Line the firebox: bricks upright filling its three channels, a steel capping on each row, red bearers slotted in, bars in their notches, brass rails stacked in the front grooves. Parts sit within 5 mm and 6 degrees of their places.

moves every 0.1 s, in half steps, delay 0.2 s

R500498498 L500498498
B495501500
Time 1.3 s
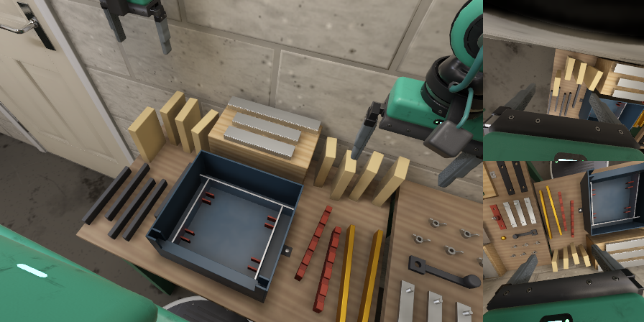C555 R556590310500600500408499540110e611550235 L446593394500600501592500460110e364553352

B483502500
B468504500
B456505500
B449507499
B448507499
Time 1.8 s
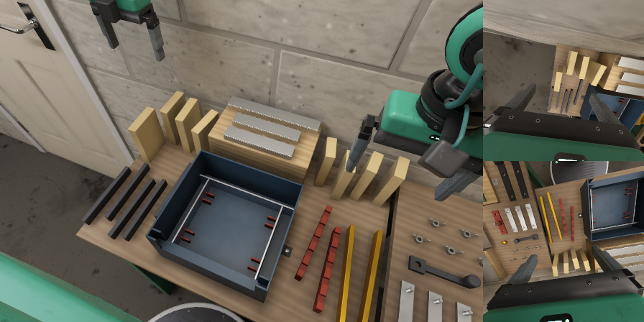C555 R549591299499600500408499540110e605550224 L440593384500600501592501460110e357553341

B452506500
B462504500
B475503500
hold
hold
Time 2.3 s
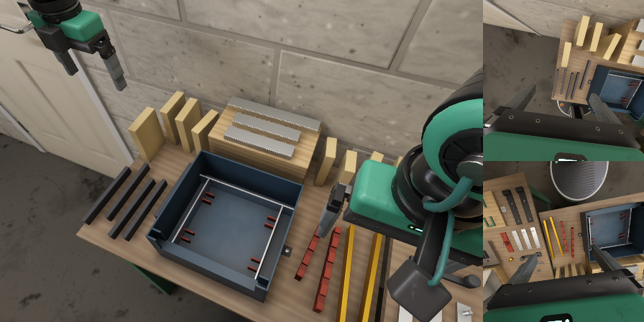C555 R537590278500600501409500540110e593550204 L427593363500600501592500460110e346553322

hold
hold
hold
hold
hold
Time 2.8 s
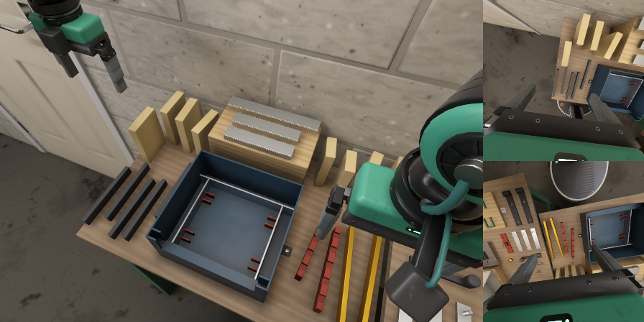C555 R538591279499600500409499540110e593550204 L428594364500600500592501460110e346553322

hold
hold
hold
R507510519500500500460 L505520511500500500460
R517526545500498500460 L511546528500500500460
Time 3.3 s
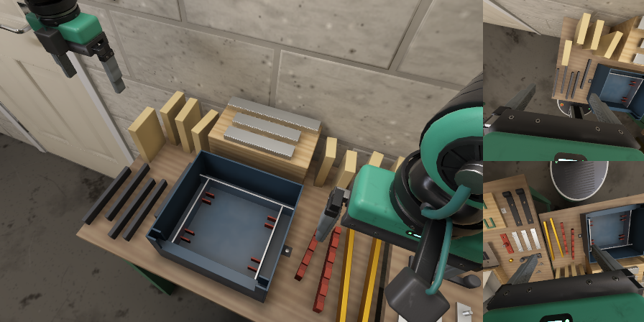C555 R537591279500600500409499540110e593550204 L428593363500600501592501460110e346553321

R526542574500496500460 L520574549500500500460
R532550591500496500460e491512560 L523590556500500500460e536530531
R535552598500496500464e487512567 L520600551500500500470e534534529
R536554600502496500500e486518571 L515600540e529538526
R536556602502496500500e483524576 L509586522e519536520
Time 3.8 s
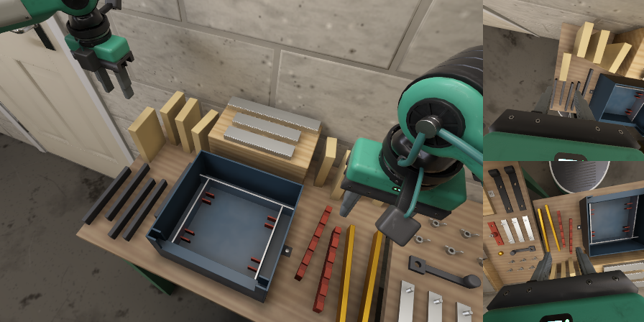C555 R545602299499600499407499538034e591553218 L433614376499600500592501460034e353560328

R536556602502494500500e477526577 L502564508e509528512
R536556602502494500500e474530580 L500536500
R537556604504494499500e470536583
R536554600e464536584
R534552593502496500500e461536579
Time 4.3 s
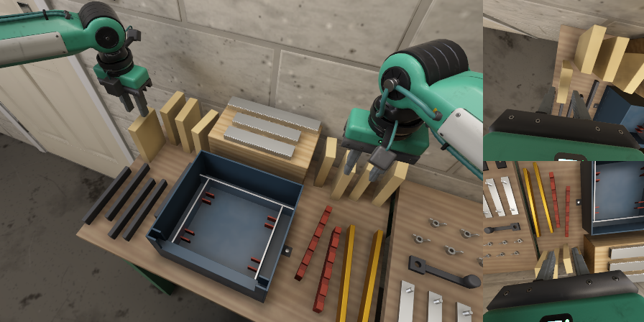C555 R555619328499600500405499533034e585561239 L434629380500600500592500460034e355566331

R525548572
R517540547
R509520520503498497500
R503504503
hold
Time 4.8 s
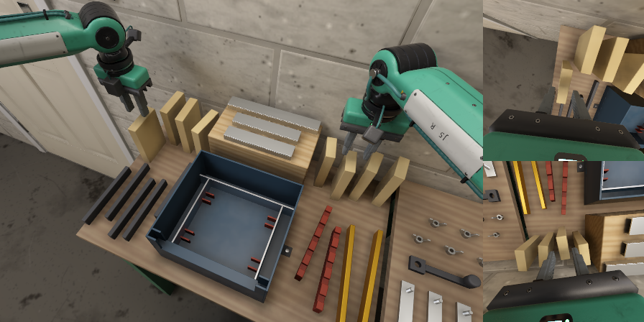C555 R561631345499600500405499531034e579568252 L434629380500600500592500460034e355566331

hold
hold
hold
R499496496 L499498496
R499494496 L499496496
hold
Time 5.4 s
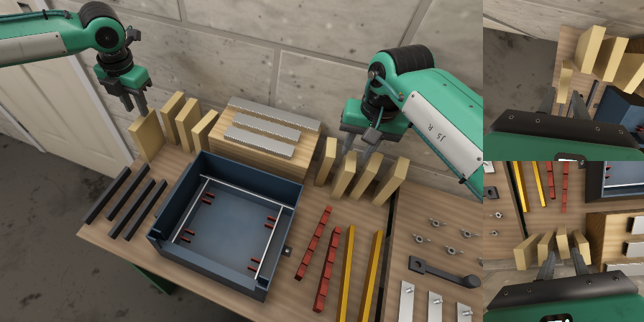C555 R562631345500600501405500530034e579568252 L434629379500600500592500460034e355566331

hold
hold
R499510496
R499522496
R501530496
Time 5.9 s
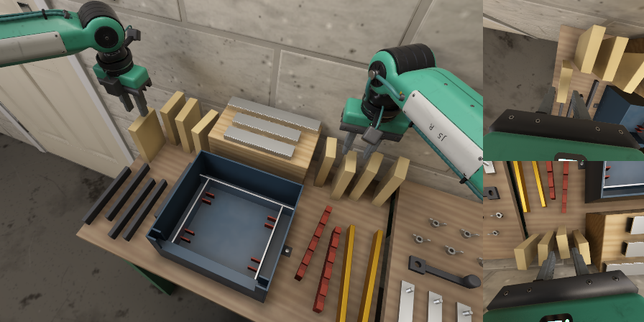C555 R561631345500600501405500530034e579568252 L434629379500600500592500460034e355566331

R501530496
R500530498
R500526498
R500524498
R499522496
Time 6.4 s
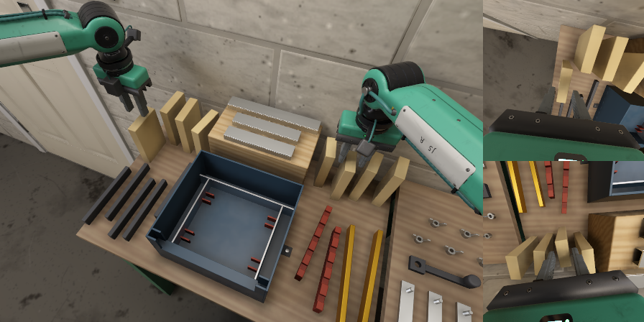C555 R561639345500600501405500530034e580572253 L434629379500600500592500460034e355566331

R499512496
hold
hold
R500498498500500500466
hold
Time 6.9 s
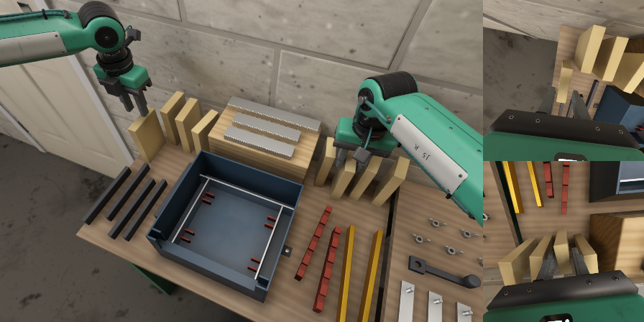C555 R561643345500600501405500530034e580574253 L434629379500600500592500460034e355566331

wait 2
R501496498
R500480498
R500456498
R499422496
R499396494e486456501
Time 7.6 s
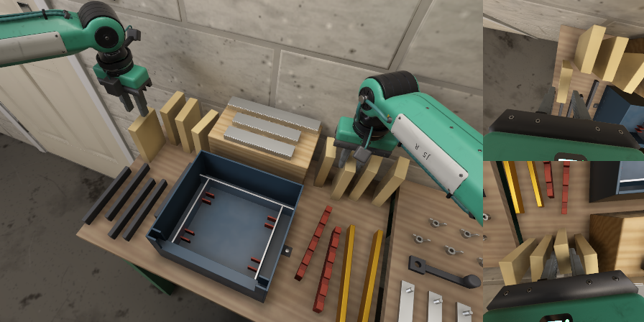C555 R561641345500600500405500530024e580572253 L434629379500600500592500460034e355566331

R497380497e480448501
R498374499500502500500e476450504 L499498496
R491372498500514500500e471450507
R477380497500528502500e467450510
R442406497500542502500e462456515
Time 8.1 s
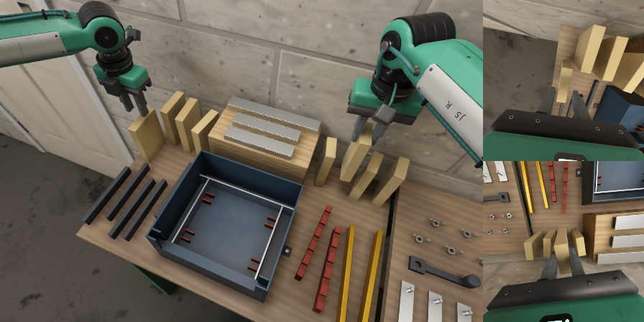C555 R561615345500600500405500531024e577561252 L434629379500600500592500460034e355566331

R409436499502554500500e459460518
R391468499500560500500e458470522
R387486500500562500500e456476525
R391494499500562500500e455478527
R393492499500564502500e453478526
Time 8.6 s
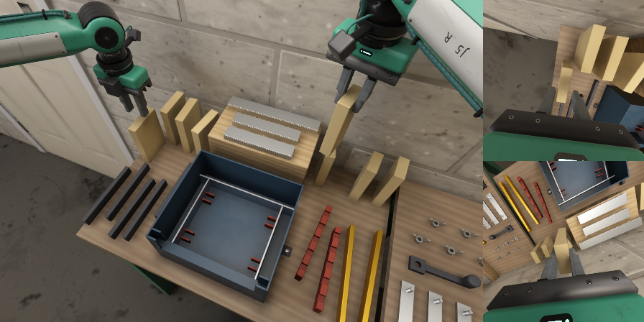C555 R543593345499600501426499567024e567549254 L434629379500600500592500460034e355566331

R395492498500564502500e449478526
R395494498500562500500e443478528
R393492499500562502500e437478529
R389492499500562502500e432480526
R385496498500562502500e425482530
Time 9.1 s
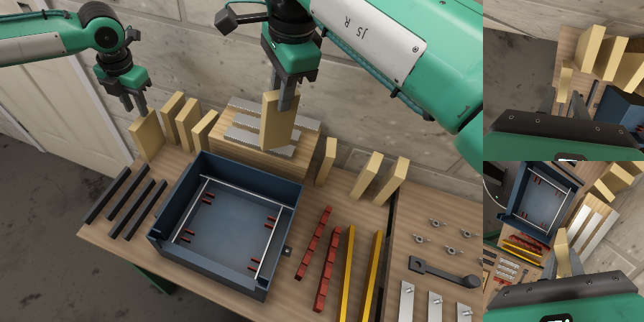C555 R510592346498600501483499599024e551540261 L434629379500600500592500460034e355566331

R388508497500560500500e424486528
R419548498500550500500e449504528
R456586498500536502500e480524527
R487604497500520502500e500536525
R501598498e505540523
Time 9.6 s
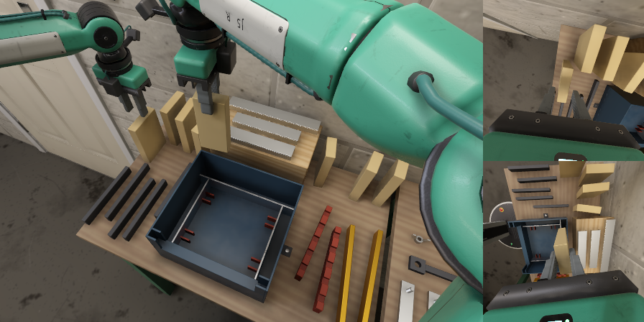C555 R482600346498600501535499594024e536539268 L434629379500600500592500460034e355566331

R503572497e505534521
R499546496e502524516
R501520496
hold
hold
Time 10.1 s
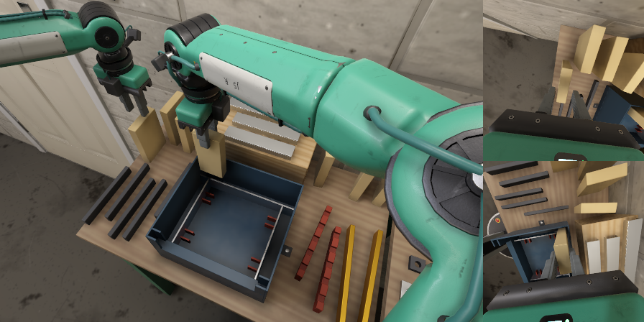C555 R481621346497600502540500592024e538545272 L434629379500600500592500460034e355566331

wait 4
R501494496
hold
hold
hold
R497506503 L501508498
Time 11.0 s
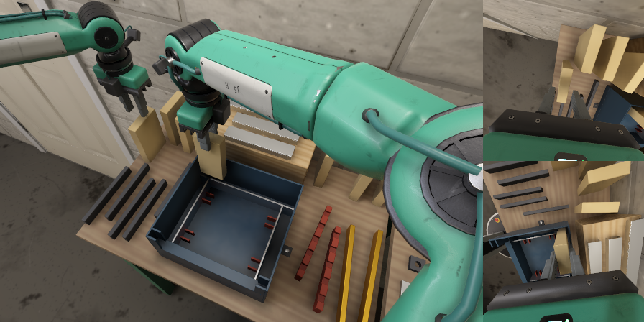C555 R481621346497600502540500592024e538545272 L434629379500600500592500460034e355566331

R494516510502500501500 L501520498
R494520510 L501528498
R497522505 L501526498
R500524500 L501524498
R500528498 L501524496
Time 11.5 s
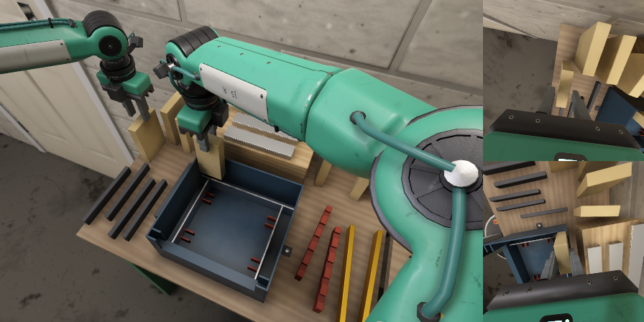C555 R480626349497600502540499592024e537548274 L434635379500600500592500460034e355568332

R501530498500500502500 L501522496
R501532498 L501518498
R501526498 L501510498
R501516498498500500500
R501506498
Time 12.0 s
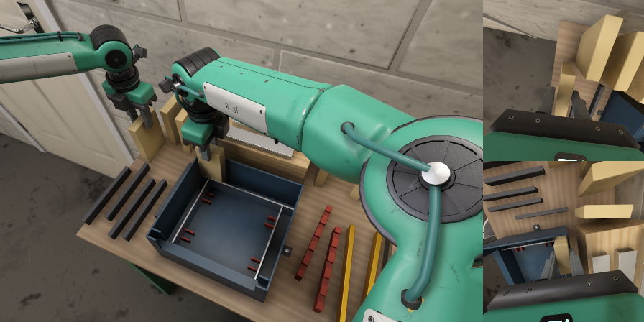C555 R480635349496600502540499592024e537552276 L435641379500600500592500460034e355571332

hold
hold
hold
R501502496500500500510 L501498498500498500466
hold
hold
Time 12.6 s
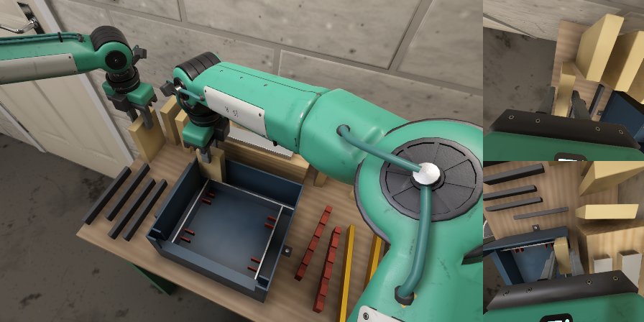C555 R480636349496600501540500592025e537554277 L435641379500600500592500460032e355571332

hold
R501486498 L500488498
R501468498 L499470496
R503448497502496500500e496480491 L501438496502502500500e503474495
R511432493502490500500e499474488 L503410495e506464490
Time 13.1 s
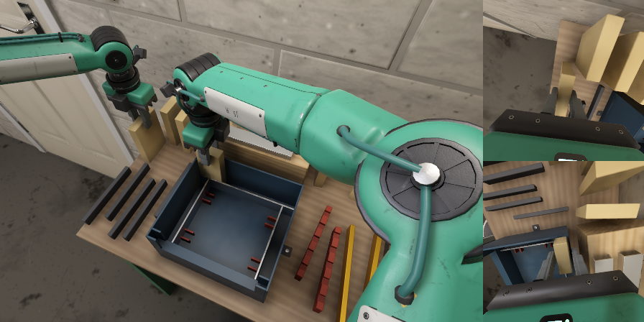C555 R480635349496600501540500592034e537552276 L434640379500600500592500460024e355570332

R537438491500480500500e521484483 L503386495e508460490
R578462492500468500500e551502480 L503376497e512458491
R607484493500460500500e568514474 L506372499500500500500e514456490
R619498492500454500500e572522473 L508374492e518456488
R621502492501450498500e569526471 L515388468e515456486
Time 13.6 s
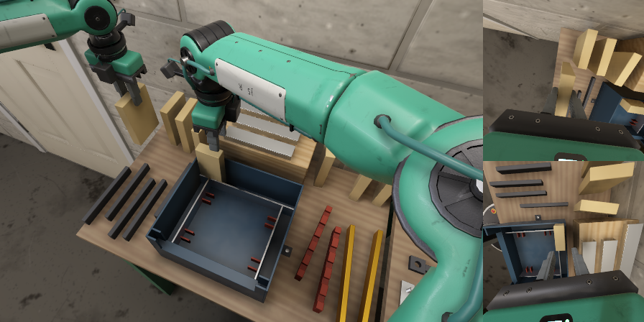C555 R492622348497600501522499598034e547549269 L434613379500600500591500460024e356559329

R619500491501448498500e565526472 L530412433e511462485
R617500491501446498500e559528472 L542442408500500500500e510468489
R619502492501446498500e553530473 L551468394e512474491
R619504492500446498500e547530474 L556484388e517476494
R621504492500446498500e544530475 L555490386498500500500e523476495
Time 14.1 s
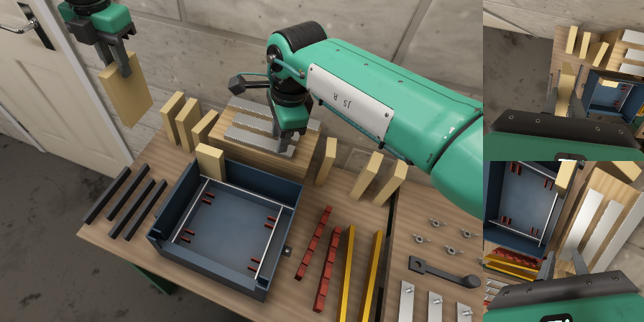C555 R522623347497600501478498598034e563553261 L440592367500600500592500460024e357550325

R619502492501446498500e538528477 L555490386e530474495
R617502491501448498500e532528480 L555488384e536472496
R613504492500454498500 L553490387e542470494
R609508493500458498500 L554498389498500500500e548470495
R587520494500464498500 L544528407e546484502
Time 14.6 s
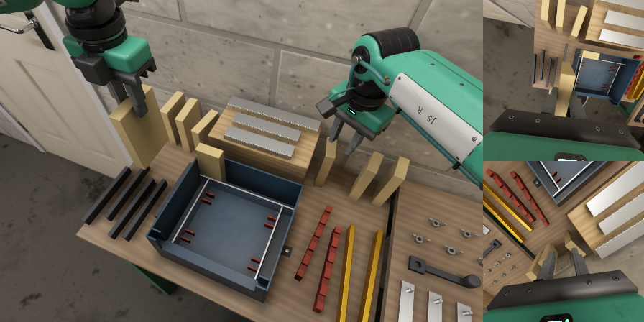C555 R555624345499600501433498574034e575560253 L455589336499600500591500460024e363542323

R554534495500474498500 L527574442e532512515
R524532498500486498500 L508600473e520532524
L498604490e515538527
R496498499502498500500 L497584497e512534524
R497496497 L497560497e510526518
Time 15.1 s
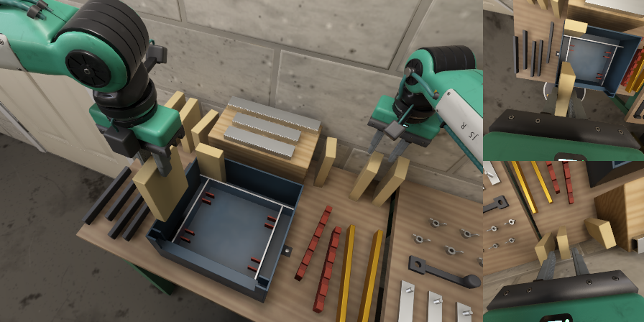C555 R576631344499600500415500552034e580567250 L464603316499600499591501459024e372541324

L499532496e509516510
L499512496e505508505
L498498499
hold
hold
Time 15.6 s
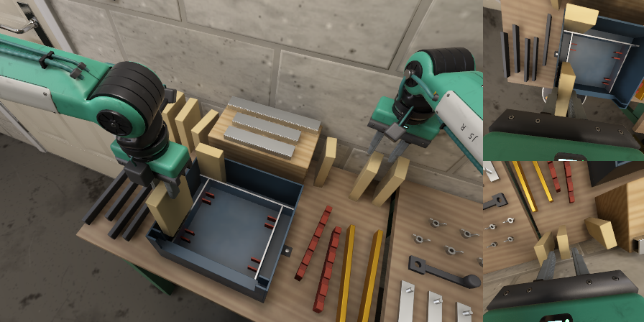C555 R576631344500600501414499552034e580567250 L464618316499600499591500459024e374546328

hold
R498498499
R496498499
hold
hold
hold
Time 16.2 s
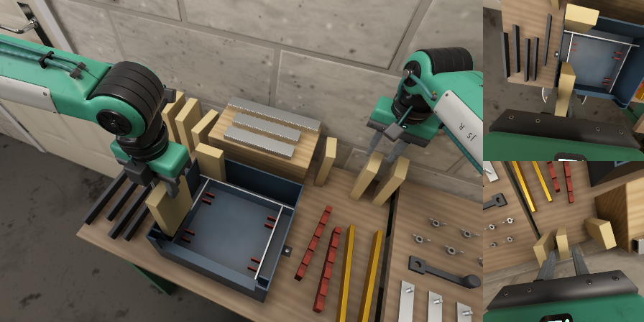C555 R575631345500600500414499552034e580567250 L464618316499600499591500460024e374546328

R499510496500502500500 L493506497500498502500
R499522496 L489518496
R499528496 L488524495500500502500
R500526498 L488524495500500502500
R500526498 L492526494
R497524497 L497526495
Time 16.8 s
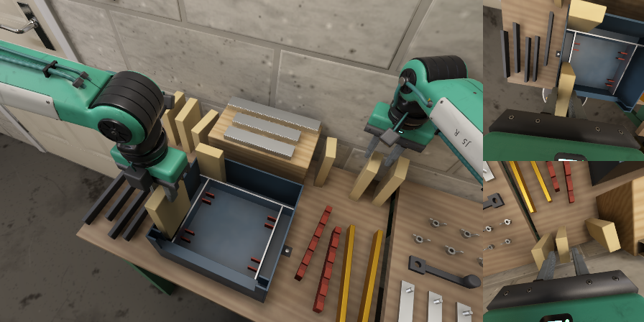C555 R575636344500600500415499552034e581570250 L462623315498600499592502460024e373549329

R497524497 L497530497
R500520498 L497534497498500499500e506518509
R500510498 L497528497e506514507
L498518499e505510505
hold
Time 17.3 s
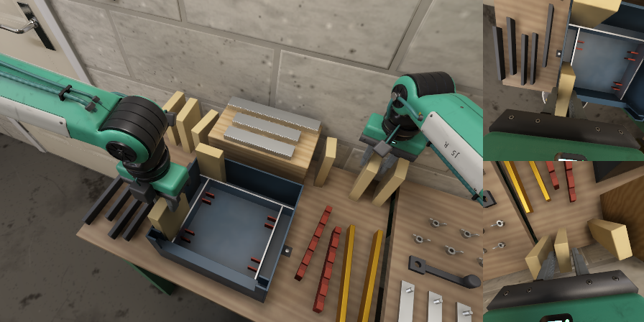C555 R575643344499600500415499552034e581573251 L462633315498600498592501460024e374553331

L499498496
hold
hold
R498498499500502500466 L498500499500500500510
hold
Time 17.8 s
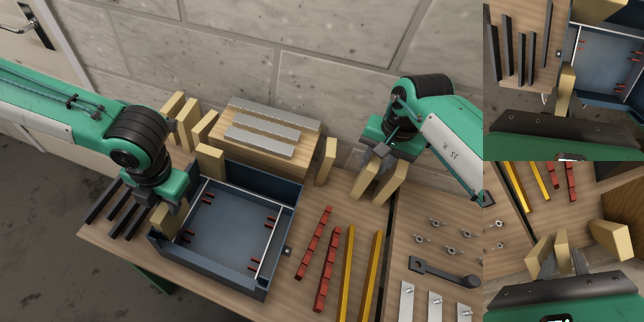C555 R575643344499600500415499552034e581573251 L462635315498600499592501460024e375553331

hold
hold
hold
hold
hold
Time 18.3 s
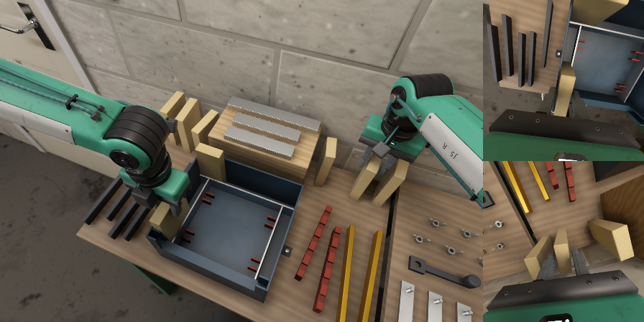C555 R575643344499600500415499553032e581573251 L462635315498600499592501460034e375553331

hold
R500494498 L500494498
R499478496 L500480498
R499454496 L500462498
R497422497 L499442502
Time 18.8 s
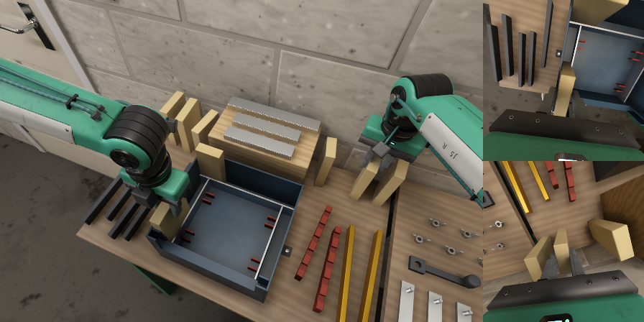C555 R575643344499600500415499553024e581572251 L462634315498600499592501460034e374552331

R496394499 L497432515
R496378499e479450505 L492450551e482494494
R493374497500502500500e475446506 L487474592e480508501
R470382497500520500500e473450506 L483494611502500500500e483522506
R442398497500538500500e469452507 L484502615502502500500e490528511
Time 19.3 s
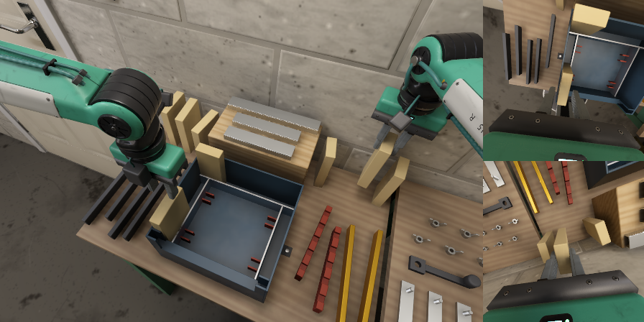C555 R575618344499600500415499553024e578560250 L461621323498600499592501460034e369550329

R410430494500550500500e469456507 L482504615502502500500e496528511
R387460490500554500500e469462509 L482504615e505526511
R374478490500558500500e466468514 L484504615502502500500e513524513
R374480490500562500500e461468519 L486504614504502499500e520524516
R374482490500562500500e454466521 L486504616e526524516
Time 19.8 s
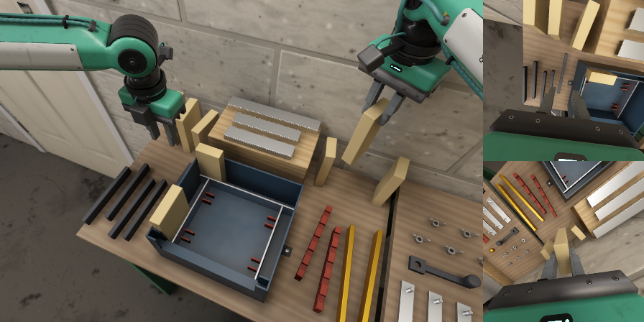C555 R553599343499600500444499583024e570548250 L457621356499600499591500459034e368557332

R376482490500562500500e448466523 L484506615e535526516
R376480490500562500500e442468526 L484510608502502500500e541528517
R374480490500562500500e437468527 L488514597e545530516
R374484490500558502500e430468527 L491528568e536530514
R381494491500552502500e432474526 L496536536504500499500
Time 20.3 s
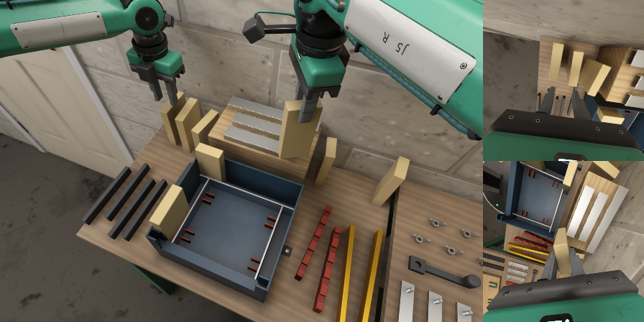C555 R518595341499600500500500600024e556538256 L453623387500600499591500458034e377563336

R416538493500542500500e453498527 L499524513
R452584495500532500500e478520530
R483604496500518500500e499534529
R500598498e506538527
R503574497e505534521
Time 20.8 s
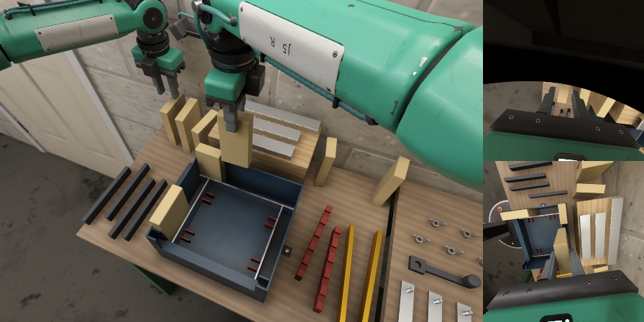C555 R494606340499600501539500592024e546537262 L452629395500600500591500458034e379566337

R501548496e504524516
R499520496e502514510
Re499508506
R503496497
L501498498
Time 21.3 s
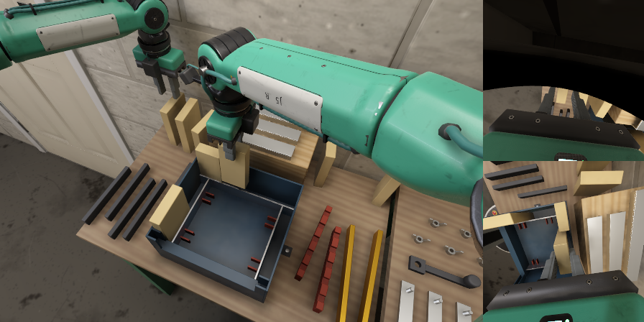C555 R494622340499600501540500592024e547542265 L452629395500600501591500458034e379566337

hold
hold
R501496496
R503496495 L501496496
hold
hold
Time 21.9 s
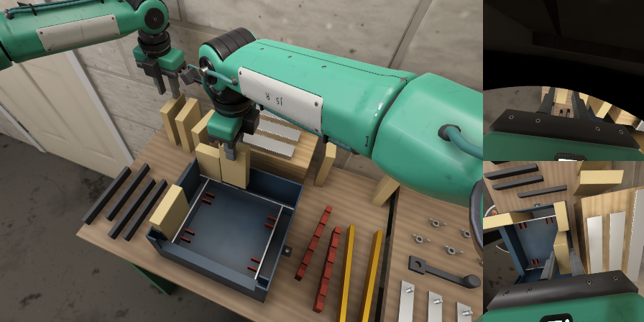C555 R495622340499600500540500592024e547542265 L452629395500600501591500458034e379566337

hold
R499504504502500501500 L501508496
R496514511 L501520496
R496520511502500501500 L500528498
R497522507 L500528498500502500500
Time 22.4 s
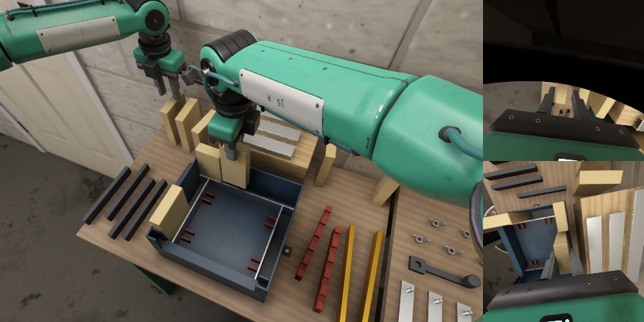C555 R495623341498600501540499592024e548542265 L453631395500600501591500458034e379567337

R500524500 L501526498
R500526498 L501524498
R500528498 L499522496
R500530498e495518514 L499520496
R500526498499500502500e495516512 L500510498
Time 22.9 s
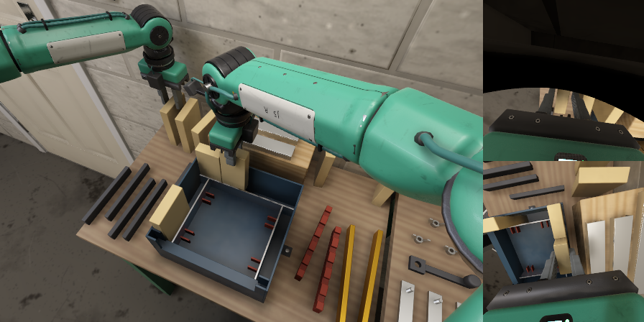C555 R494632343498600502540499592024e547547268 L453639395500600500590500457034e379571338

R501518498e496514511
Re501510506
hold
hold
R500500498500500500510 L501498498500500500466
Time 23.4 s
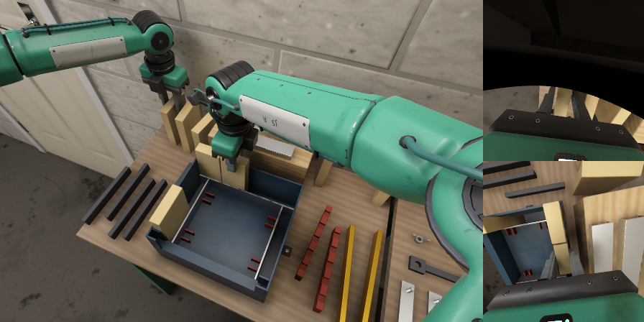C555 R494637343497600501540500592024e547549270 L452641395500600501590500457034e379572338

hold
hold
R501498496
R501488496 L501488498
R501470498 L501468498e510486498
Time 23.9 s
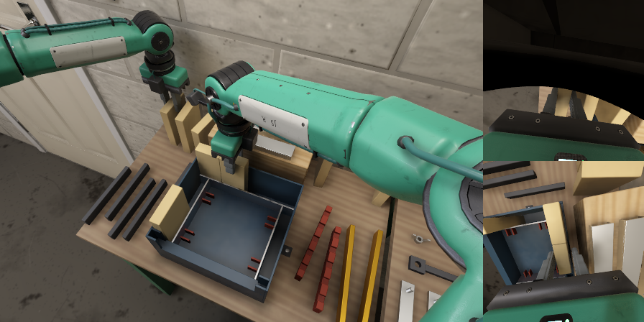C555 R494637343497600501540500592034e547549270 L453641395500600500590500457024e379572338

R505452497500496500500 L501438498e509472494
R511434493500490500500 L501408496e508464492
R537438493500480500500 L501386494e512460491
R579460494502468500500 L503374497e518456488
R610484495502460500500 L508374490e519454485
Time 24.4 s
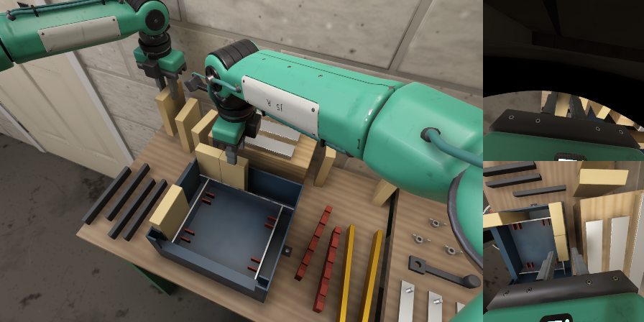C555 R496625343497600501535500594034e547545267 L452627395500600500590500457024e379567337

R620498496500454500500 L514378472e517452484
R618502495500450500500 L520396444500498500500e506454482
R616500493501448498500 L527420415e495458481
R617502493501446498500 L533438398e493462481
R620502494500444498500 L537446388500498500500e498464482
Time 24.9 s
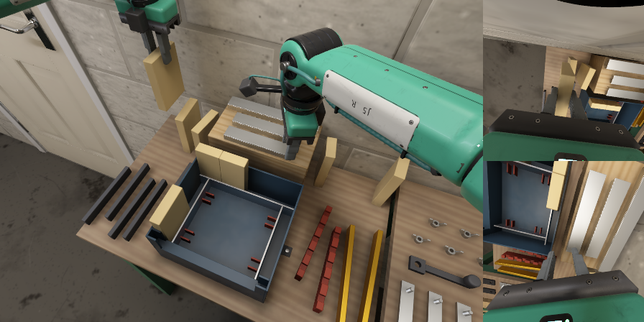C555 R529623342498600501488499599034e567551256 L456595384500600500591500458024e379551331

R620502494500444498500 L539450388e504464481
R618504495502444500500 L540450390e510464481
R618502495502446500500 L540450390498498500500e514468482
R618502495500448498500 L539452388e520464479
R612504496500452498500 L534476400e519474483
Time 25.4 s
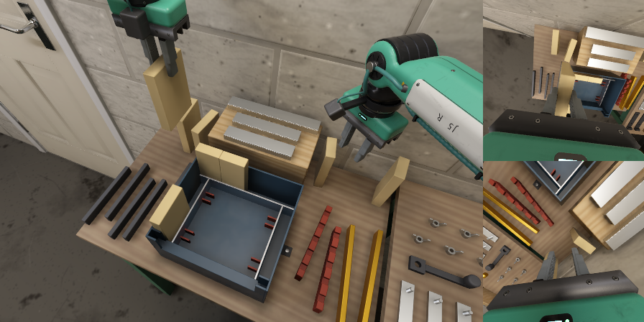C555 R563624341498600501440499580034e579559248 L467582354499600500591501459024e379540325

R606508496501456498500 L526512420e513490495
R585518496501464498500 L516538447e510506506
R553534498500474498500 L507546476e505514511
R523530501500486498500 L501546494e503518512
R506512499501494498500 L497544497e503518512
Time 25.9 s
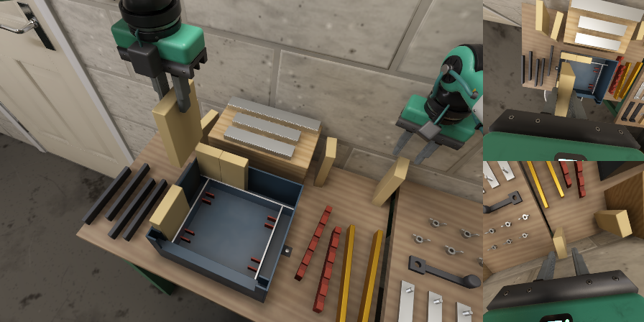C555 R588628340499600500416499554034e582565246 L473585335499600500591501459024e381536323

L495552497500498500500e501522514
R497496497 L497568497e503530520
L497584497e505536521
L498592499e507536521
L498580499e508534519
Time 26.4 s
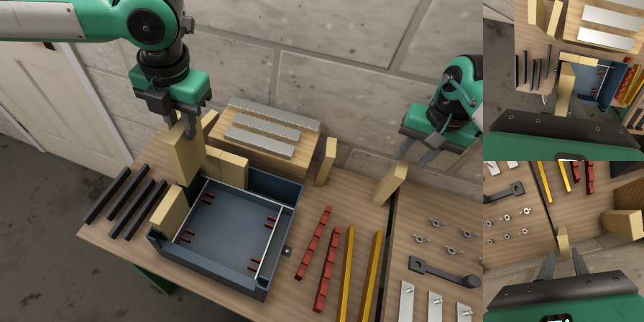C555 R590631340500600501413500550034e583568246 L473605335500600500592500460024e380544327

L497554497e508526515
L497528497e506516509
L497508497e505508505
Le505504503
hold
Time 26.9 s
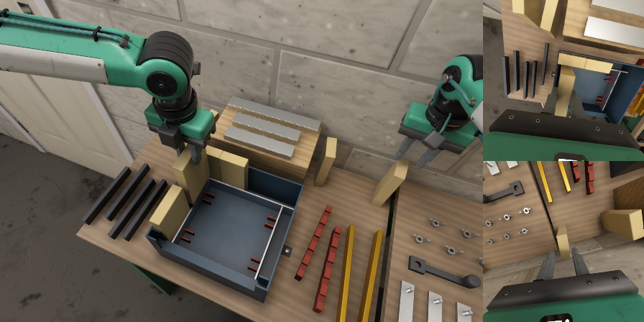C555 R590631340500600501413500550034e583568246 L473620335499600500592500460024e381549330

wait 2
L498494499
R494496499 L496494499
hold
L496494499
hold
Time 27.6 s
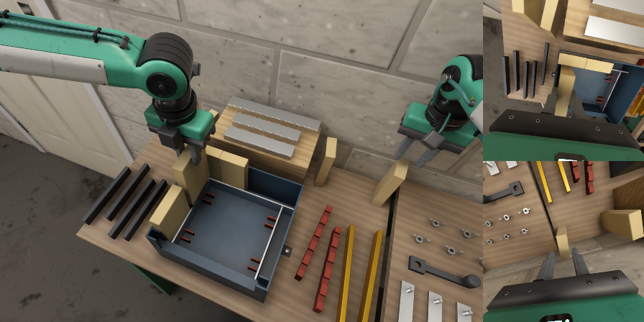C555 R589631341500600501413500550034e583568246 L473620335499600500592500460024e381549330

hold
R499510496 L491504498
R499522496500502500500 L485514497500502502500
R499528496 L487520497
R497528497 L493520497
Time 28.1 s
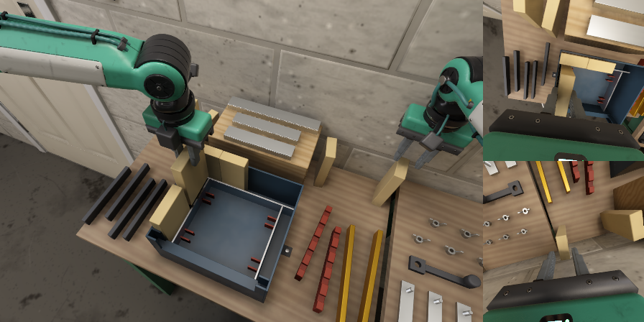C555 R589634340500600501414500551034e583569246 L471622335499600500592501460024e380550331

R499526496 L495524497
R500524498 L497526497e508512506
R498522499 L497528497498500500500e508514506
R498518499 L497528497e506516507
R497510497 L497524497e506514507
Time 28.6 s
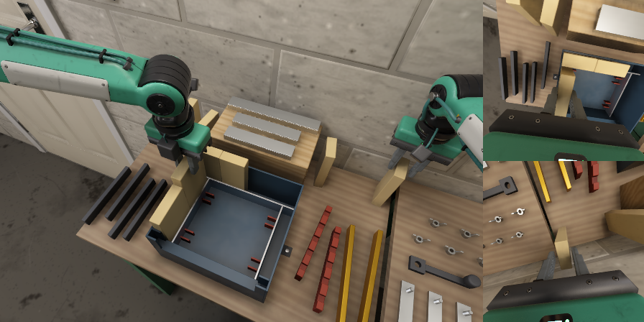C555 R589642340500600500414500551034e584572247 L470630335499600500591501460024e380553332

L497514497
L497504497498500500500
hold
hold
R498496499500500500466 L497498497498500500510
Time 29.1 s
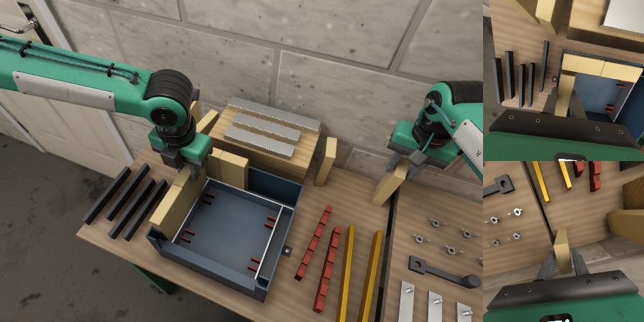C555 R589643340500600500414500551034e584573247 L470635335499600500591501459024e380555333

hold
hold
hold
R500494498 L500496498
R500480498 L500482500
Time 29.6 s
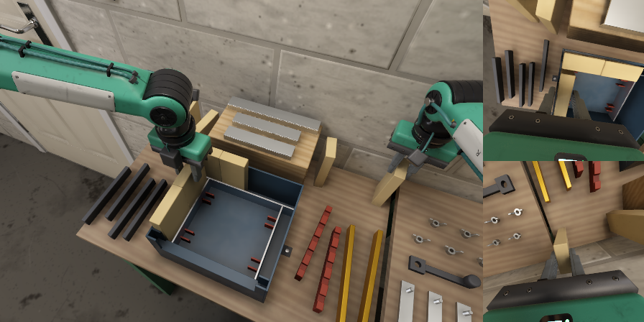C555 R589643340500600500414500551024e584573247 L470635335499600499591500460034e380556333

R498458499 L498464500502500500500
R495424497 L497446503
R491400496500502500500e486460503 L495438512e495478489
R470396495500516500500e482452502 L490454545
R441406493500534500500e482452500 L486478581500498500500
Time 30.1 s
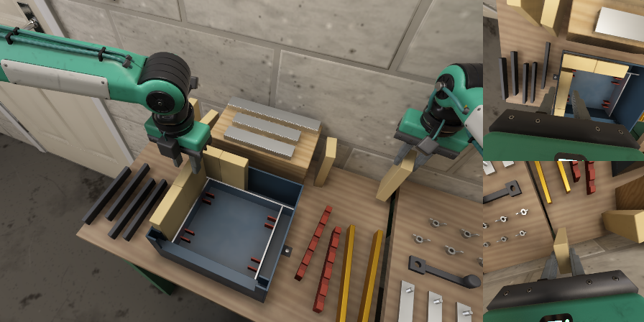C555 R589629340500600500414500551024e583567246 L470624337499600500591501459034e379551331

R412424494500544500500e481456498 L481498603
R395438492500548500500e478456501 L481510609502498500500
R389444489500554500500e472454504 L481514609502498500500
R386444488500558502500e469454507 L480514607502498500500
R386446488500558502500e464454513 L483512603502498500500
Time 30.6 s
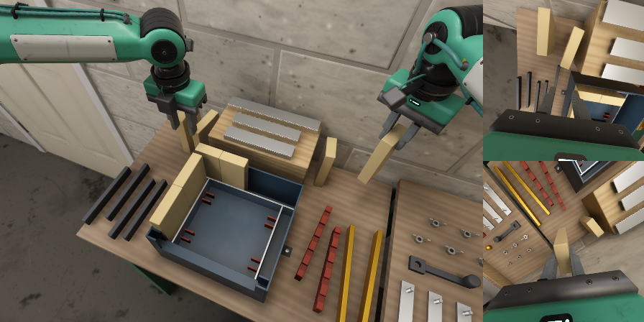C555 R566610338500600500443500582024e578553244 L466623364499600499592500461034e379557333

R386446488500560500500e458454514 L486514596502498500500
R387444490500560500500e453454517 L488520573
R387444490500558500500e448454516 L490522545
R386444488500558502500e443452518 L495512522
R388452487500556502500e440456516
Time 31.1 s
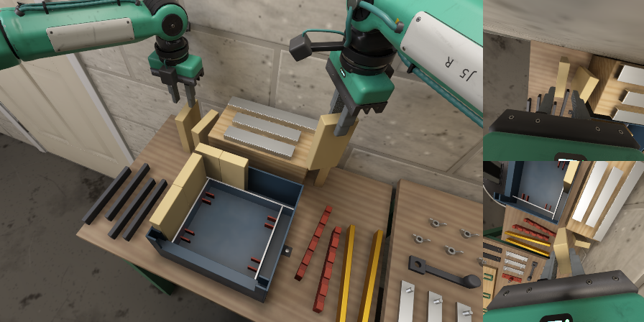C555 R538597336499600501490499599024e570542246 L463628386500600499593500462034e384563336

R397480489500550500500e445468519
R409518490500544500500e456484523
R447566494500530500500e481508525
R485602497500514500500e504530526
R503610497500506502500e513538528
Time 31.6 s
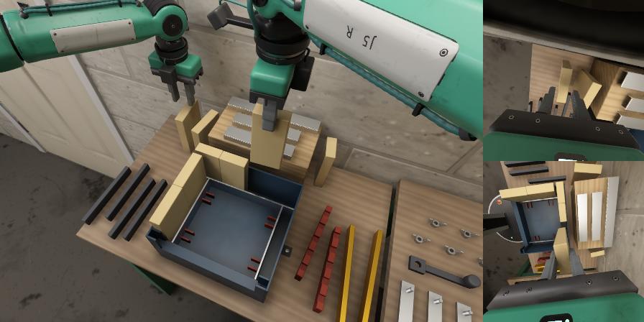C555 R509597334499600501538499593024e555532251 L463629388500600500593500462034e385564337

R503594497e510538526
R501568496e505530521
R499544496
R500518498
hold
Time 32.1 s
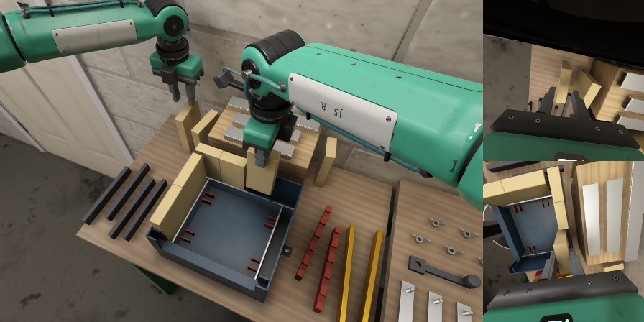C555 R509620334498600501540500592024e557539255 L463629388500600500593500462034e385564337

R501496498
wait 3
L501498498
R501496496
L501498496
hold
hold
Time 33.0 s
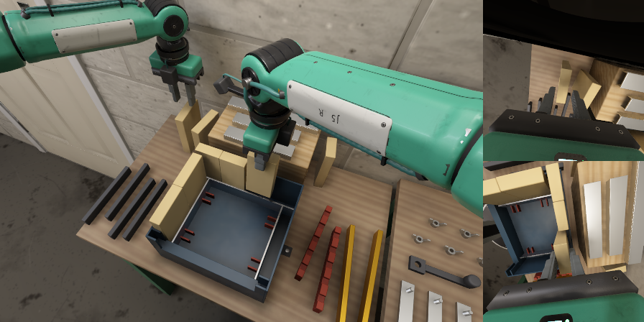C555 R509622334498600501540500592024e558540256 L463629388500600500593500462034e385564337

hold
R497504505 L500510498
R495512512501500498500 L500522498
R495520512 L500528498
R497522507502500500500 L497528497500498498500
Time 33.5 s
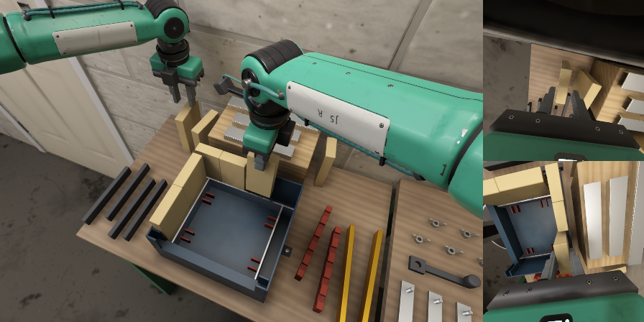C555 R509623335499600502540499592024e557541257 L463632388500600500593500462034e385566337

R500524500 L499526496
R500526498 L499524496
R500532498500500500500 L500522498
R500532498498500500500 L500518498
R500524498 L500510498
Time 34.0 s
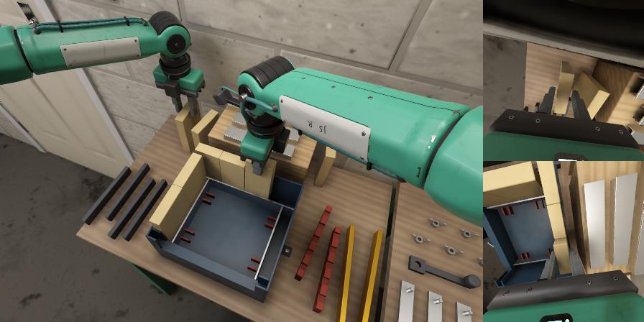C555 R508631337499600502540499592024e557544260 L463639388500600500593499463034e385569338

R500516498
hold
hold
R501496498500500502500
hold
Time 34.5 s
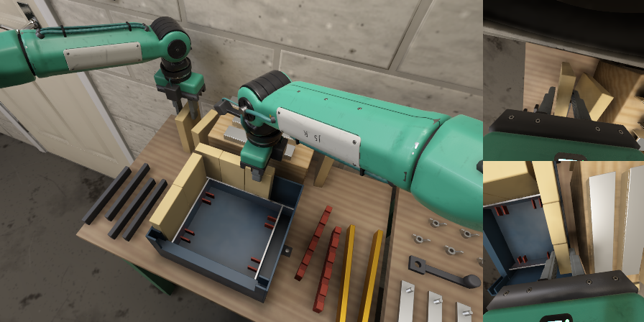C555 R508637337499600501540499592024e557547262 L463641388501600500593499463034e385570338

R500500498500500500510 L501498498500500500466
hold
hold
hold
R501494498 L500496498
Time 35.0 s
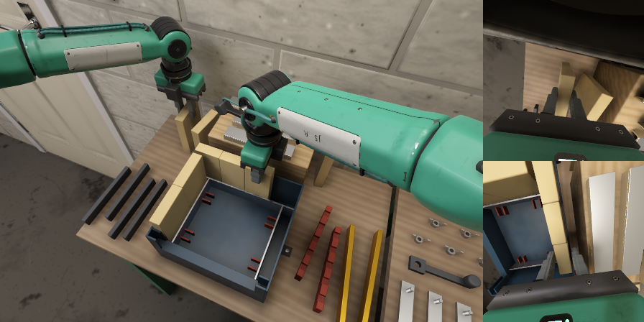C555 R508637337498600501540500592034e557547262 L463641388501600500593499463023e385570338

R501476498e495490497 L500478498e508488498
R501456498502502500500 L500454498
R503434497504514499500 L501418496
R516422496508528498500 L501390496
R544430502514544499500 L503374493e513452485
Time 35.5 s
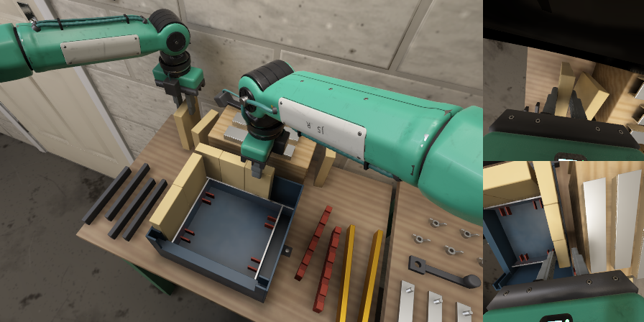C555 R509628337499600502544498590034e556542259 L463633388500600499593500463024e385566337

R571452506516556500500 L507370486e518446481
R586476508519562502500e539498464 L519374469e520448481
R589494510521562503500e554522469 L531388448e520450481
R589504510520560506500e553528471 L543414422500502500500e520456481
R586504508520560508500e551530472 L555442401e521462483
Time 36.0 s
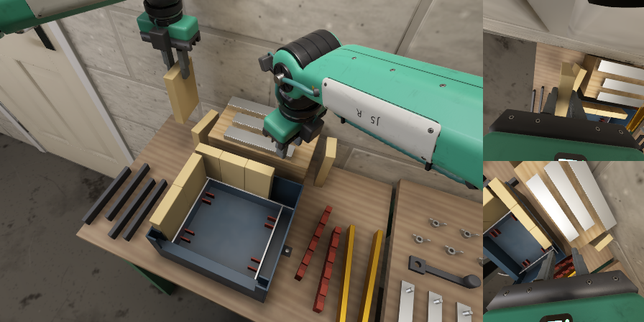C555 R527617340503598518583487555034e565538248 L466600381500600500593500463024e387551332

R584502509523560509500e548532470 L558470390e522472487
R587502510523560511500e548536470 L559486385500502500500e528478487
R589504510522558513500e546540471 L560496387e534480488
R589506510522554513500 L561498385e540480486
R576510507519542512500e530530479 L561498385498500500500e548480485
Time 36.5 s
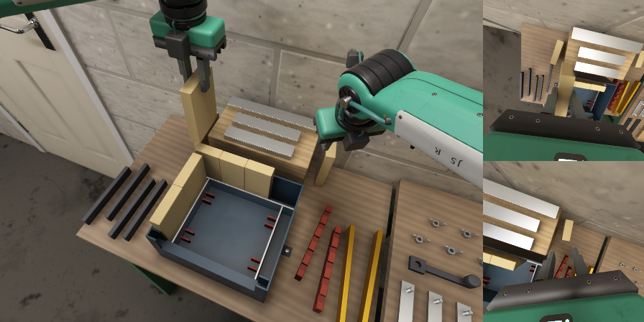C555 R552619343508594534600492498034e579546238 L482593352500600500592500461024e392542327

R555514506514530509500e530542487 L559498385498502500500e554480483
R527512502507516504500e520534497 L559498385e557482482
L559498385e563482479
R496496499 L558498388e568482474
L556502388e569486471
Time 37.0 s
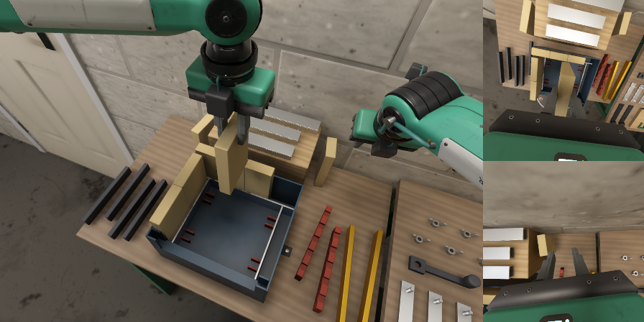C555 R565622344510591541597501474034e585553233 L499594321499600499592500461024e406536321

L553526395498502500500e570498475
L545552411e566512484
L526578447e549526501
L508588480e532534513
L497574495e520532514
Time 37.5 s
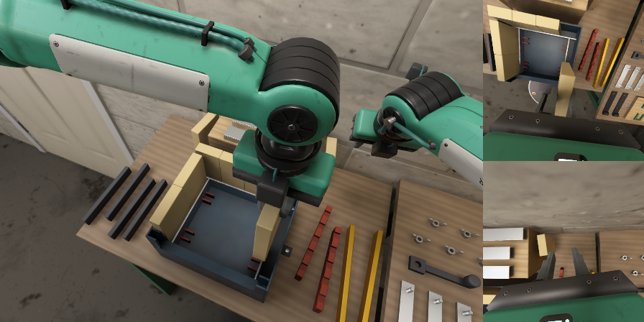C555 R565622344510590541597501474034e585553233 L512606296499600499592501460024e422536316

L496550499e513524511
L498522499
hold
hold
hold
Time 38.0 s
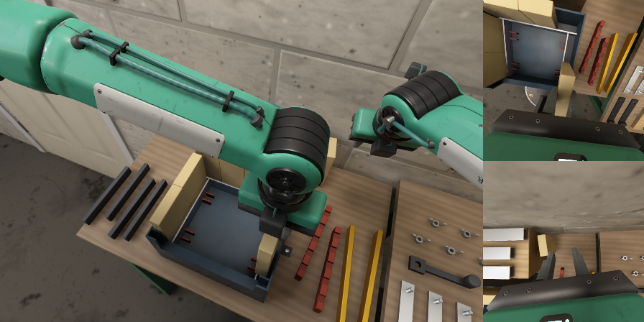C555 R565622344511590541597500474034e585553233 L512618295499600498592500460024e425541318

hold
hold
L496494499
R494496499 L494494499
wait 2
R498498499
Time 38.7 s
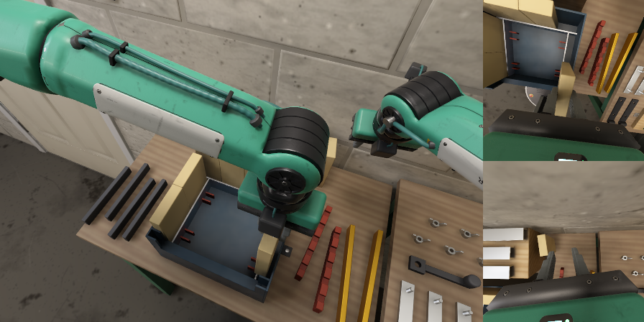C555 R564622345511590541597501474034e585553233 L512618295499600498592500460024e425541318

hold
L499500496
L501508494
L502516489
L504518489500500498500
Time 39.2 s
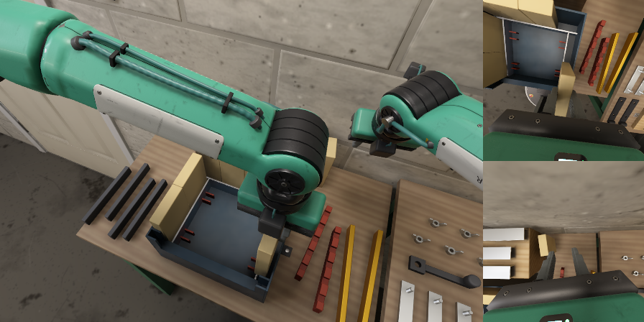C555 R564622345511590541597500474034e585553233 L512620295499600498592500460024e425541318

L502518491
L499518494
L497522495
L495524495e511512502
L497526497e513512501
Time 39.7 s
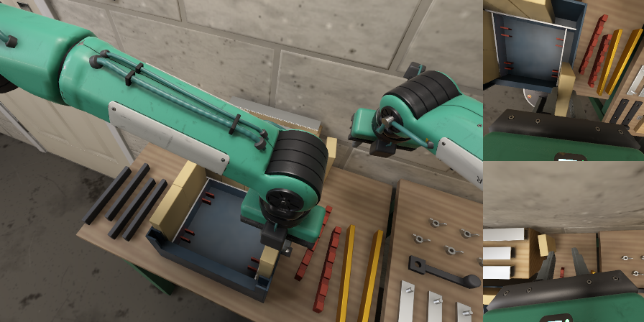C555 R564622345511590541597500474034e585553234 L513627293500600498592499460024e428544319

L498526499500500502500e513516503
L498522499e513516503
L498516499e509514504
L498508499e505510503
Le502506501
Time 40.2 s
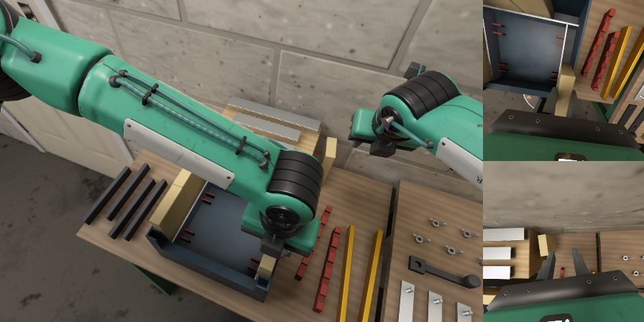C555 R564622345511590541597500474034e585553233 L513634293498600498592501460024e430547320

hold
L498496499
hold
R498498499500502500497 L498500499500500500510
hold
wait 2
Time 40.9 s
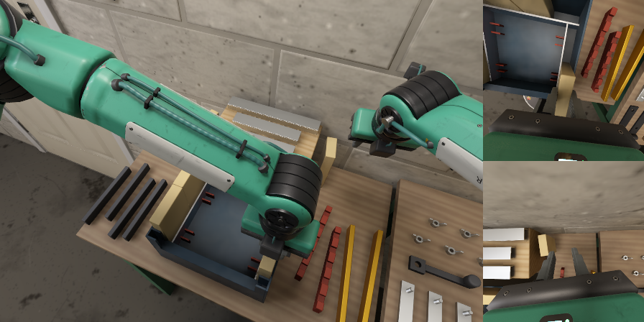C555 R564622345511590541596501474031e585553234 L513635293499600499592501460030e431547319

R488502503 L498488499
R473510508 L498470500
R456520514 L497450503
R443528522 L495434505e484474492
R445532521 L487430524500502500500
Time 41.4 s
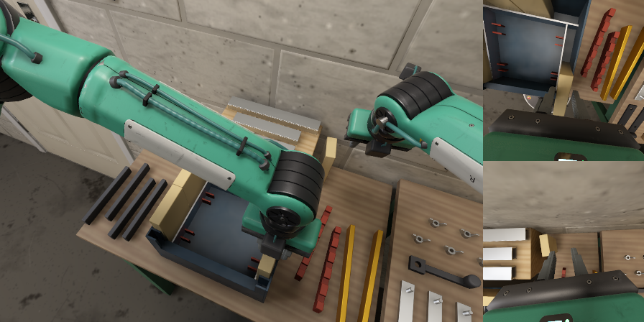C555 R561624346511590541596501473031e583553237 L513631293499600498592501460034e429545319

R460530514502500500500 L472436554502506500500
R475524508 L458458584502506500500
R488510503 L452488600500506500500e440516533
L449506605500506500500e442522532
L449510606502506500500e445526529
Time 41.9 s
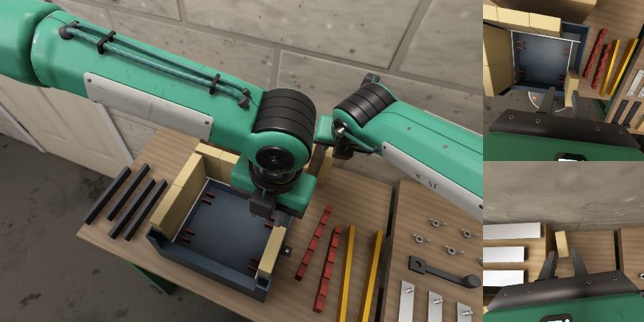C555 R550632350511590542596501474031e579555244 L507616307499600499590501456034e416543323

L449510606502506500500e449530528
L449508605500506500500e453530526
R498498499 L449508606502506500500e458530522
L449510606502506500500e463530519
L449510605502506500500e467532518
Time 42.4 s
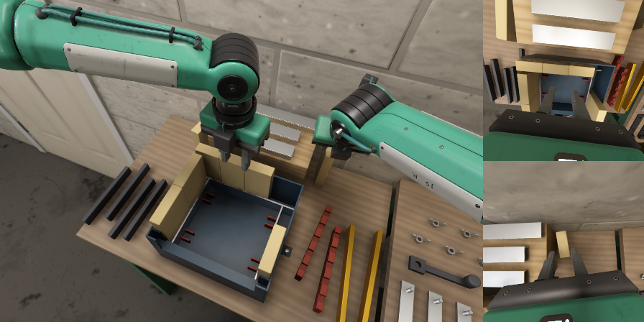C555 R550632350511590542596501474031e579555244 L495619334499600499588500452034e403548329

L449510605502506500500e475532516
L450510602502506500500e483530514
L453514597502504500500e489532513
L463524577502504500500e497532513
L476538547e503532512
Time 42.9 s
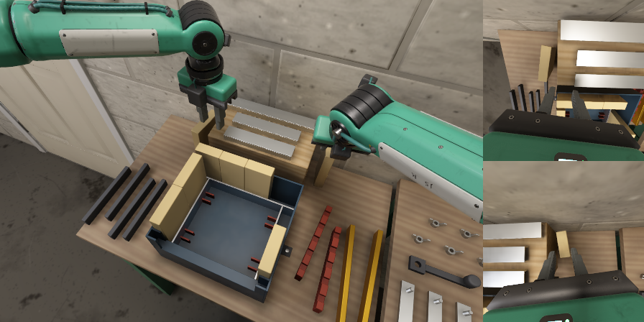C555 R550632350511590542596501474031e579555244 L480622367500600500584500446034e393558334

L489532521
L497514505
L500500498
hold
hold
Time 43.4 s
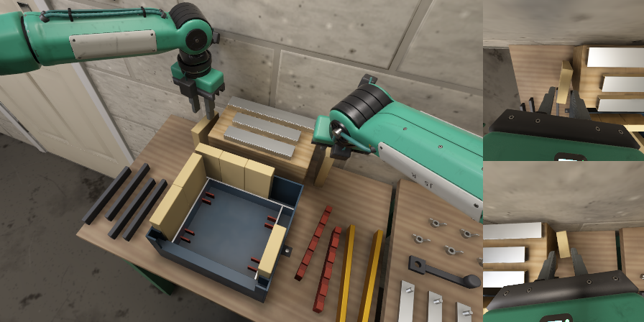C555 R550632350511590542596501474031e579555244 L476629377500600500583500445034e393562336

hold
hold
R501498498 L501498496
hold
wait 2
R499510504
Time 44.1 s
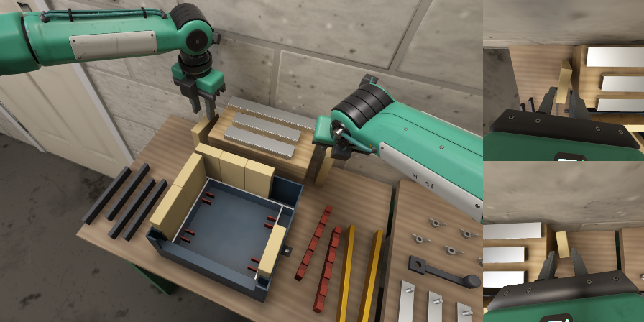C555 R551632350511590542596501474031e579555244 L476629376500600500584500445034e393562336

R500520508 L500498498
R502524510
R502526510500498500500
R502524508e494514518
R502522508e492512518
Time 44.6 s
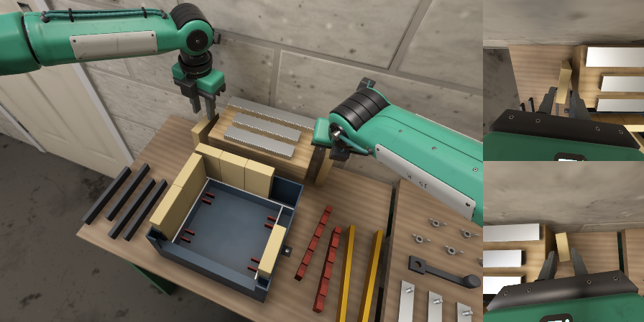C555 R551637353511590542597501474031e579558247 L477629377500600500584500445034e393562336

R502520508
R502518508
R499508504
hold
hold
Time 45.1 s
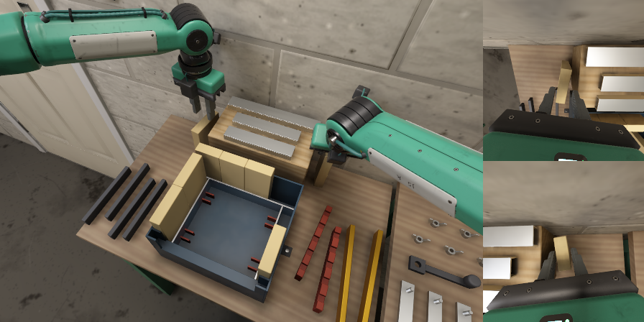C555 R552643355510590542597501474031e578560249 L476629377500600500584500445034e393562336

R500498498
R500498498500500500469
hold
R500498498
hold
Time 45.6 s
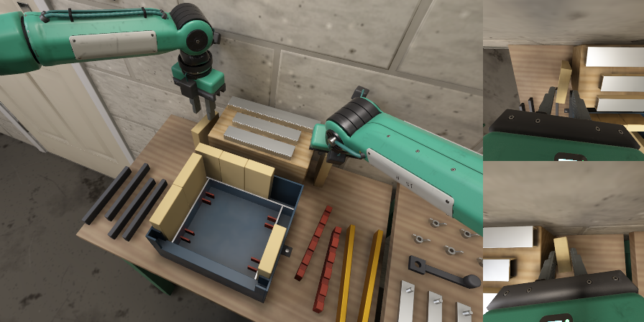C555 R552643355510590542597501475023e578560249 L476629377500600500584500445034e393562336

R500496498
R500478498
R500454498
R498422499
R497396497
R497380497e489458486
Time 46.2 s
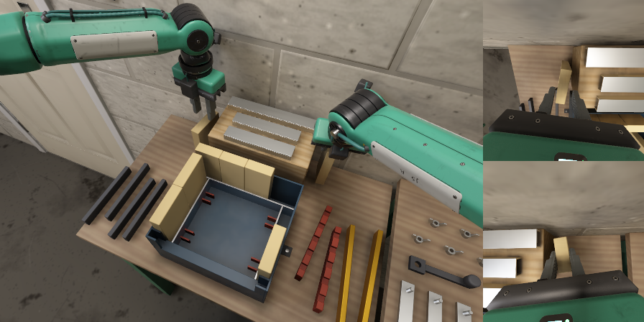C555 R552634355510591541597501474024e578557248 L477629377500600500584500445034e393562336

R497376495500494500500e487458487
R488378491494472499500
R477386481489450498500
R468402469489440498500
R460416460492438500500
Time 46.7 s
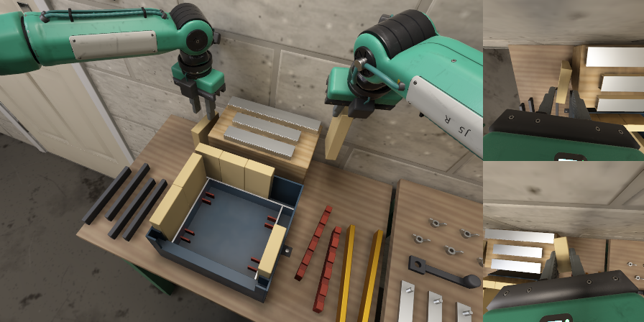C555 R550605354505592539599500489024e576548243 L476629377500600500584500445034e393562336

R453426456496438501500
R450430454499436502500
R452432454499436502500e501498496
R452432454501436504500e500496498
R448430453503436505500
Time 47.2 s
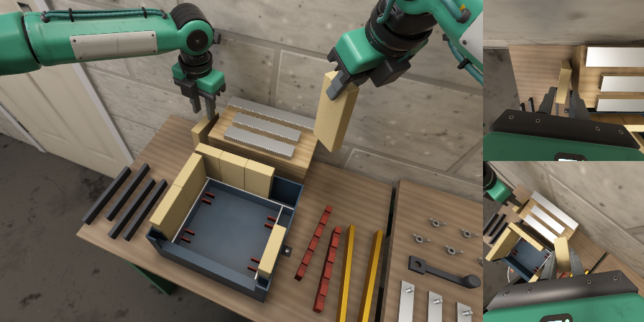C555 R538582342482594529586501551024e578546238 L477629376500600500584500445034e393562336

R447440451506438507500
R450490454508440508500
R460548460510446508500
R478592476506468507500e532554497
R492616492e527552500
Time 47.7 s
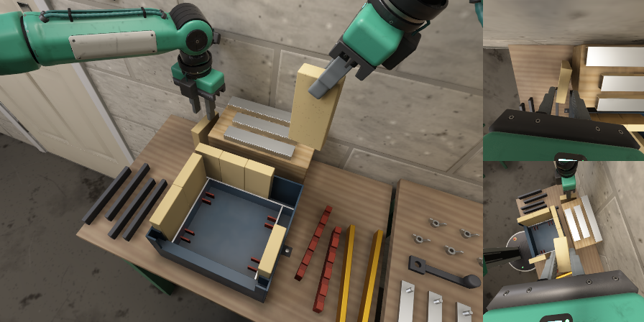C555 R525573331464591520548500587024e580548237 L476629376500600500584500445034e393562336

R498616499e521550503
R500602498e515546505
R499574496e510534506
R499548496
R500520498
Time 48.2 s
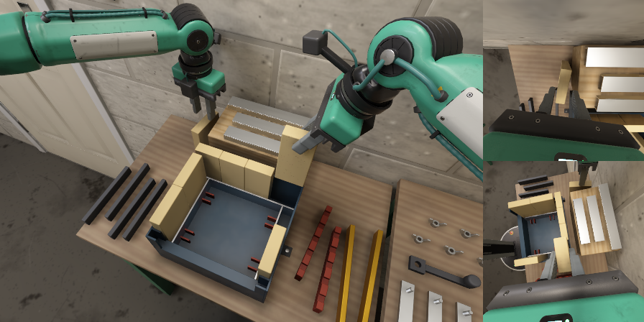C555 R524604329460590517540500592024e588563236 L477629377500600500584500445034e393562336

R497504497
hold
hold
R494502501 L498510499
R489508505 L498524499
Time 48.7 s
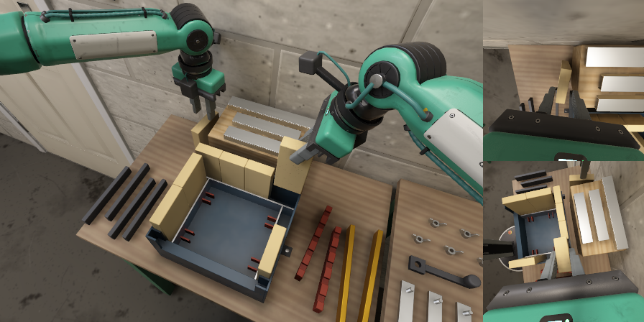C555 R524608329461590517540500592024e588564236 L476629377500600500584500445034e393562336

R490514502 L498532499
R496520499502500500500 L496530499
R500528498 L497526497
R502534500 L499522496
R500542500
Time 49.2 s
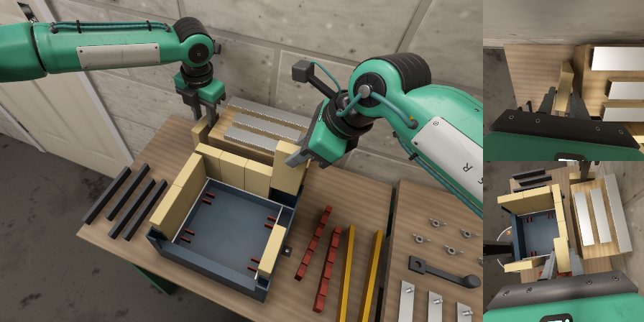C555 R522613330461590518540499592024e588567237 L476637377500600500584500445034e393566337

R500546500 L498502499
R500540498e500516508 L498498499
R500532498e499510506
R500530498
R500532498
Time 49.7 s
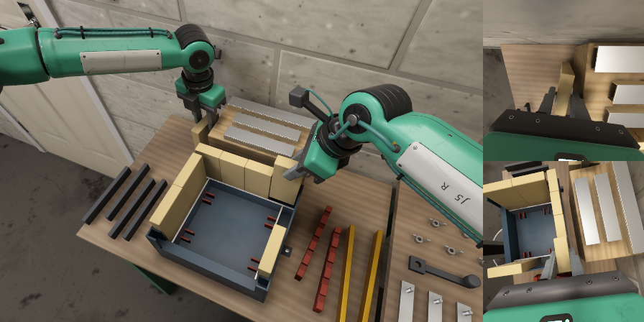C555 R523626330461590518540499592024e589571238 L476639377500600500584500445034e393567337

R500534498
R500532498498500500500 L500498498
R500526498
R498518499
R498506499
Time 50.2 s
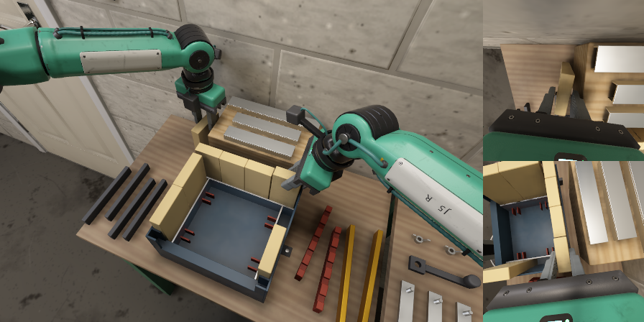C555 R523635330461590517540500592024e590575239 L476639377500600500584500445034e393567337

hold
hold
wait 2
R498502499500500500514 L498498499500500500466
hold
hold
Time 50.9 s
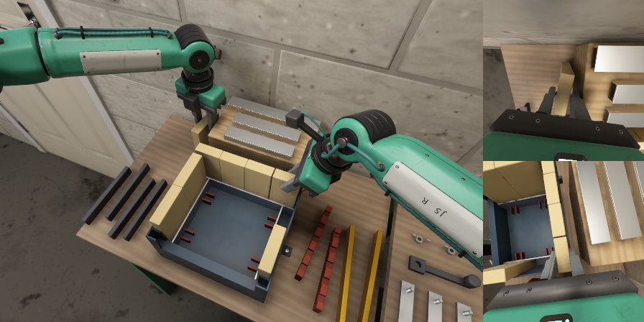C555 R523636331460590517540500592024e590576239 L476639376500600500584500445034e393567337

hold
R500494498 L500494498
R507478494 L500478498
R517456492 L500454498e507482494
R520434491499500494500 L500420498e507464488
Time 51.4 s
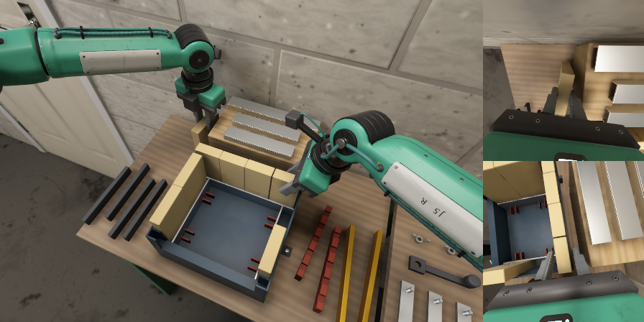C555 R523637331460590517540500592038e590576239 L476639377500600500584500445023e393567337

R530422495497500488500 L499390496e507458486
R563434508493500481500 L500374498e510454483
R599458520488500476500 L500370498e512454481
R621486525487500472500 L506370492e520454479
R630504527487500470500 L516376480500496500500e527454475
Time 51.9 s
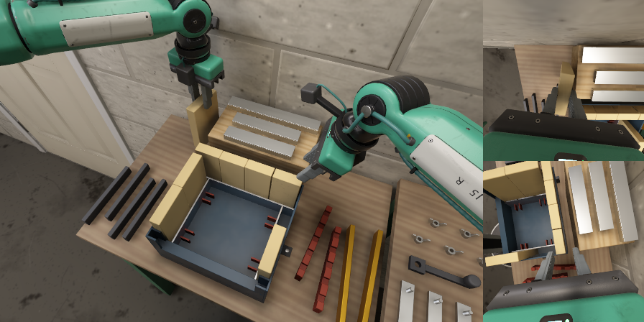C555 R536620331470595514540499592038e588567238 L476613376500600500584500445024e393554333

R627510526489500470500 L536396451500494500500e535458475
R619510523490500474500 L554422424502494500500e539462474
R595516519493500479500 L564446407502494500500e544466475
R564522512494500485500 L570460397500494500500e548472476
R532516505 L572466397498492499500e556474475
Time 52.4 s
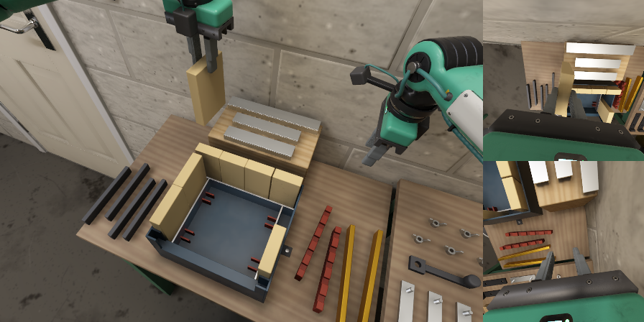C555 R567621338493600503540500592038e584565243 L484588367500600500585501448024e399544327

L570468397498492499500e559476470
R500498498501500498500 L570466397500492500500e562478467
L570466397500494500500e567478464
L571472399500494500500e569482461
L567484402500494500500e567488462
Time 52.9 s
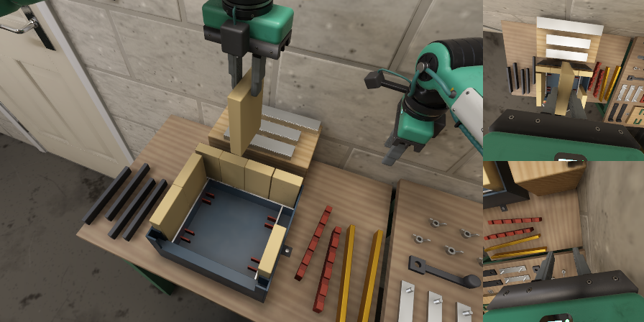C555 R576624340500600501540500592038e583566245 L506579336499600500589500455024e416534317

L553528422500494500500e551504480
L533578447500494500500e533524502
L512610474e517538521
L499620494e509544531
L494614501e507544529
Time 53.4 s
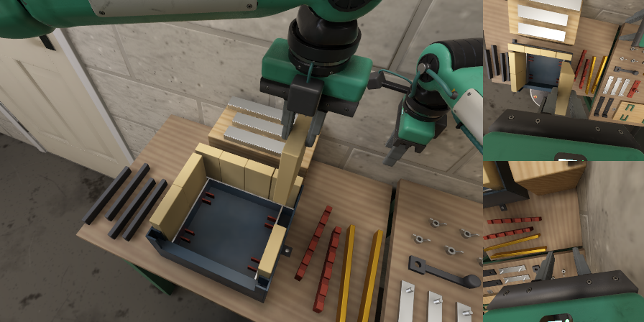C555 R576625340500600501540499592038e583566246 L521588314499600499592500460024e427536313

L494600499e510542524
L495574497e510534518
L496546499e509526512
L494520499e506516507
Le502506501
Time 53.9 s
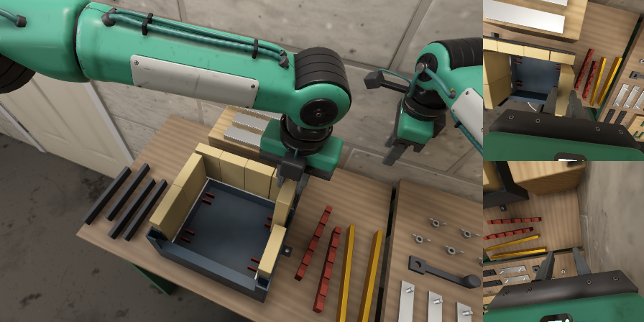C555 R576624340500600501540499592038e583566245 L521616315499600499592500460024e429545319

hold
hold
L498494499
hold
hold
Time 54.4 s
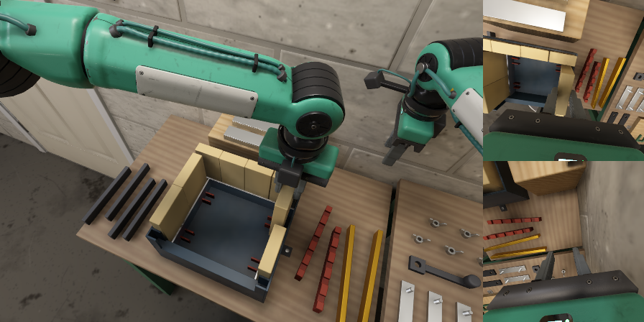C555 R576624340500600501540499592038e583566245 L520618315499600499592500460024e429545319

R495496497 L496494499
hold
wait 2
L501504494500500498500
L505512488
R496498499 L504518489
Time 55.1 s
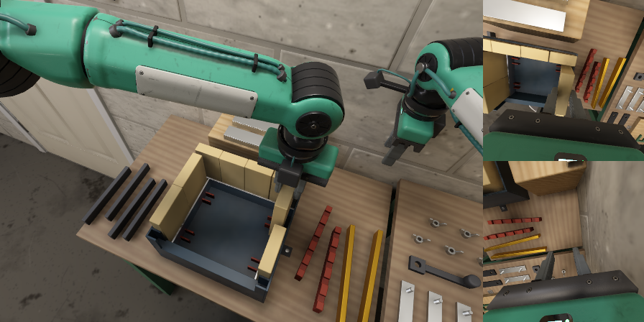C555 R576624340500600501540499592038e583566245 L521619314500600499592500460024e429545319

L500520492
L499524494
L497526497
L498528499e511516504
L498530499500500502500e513518503
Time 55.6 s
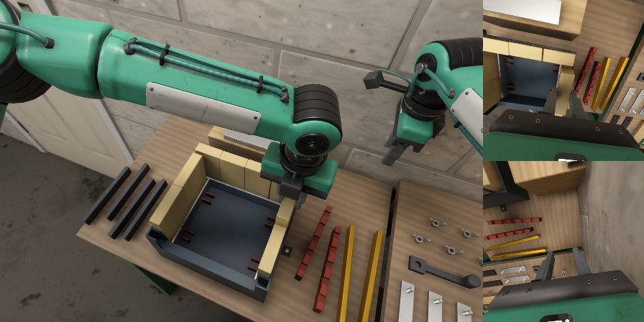C555 R575624340500600501540499592038e583566246 L522626313500600499592500460024e431549320

L497524497e511516504
L497514497e509512502
L496504499e504508501
Le502506501
hold
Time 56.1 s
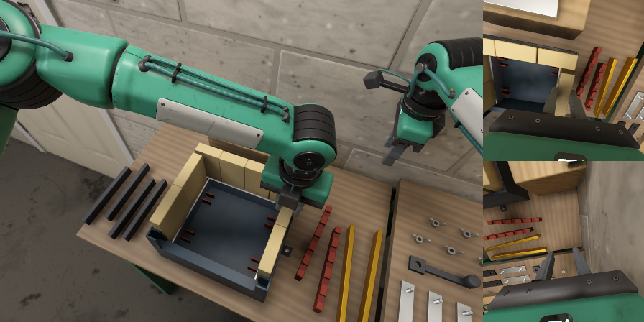C555 R575624340500600501540500592038e583566246 L522633313499600500592500460024e433551320

hold
L498500499500500500514
hold
hold
hold
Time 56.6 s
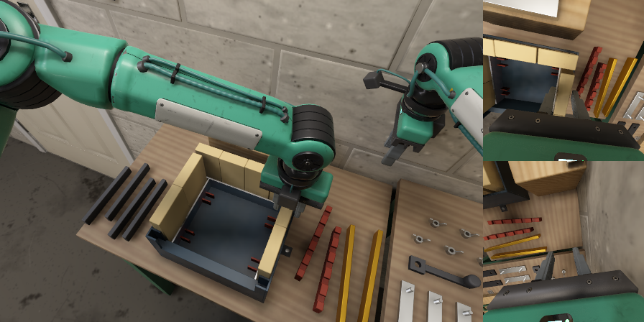C555 R575624340500600501540499592038e583566246 L522633313500600500592500460038e433551320

L498494499
L496480499
L496464501500502500500
L495450505500516498500
L493444512500530498500e488490501
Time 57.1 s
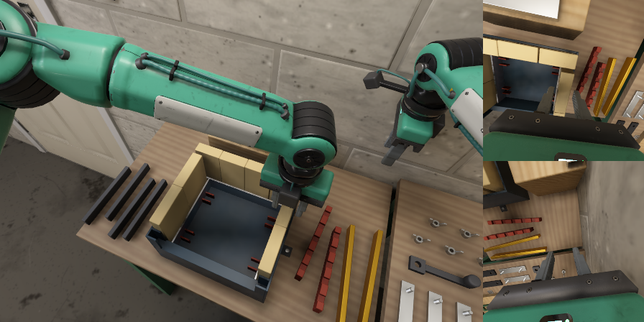C555 R575624340500600501540499592038e583566246 L522629313499600500591500459038e432550320

L487456532500544500500e485500508
L484472547500554500500e482518519
L480488554500558500500e481526523
L480498554500558500500e480528521
L481498552500558498500e484530520
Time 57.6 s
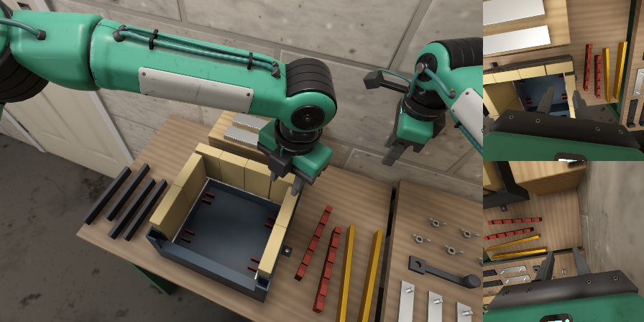C555 R575624340500600501540499592038e583566246 L519620321500600499570500428038e428549322

L479498552502558500500e486530520
L479498552502558500500e488526517
L481500550500558500500e489526515
L482500554500558498500e491526514
L480500554500558500500
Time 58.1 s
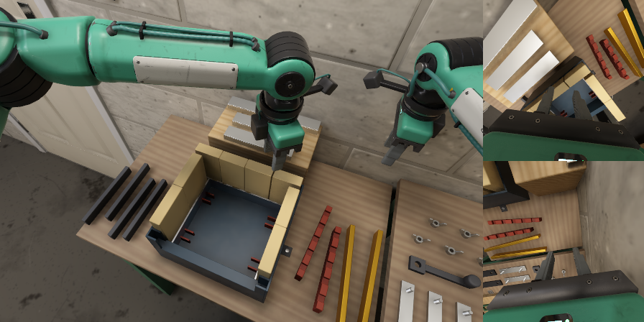C555 R575624340500600501540499592038e583566245 L515620336500600500521500402038e422556328

L478500556502556500500
L480502554501552498500
L483510543502542500500
L486512530500530500500
L492508516500516500500
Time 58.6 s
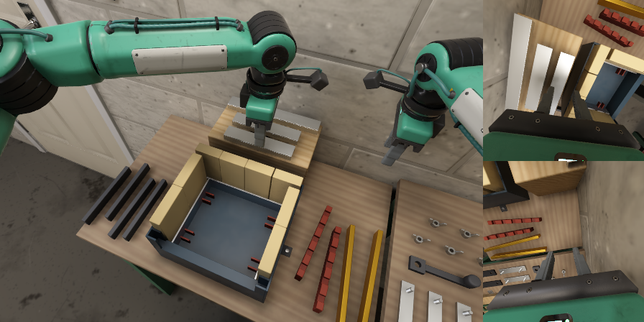C555 R575624340500600501540499592038e583566245 L510621352500600500467500406038e419564332

hold
hold
hold
hold
L498510499e508502498
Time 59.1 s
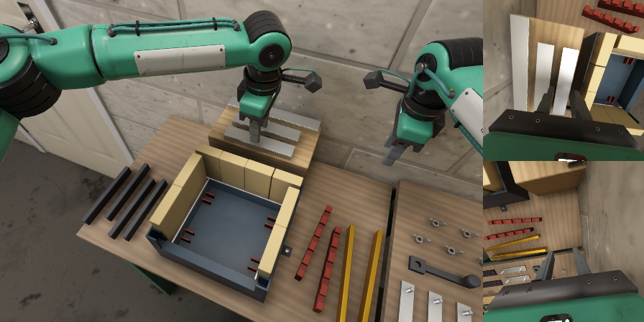C555 R575624340500600501540499592038e583566245 L509622355500600500460500408038e418565332

L500522498502500500500
L500528498
L498528499
L498526499
L498522499
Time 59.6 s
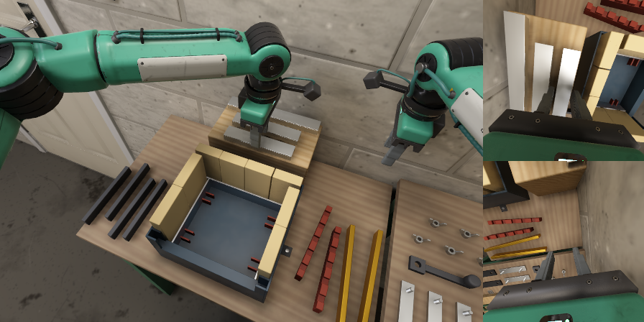C555 R575624340500600501540499592038e583566245 L510628355500600501460500408038e419566333

hold
L498500499
hold
hold
L498498499500500500462
hold
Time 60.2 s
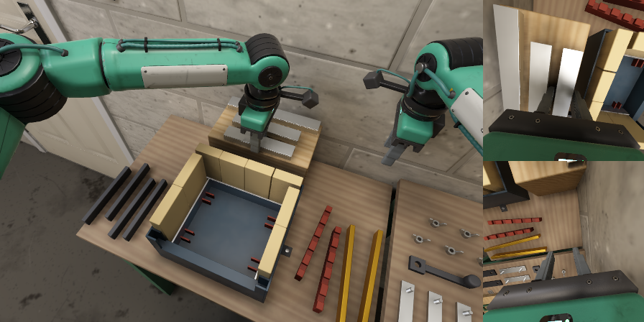C555 R575624340500600501540499592038e583566245 L510631355500600501460500408038e419569333

hold
hold
L496490499
L496472499
L490458494500492500500
L475454483502476501500e485468495
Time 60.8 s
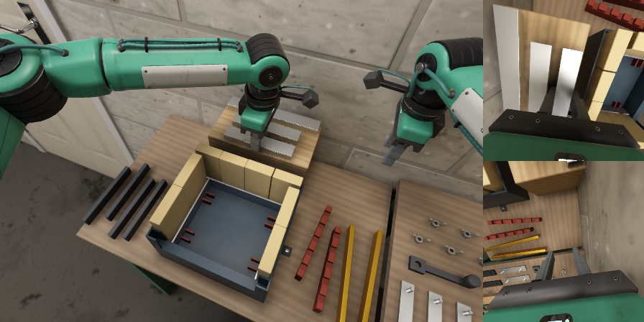C555 R575624340500600501540499592038e583566245 L510631355500600500460500408031e419568333

L459464473502460501500e467462498
L446480463500450502500
L441492460501444504500
L444498462503442503500
L446498461503442503500e460474497
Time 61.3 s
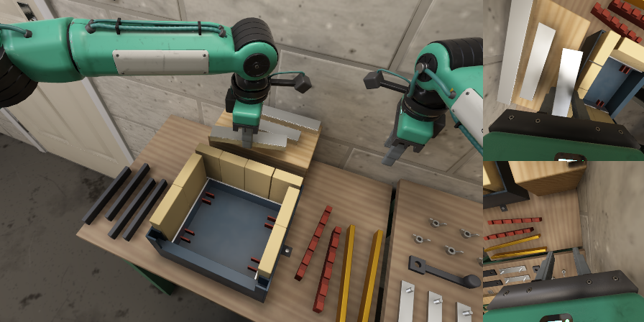C555 R575624340500600501540499592038e583566245 L500622348498600502492502400031e408559333

L446496461503442503500e461470493
L446496463503442503500e463474492
L449498465504444501500e463478492
L446498463505444503500e463474490
L446496461505442503500e465474490
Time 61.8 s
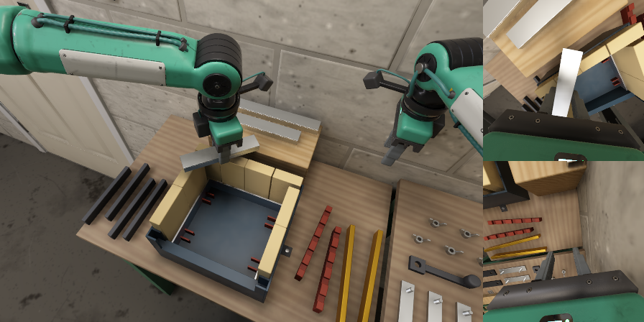C555 R575624340500600501540499592038e583566245 L485622338494600503546506411031e395550331

L446496461504442501500e462476488
L443500460504446501500e462476486
L449504465504454501500
L461510472504464501500
L475510481502476501500
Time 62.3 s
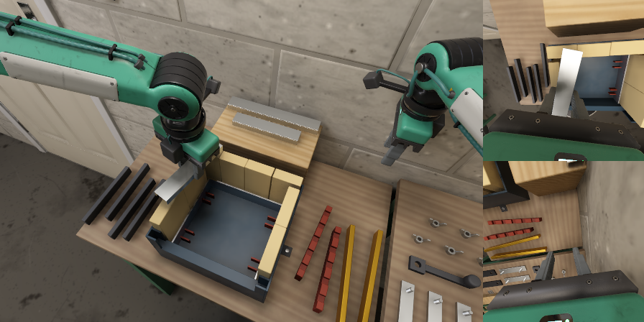C555 R575624340500600501540500592038e583566246 L471623328491600505584510447031e384543327

hold
R500498498 L497500497
L498498499
hold
L500502498
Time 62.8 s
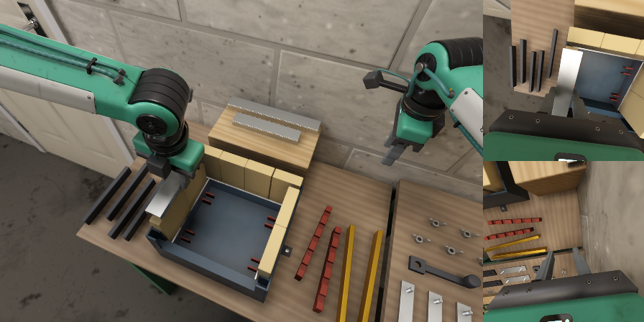C555 R575624340500600501540500592038e583566246 L466625325490599505591511460031e383542327

L500510498
L500514498
L498512500
L496508501
L494504499
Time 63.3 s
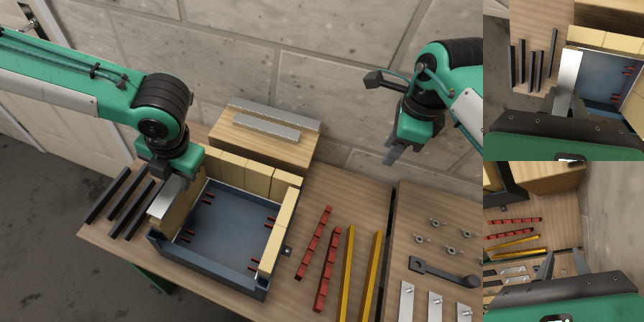C555 R575624340500600501540499592038e583566246 L466627325490599505591511460031e383543327

L494502499499500496500
L498506499496500491500
L500510498495500487500
L500512498495500487500
L500510498496500491500
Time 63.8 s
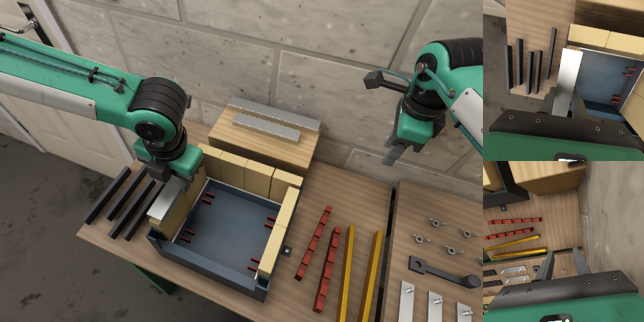C555 R575624340500600501540499592038e583566246 L466629326493600503591507460031e381546328

hold
hold
hold
hold
L498500499500500500510
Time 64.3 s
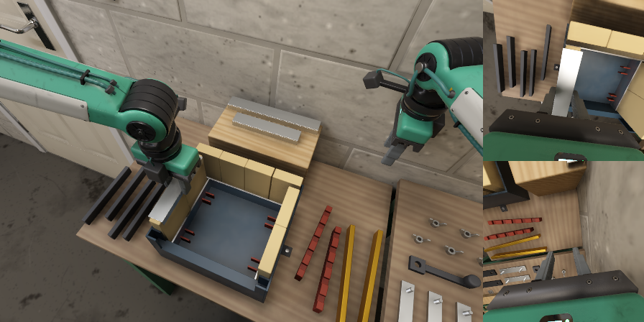C555 R575624340500600501540499592038e583566246 L466632325500600500592500460031e377549330

hold
hold
hold
R484496504 L498488499e503492495
R460496514 L498472499
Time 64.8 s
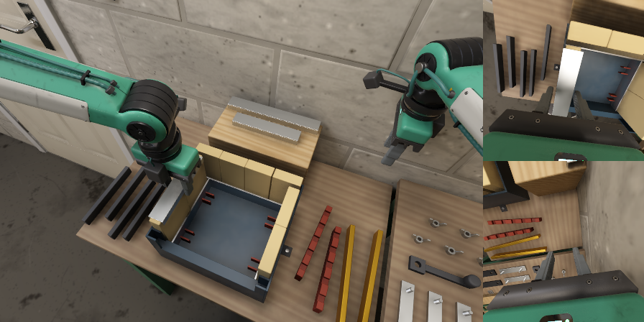C555 R575624340500600501540499592038e583566246 L466632326500600500592500460041e377549330

R430494527 L497454507502510500500
R404494539e453490554 L497442521504528499500
R389494545 L494450543508542498500
R384492548 L490474564510552498500
R384494548 L489494575510556498500e484526510
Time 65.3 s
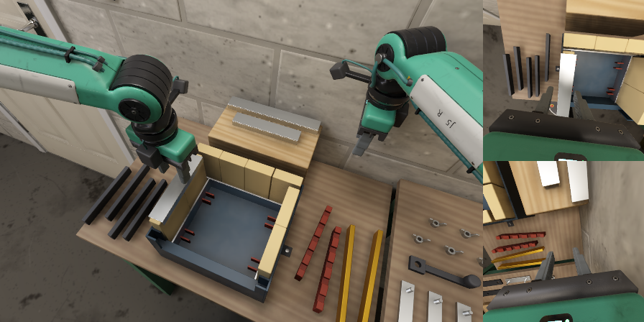C555 R558624347500600501540500592038e577565253 L466621329501600503585501447041e375546328

R382494548 L489500575512556499500e486524510
R385494545 L490500570513556501500e490524509
R389494543 L492500570513558501500e492524510
R406502537 L492500570513556503500e494524510
R430510527 L491500568514556505500e496522509
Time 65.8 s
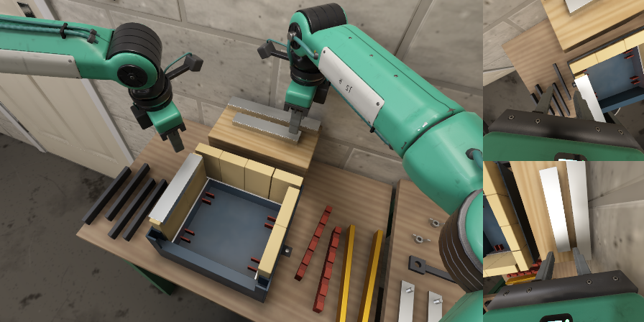C555 R523622362500600500540500592038e553564273 L463620352505599512541509409041e369552330

R459512516 L494500569515558505500e498522509
R487504505 L494498571515556505500e498520509
L492498572514554507500e502520508
R503498495 L491500574514552509500e506520509
L493506565514546507500
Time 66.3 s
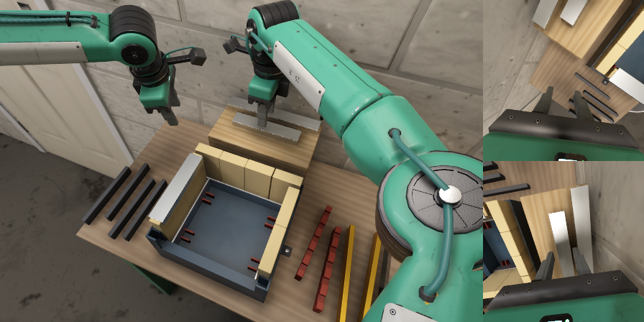C555 R513624367500600500540500592038e545566278 L461620372509597521489522403041e367557332

L493512551512534505500
L495512530507522504500
L499504513
hold
hold
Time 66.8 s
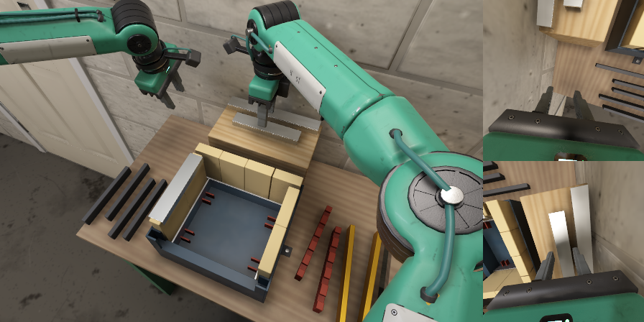C555 R513625367500600501540500592038e545566278 L459623384511596525462528412041e368562333

L501498496
hold
hold
R503498495 L505498495
R505498495
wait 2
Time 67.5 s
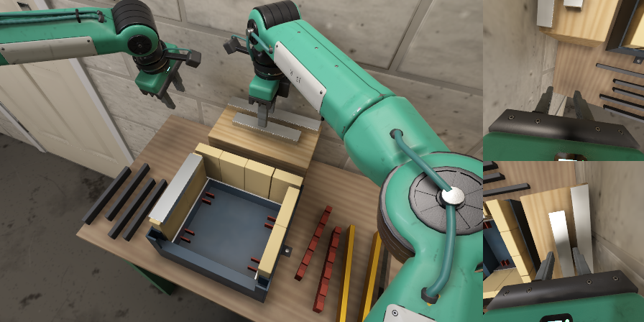C555 R513624367500600501540500592038e545566278 L460623384511596526462528412041e368562333

hold
R500512498
R501524498
R501528498
R501528498
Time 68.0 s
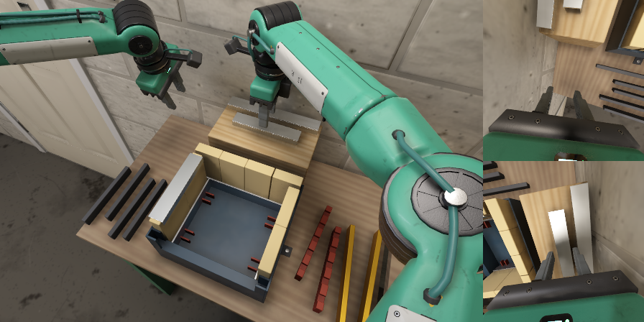C555 R513626367500600501540500592038e546567278 L460623384511596526462528412041e368562334

R499526496
R501520496
R501510496
hold
hold
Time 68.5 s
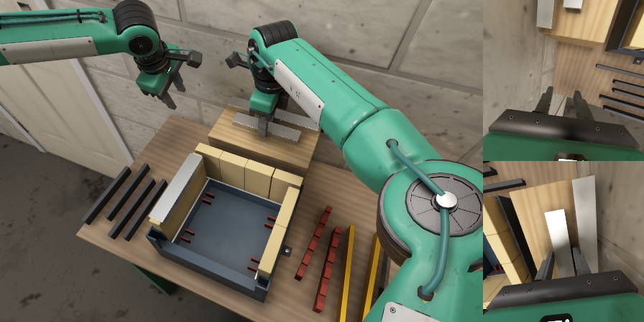C555 R513634367499600501540500592038e547570278 L460623384511596526462528412041e368562334

R500498498500500500462
hold
hold
hold
R501496496
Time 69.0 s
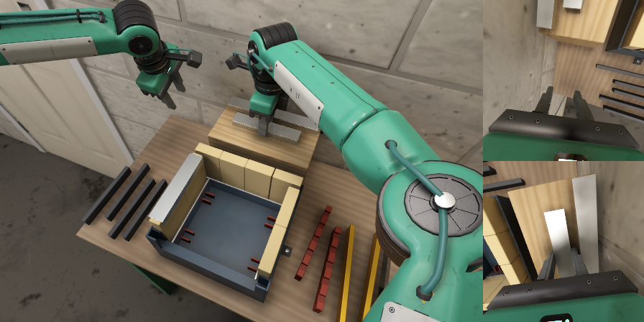C555 R513634367500600500540500592032e547570278 L460623384511596526462528412041e368562334

R501482496
R501464494500496500500
R502454475500482500500
R503456452500468498500
R506470431499456496500
R507488416497446497500e554480460
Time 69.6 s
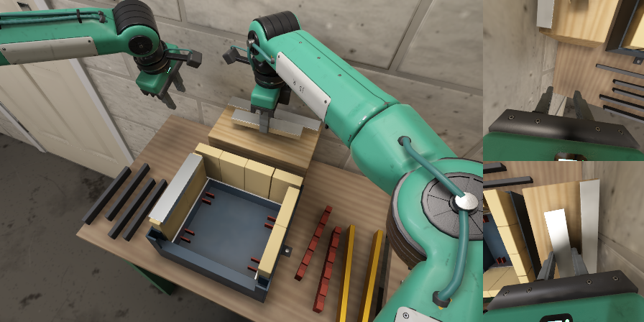C555 R513626362500600500527499596032e551565275 L460623384511596526462528412041e368562334

R507498414496442499500e554486459
R504498419496442499500
R503498423495442497500
R504498423495442497500
R504498423493442497500
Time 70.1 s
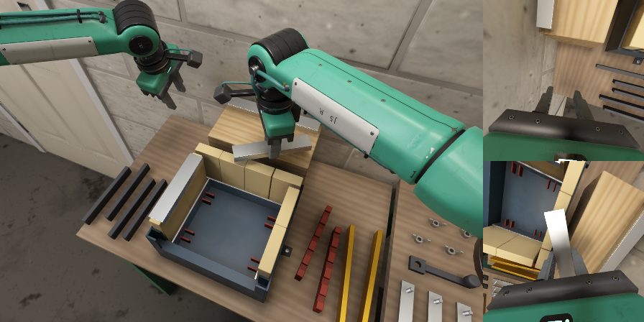C555 R514624340504600500474501597032e565561263 L460623384511596526462528412041e368562334

R504498423493442497500
R504498423494444499500e533498466
R504498419494444499500
R503498417493444497500
R504502421493448497500
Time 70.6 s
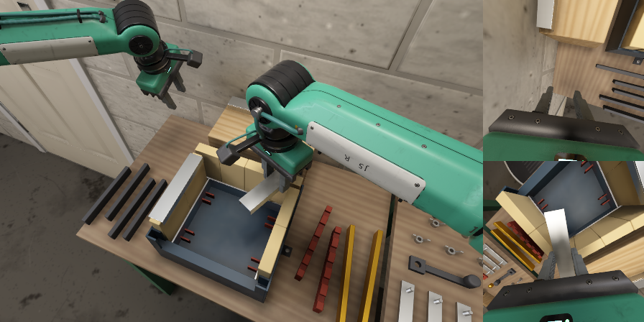C555 R515624321506600498431506572032e574560254 L460623384511596526462528412041e368562334

R503508436494460499500
R503514452496472501500
R502510473498484500500
hold
hold
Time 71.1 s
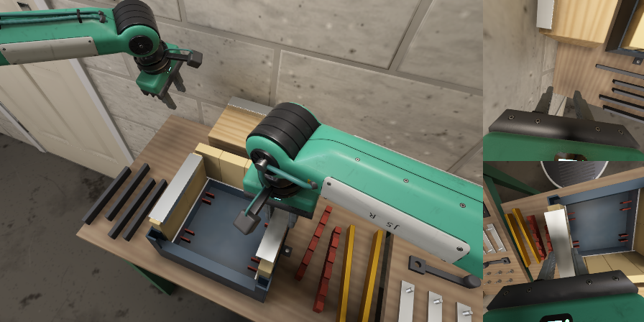C555 R516626304508600497409509540032e582562245 L460623384511596526462528412041e368562334

hold
hold
R500506498500500498500
R498512499
R498512499
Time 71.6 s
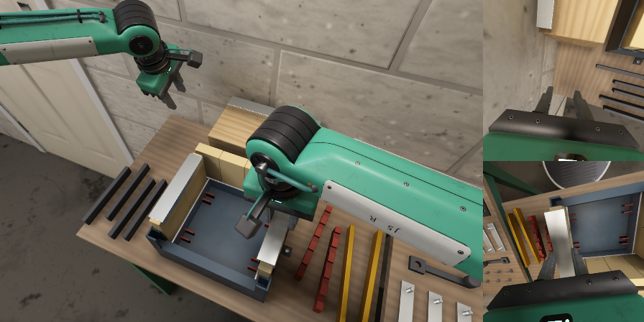C555 R516627304509600497409509539032e582562245 L460623384511596526462528412041e368562334

R499510496500502500500
R503506495e500500500
R505502497
R503504497501500506500
R500510498505500511500
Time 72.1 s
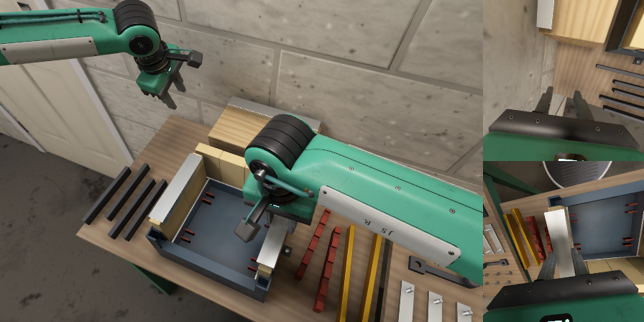C555 R517630304509600496409510540032e582563245 L460623384511596526462528412041e368562334

R500512498507500513500
R498510499505500511500
R498504499
R500502498500498502500
hold
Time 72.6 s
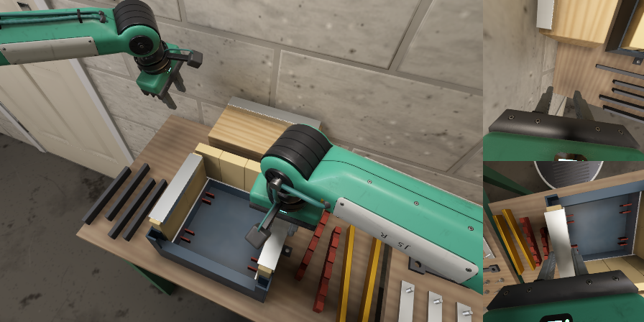C555 R517633304500600500408500540032e586567242 L460623384511596526462528412041e368562334

R500500498500500500500
R500502498500500500510 L500498498500500500496
hold
hold
hold
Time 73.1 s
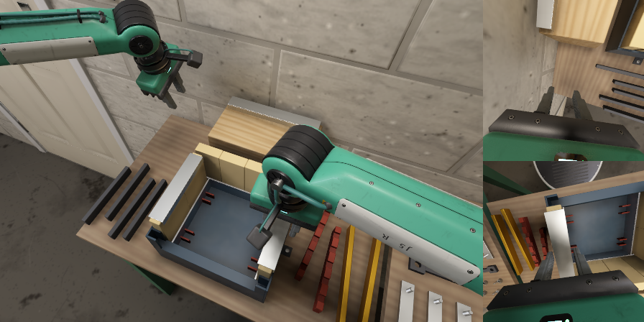C555 R517633304499600500408499540042e586568242 L460623384511596526462528412037e368562334

R499494496 L505496497
R499480496 L529496493
R503462497 L557496491
R513448495 L589494485e584494509
R526448490 L611492484e609492507
R559480478 L623490481502500500500e618498503
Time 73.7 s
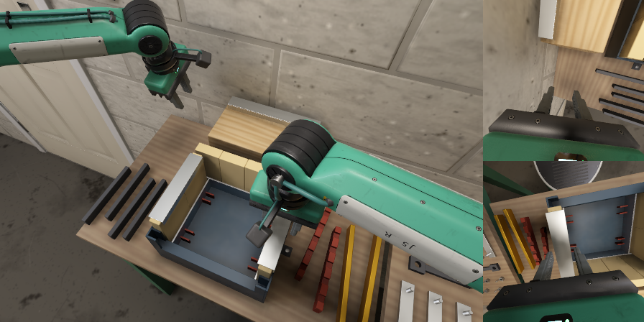C555 R517628304500600500408500540042e586565240 L469623383511596525462527412037e379561335

R587520467e543522430 L627490480e623506498
R600540462e547534419 L625492481e623512492
R597544465e541540422 L617494483e620516484
R570566473500500500500e528544446 L589504487e595520484
R541588484e518544471 L560512492e567522488
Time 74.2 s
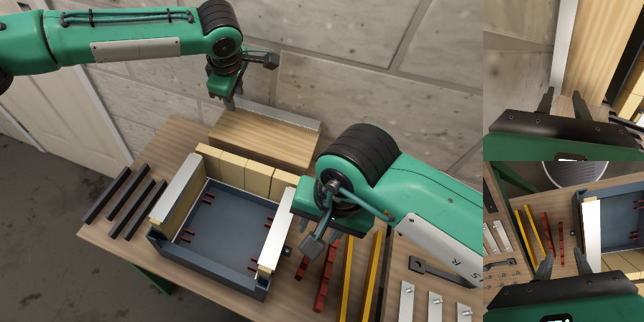C555 R535628298499600500408499540042e594568225 L500621379510596525462528412037e405561334

R517592494e509540496 L526508498
R502582500 L504502499
R498562500
R498542499
R498520499
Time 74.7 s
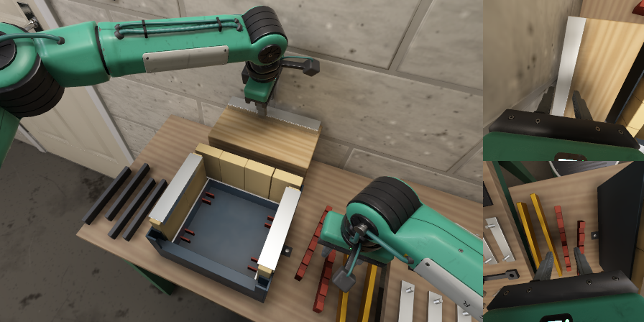C555 R546652294499600500408499539042e599581218 L514623377511596526462528412037e420564331

hold
hold
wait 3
R496496499 L494498501
L492498502
hold
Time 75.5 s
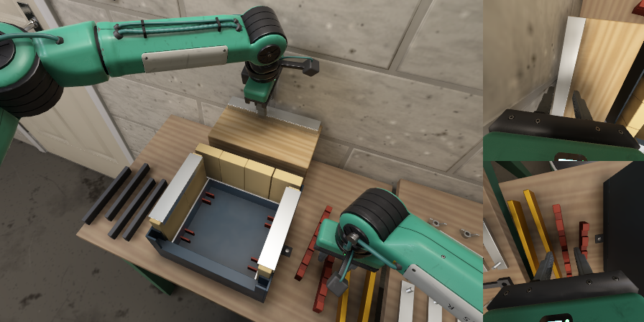C555 R546656294499600500408499540042e599582219 L514623377511596526462528412037e420564331

R496498501
hold
hold
L501504498
L508512498
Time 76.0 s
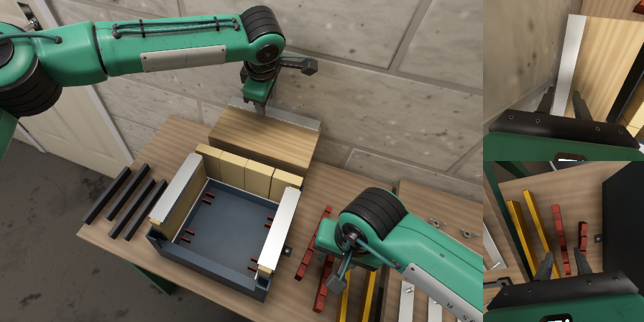C555 R546656294499600500408499540042e599582219 L514623377511596526462528412037e420564332

L512518497
L512518497
L510516498
L508514500
L508512500
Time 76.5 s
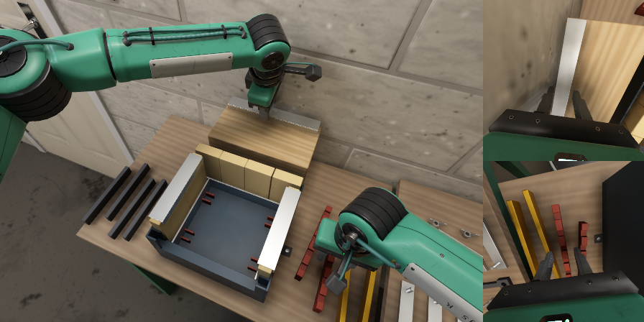C555 R546656294499600500408499540042e599582219 L517627377511596526462528412037e423567331

L508512500
L504510501
hold
L497504497
L493504489
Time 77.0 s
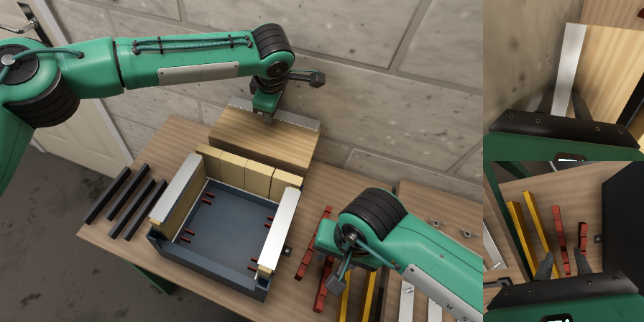C555 R546656294499600500408499540042e599582219 L519630377512596527462529412037e425569331

L490500486495500503500
R497496497 L490498486491500504500
L493500489489500505500
L493500489489500505500
L493502489489500505500e518508496
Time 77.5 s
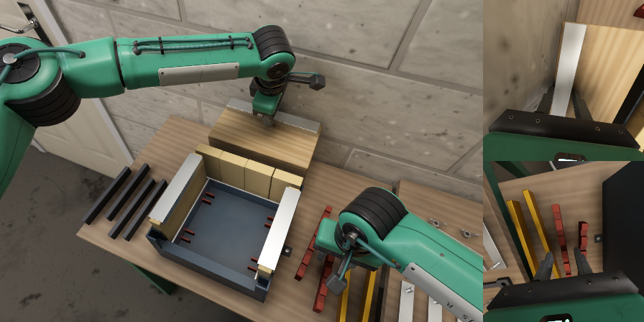C555 R546656294499600500408499540042e599582219 L519630375510597523461525411038e425569331

L494500491489500505500e519508493
L494498491489500505500e521512495
L494500491489500505500e517512494
L494500491488500503500e518514496
L493500489489500505500
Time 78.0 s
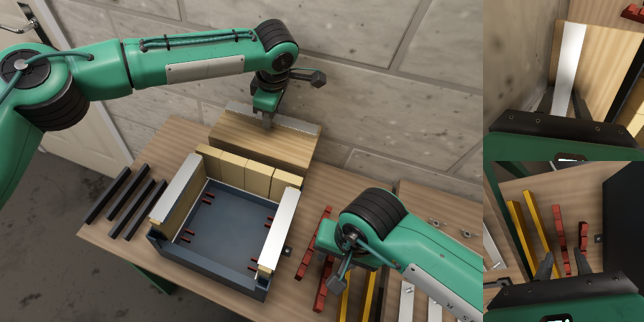C555 R546656294499600500408499540042e599582219 L518631373505599513460514409038e428571330

L494500491491500504500
L496498493492500502500
L495498495494500501500
L495500495495500503500
hold
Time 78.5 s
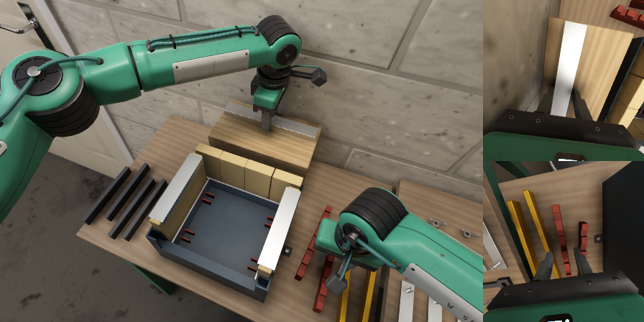C555 R546656294499600500408499540042e599582219 L517631371501600503460503408038e431573329

hold
hold
L496496499500500500462
hold
L497498497
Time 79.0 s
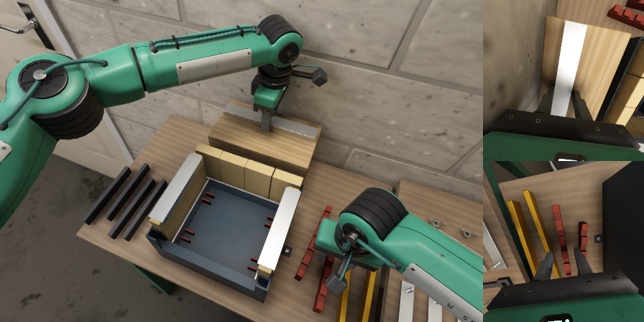C555 R546656294499600500408499540042e599582219 L517632370500600501460500408037e432574329

hold
L498494499
L498478499
L494462491
L485452471503500497500
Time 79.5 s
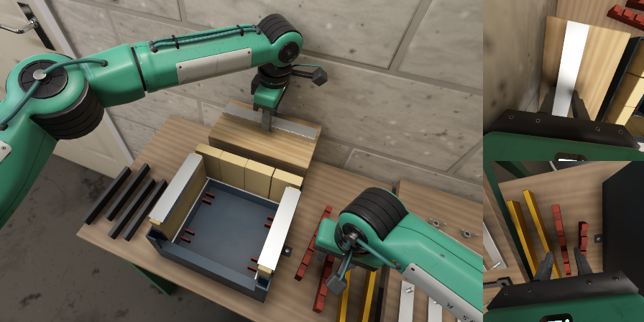C555 R546656294499600500408499540042e599582219 L517630370500600501460500408031e432573329

L474456449505500497500e449458512
L461474423505500497500e431456514
L455492404507500496500e427462513
L454498400507500496500e434466507
L460500409505500497500e451474503
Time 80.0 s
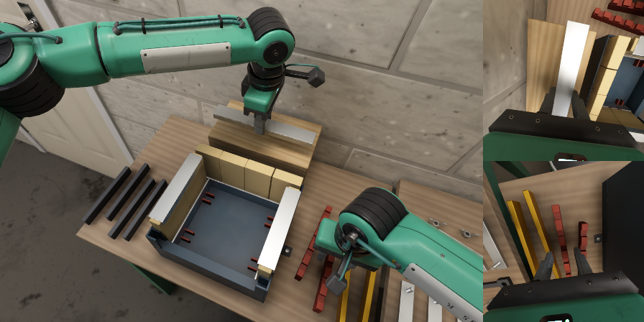C555 R546656294499600500408499540042e599582219 L509622354503600506460507409031e416562332

L469508431504500499500e470488503
L477514456502500500500e484496502
L489510480e494502501
hold
L497496497
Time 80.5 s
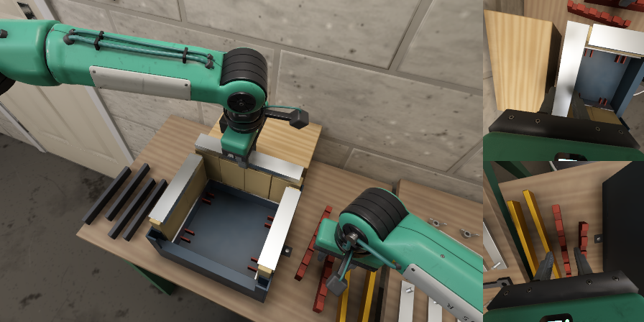C555 R546656294499600500408499540042e599582219 L502625338504599510460511409031e407557332

hold
R498502499500500500482 L496498499502500500500
R498514499 L496506499
R498526499 L498512499
R498530499 L498512499
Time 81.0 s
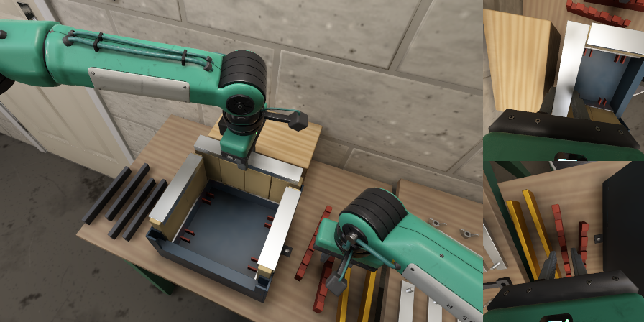C555 R546657294499600500408499540024e599582219 L502625338504599511460512409031e407557332

R498528500501500498500 L498510500
R498526499 L499504502502500500500
R498522499 L499502502500500502500
R498510499 L500504500493500504500
L500510498487500505500
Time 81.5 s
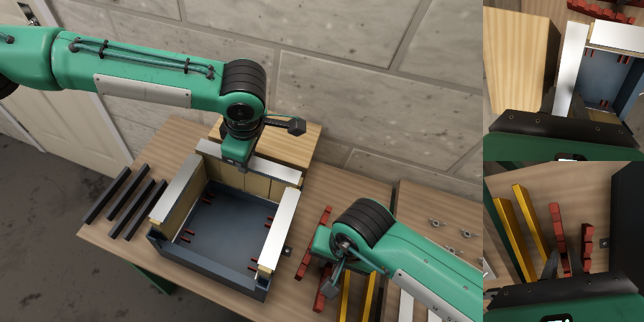C555 R546665294500600501408500540024e599587220 L502629339503599511460511409031e408559333

L496510499489500505500
L495510497490500502500
hold
hold
hold
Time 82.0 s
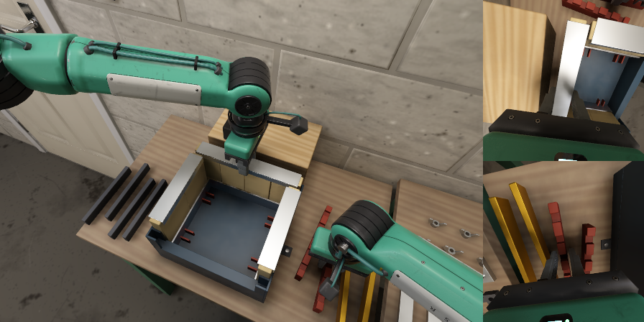C555 R546666294500600501408500540024e599587220 L502631339500600501460501408032e410563334

hold
R498498499500500500476 L498500499500500500510
hold
hold
R498498499500500500500
R498492499e497490505 L496492499
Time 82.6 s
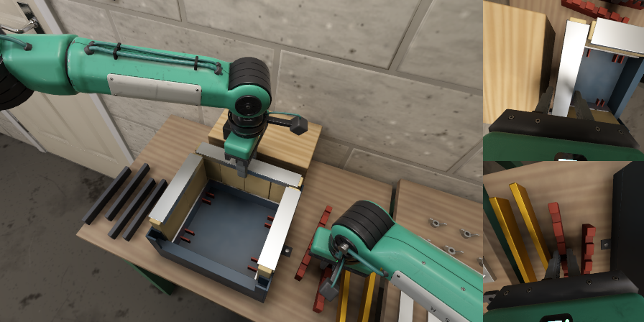C555 R546666294500600501408500540014e599587220 L502632338500600501460501408042e410563334

R498476499 L496476499e501488496
R496450499 L489456498500496500500e494476493
R496420499 L470440493500482498500e474466494
R498396499 L442442489500466498500
R496378499 L408464487500454500500
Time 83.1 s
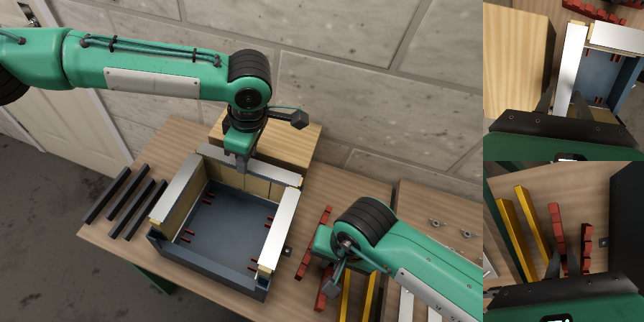C555 R546659294500600500408499540014e599582219 L501625338500600501463501407042e406558333

R494374499500502500500 L386490486500446500500
R493372504502510500500 L379500485500442500500e391482493
R483376508504522501500 L381502485498440500500e396484485
R459388520506536501500 L387506483498440500500e397492483
R434404532508546500500 L390518485498440500500e403502482
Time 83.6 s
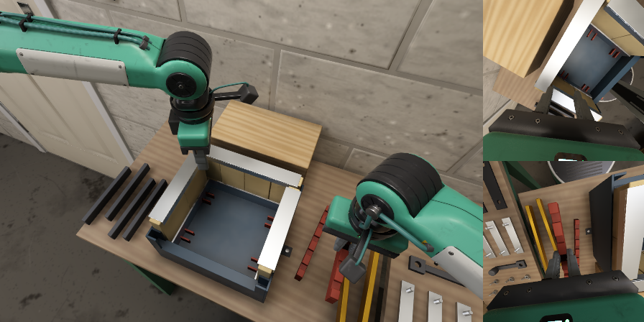C555 R545627294500600501411499545014e598570216 L474619335501600502510502401042e378551331

R412424545509552502500 L394536486500438500500
R401442550509554504500e448444574 L403556488500440502500
R399448550509556504500e439442574 L419578488499440502500
R399448550510556506500e434446571 L438594490498442500500
R399448550510556506500e430448568 L459602491500446500500
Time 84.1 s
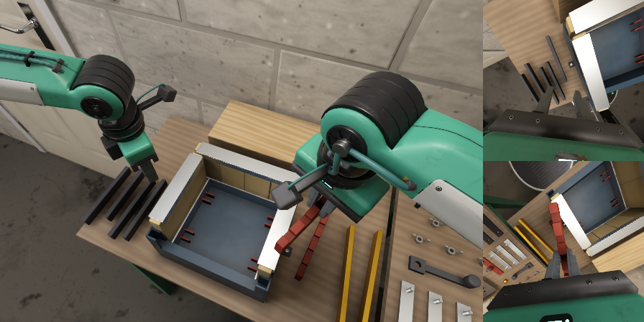C555 R527608304499600508437494577014e589557229 L448628332500600502559501419042e357553327

R400458548510554506500e427454564 L474600494500454500500
R406488547510550508500e430470562 L486582495500466500500e501560520
R423528539508542508500e445490554 L495558497500476500500e500556518
R458574522505530505500e473516541 L500528498
R489606505503516503500e499538531
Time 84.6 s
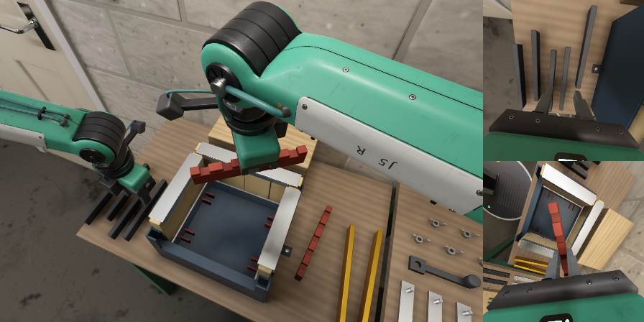C555 R499599318499599516484485598014e570544248 L438654331500600501589501454042e351565329

R503618497e508550527 L503496495
R505616495e508552527
R503606495500500500500e504552528
R501594498e502548524
R501582496e501542520
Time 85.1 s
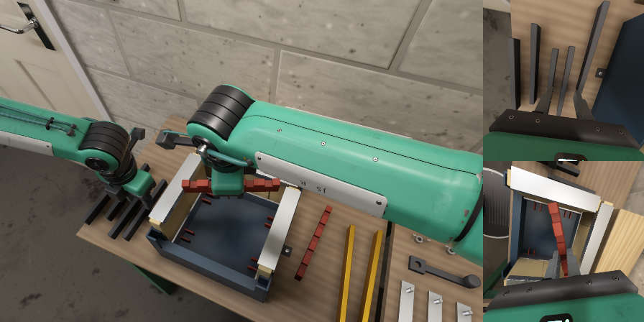C555 R493630321499598518499482598014e567555259 L438658331500600501591500458042e351568330

R503568495e500538518
R503550495e499530515
R501532496e500520508
R501514496e499510504
hold
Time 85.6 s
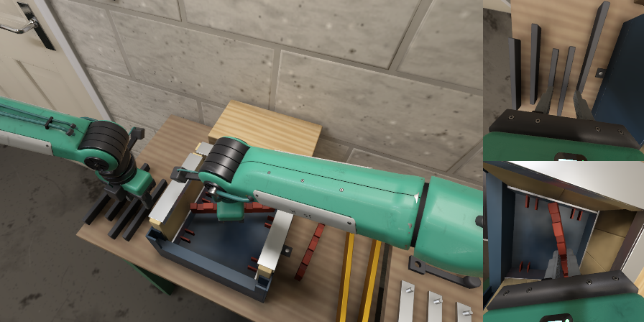C555 R493650321499598517499483598014e567564263 L437658331500600501591500458042e351568330

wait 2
R500494498
hold
R501494498 L503498497
hold
L503498497
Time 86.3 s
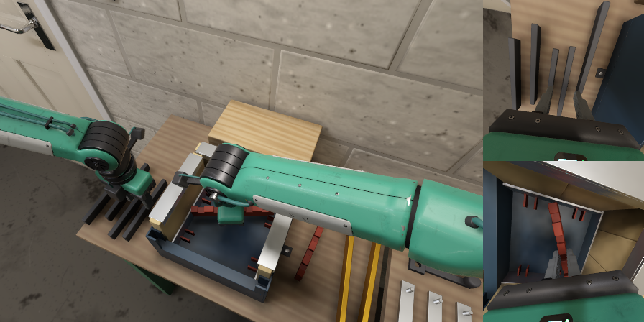C555 R493651321499598517499483598014e567564263 L438658331500600501591500458042e351568330

hold
hold
R501494498502502500500
R503494503502516501500
R506494509503532503500
R507494513502538501500
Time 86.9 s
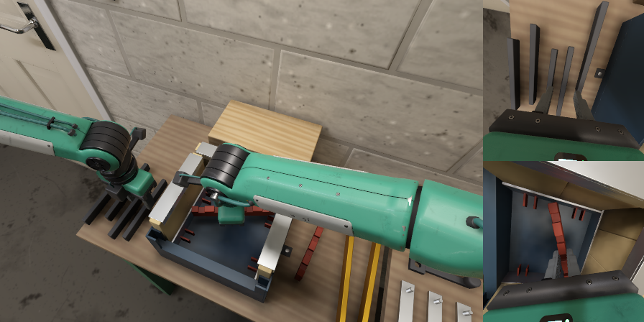C555 R493651321499598518501482598014e567564263 L438658331500600501591500458042e352568330

R507496513502536500500
R505498511502532500500
R504502509500526500500
R503506505500516500500
R502508501502510501500
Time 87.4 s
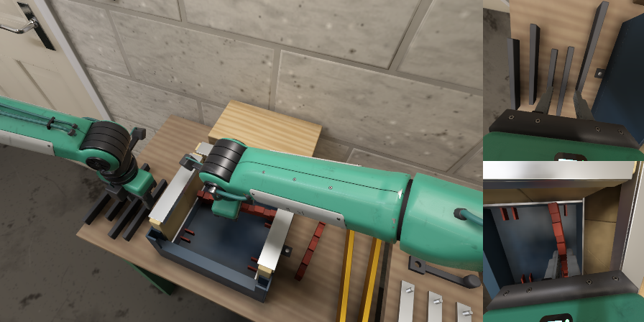C555 R495652325504598519531481593014e565564265 L438658331500600501591500458042e352568330

R502508500
R501506496
R498502492
R498500490500500500500
R499500494
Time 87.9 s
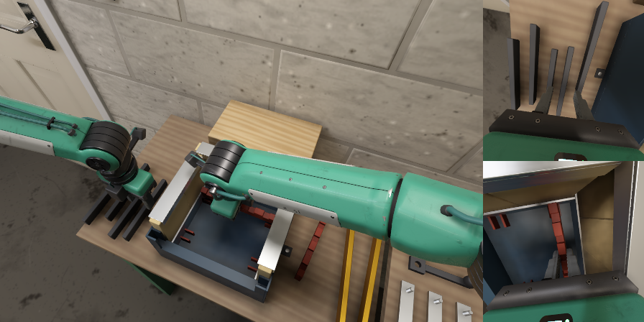C555 R495655326505598518539481590014e564566266 L438658331500600501591500458042e352568330

R500502498498500500500e495504505
R500504498496500501500e495506505
R501504498497500503500e497510505
R501500498e500506502
hold
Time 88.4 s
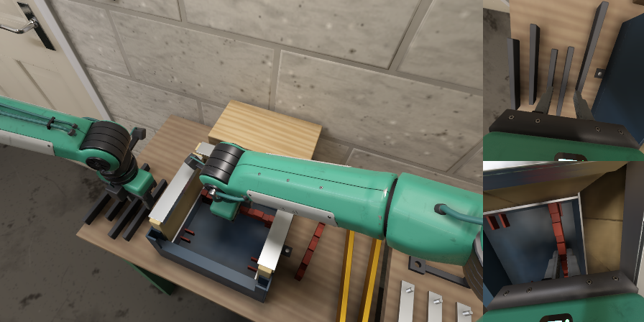C555 R495657326505598517539483590014e563567267 L438658331500600501591500458042e352568330

hold
hold
R501500498500500500515
hold
hold
hold
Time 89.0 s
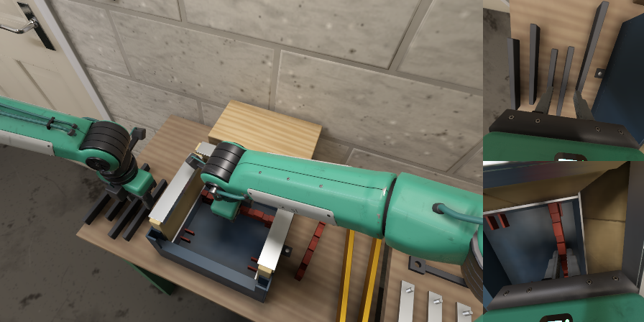C555 R495658326505599516539484590024e563567267 L438658331500600501591500458042e352568330

R499488496
R498468492
R498442492
R499418494
R508402492498486499500
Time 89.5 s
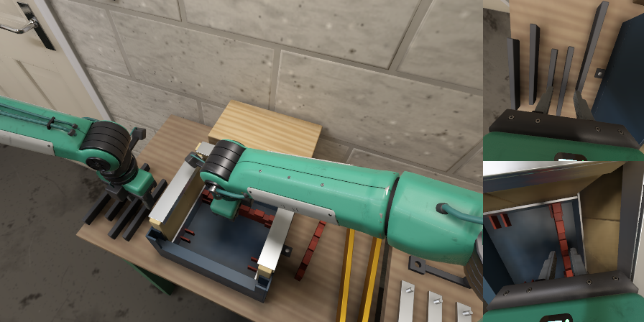C555 R495653326505599516539484590029e564563265 L438658331500600501591500458042e352568330

R524392488491462498500
R547404481485444499500e535476455
R570432473485438499500
R585458470486438501500 L501496498
R589474469486438503500
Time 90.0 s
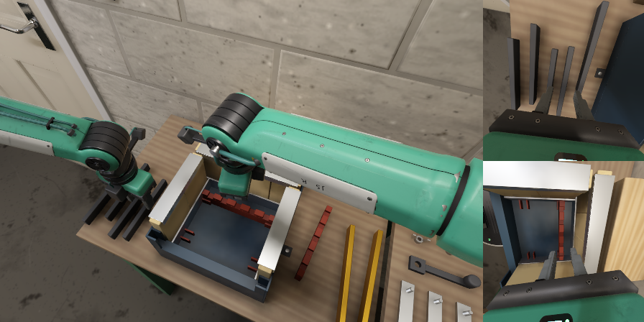C555 R500629323502599511515488598029e569555257 L438658331500600501591500458042e352568330

R589484469488438503500
R589490469489438505500e544526453
R585504470489438507500e541530455
R583524470490438509500e536540463
R572554475490438509500
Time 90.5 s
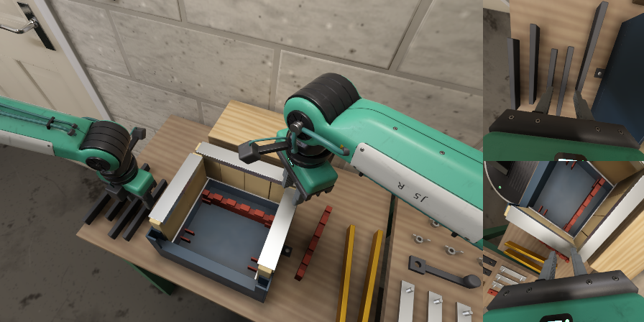C555 R527622315496600499452499588029e586563239 L438657331500600501591500458042e352568330

R551588482492438510500
R526604490494450508500
R509606496497474503500e503548514
R501590498
R499564496500498500500
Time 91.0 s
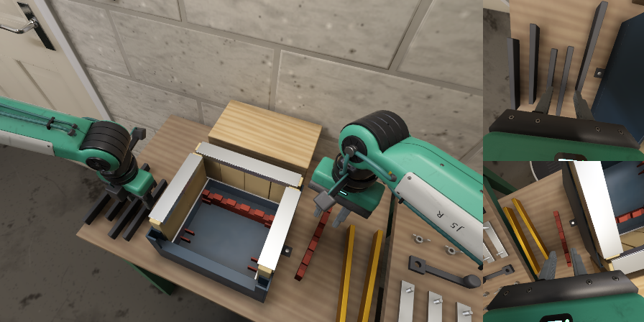C555 R541643310491599488415499553029e592578236 L438657331500600501591500458042e351568330

R500536498
hold
R498500499
hold
R500498498
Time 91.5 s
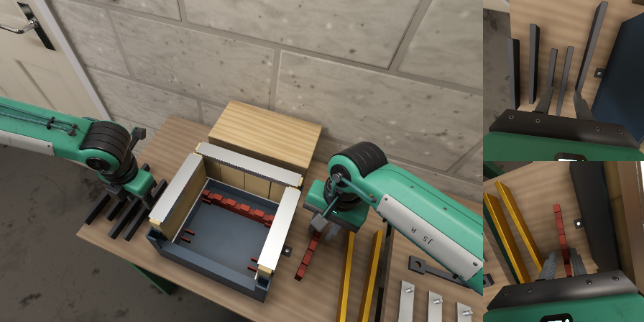C555 R542656310491599487414499551029e592582237 L438657331500600501591500458042e352568330

R500506498500500500495
R497520497
R497528495
R496530493501500498500
R497528495
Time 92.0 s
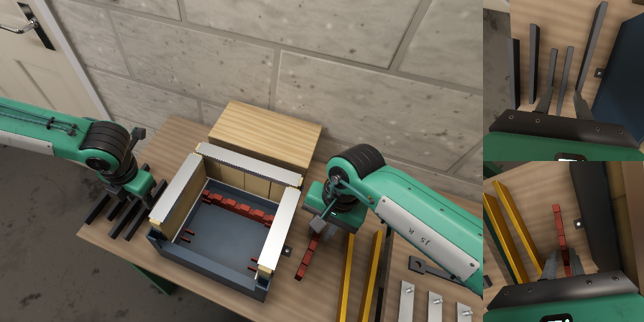C555 R541658310491599487414499551024e592583237 L438657331500600501591500458042e352568330

R497526495
R497518495
R499506496
hold
hold
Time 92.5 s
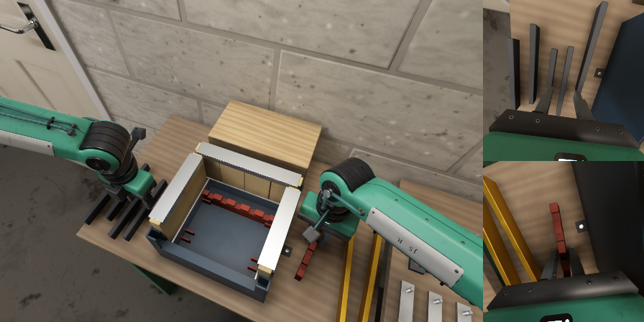C555 R540666308492599488414500551024e592587238 L438657331500600501591500458042e352568330

hold
R500498498500500500476
hold
hold
hold
R500488498
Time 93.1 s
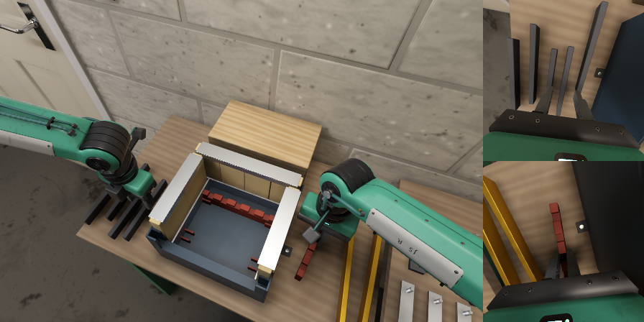C555 R540666308492599488414500551014e592587238 L438657331500600501591500458042e352568330

R500470498e498482500
R500438500
R498406499
R498382499
R498370499e496448491
R493366497502506501500e493444489
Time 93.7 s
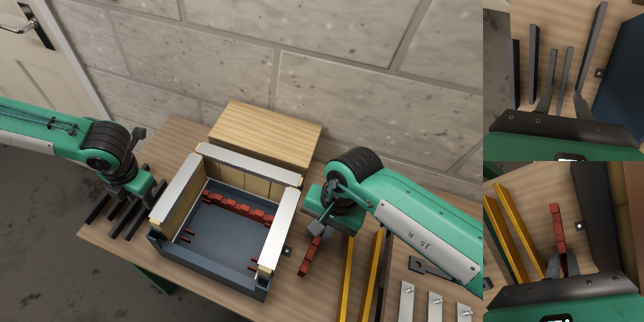C555 R541652308492599488414500551014e592579235 L438657331500600501591500458042e351568330

R487368499504518501500e491444490
R465378498506532501500e486444495
R434396497508542500500e479446507
R407416497510550500500e473448517
R390430497511554502500e466446522
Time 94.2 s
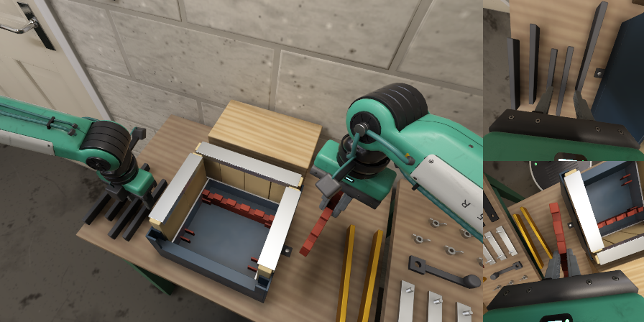C555 R535618308490599493425497566014e589563233 L438657331500600501591500458042e352568330

R384438494512556505500e461446526
R384442494510556508500e455444527
R384450494510554508500e452446530
R382468495509552510500e446450533
R404512496507544511500e456470533
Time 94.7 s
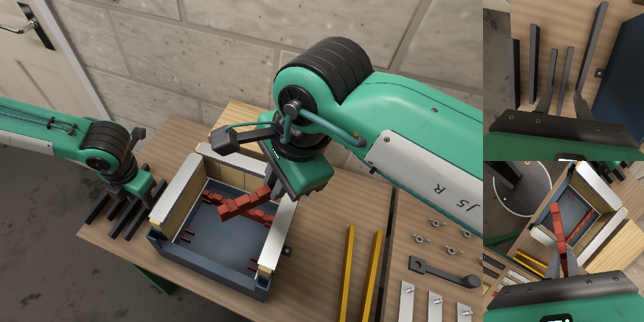C555 R508602308486599507463489592014e581550238 L438657331500600501591500458042e352568330

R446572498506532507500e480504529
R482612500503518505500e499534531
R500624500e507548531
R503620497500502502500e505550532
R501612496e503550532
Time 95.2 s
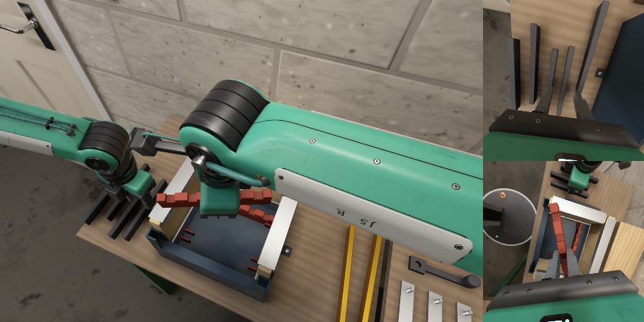C555 R487616308483597517499482598014e573549248 L438657331500600501591500458042e352568330

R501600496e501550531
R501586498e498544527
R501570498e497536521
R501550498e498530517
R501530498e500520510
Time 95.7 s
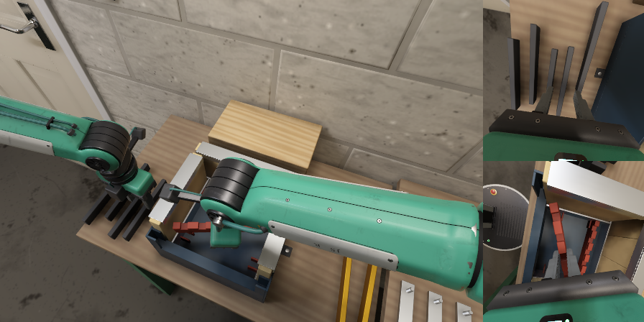C555 R487645307483597517500482598014e573560255 L438658331500600501591500458042e351568330

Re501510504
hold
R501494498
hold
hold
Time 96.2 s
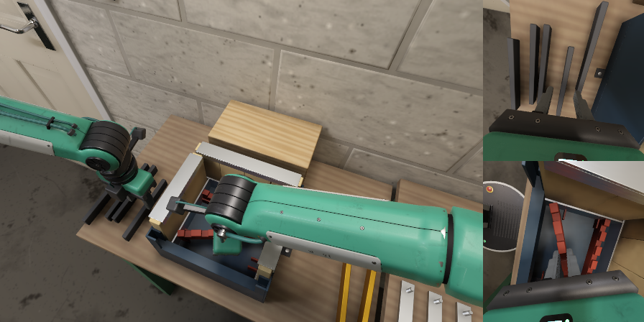C555 R487651307483597517499482598014e573563257 L438657331500600501591500458042e352568330

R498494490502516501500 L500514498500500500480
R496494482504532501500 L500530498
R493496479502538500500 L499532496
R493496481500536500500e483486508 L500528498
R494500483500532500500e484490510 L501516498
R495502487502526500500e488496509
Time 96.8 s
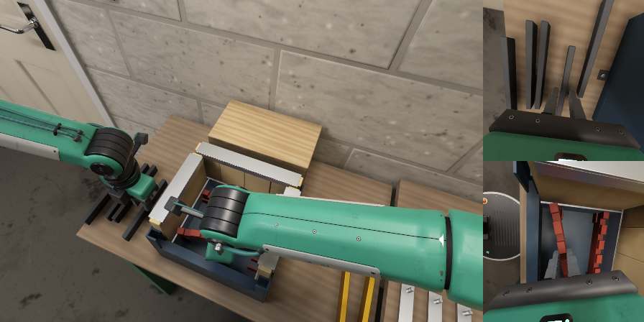C555 R486651305487597521519481596014e571561257 L438663331500600500591500458022e353571331

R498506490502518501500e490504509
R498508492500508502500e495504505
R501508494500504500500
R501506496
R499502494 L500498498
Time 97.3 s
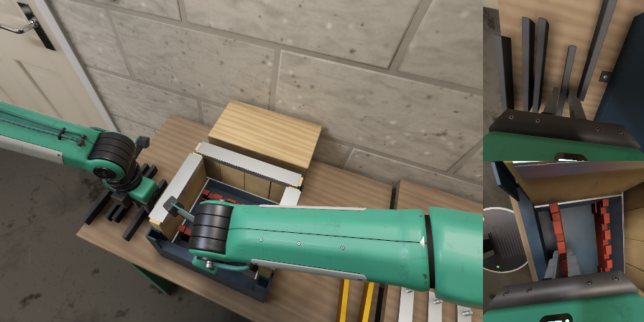C555 R485654302491597524539482590014e568560260 L438665331500600500591500458022e353572332

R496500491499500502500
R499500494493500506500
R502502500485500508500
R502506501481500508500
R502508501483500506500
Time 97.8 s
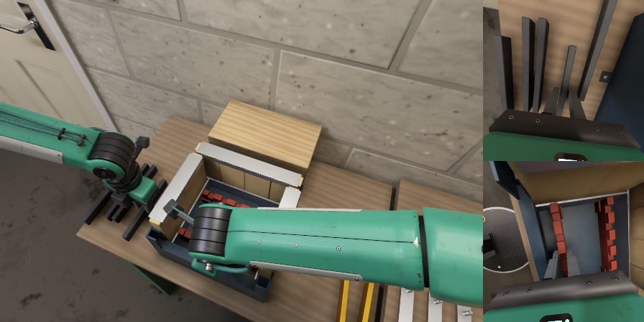C555 R485656302489597520540486591014e569562260 L438665331500600500591500458022e353572332

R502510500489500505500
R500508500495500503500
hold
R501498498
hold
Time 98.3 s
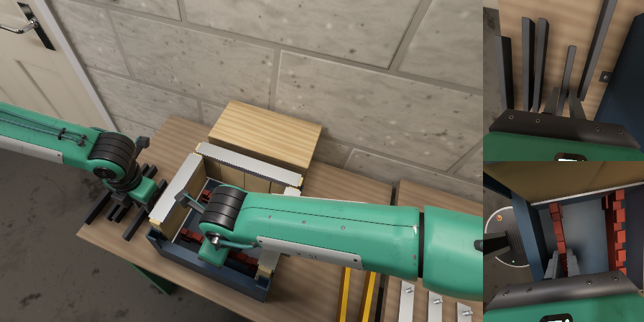C555 R485659302485598508540499592014e570567261 L438665331500600500591500458022e353572332

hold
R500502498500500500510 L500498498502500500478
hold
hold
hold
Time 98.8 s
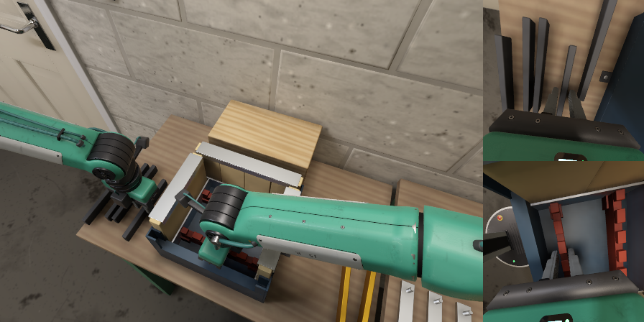C555 R485660302485599508540499592024e570567261 L438665331500600501591500458011e353572332

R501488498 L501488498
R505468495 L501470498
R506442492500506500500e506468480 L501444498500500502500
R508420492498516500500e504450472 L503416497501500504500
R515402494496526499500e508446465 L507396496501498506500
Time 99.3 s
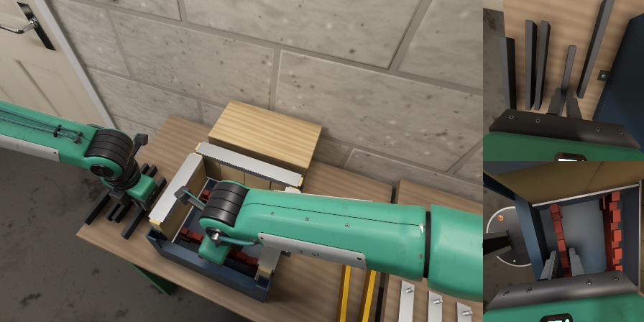C555 R486653302485599508542499591024e571563258 L438659331500600501591501458011e352570331

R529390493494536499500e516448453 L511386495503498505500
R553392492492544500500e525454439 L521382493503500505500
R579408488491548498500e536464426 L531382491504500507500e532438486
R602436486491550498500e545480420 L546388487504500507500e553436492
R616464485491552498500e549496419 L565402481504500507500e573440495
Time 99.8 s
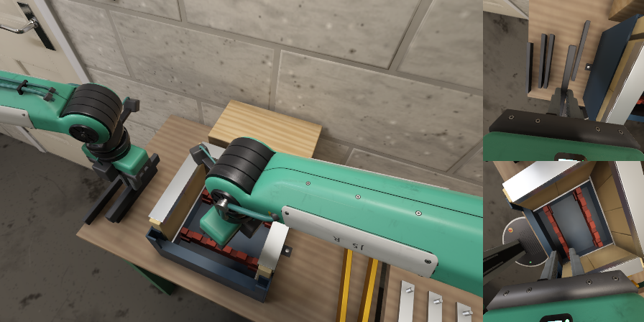C555 R497626301489599507571503570024e577549243 L442629330494600503591507459011e355554326

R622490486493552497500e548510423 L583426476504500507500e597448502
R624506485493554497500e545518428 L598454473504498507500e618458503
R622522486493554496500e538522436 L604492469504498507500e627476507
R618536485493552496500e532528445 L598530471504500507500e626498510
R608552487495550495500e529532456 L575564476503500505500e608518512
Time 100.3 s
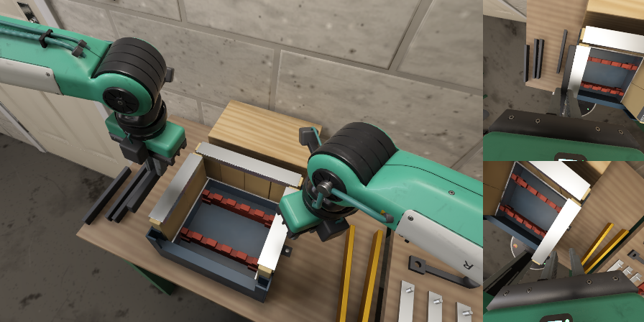C555 R531624297493600504596505526024e589551221 L465614323486599507591515461011e382541326

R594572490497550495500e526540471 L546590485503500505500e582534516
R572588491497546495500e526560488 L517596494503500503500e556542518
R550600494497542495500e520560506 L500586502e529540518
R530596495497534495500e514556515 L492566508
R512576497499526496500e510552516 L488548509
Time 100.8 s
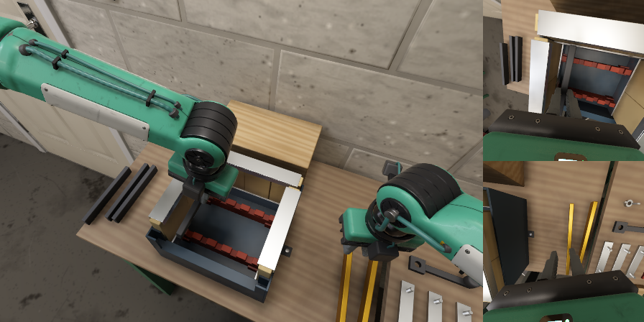C555 R555646294498600501598502480024e597564213 L478636320482598509590520461011e402549330

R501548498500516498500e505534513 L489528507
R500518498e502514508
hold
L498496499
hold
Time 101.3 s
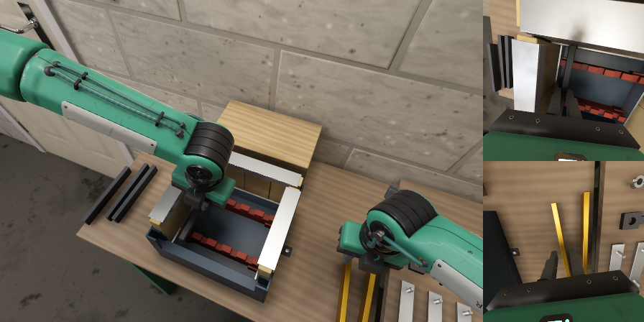C555 R557658294499600500595501468024e598572215 L476644321482598509590520461011e402552331

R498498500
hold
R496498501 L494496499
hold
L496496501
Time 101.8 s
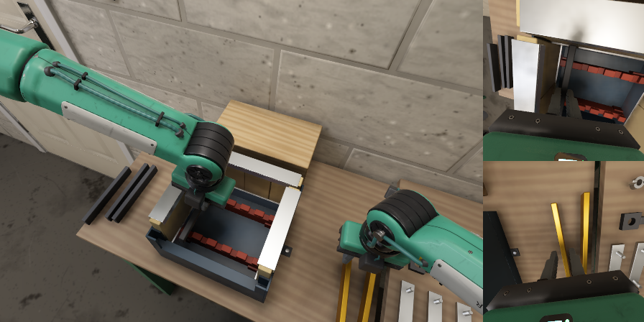C555 R557658294499600500595501468024e598572215 L476644322482598509590520461011e402552331

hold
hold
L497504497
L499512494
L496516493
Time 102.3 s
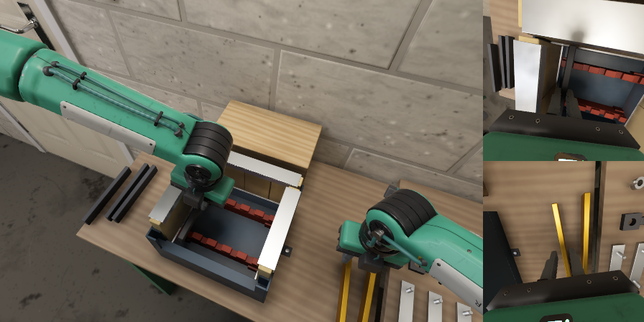C555 R557658294499600500595501468024e598572216 L476644322482598509590520461011e401553331

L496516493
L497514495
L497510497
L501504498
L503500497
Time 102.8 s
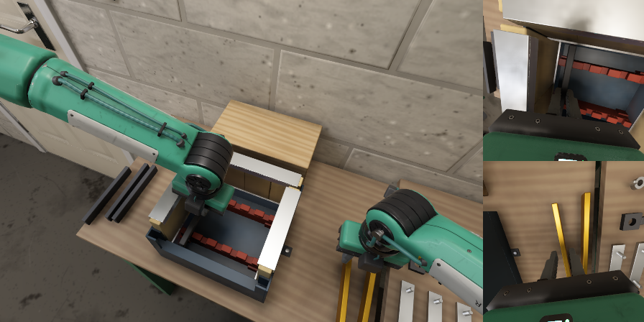C555 R557658294499600500595501468024e598572216 L476649321482598509590520461011e403555333

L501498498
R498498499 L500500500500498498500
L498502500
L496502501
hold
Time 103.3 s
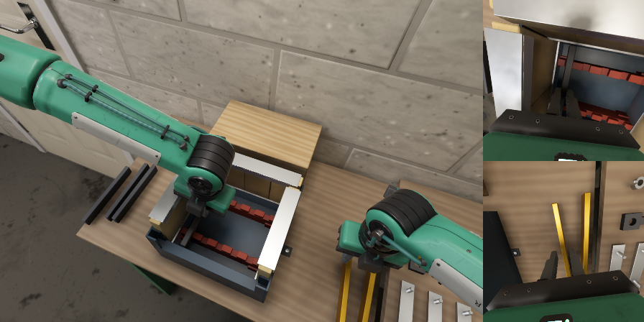C555 R557658294499600500595501468024e598572216 L476650321482598508590520462011e404556333

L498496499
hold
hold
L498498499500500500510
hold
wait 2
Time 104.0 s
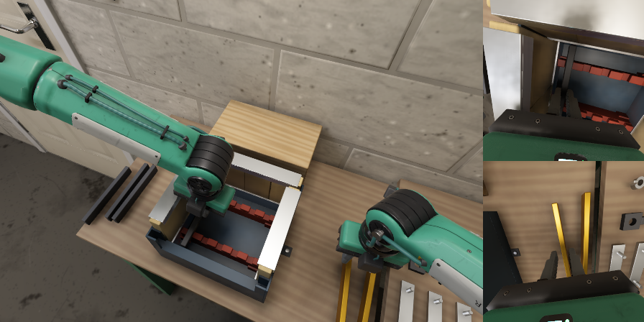C555 R557658294499600500595501468024e598572216 L476651321482598508590519462021e403556333

L500490498
L501472498
L501448498e493472489
L498424499
L498404499
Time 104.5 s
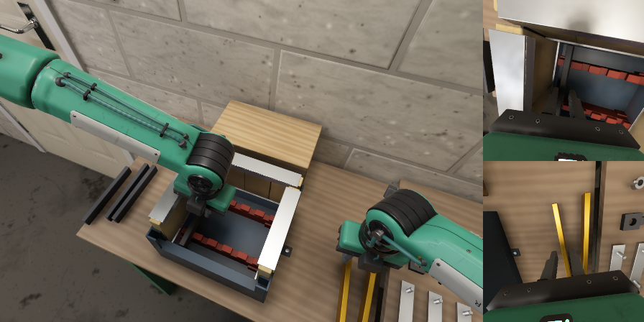C555 R557658295499600500595501468024e598572216 L477648321482598508590520462021e403555332

L498390500500500498500
L483404516499500494500e454466486
L458438541495502489500e421490498
L437478562492502483500e396522510
L427514573489502480500e388546514
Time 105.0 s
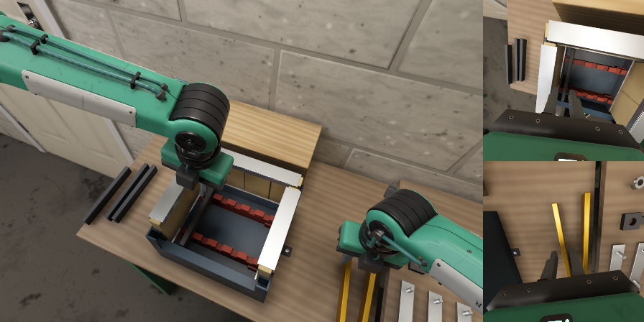C555 R557658294499600501595501468024e598572216 L476623322484598508591518462021e395544328

L427538573491504480500e394558513
L432552567492504481500e405562508
L450572549494502485500
L473594525497502488500
L489604507499502494500
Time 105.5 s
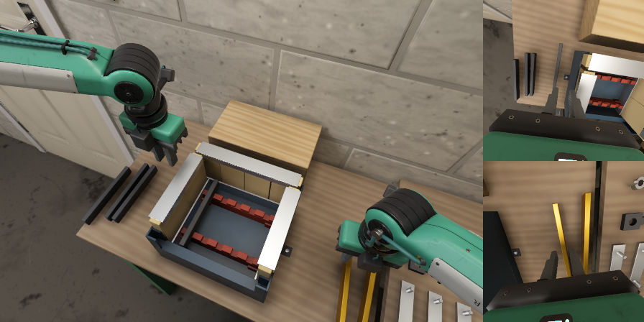C555 R557658295499600500595501468024e598572216 L456630342504600499591496458021e362559331

L498596499e514542517
L501576498e520528514
L500554498e511524510
L497532497e508518506
Le505508503
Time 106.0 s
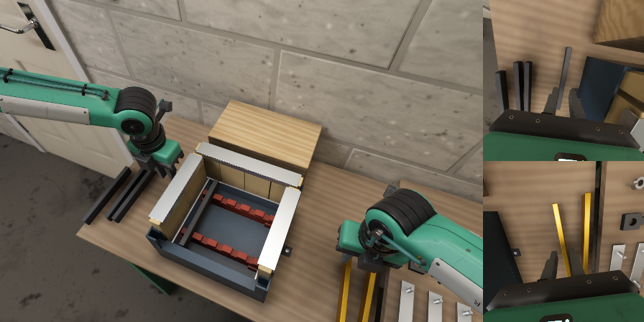C555 R557658295499600500595501468024e598572216 L454655344507600497590492457021e363570335

hold
hold
hold
L500508498
L500518498500498500500
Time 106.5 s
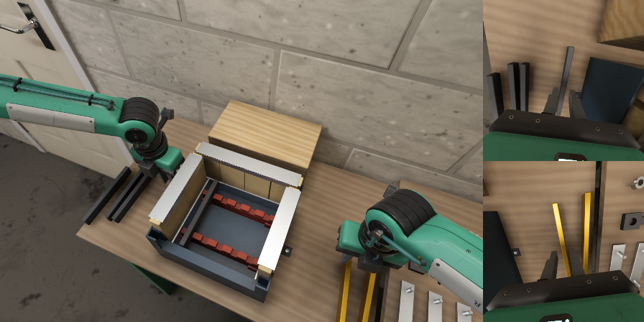C555 R557658294499600500595501468024e598572216 L454657344508600497590492457021e363571335

L501524498
L502526500
L501522498500500498500
L500518498
L500508498500500500500
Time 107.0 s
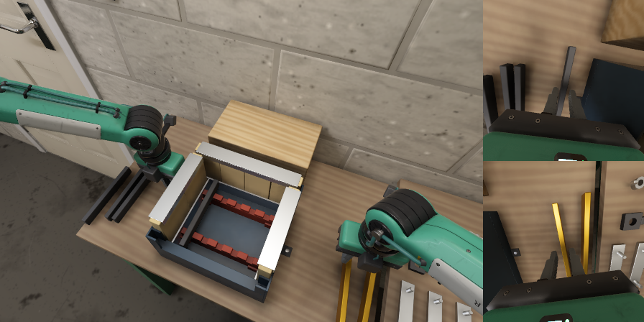C555 R557658295499600500595501468024e598572216 L455663344508600497590492458021e364574336

hold
L500498498
hold
L498498499500500500478
hold
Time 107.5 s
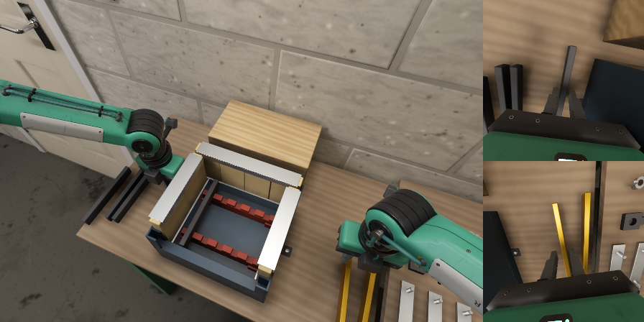C555 R557658294499600500595501468024e598572216 L455665344508600497590492458021e365575336

hold
hold
L500496500
L498480500e500488498
L498458499e497478495
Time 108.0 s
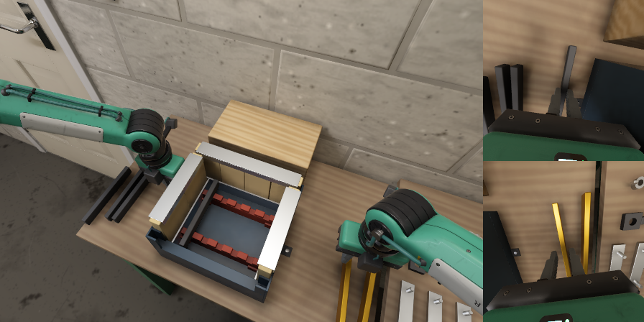C555 R557658294499600500595501468024e598572216 L455665344508600497590492458012e365575336

L498428499e489468490
L500404498e487462487
L503386497500500498500e488456484
L505380495e488454482
L518378488499498496500e503454485
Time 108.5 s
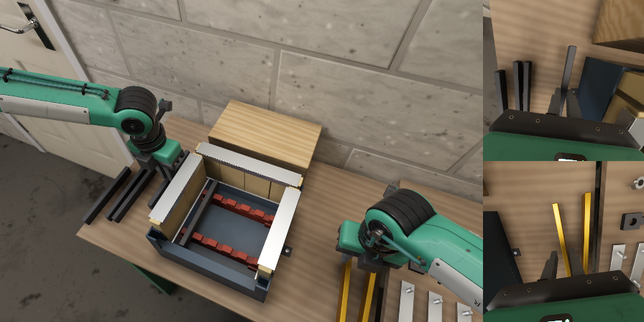C555 R557658294499600500595501468024e598572216 L455645344508600497590491458011e361565333

L533384476499498496500e518454488
L552398461499500496500e539454493
L568414449499500496500e555458497
L582436440499498494500e570462500
L591454433497498495500e580468500
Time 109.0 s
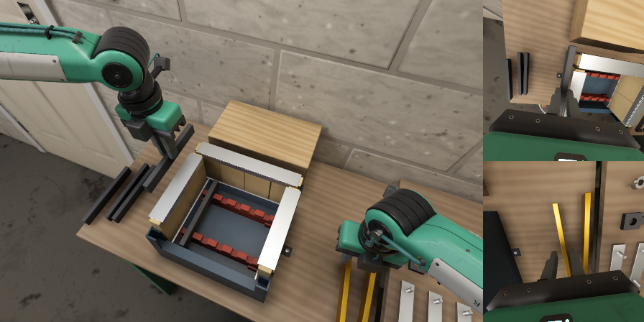C555 R557658295500600500595501468024e598572216 L466616336511599496590488459011e368552330

L595466430497500495500e588476500
L597472430499500494500e591476495
L597480430499498494500e595480492
L592494429499498494500e595490492
L575534441e582510499
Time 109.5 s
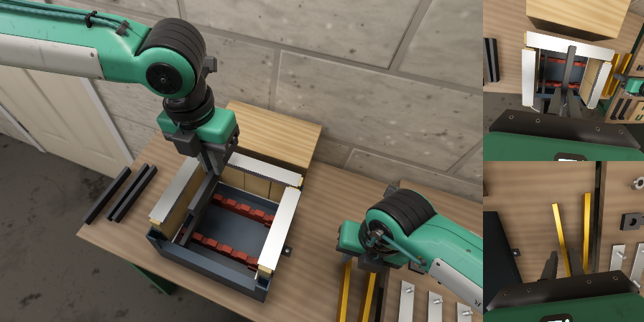C555 R557658295499600500595501468024e598572216 L493608317515599494590483461011e392544328

L554576459499500496500e565528507
L526602480e544542514
L505608495499500496500e525548519
L498598500e519546518
L500580502e522540513
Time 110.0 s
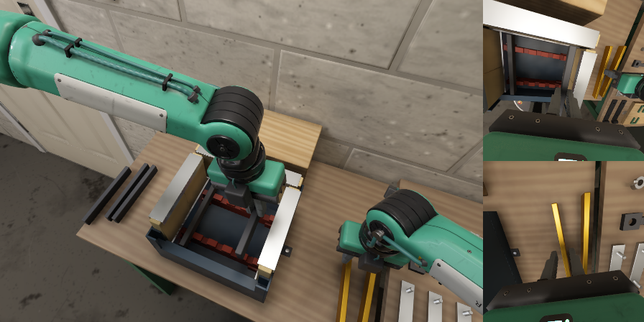C555 R557658295499600500595501468024e598572216 L506629307518598493590480461011e408551330

L504560501
L508540500
L504518501
hold
hold
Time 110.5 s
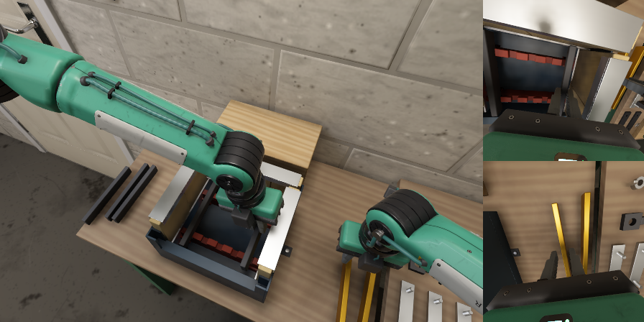C555 R557658294499600500595501468024e598572215 L508644307518598493590480461011e412558332

hold
L497504497500498498500
L497512497497498497500
L495516495
L493516496
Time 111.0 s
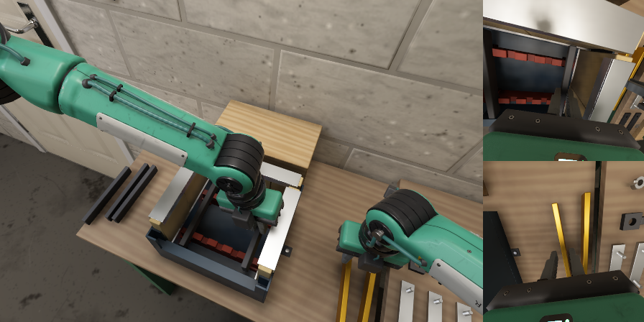C555 R557658294499600501595501468024e598572216 L508646307520598492590479462011e412560332

L495512495
L495510497
L494504499
L490500502
L494498501
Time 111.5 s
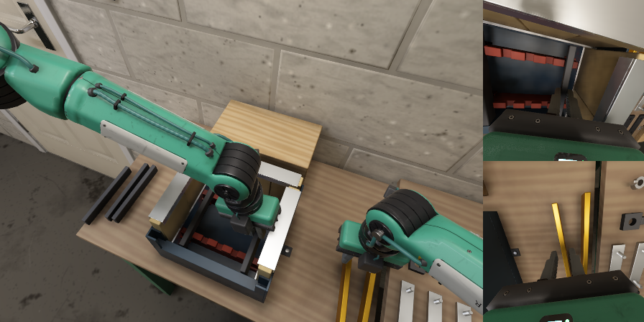C555 R557658294499600500595501468024e598572216 L507650307520598491590478462011e412562333

L496500501500498500500
L498502500
L498502500
hold
hold
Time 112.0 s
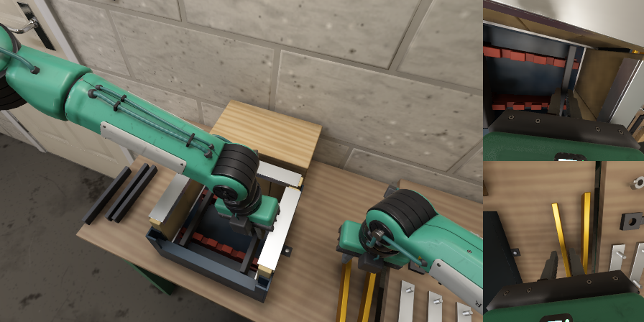C555 R557658294499600500595501468024e598572216 L507651307521597491590478462011e412563333

hold
L496498499500500500510
hold
hold
L498498499
L498490500
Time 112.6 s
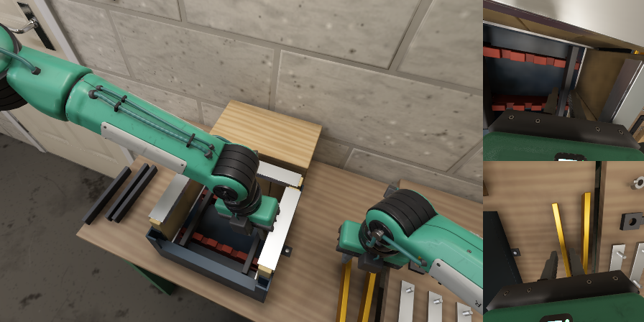C555 R557658294499600500595501468024e598572216 L507651307521597491590478462022e412563333

L494472501e497482495
L490446502e486470493
L486420501500500502500
L473404506503500503500
L454400515503500505500
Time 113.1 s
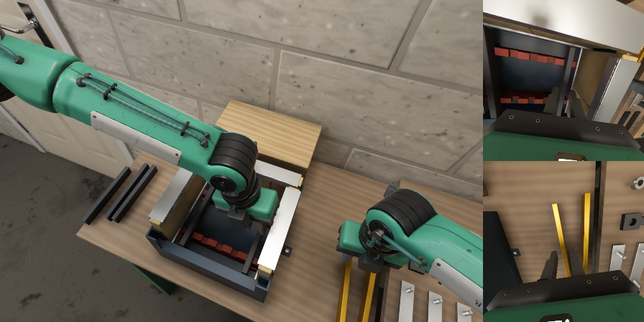C555 R557658294499600500595501468024e598572216 L506642308520598491590478462021e410558332

L430412525501502506500e426464493
L406438530501502504500e408476495
L391466536501502506500e399490497
L384488538501502506500e396504496
L384502538503500505500e394514494
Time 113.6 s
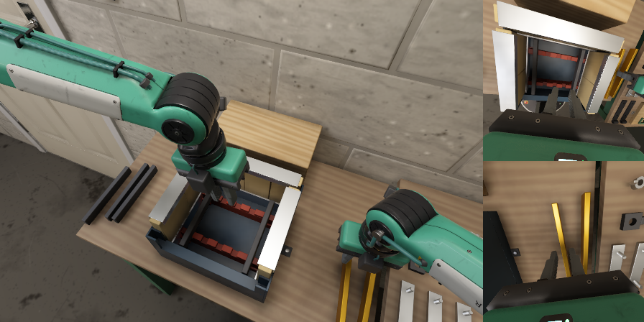C555 R557658294499600500595501468024e598572216 L485620315515599494590483461021e386548330

L382512538504500507500e397520491
L382514540504502507500e398524485
L382514540502502508500e399528481
L382514538502500508500e402532476
L382514538504500507500e404534469
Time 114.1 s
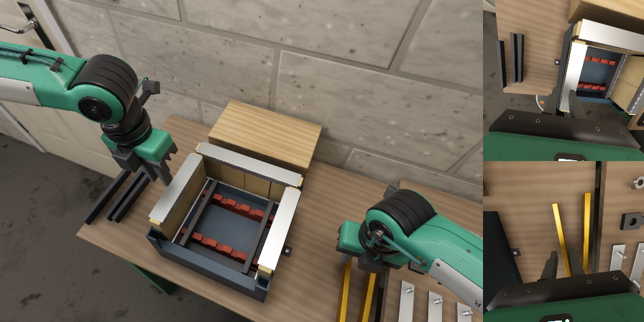C555 R557658294499600500595501468024e598572216 L453622326510599496591489459021e356553326

L384520540504502507500e410540466
L388532539502502508500e414544465
L397552534504502507500e427548468
L408572530e442550473
L427588523503500505500
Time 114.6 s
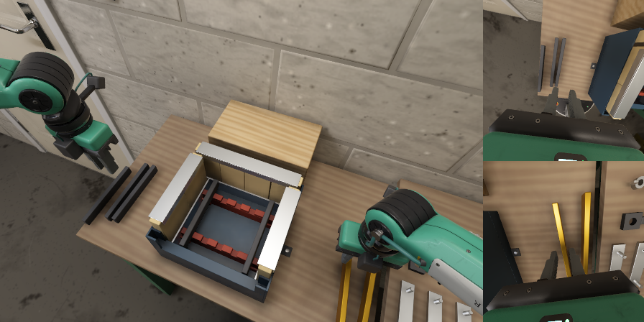C555 R557658295499600500595501468024e598572216 L423631337505600499591495458021e330565317

L450598516502500508500e477554499
L471594509e492552508
L486576503503500503500
L494546499
L500518498
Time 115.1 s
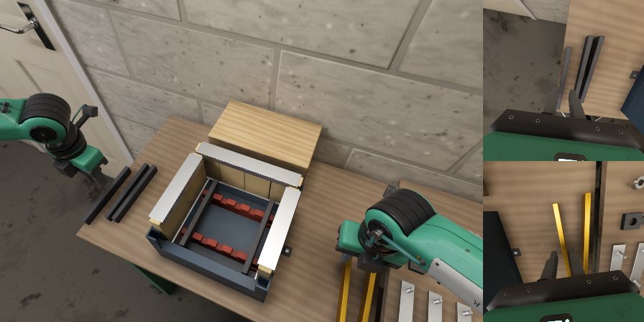C555 R557658295500600500595501468024e598572216 L411655342500600500591500458021e324578315

hold
hold
L500496498
hold
hold
L501496498
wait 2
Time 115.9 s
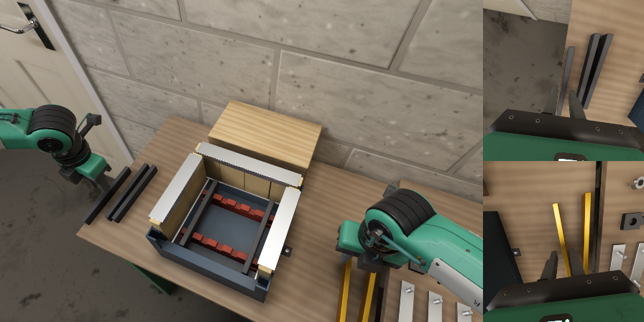C555 R557658295500600500595501468024e598572216 L411657342500600501591500458021e324579316

hold
L500512498
L500524498
L500528498
L500530498
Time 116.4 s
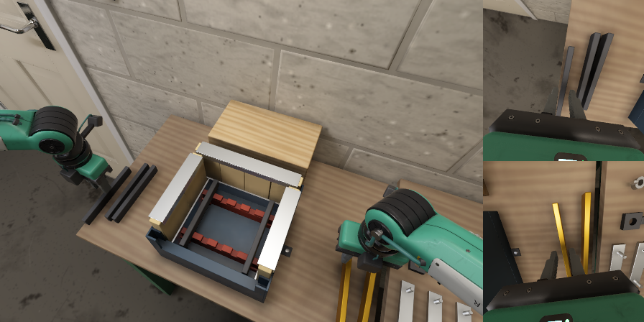C555 R557658294500600500595501468024e598572216 L411659342500600501591500458021e324579316

L500526498e508520508
L499522496e503522505
L499512496e503512503
Le500504502
hold
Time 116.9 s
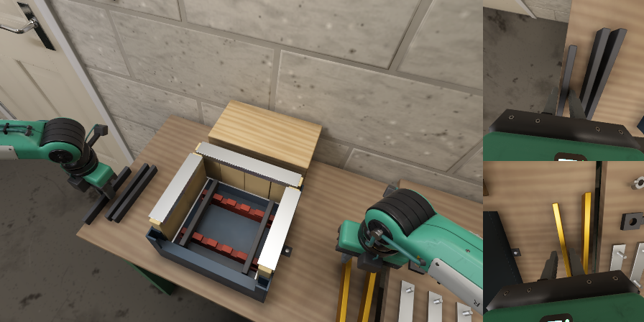C555 R557658295500600500595501468024e598572216 L411667342500600501591500458021e325583317

hold
hold
hold
L500498500500500500478
hold
L501498498
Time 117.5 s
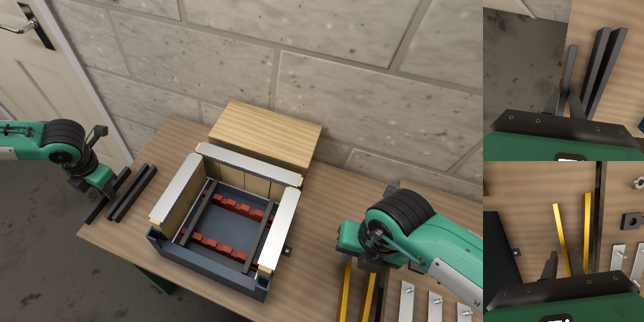C555 R557658295500600500595501468024e598572216 L411667342500600501591500458018e325584317

hold
L500488498
L500470498
L500444498
L499416496
L503394497e498466490
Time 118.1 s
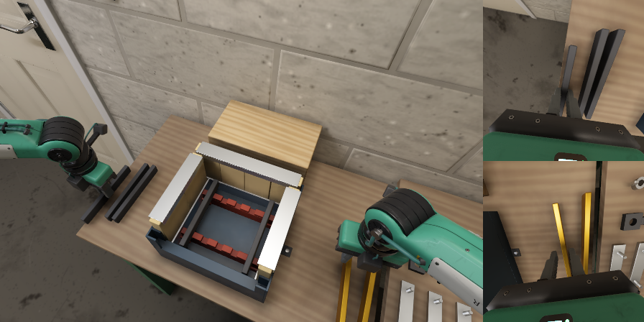C555 R557658295500600500595501468024e598572216 L411663342500600501591500458011e324582316

L509382496500500502500
L527384492501500504500
L550392484501498506500
L575412476503498505500e571440539
L595440467503500505500e593436546
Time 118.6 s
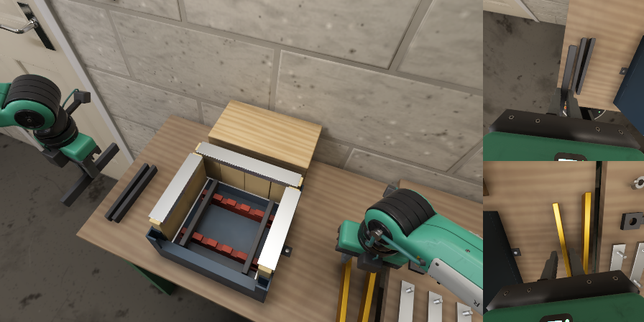C555 R557658295500600500595501468024e598572216 L415634340498600501591502458011e327572317

L606462463504500507500e608440549
L612476461503498505500e620450546
L612484461503498505500e626456538
L610486460503498505500e631464531
L612486461503498505500e631468523
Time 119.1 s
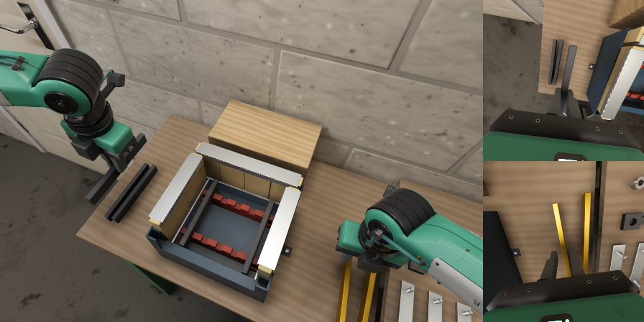C555 R557658295500600500595501468024e598572216 L442622331492600504591509460011e358556328

L612486461501500506500e632472512
L612490461501500506500e632480504
L610496462503498503500e629490498
L589524469503498503500e609506499
L553570479502500501500e578530506
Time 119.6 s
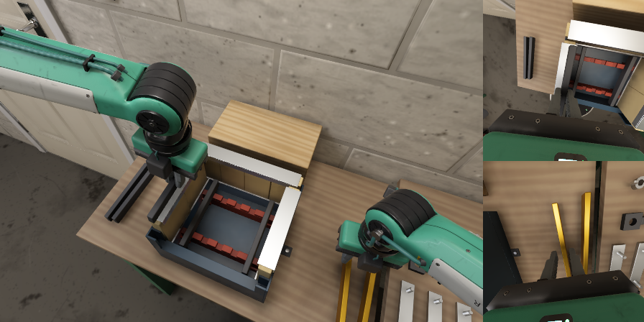C555 R557658294499600500595501468024e598572216 L474620320486599506591516461011e394549330

L521592493e548546513
L502586501500500500500e526546514
L494570508e513540513
L494552508e509532510
L495530505e504520507
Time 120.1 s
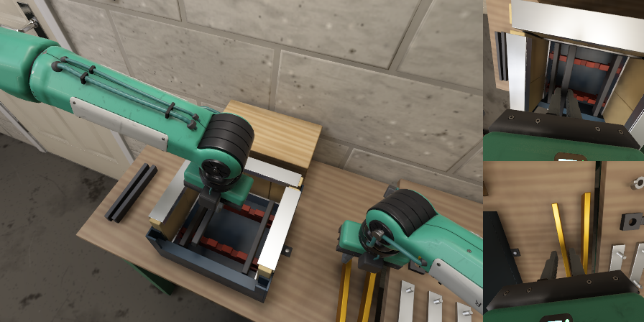C555 R557658295499600500595501468024e598572216 L485637316484598507591518462011e406556332

L497510503
L496498501
hold
hold
hold
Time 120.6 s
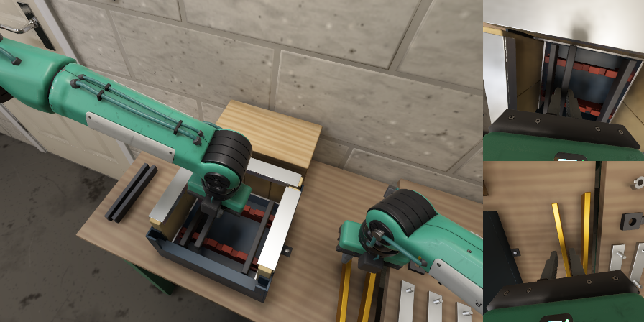C555 R557658294499600500595501468024e598572216 L484646318484598507591518462011e407561334

hold
L496498501
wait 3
L499500496
L501506494498500500500
L498512492
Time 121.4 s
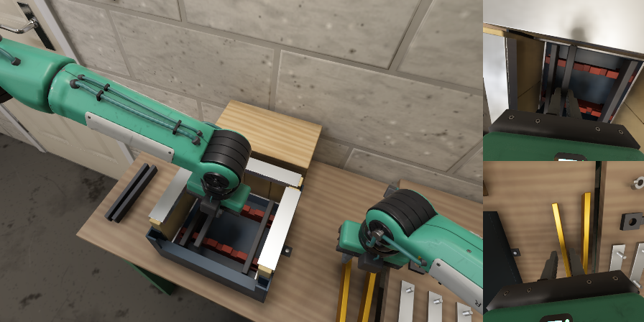C555 R557658294499600500595501468024e598572216 L484646318484598507591518462011e407561334

L496514493
L495512495
L497510497
L501504498
L503500497498500499500
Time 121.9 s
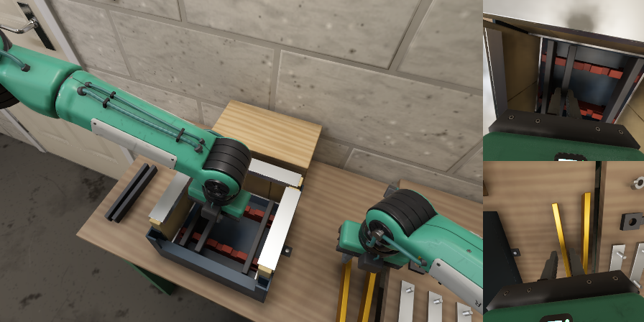C555 R557658294499600500595501468024e598572216 L484650317484598506591517462011e408564335

L501500498496500491500
L498504500494500483500
L494508501491500480500
L494514501493500479500
L494514501497500486500
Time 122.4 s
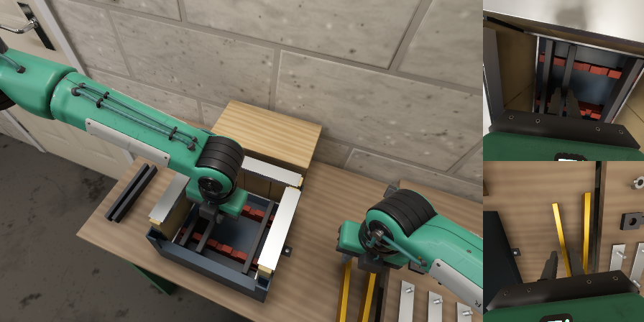C555 R557658294499600501595501468024e598572216 L484651317493600501592506461012e402567337

hold
hold
hold
L496494499502500501500e505492497
L498482499505500503500e509482494
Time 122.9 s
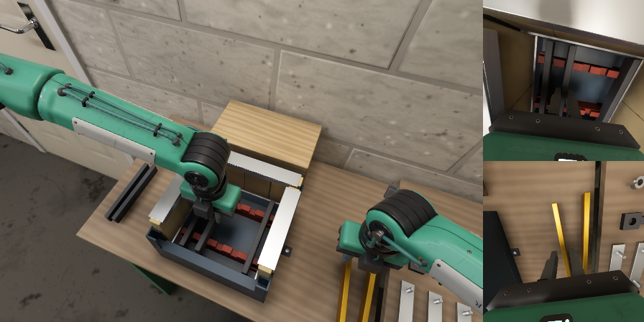C555 R557658294499600501595501468024e598572216 L484652317499600499592500462011e398569338

L500476500507500504500e517478492
L500478500508502506500
L498482500510502508500
L497484503510500508500
L499484502510500508500
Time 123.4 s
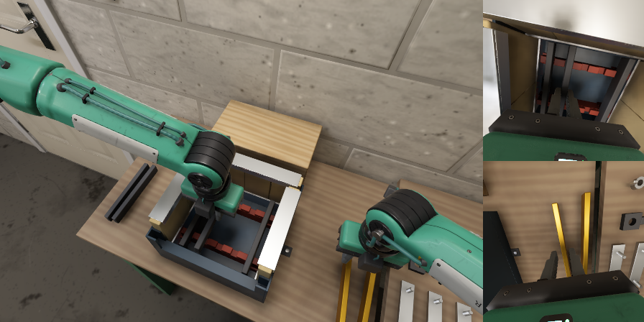C555 R557658294499600501595501468024e598572216 L484648318495600504592506461011e400564336

L498484500510502508500
L498486499508502506500
L498490500505500505500
L498494500
hold
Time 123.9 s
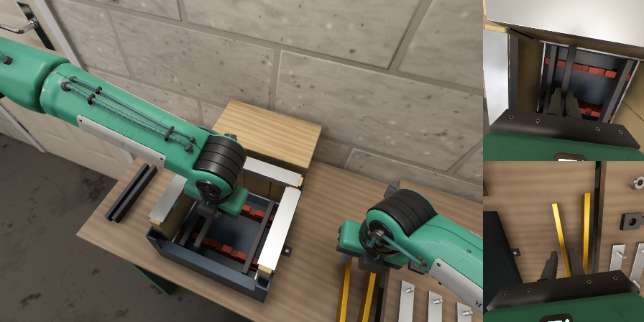C555 R557658294499600500595501468024e598572216 L484645318488598513591517462011e406559333

hold
L497504497
L497514497
L497518495
L497516495
L497514495
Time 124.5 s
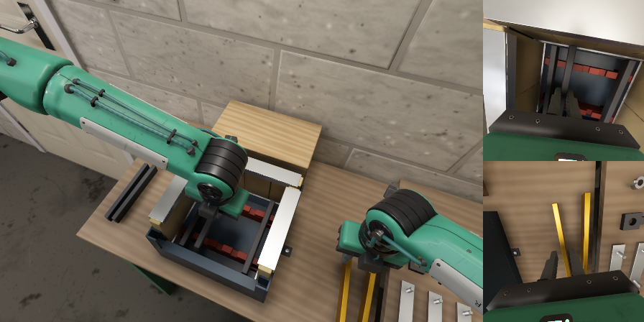C555 R557658294499600500595501468024e598572216 L484648318487598513591517462011e407561334

L497510497
L501504498
L505500497
L501500498494500493500
L498502500486498485500
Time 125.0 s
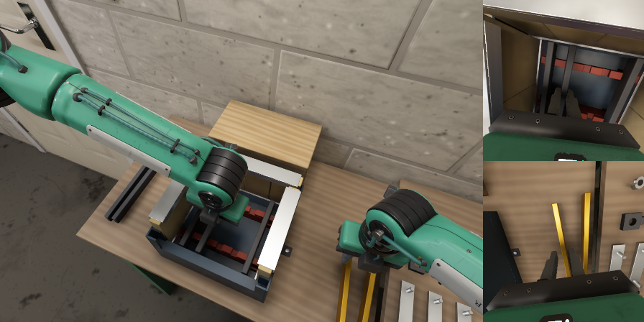C555 R557658294499600500595501468024e598572216 L484651317487598513591517461011e409563334

L494506501483498481500
L494508501485498481500e452526513
L496502499491500488500e471514507
hold
hold
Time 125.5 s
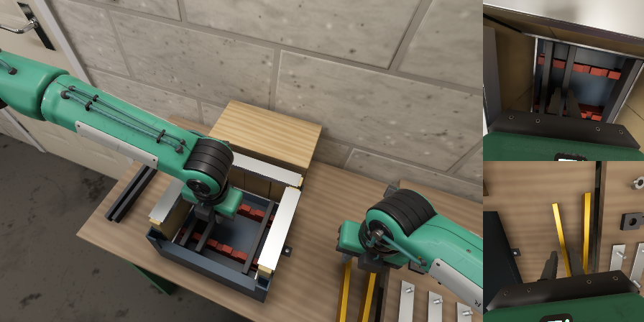C555 R557658294499600501595501468024e598572216 L484653318501600502592500461012e398567337

hold
L498504499496500501510
hold
L498500499
hold
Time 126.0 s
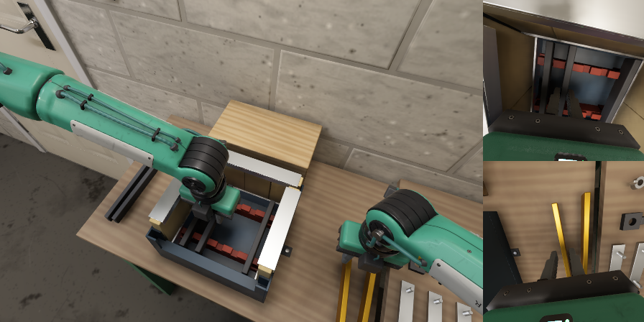C555 R557658294499600500595501468024e598572216 L484653318501600502592500461021e398568337

L498494499
L498478499502500500500
L498456499504500499500
L494430499
L490410500e476456487
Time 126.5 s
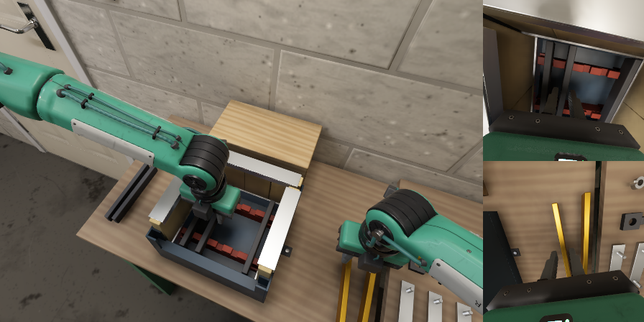C555 R557658295499600500595501468024e598572216 L484650318501600502592500461021e397566337

L475398500e463450484
L457396500e445456484
L427414503e418466484
L402440503498502500500e397482483
L385472502e383502482
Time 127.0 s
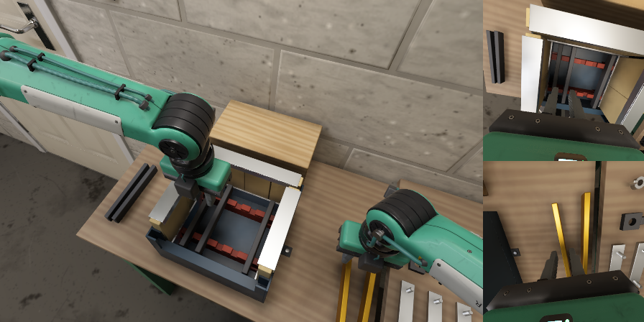C555 R557658294499600501595501468024e598572216 L477625318501600503592500461021e383553332

L380500504e380520481
L380522504e382534478
L382534503e383542472
L384542503e387550465
L387546502499502502500e392556460
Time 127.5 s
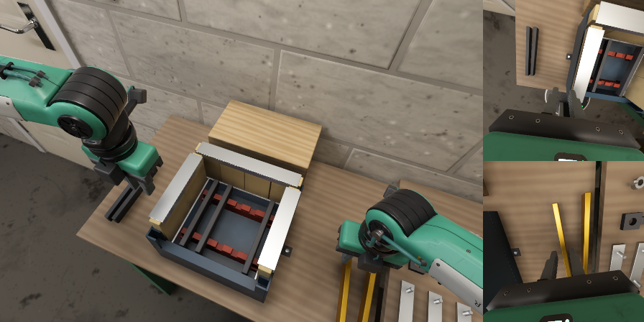C555 R557658294499600500595501468024e598572216 L445623319501600502592500460021e349559326

L398562501e404560459
L412578500e421562461
L434590499e446556472
L455594500e470548485
L475584500e491536498
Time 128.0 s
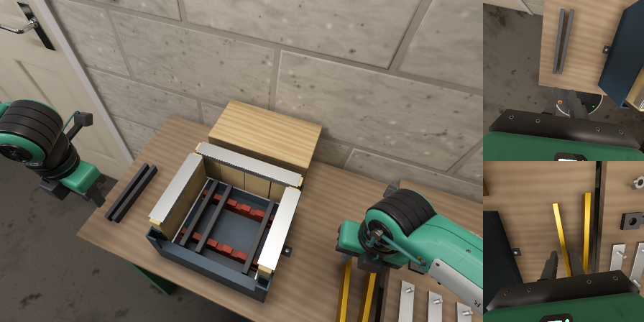C555 R557658294500600500595501468024e598572216 L418641321501600501591500459021e324575315

L489562498e503522505
L498532499
hold
hold
hold
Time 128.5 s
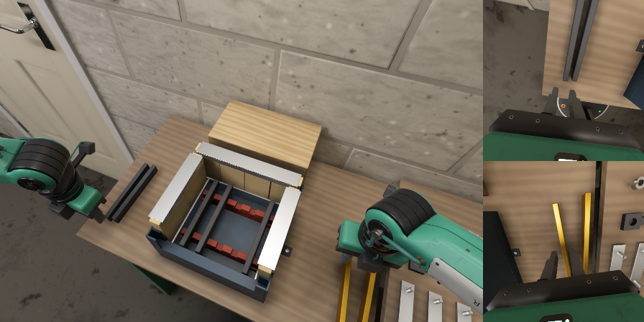C555 R557658295500600500595501468024e598572216 L413658321500600501591500459021e323581315

hold
hold
L501498498
hold
L501500498
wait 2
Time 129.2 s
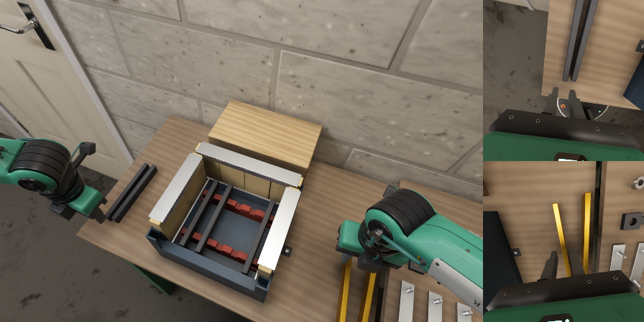C555 R557658295500600500595501468024e598572216 L414658321500600501591500459021e323581315

hold
L500512498500500500485
L500528498
L500534500
L498532500
L498530499
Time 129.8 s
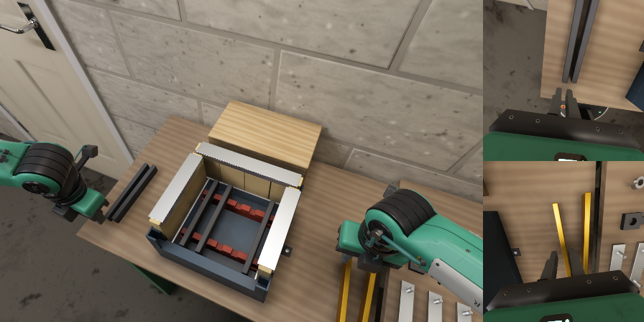C555 R557658294500600500595501468024e598572216 L414661321500600501591500459003e324582316

L500524498
L500514498
hold
hold
hold
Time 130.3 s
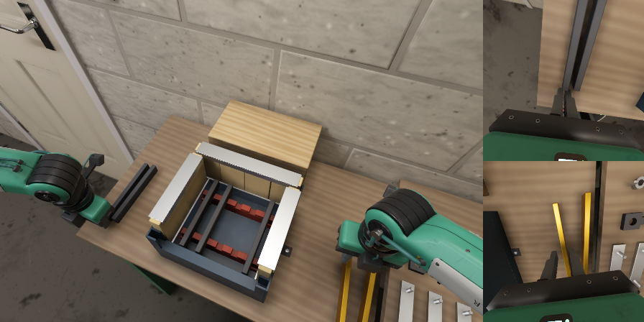C555 R557658295500600500595501468024e598572216 L414668321500600501591500459003e325585317

L504498507
L508498519
L513498528
L517498537e527492518
L517498539e527490518
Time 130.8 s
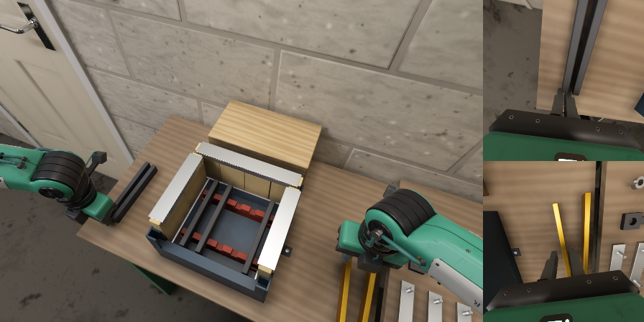C555 R557658294500600500595501468024e598572216 L415668325500600501591500459003e327584319

L517498539e527492518
L515500540
L517500539
L517498539
L517498539
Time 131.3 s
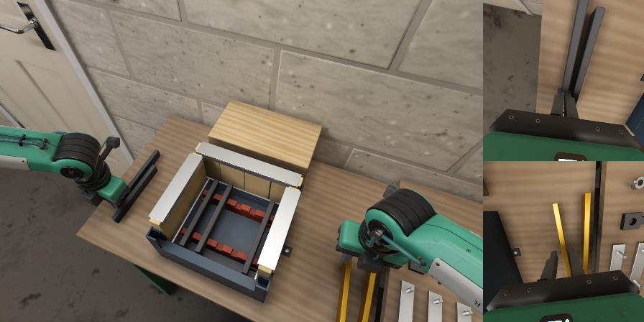C555 R557658294500600500595501468024e598572216 L420668335500600501591500459003e332583323

L515498536
L513498530
L508498517
hold
L498500499
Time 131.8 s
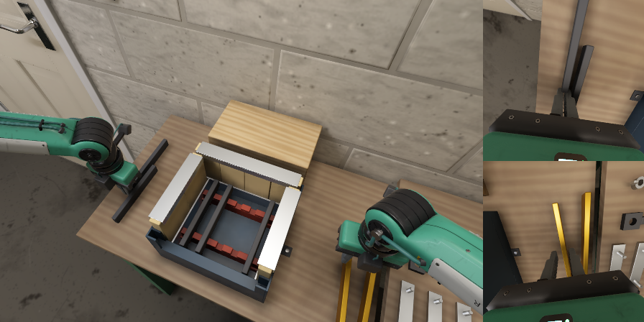C555 R557658295500600500595501468024e598572216 L424668344500600501591500459003e338583326

hold
hold
hold
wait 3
L497482495
L498462492e497480495
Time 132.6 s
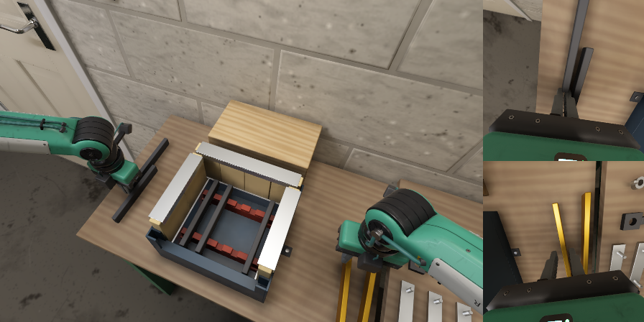C555 R557658295500600500595501468024e598572216 L424668345500600501591500459003e338583326

L502442489
L507434488500502500500
L516462482
L524496478498502500500
L517508484
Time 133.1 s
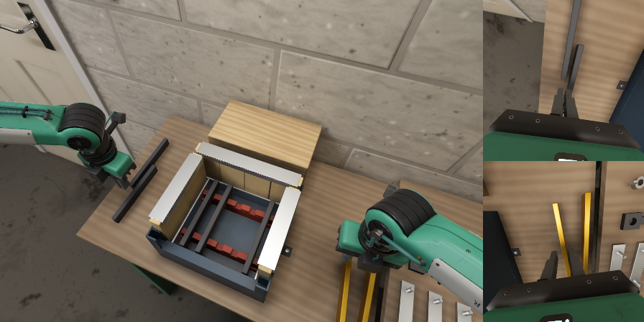C555 R557658294500600501595501468024e598572216 L426656342501600501591500459003e337578325

hold
hold
hold
L500498498500500500519
hold
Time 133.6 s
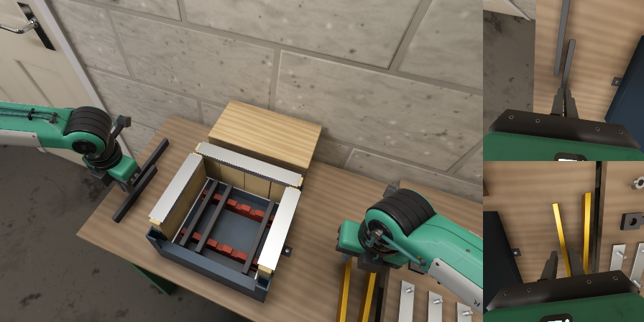C555 R557658294500600500595501468024e598572216 L428657340500600500591500458003e339578326

hold
hold
L498506499
L498518499502500500500
L500526500
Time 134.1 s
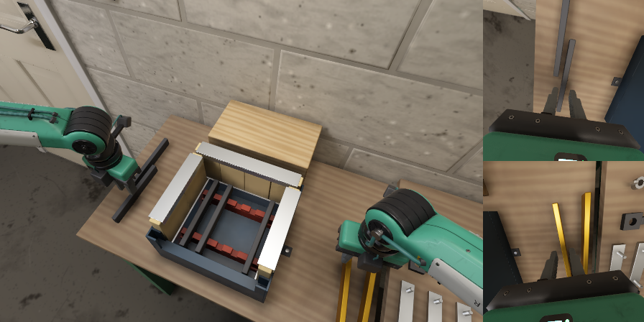C555 R557658295500600500595501468024e598572216 L428657340500600500591500458022e339578326

L500528498
L500528498e508504506
L500524498
L500516498
hold
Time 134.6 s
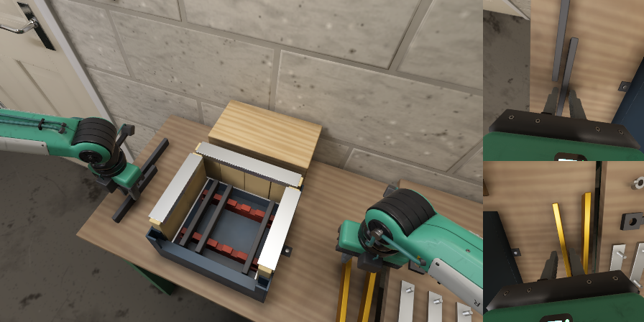C555 R557658295500600500595501468024e598572216 L428666340500600501591500458022e340580327

L498500499
hold
L500498498
L500498498500500500478
hold
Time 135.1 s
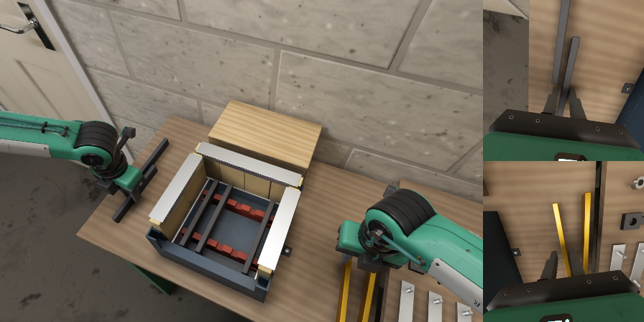C555 R557658294500600500595501468024e598572216 L428667340500600501591500458022e340581328

hold
hold
L500488500
L500470500
L501444498
L505416495500500498500
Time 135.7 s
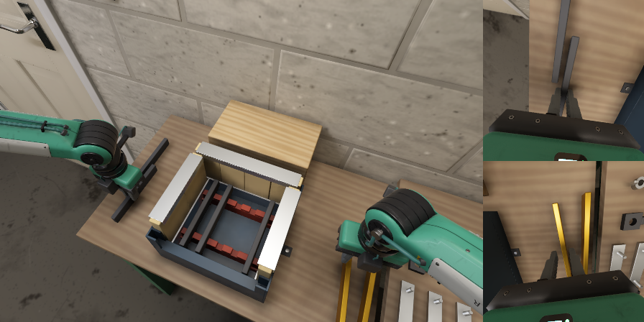C555 R557658295500600500595501468024e598572216 L428664340500600500591500458011e340580327

L515396492499500496500e493460489
L528386487499500494500e509452494
L542386480499500494500
L558394474499498494500
L574410466499498494500
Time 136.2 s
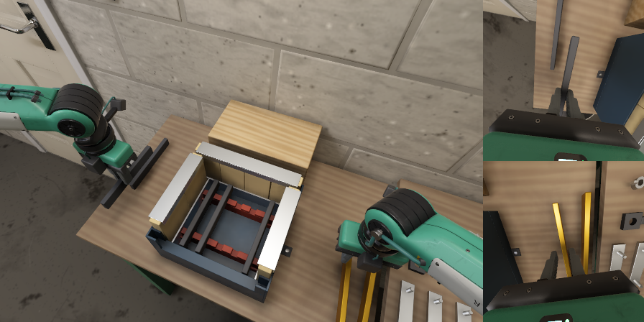C555 R557658295500600500595501468024e598572216 L434637337504600499591496458011e340570325

L589424459499500494500e572452520
L598440454499500494500e585454521
L604456451496500493500e593462521
L607466450496498493500e599470520
L607474450498498492500e602474515
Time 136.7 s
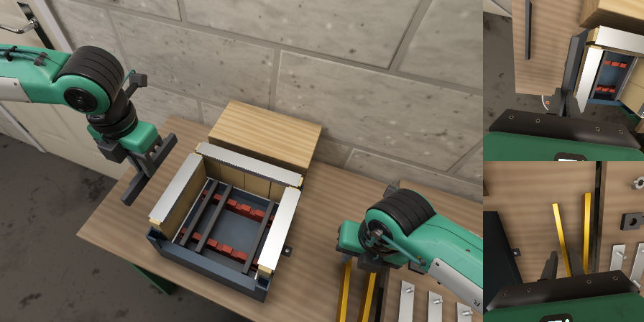C555 R557658295500600500595501468024e598572216 L455620327508600497591491459011e355559329

L605492449499500494500e604484513
L604516451499500494500e606498512
L585550459499498494500e590518514
L557582472499498494500e566536517
L529596485499500494500e541548519
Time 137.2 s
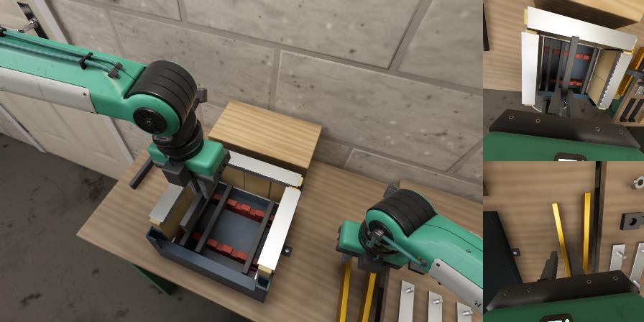C555 R557658294499600500595501468024e598572216 L486621312513599495591486460011e388554333

L507590496e522546515
L499572504e511538512
L497552507e509532510
L499532506e506522507
L497512503e503512503
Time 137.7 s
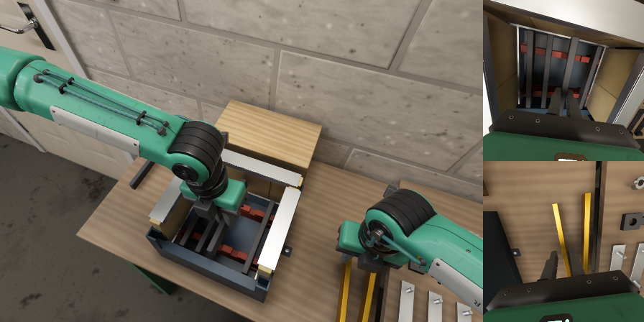C555 R557658295499600500595501468024e598572216 L491642311516599494590483461011e395563336

Le500502500
L498496499
hold
L498500499500500498500
L496508499499500496500
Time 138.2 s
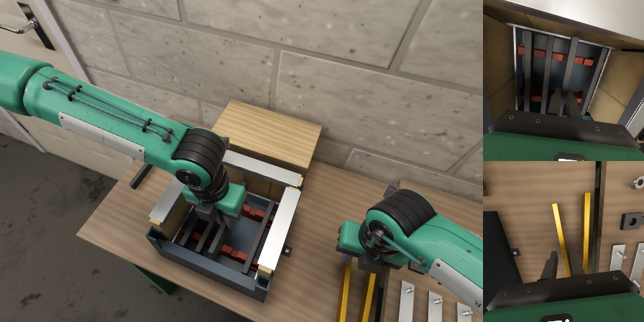C555 R557658294499600500595501468024e598572215 L491646312516599494590483461011e396566337

L495516497499498496500
L494516493
L494514493
L497512497
L496508499
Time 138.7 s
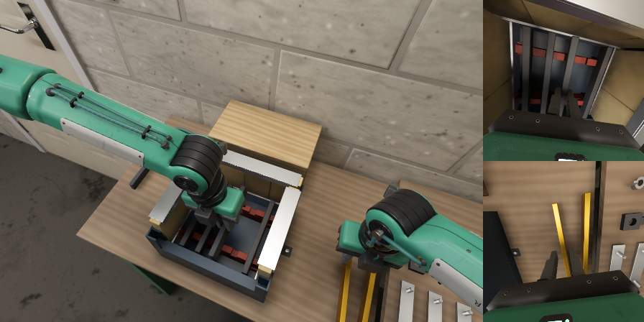C555 R557658295499600500595501468024e598572215 L491650311518598493590481461011e395568338

L492502502
L492502502503500503500
L496504501507500511500
L500504500508500519500
L502504500509500522500
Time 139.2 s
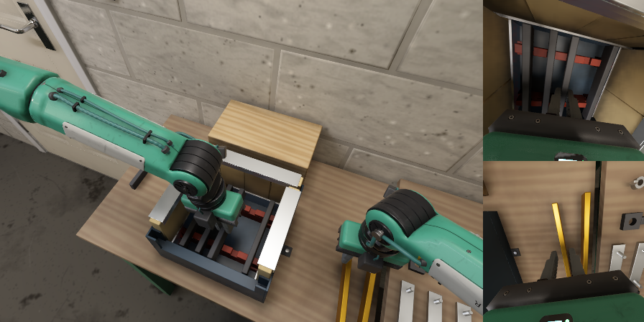C555 R557658294499600500595501468024e598572216 L490652311516599494590483461011e395569338

L501502498508500517500
L500500498
hold
hold
L498502499500500500510
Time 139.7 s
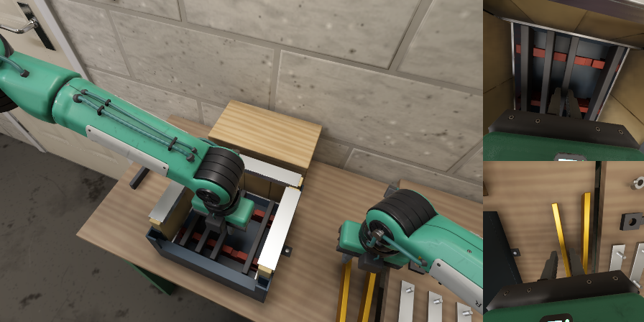C555 R557658294499600500595501468024e598572216 L491653311502600500592498460011e406566336

hold
hold
L498498500
L498486499e501490498
L498466499e497478495
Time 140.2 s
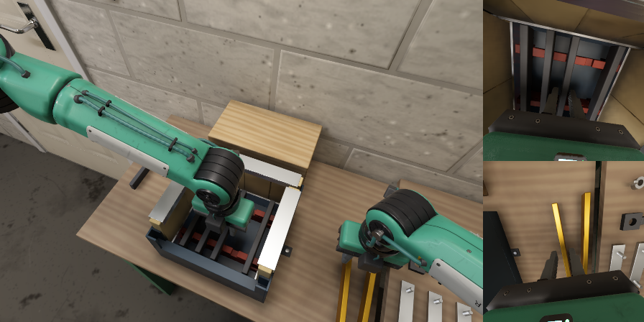C555 R557658294499600500595501468024e598572216 L491654311502600500592498460021e406567336

L496440501
L493414504
L481396517
L463394533e444458489
L443410553e426468491
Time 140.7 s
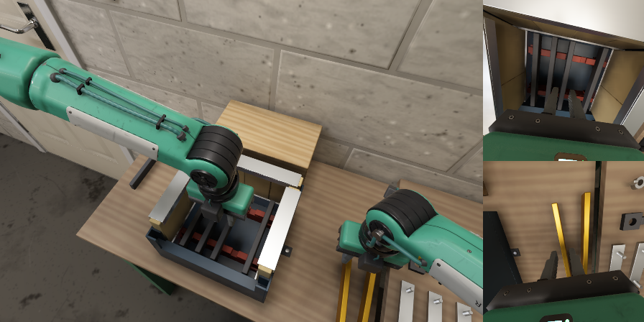C555 R557658294499600500595501468024e598572216 L490638312502600500592498460021e403560334

L424438569e413488496
L412468582500500502500e407508499
L408494587e409520499
L406510588e413528498
L405514586500502502500e419530494
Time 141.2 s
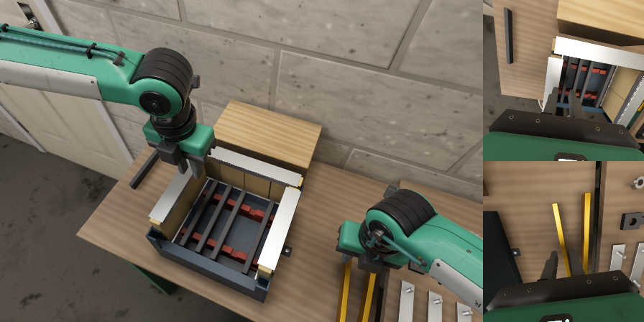C555 R557658294499600500595501468024e598572216 L469621333502600500592498460021e375555332

L407522586e429532494
L411530583e435536493
L415548577e445538494
L424568569502500501500
L441588555
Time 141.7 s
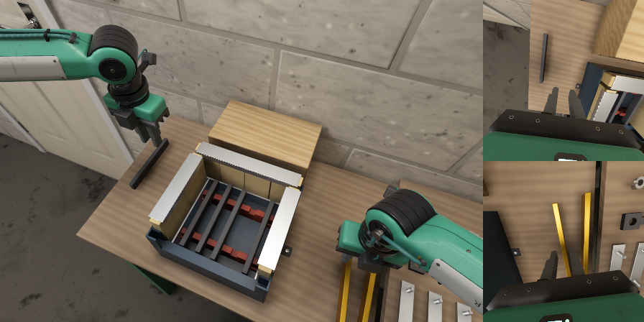C555 R557658294499600500595501468024e598572216 L445629357501600500591499460021e355564330

L459602536
L474598520e502538510
L488580509
L496550501
L498520499
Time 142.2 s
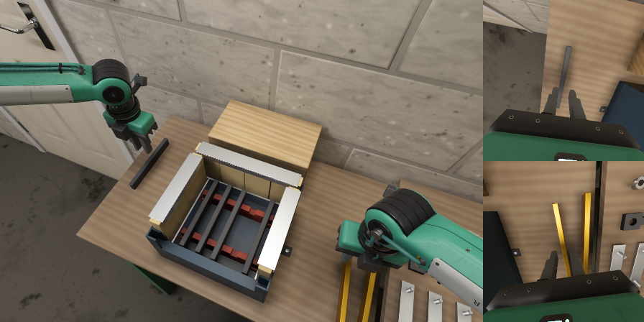C555 R557658295500600500595501468024e598572216 L434653366501600500591500460021e350574331

hold
hold
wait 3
L501498498
hold
hold
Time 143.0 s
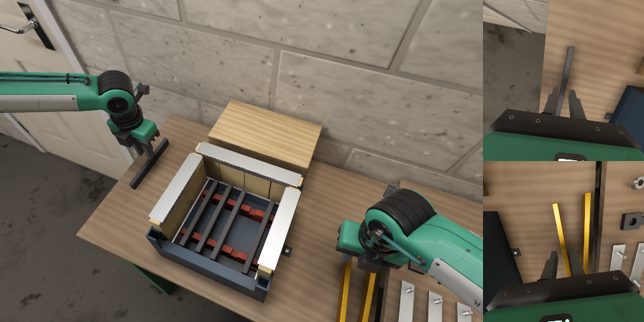C555 R557658295500600500595501468024e598572216 L434657367501600501591500460021e351577332

hold
L498510500
L498522500
L498528499500502502500
L500528498
L500526498500500500500
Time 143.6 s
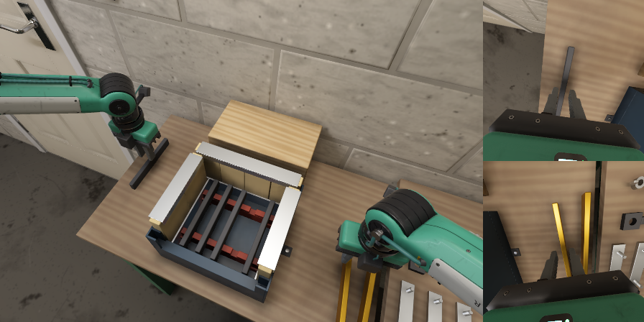C555 R557658295499600500595501468024e598572216 L434661367500600501591500459021e352579333

L500522498
hold
L500500498
L500498498
hold
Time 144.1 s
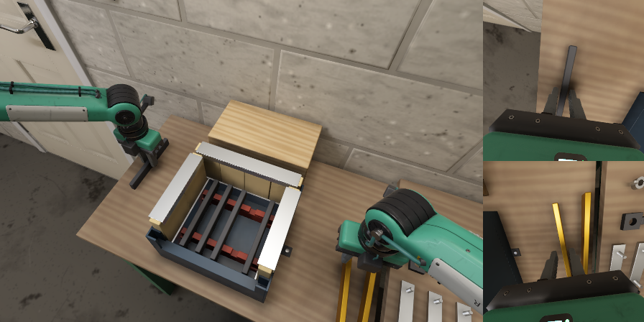C555 R557658295499600500595501468024e598572216 L434666367500600501591500459021e352581333

L500498498500500500478
hold
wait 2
L500494498
L500478498
L500452500e499478496
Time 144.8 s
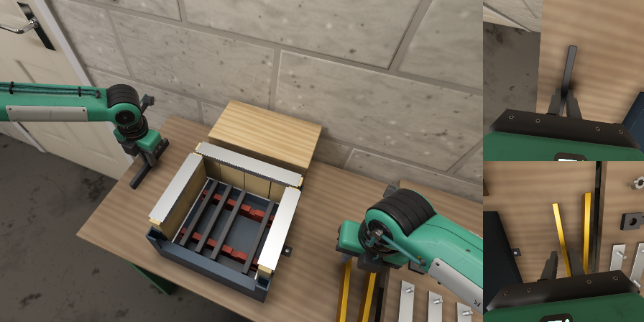C555 R557658295500600500595501468024e598572216 L434666367500600500591500459011e352581333

L500420500e496464493
L501394498e496460491
L513380487500500498500e500454490
L529382473499500496500e506458492
L556404452499500496500e529460501
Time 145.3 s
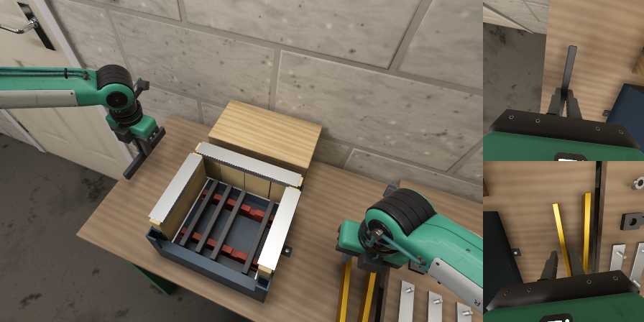C555 R557658295500600500595501468024e598572216 L435648367500600500591500459011e350572331

L581428432497500495500e545464508
L590440421497500495500e558466511
L590442419499498494500e564466510
L590440421498498492500e565466507
L590440421496500493500e569466504
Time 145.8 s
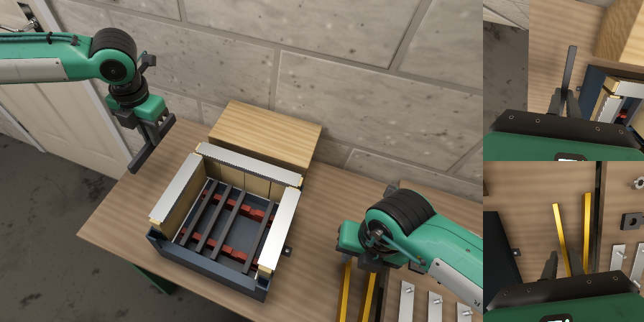C555 R557658295499600500595501468024e598572216 L453626350504600498591496459011e362561332

L590442421496500493500e572466501
L590440421498500492500e576466499
L588440422498500492500e577466496
L588442422496500493500e580466491
L590456421496500493500e586470488
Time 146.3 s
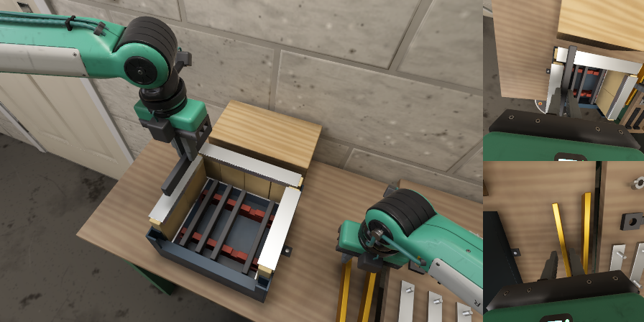C555 R557658295499600500595501468024e598572216 L476612331510599496591490460011e377553332

L585478425498500492500e584482489
L556536448e558510503
L523594476499500496500e533540517
L503624495e518556525
L494626501e516558523
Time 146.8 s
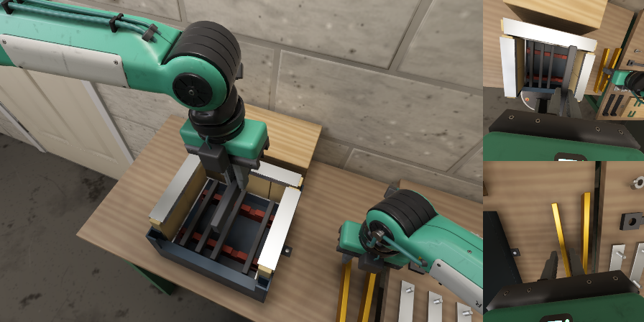C555 R557658294499600501595501468024e598572216 L499607311515599495590484460011e398547329

L496612499e517550519
L498590500e518544514
L500566502e517536510
L503546503
L503522503
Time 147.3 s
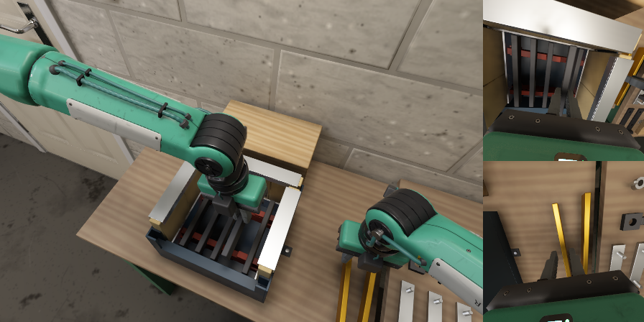C555 R557658294499600501595501468024e598572215 L500641310516599494590483460011e404562335

L498504500
hold
hold
hold
hold
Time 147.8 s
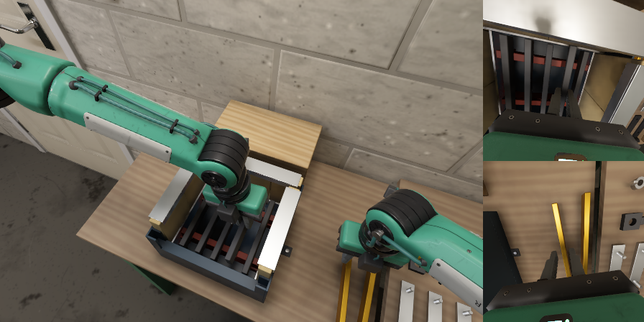C555 R557658294499600500595501468024e598572216 L501645311516598494590483460011e405564335

hold
L496496499
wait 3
R494506493501500498497 L496504499500498498500
R492516485 L495514497497498495500
R492522483 L495518495
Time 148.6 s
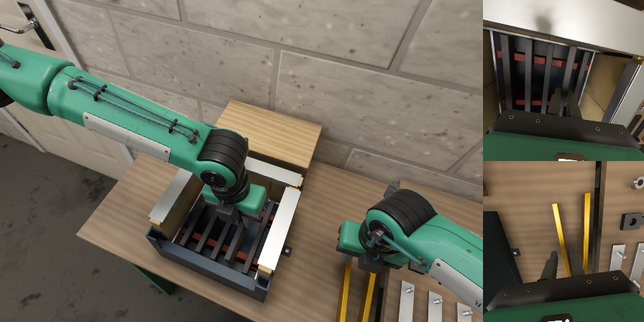C555 R557658294500600501595501468023e598572215 L500646311516598494590483461011e405564335

R492524483 L496516493
R494524483 L497512495
R494520483 L498508499
R493518487 L494502501
R493516489 L490500502500500502500
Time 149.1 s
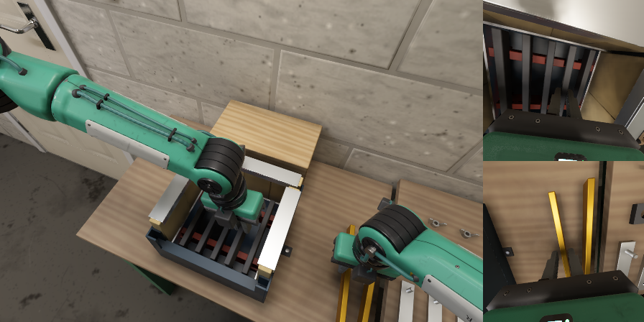C555 R555665290500600501595500468021e599575214 L500651310518598492590480461011e404567336

R496510493 L494502501504500507500
L498504500508500515500
L500506500509500522500
L500506498509500522500e556484483
L500502498
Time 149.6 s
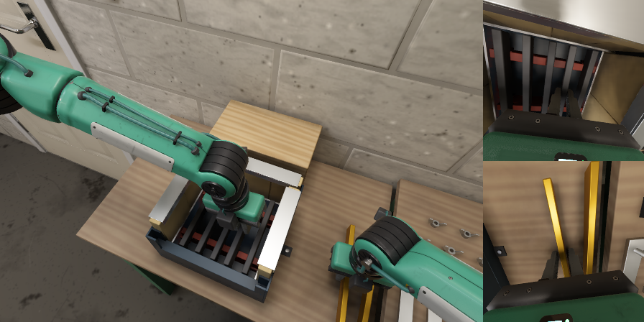C555 R555668288500600501595500468021e600576214 L500652311511599496591489460011e411566335

L500500498502500501500
hold
hold
L498500499
hold
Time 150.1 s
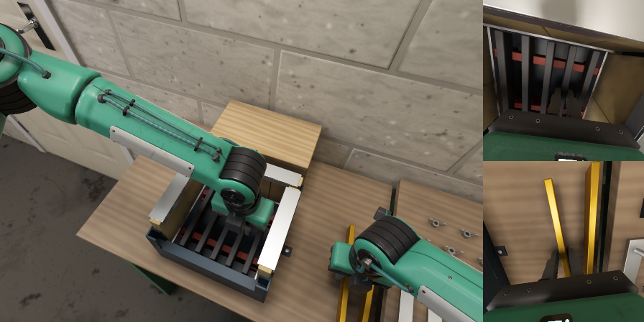C555 R555668288500600501595500468021e600576214 L500653310502600499592497460011e415564333

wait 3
R500498498500500500479 L498502499500500500510
hold
hold
R498498499
R498486499 L498486500
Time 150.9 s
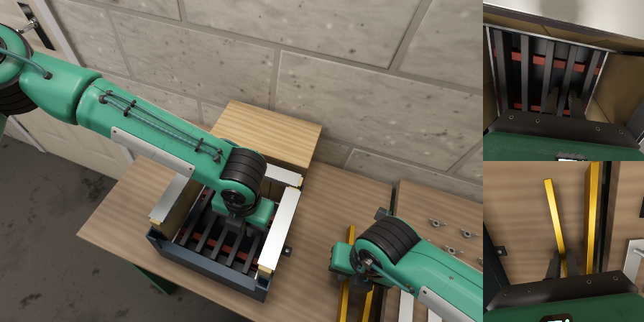C555 R555668288500600501595500468012e600576214 L500653310502600499592498460021e415565333

R498468499500498500500 L496466501
R496438499502490500500e497474488 L492440500
R489404498503480497500e496462482 L487416499
R481384498503468497500e495460481 L471404499
R473378498504460499500e492462485 L446400498
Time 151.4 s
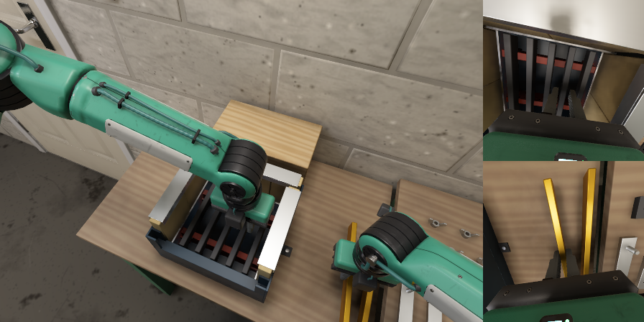C555 R555662288500600501596500471012e600574212 L500647311502600499592498460021e413561333

R456378498506456499500e488456493 L418416499500500502500
R438384498505452497500e483452508 L393442500
R419398498505450495500e477452526 L379466500
R401414499505448495500e473452541 L373484501
R388434497507446494500e466452555 L372494499500500502500
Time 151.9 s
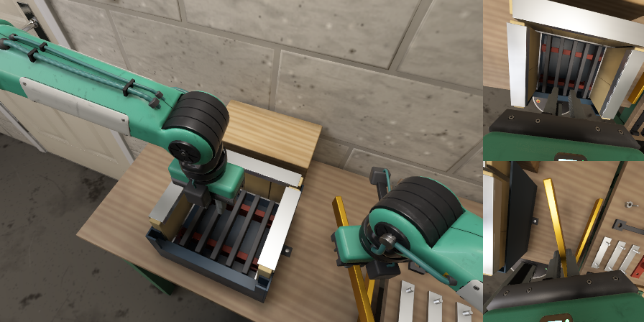C555 R544629288501600506599498514012e596559210 L479623311502600500592498460021e385549330

R382454495507448494500e458452565 L372498499
R377470494505448495500e450456575 L372500499
R372480495504448493500e441460588 L372506499500500502500
R372486495504450493500e431460590 L385526498
R372486495504452493500e423462590 L405556498
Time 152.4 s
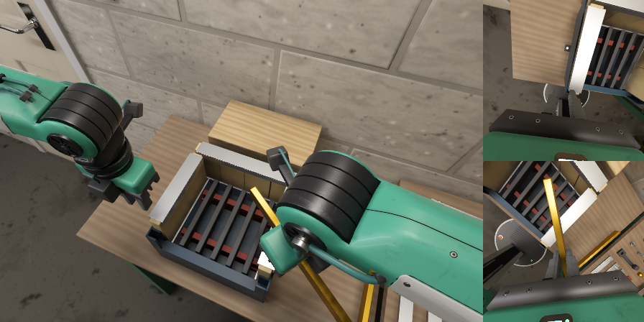C555 R516616287502599512582492556012e587549223 L448622312502600500592499460021e357552326

R380500495504456493500e418472589 L436572499
R392528495503458493500e418488589 L467570500501500504500
R424552499503466495500e436508577 L489548498
R467566508503480497500e468526555 L501520496
R497562515502490500500e492534535 L503502495
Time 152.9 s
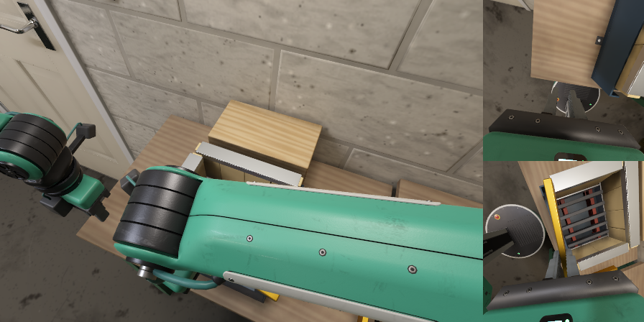C555 R482617286504599516549484586012e566540248 L426636312501600501592500460021e335564320

R511542522e505530519
R510520518e506520509
R504504507e503508503
Re502502500
hold
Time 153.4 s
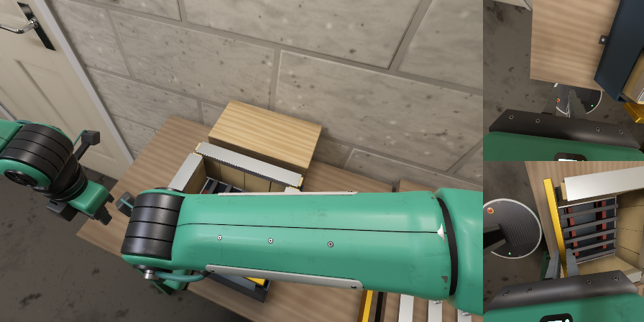C555 R479632291503598518540482590012e562547258 L426639312500600501592501460021e336565321

hold
hold
hold
R503494495 L503498495
L505498495
hold
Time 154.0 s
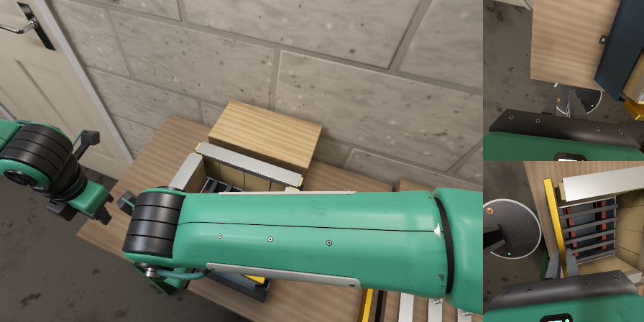C555 R479632291503598518540482590012e562547257 L426639312500600501592500460021e336565321

hold
hold
R500500500500500502500
R500508502
R502508500501500504500
R501504498
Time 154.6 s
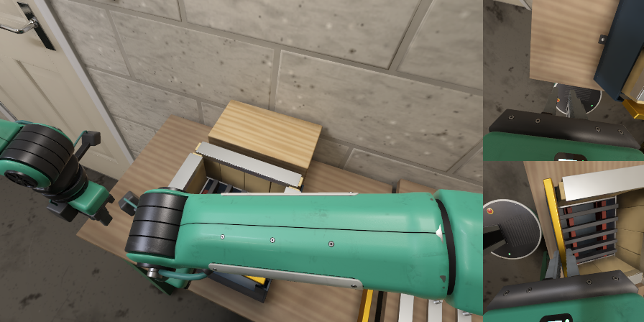C555 R479634292502598518540483590012e563548258 L427639312500600501592501460021e336565321

R503498493500502502500
R503498493500504502500
R507498494
R509500494500500500500
R507500494499498496500
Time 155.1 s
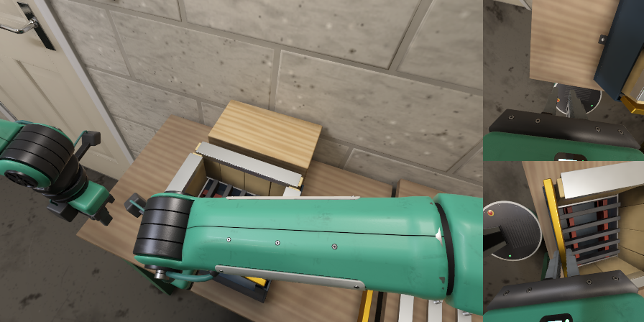C555 R480635291501598518541483589012e564549258 L427639312500600501592500460021e336565321

R501500496499498494500
R499498496
R499498494500498498500
R499500494492498500500e495504505
R498502499482500504500
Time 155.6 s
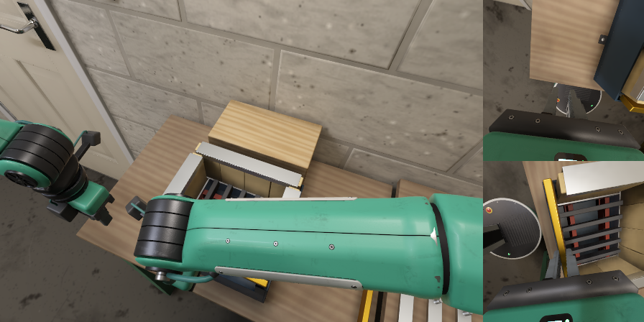C555 R481636291503598517540483590012e564550258 L427639312500600501592500460021e336565321

R498506499479500507500
R500512498483502508500
R501522498489502505500
R501528498495500503500
R500528498499500502500
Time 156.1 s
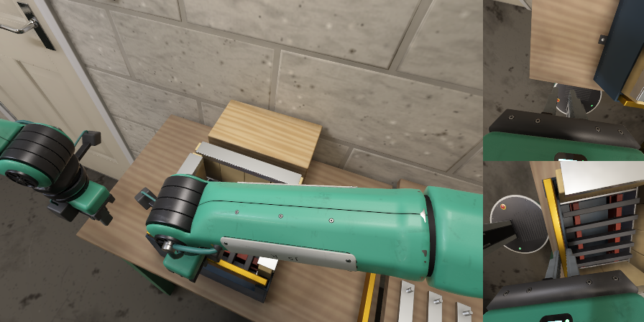C555 R480641291499600502540499592012e565556261 L427639312500600501592501460021e336565321

R501524498
R501516498e495504505
R501508498
hold
hold
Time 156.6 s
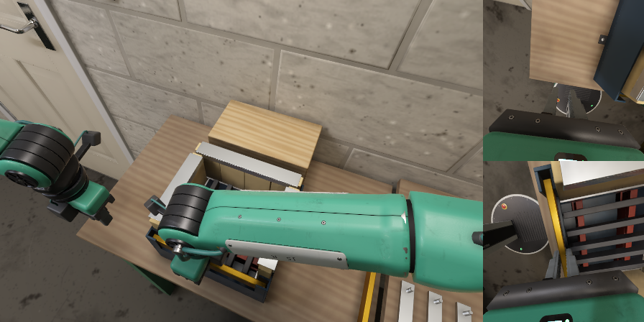C555 R480648291498600501540500592012e564559263 L427639312500600501592501460021e336565321

R499498496500500500500
hold
R501502498500500500510
hold
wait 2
R501494496
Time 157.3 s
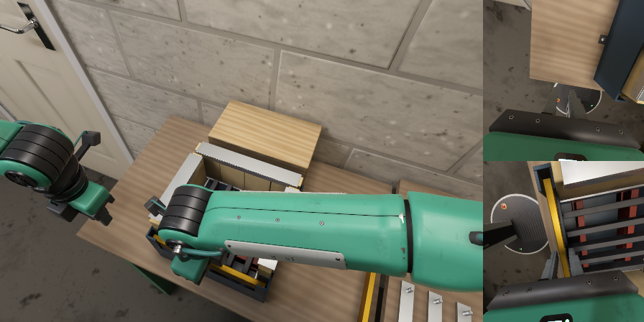C555 R480648291498600501540500592022e564559263 L427639312500600501592501460021e336565321

R501476496
R501454498500498500500
R507430496500488500500
R521414495500478500500
R553416490500466500500
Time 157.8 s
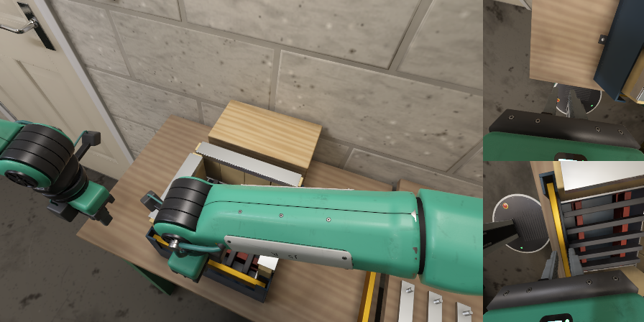C555 R481641291498600501538500592022e565557261 L427639312500600501592500460021e336565321

R585430486500458500500e568494422
R611458484500452500500e578516412
R623488481500448500500e583538407
R627504480500446498500e578548404
R627506480500446498500e567550402
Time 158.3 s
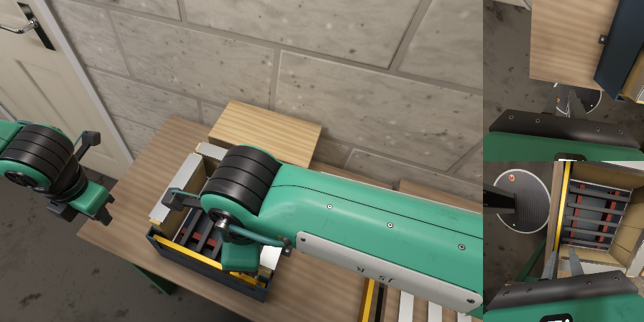C555 R502624289498600501502499600022e580554243 L427639312500600501592500460021e336565321

R625506481500444498500e557550402
R625508483501444498500e545546405
R623516483500444498500e537548411
R622528484500444498500e528546417
R612550486500446498500e520546429
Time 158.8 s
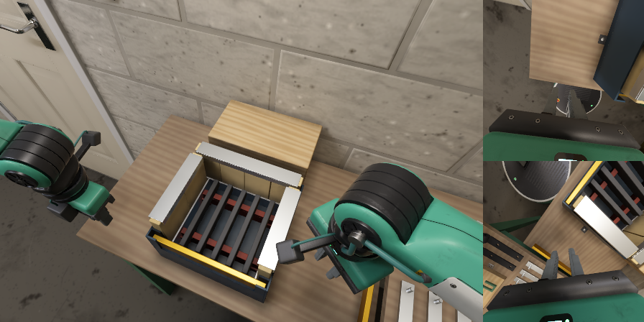C555 R537626284498600501451498587022e597568215 L427639312500600501592501460021e336565321

R596572488500450498500e514546447
R572592491501454498500e510546465
R548602495501458498500e507542484
R524590496500468498500e504530499
R510568498500478498500e503520503
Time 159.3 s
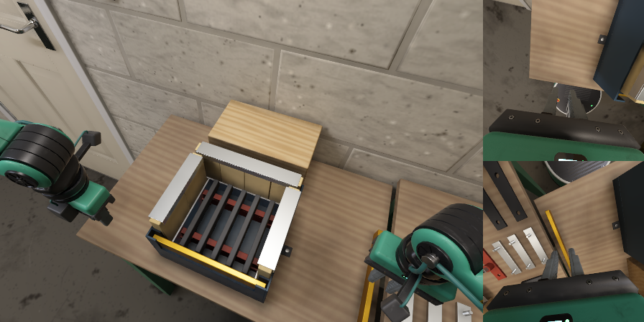C555 R563645281499600501416499555022e603581196 L427639312500600501592501460021e336565321

R501536498e500510508
R498510499502498500500
hold
R498498499500500500500
R500500500
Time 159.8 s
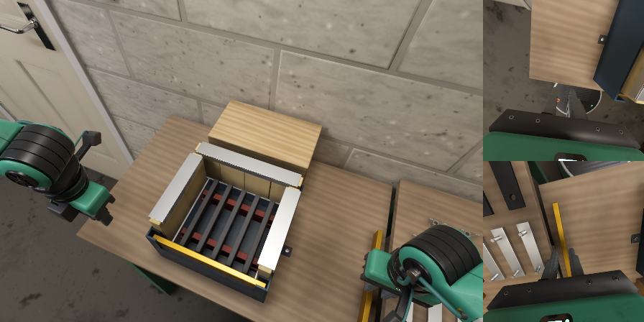C555 R565658280499600501410499543022e603586196 L427639312500600501592501460021e336565321

R501508506
R502516510
R503522512
R505524511500498500500
R505524513
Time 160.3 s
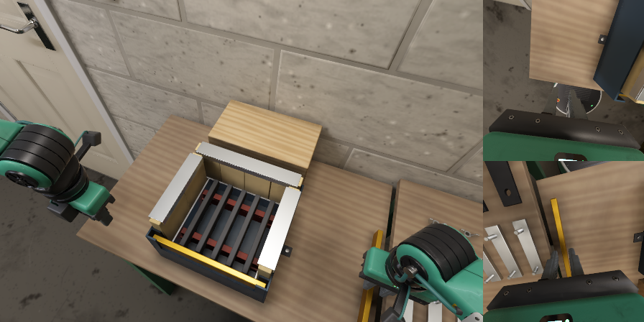C555 R566661282499600500410499543022e603587198 L427639312500600501592501460021e336565321

R505522513
R504520509
R502516508
hold
R500500500
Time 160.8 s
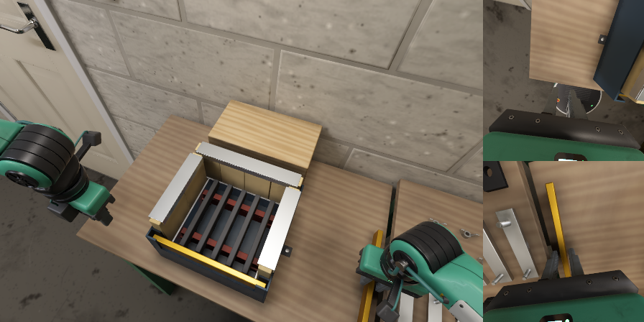C555 R567668286499600500409499542022e603589202 L427639312500600501592501460021e336565321

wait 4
R498498499
R496498499
hold
hold
hold
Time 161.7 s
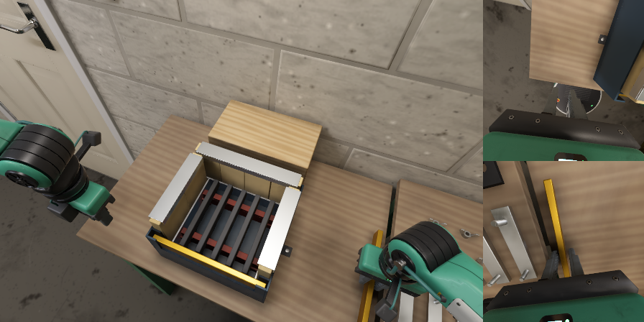C555 R567668286499600500409499542022e603589202 L427639312500600501592501460021e336565321

R500498500500500500478
hold
hold
hold
R498486499
R498468499500502500500
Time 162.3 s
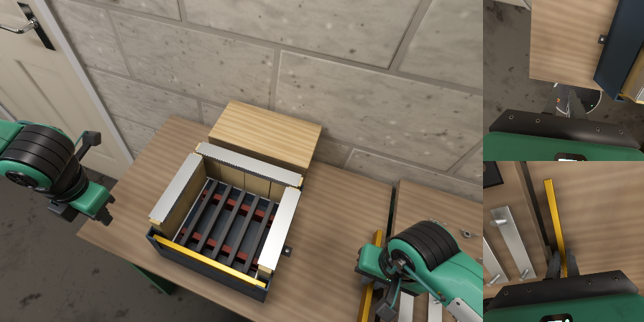C555 R567668286499600500409499542012e603589202 L427639312500600501592501460021e336565321

R496436499502510500500 L498498499
R489400498504522499500e498466490
R479382499504534499500e497460495
R465376500504542499500e496460501
R447380500506546499500e493454512
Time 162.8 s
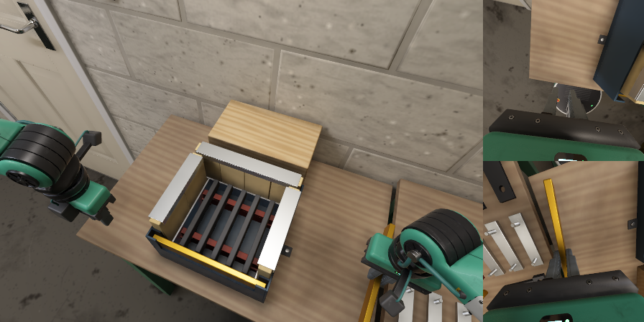C555 R565649286499600502417499556012e603583200 L427639312500600501592501460021e336565321

R426390499506548501500e489452525
R405408500506550501500e485452542
R389430499506552501500e482452556
R379452500507554503500e473452570
R372470499509554504500e465450578
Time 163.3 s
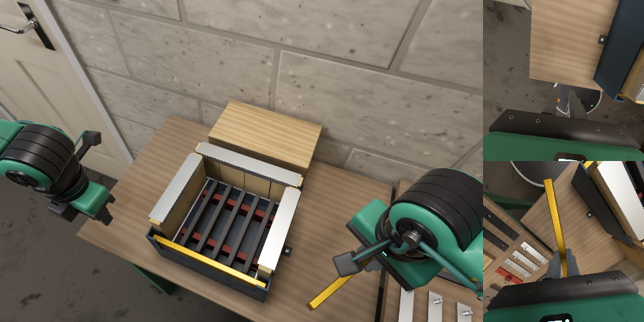C555 R544624286501600507453494588012e600570208 L427639312500600501592501460021e336565321

R370486500509554504500e455448589
R370494498507554504500e445448597
R370498498507552504500e436450601
R369498500508548506500e423450600
R369500500508546506500e412452599
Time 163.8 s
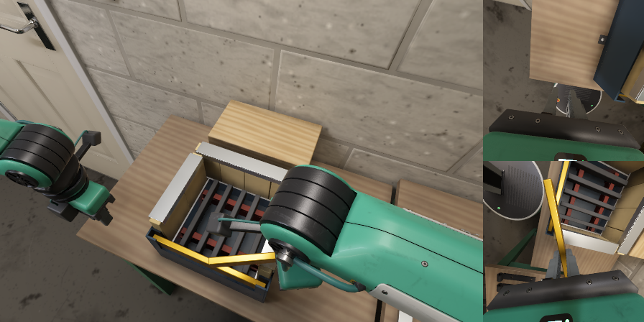C555 R512621286502599512499488599012e591558227 L427639312500600501592501460021e336565321

R370502498508542506500e401456595
R394512502507534504500e410470581
R434534507505522503500e438498562
R473544515503510503500e470518540
R499536523e493524522
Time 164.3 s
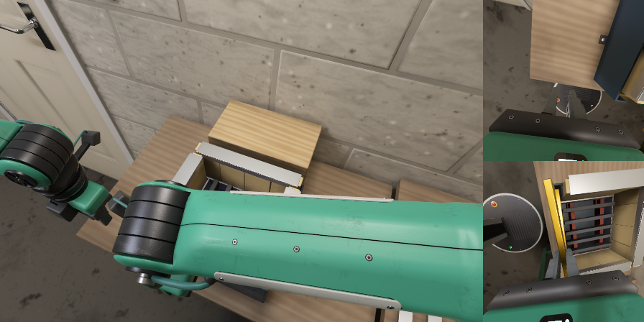C555 R480624287504599517537483591012e567546253 L426639312500600501592500460021e336565321

R509520520e502518510
R506506509e502506501
hold
hold
hold
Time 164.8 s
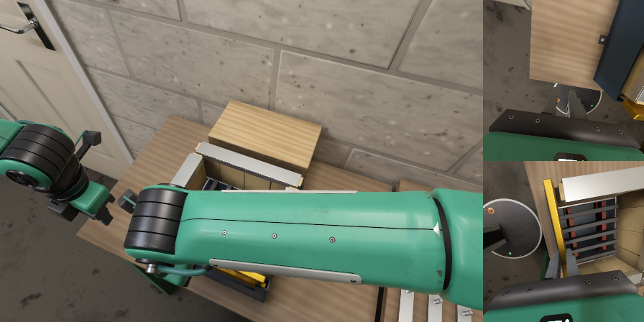C555 R479632292503598517540483590012e563550259 L427639312500600501592501460021e336565321

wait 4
R503500497500502500500
R505506497500502502500
R503506497
R501504498502500501500
R501500496502502501500
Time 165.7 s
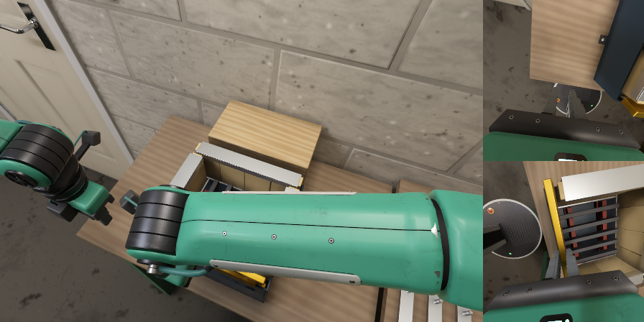C555 R479634292502599517540484590012e564551259 L427639312500600501592500460021e336565321

R503496493500504500500
R506498492
R509500494500500500500
R507500494500500498500
R503500495499500494500
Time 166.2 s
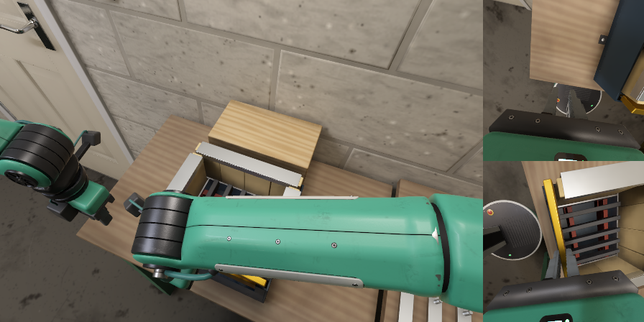C555 R480635291502598517541483589012e565552258 L426639312500600501592500460021e336565321

R499500496499498494500
R499498494498498499500
R499500496492498502500
R498502499484502504500
R498504499481502507500
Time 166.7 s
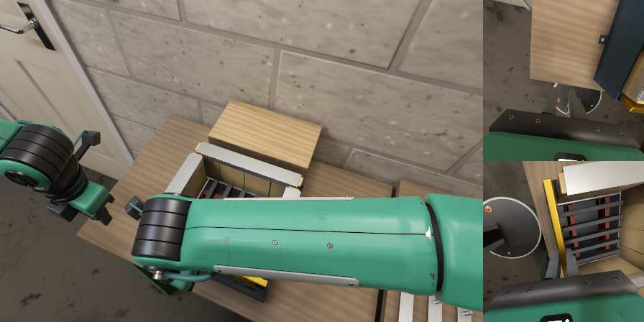C555 R480636291504599516540484590012e564553260 L427639312500600501592501460021e336565321

R500504498483502508500
R501506498489502507500
R501506498493502504500
R501502498
hold
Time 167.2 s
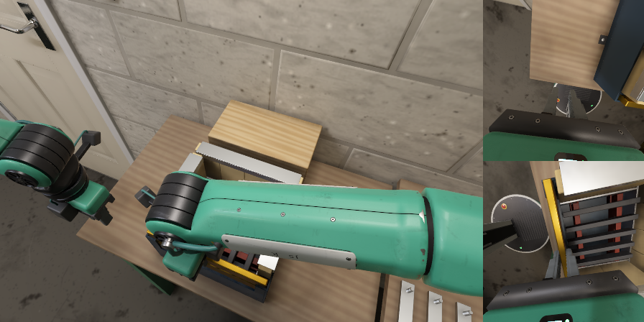C555 R480639291499600502540499591012e566558261 L427639312500600501592501460021e336565321

hold
R500500498500500500510
hold
hold
R501500498
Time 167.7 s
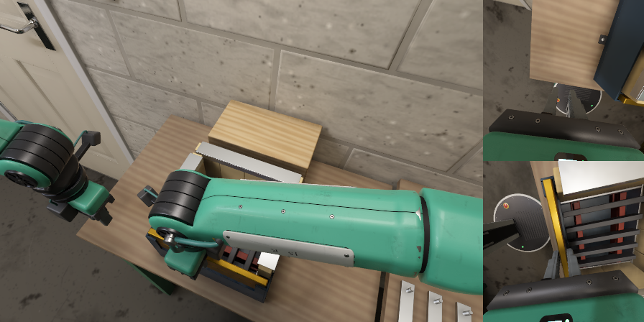C555 R480640291499600500540500591022e566559262 L427639312500600501592501460021e336565321

R501496498
R503480497
R503458495
R501434494e501466479
R498414492e498456476
R495396489e499452471
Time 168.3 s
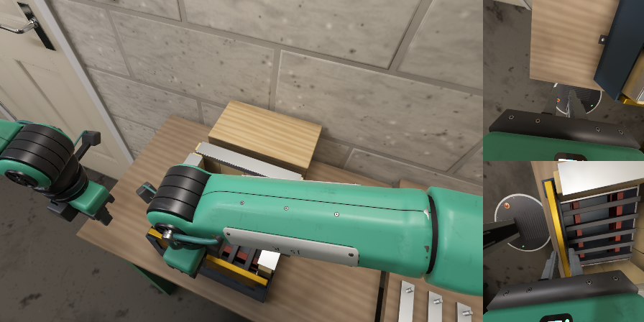C555 R481634291499600500541500591022e566554259 L427639312500600501592501460021e336565321

R496384484e499450467
R496384482e497454468
R494392485e493458471
R495414487
R497442488
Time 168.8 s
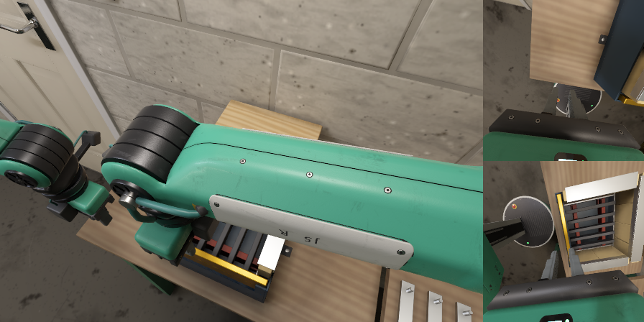C555 R479604288499600501541500591022e565541250 L427639312500600501592501460021e336565321

R500472492
R501492496
hold
hold
hold
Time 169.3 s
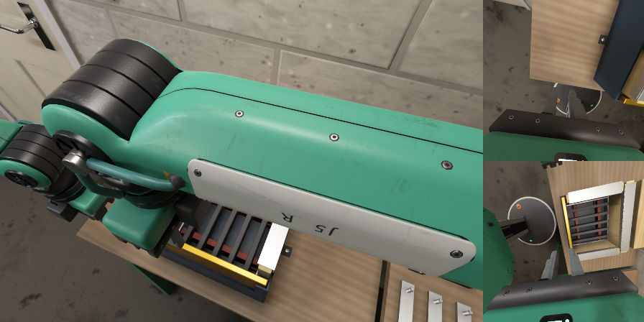C555 R479594287499600500541500591022e564538248 L427639312500600501592501460021e336565321

hold
hold
hold
hold
hold
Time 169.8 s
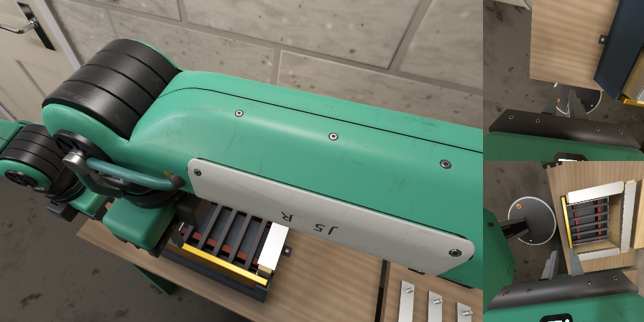C555 R479594287499600500541500591022e564538248 L427639312500600501592501460021e336565321

hold
hold
hold
hold
hold
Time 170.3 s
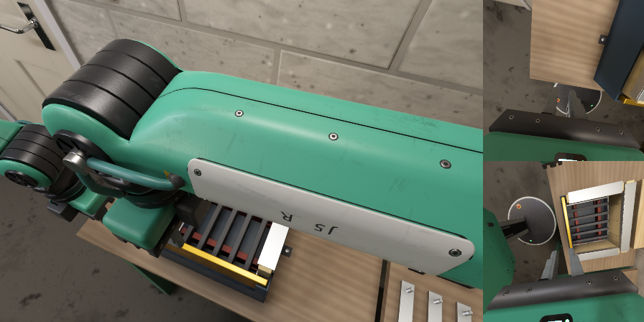C555 R479594287499600500541500591022e564538248 L427639312500600501592501460021e336565321

done
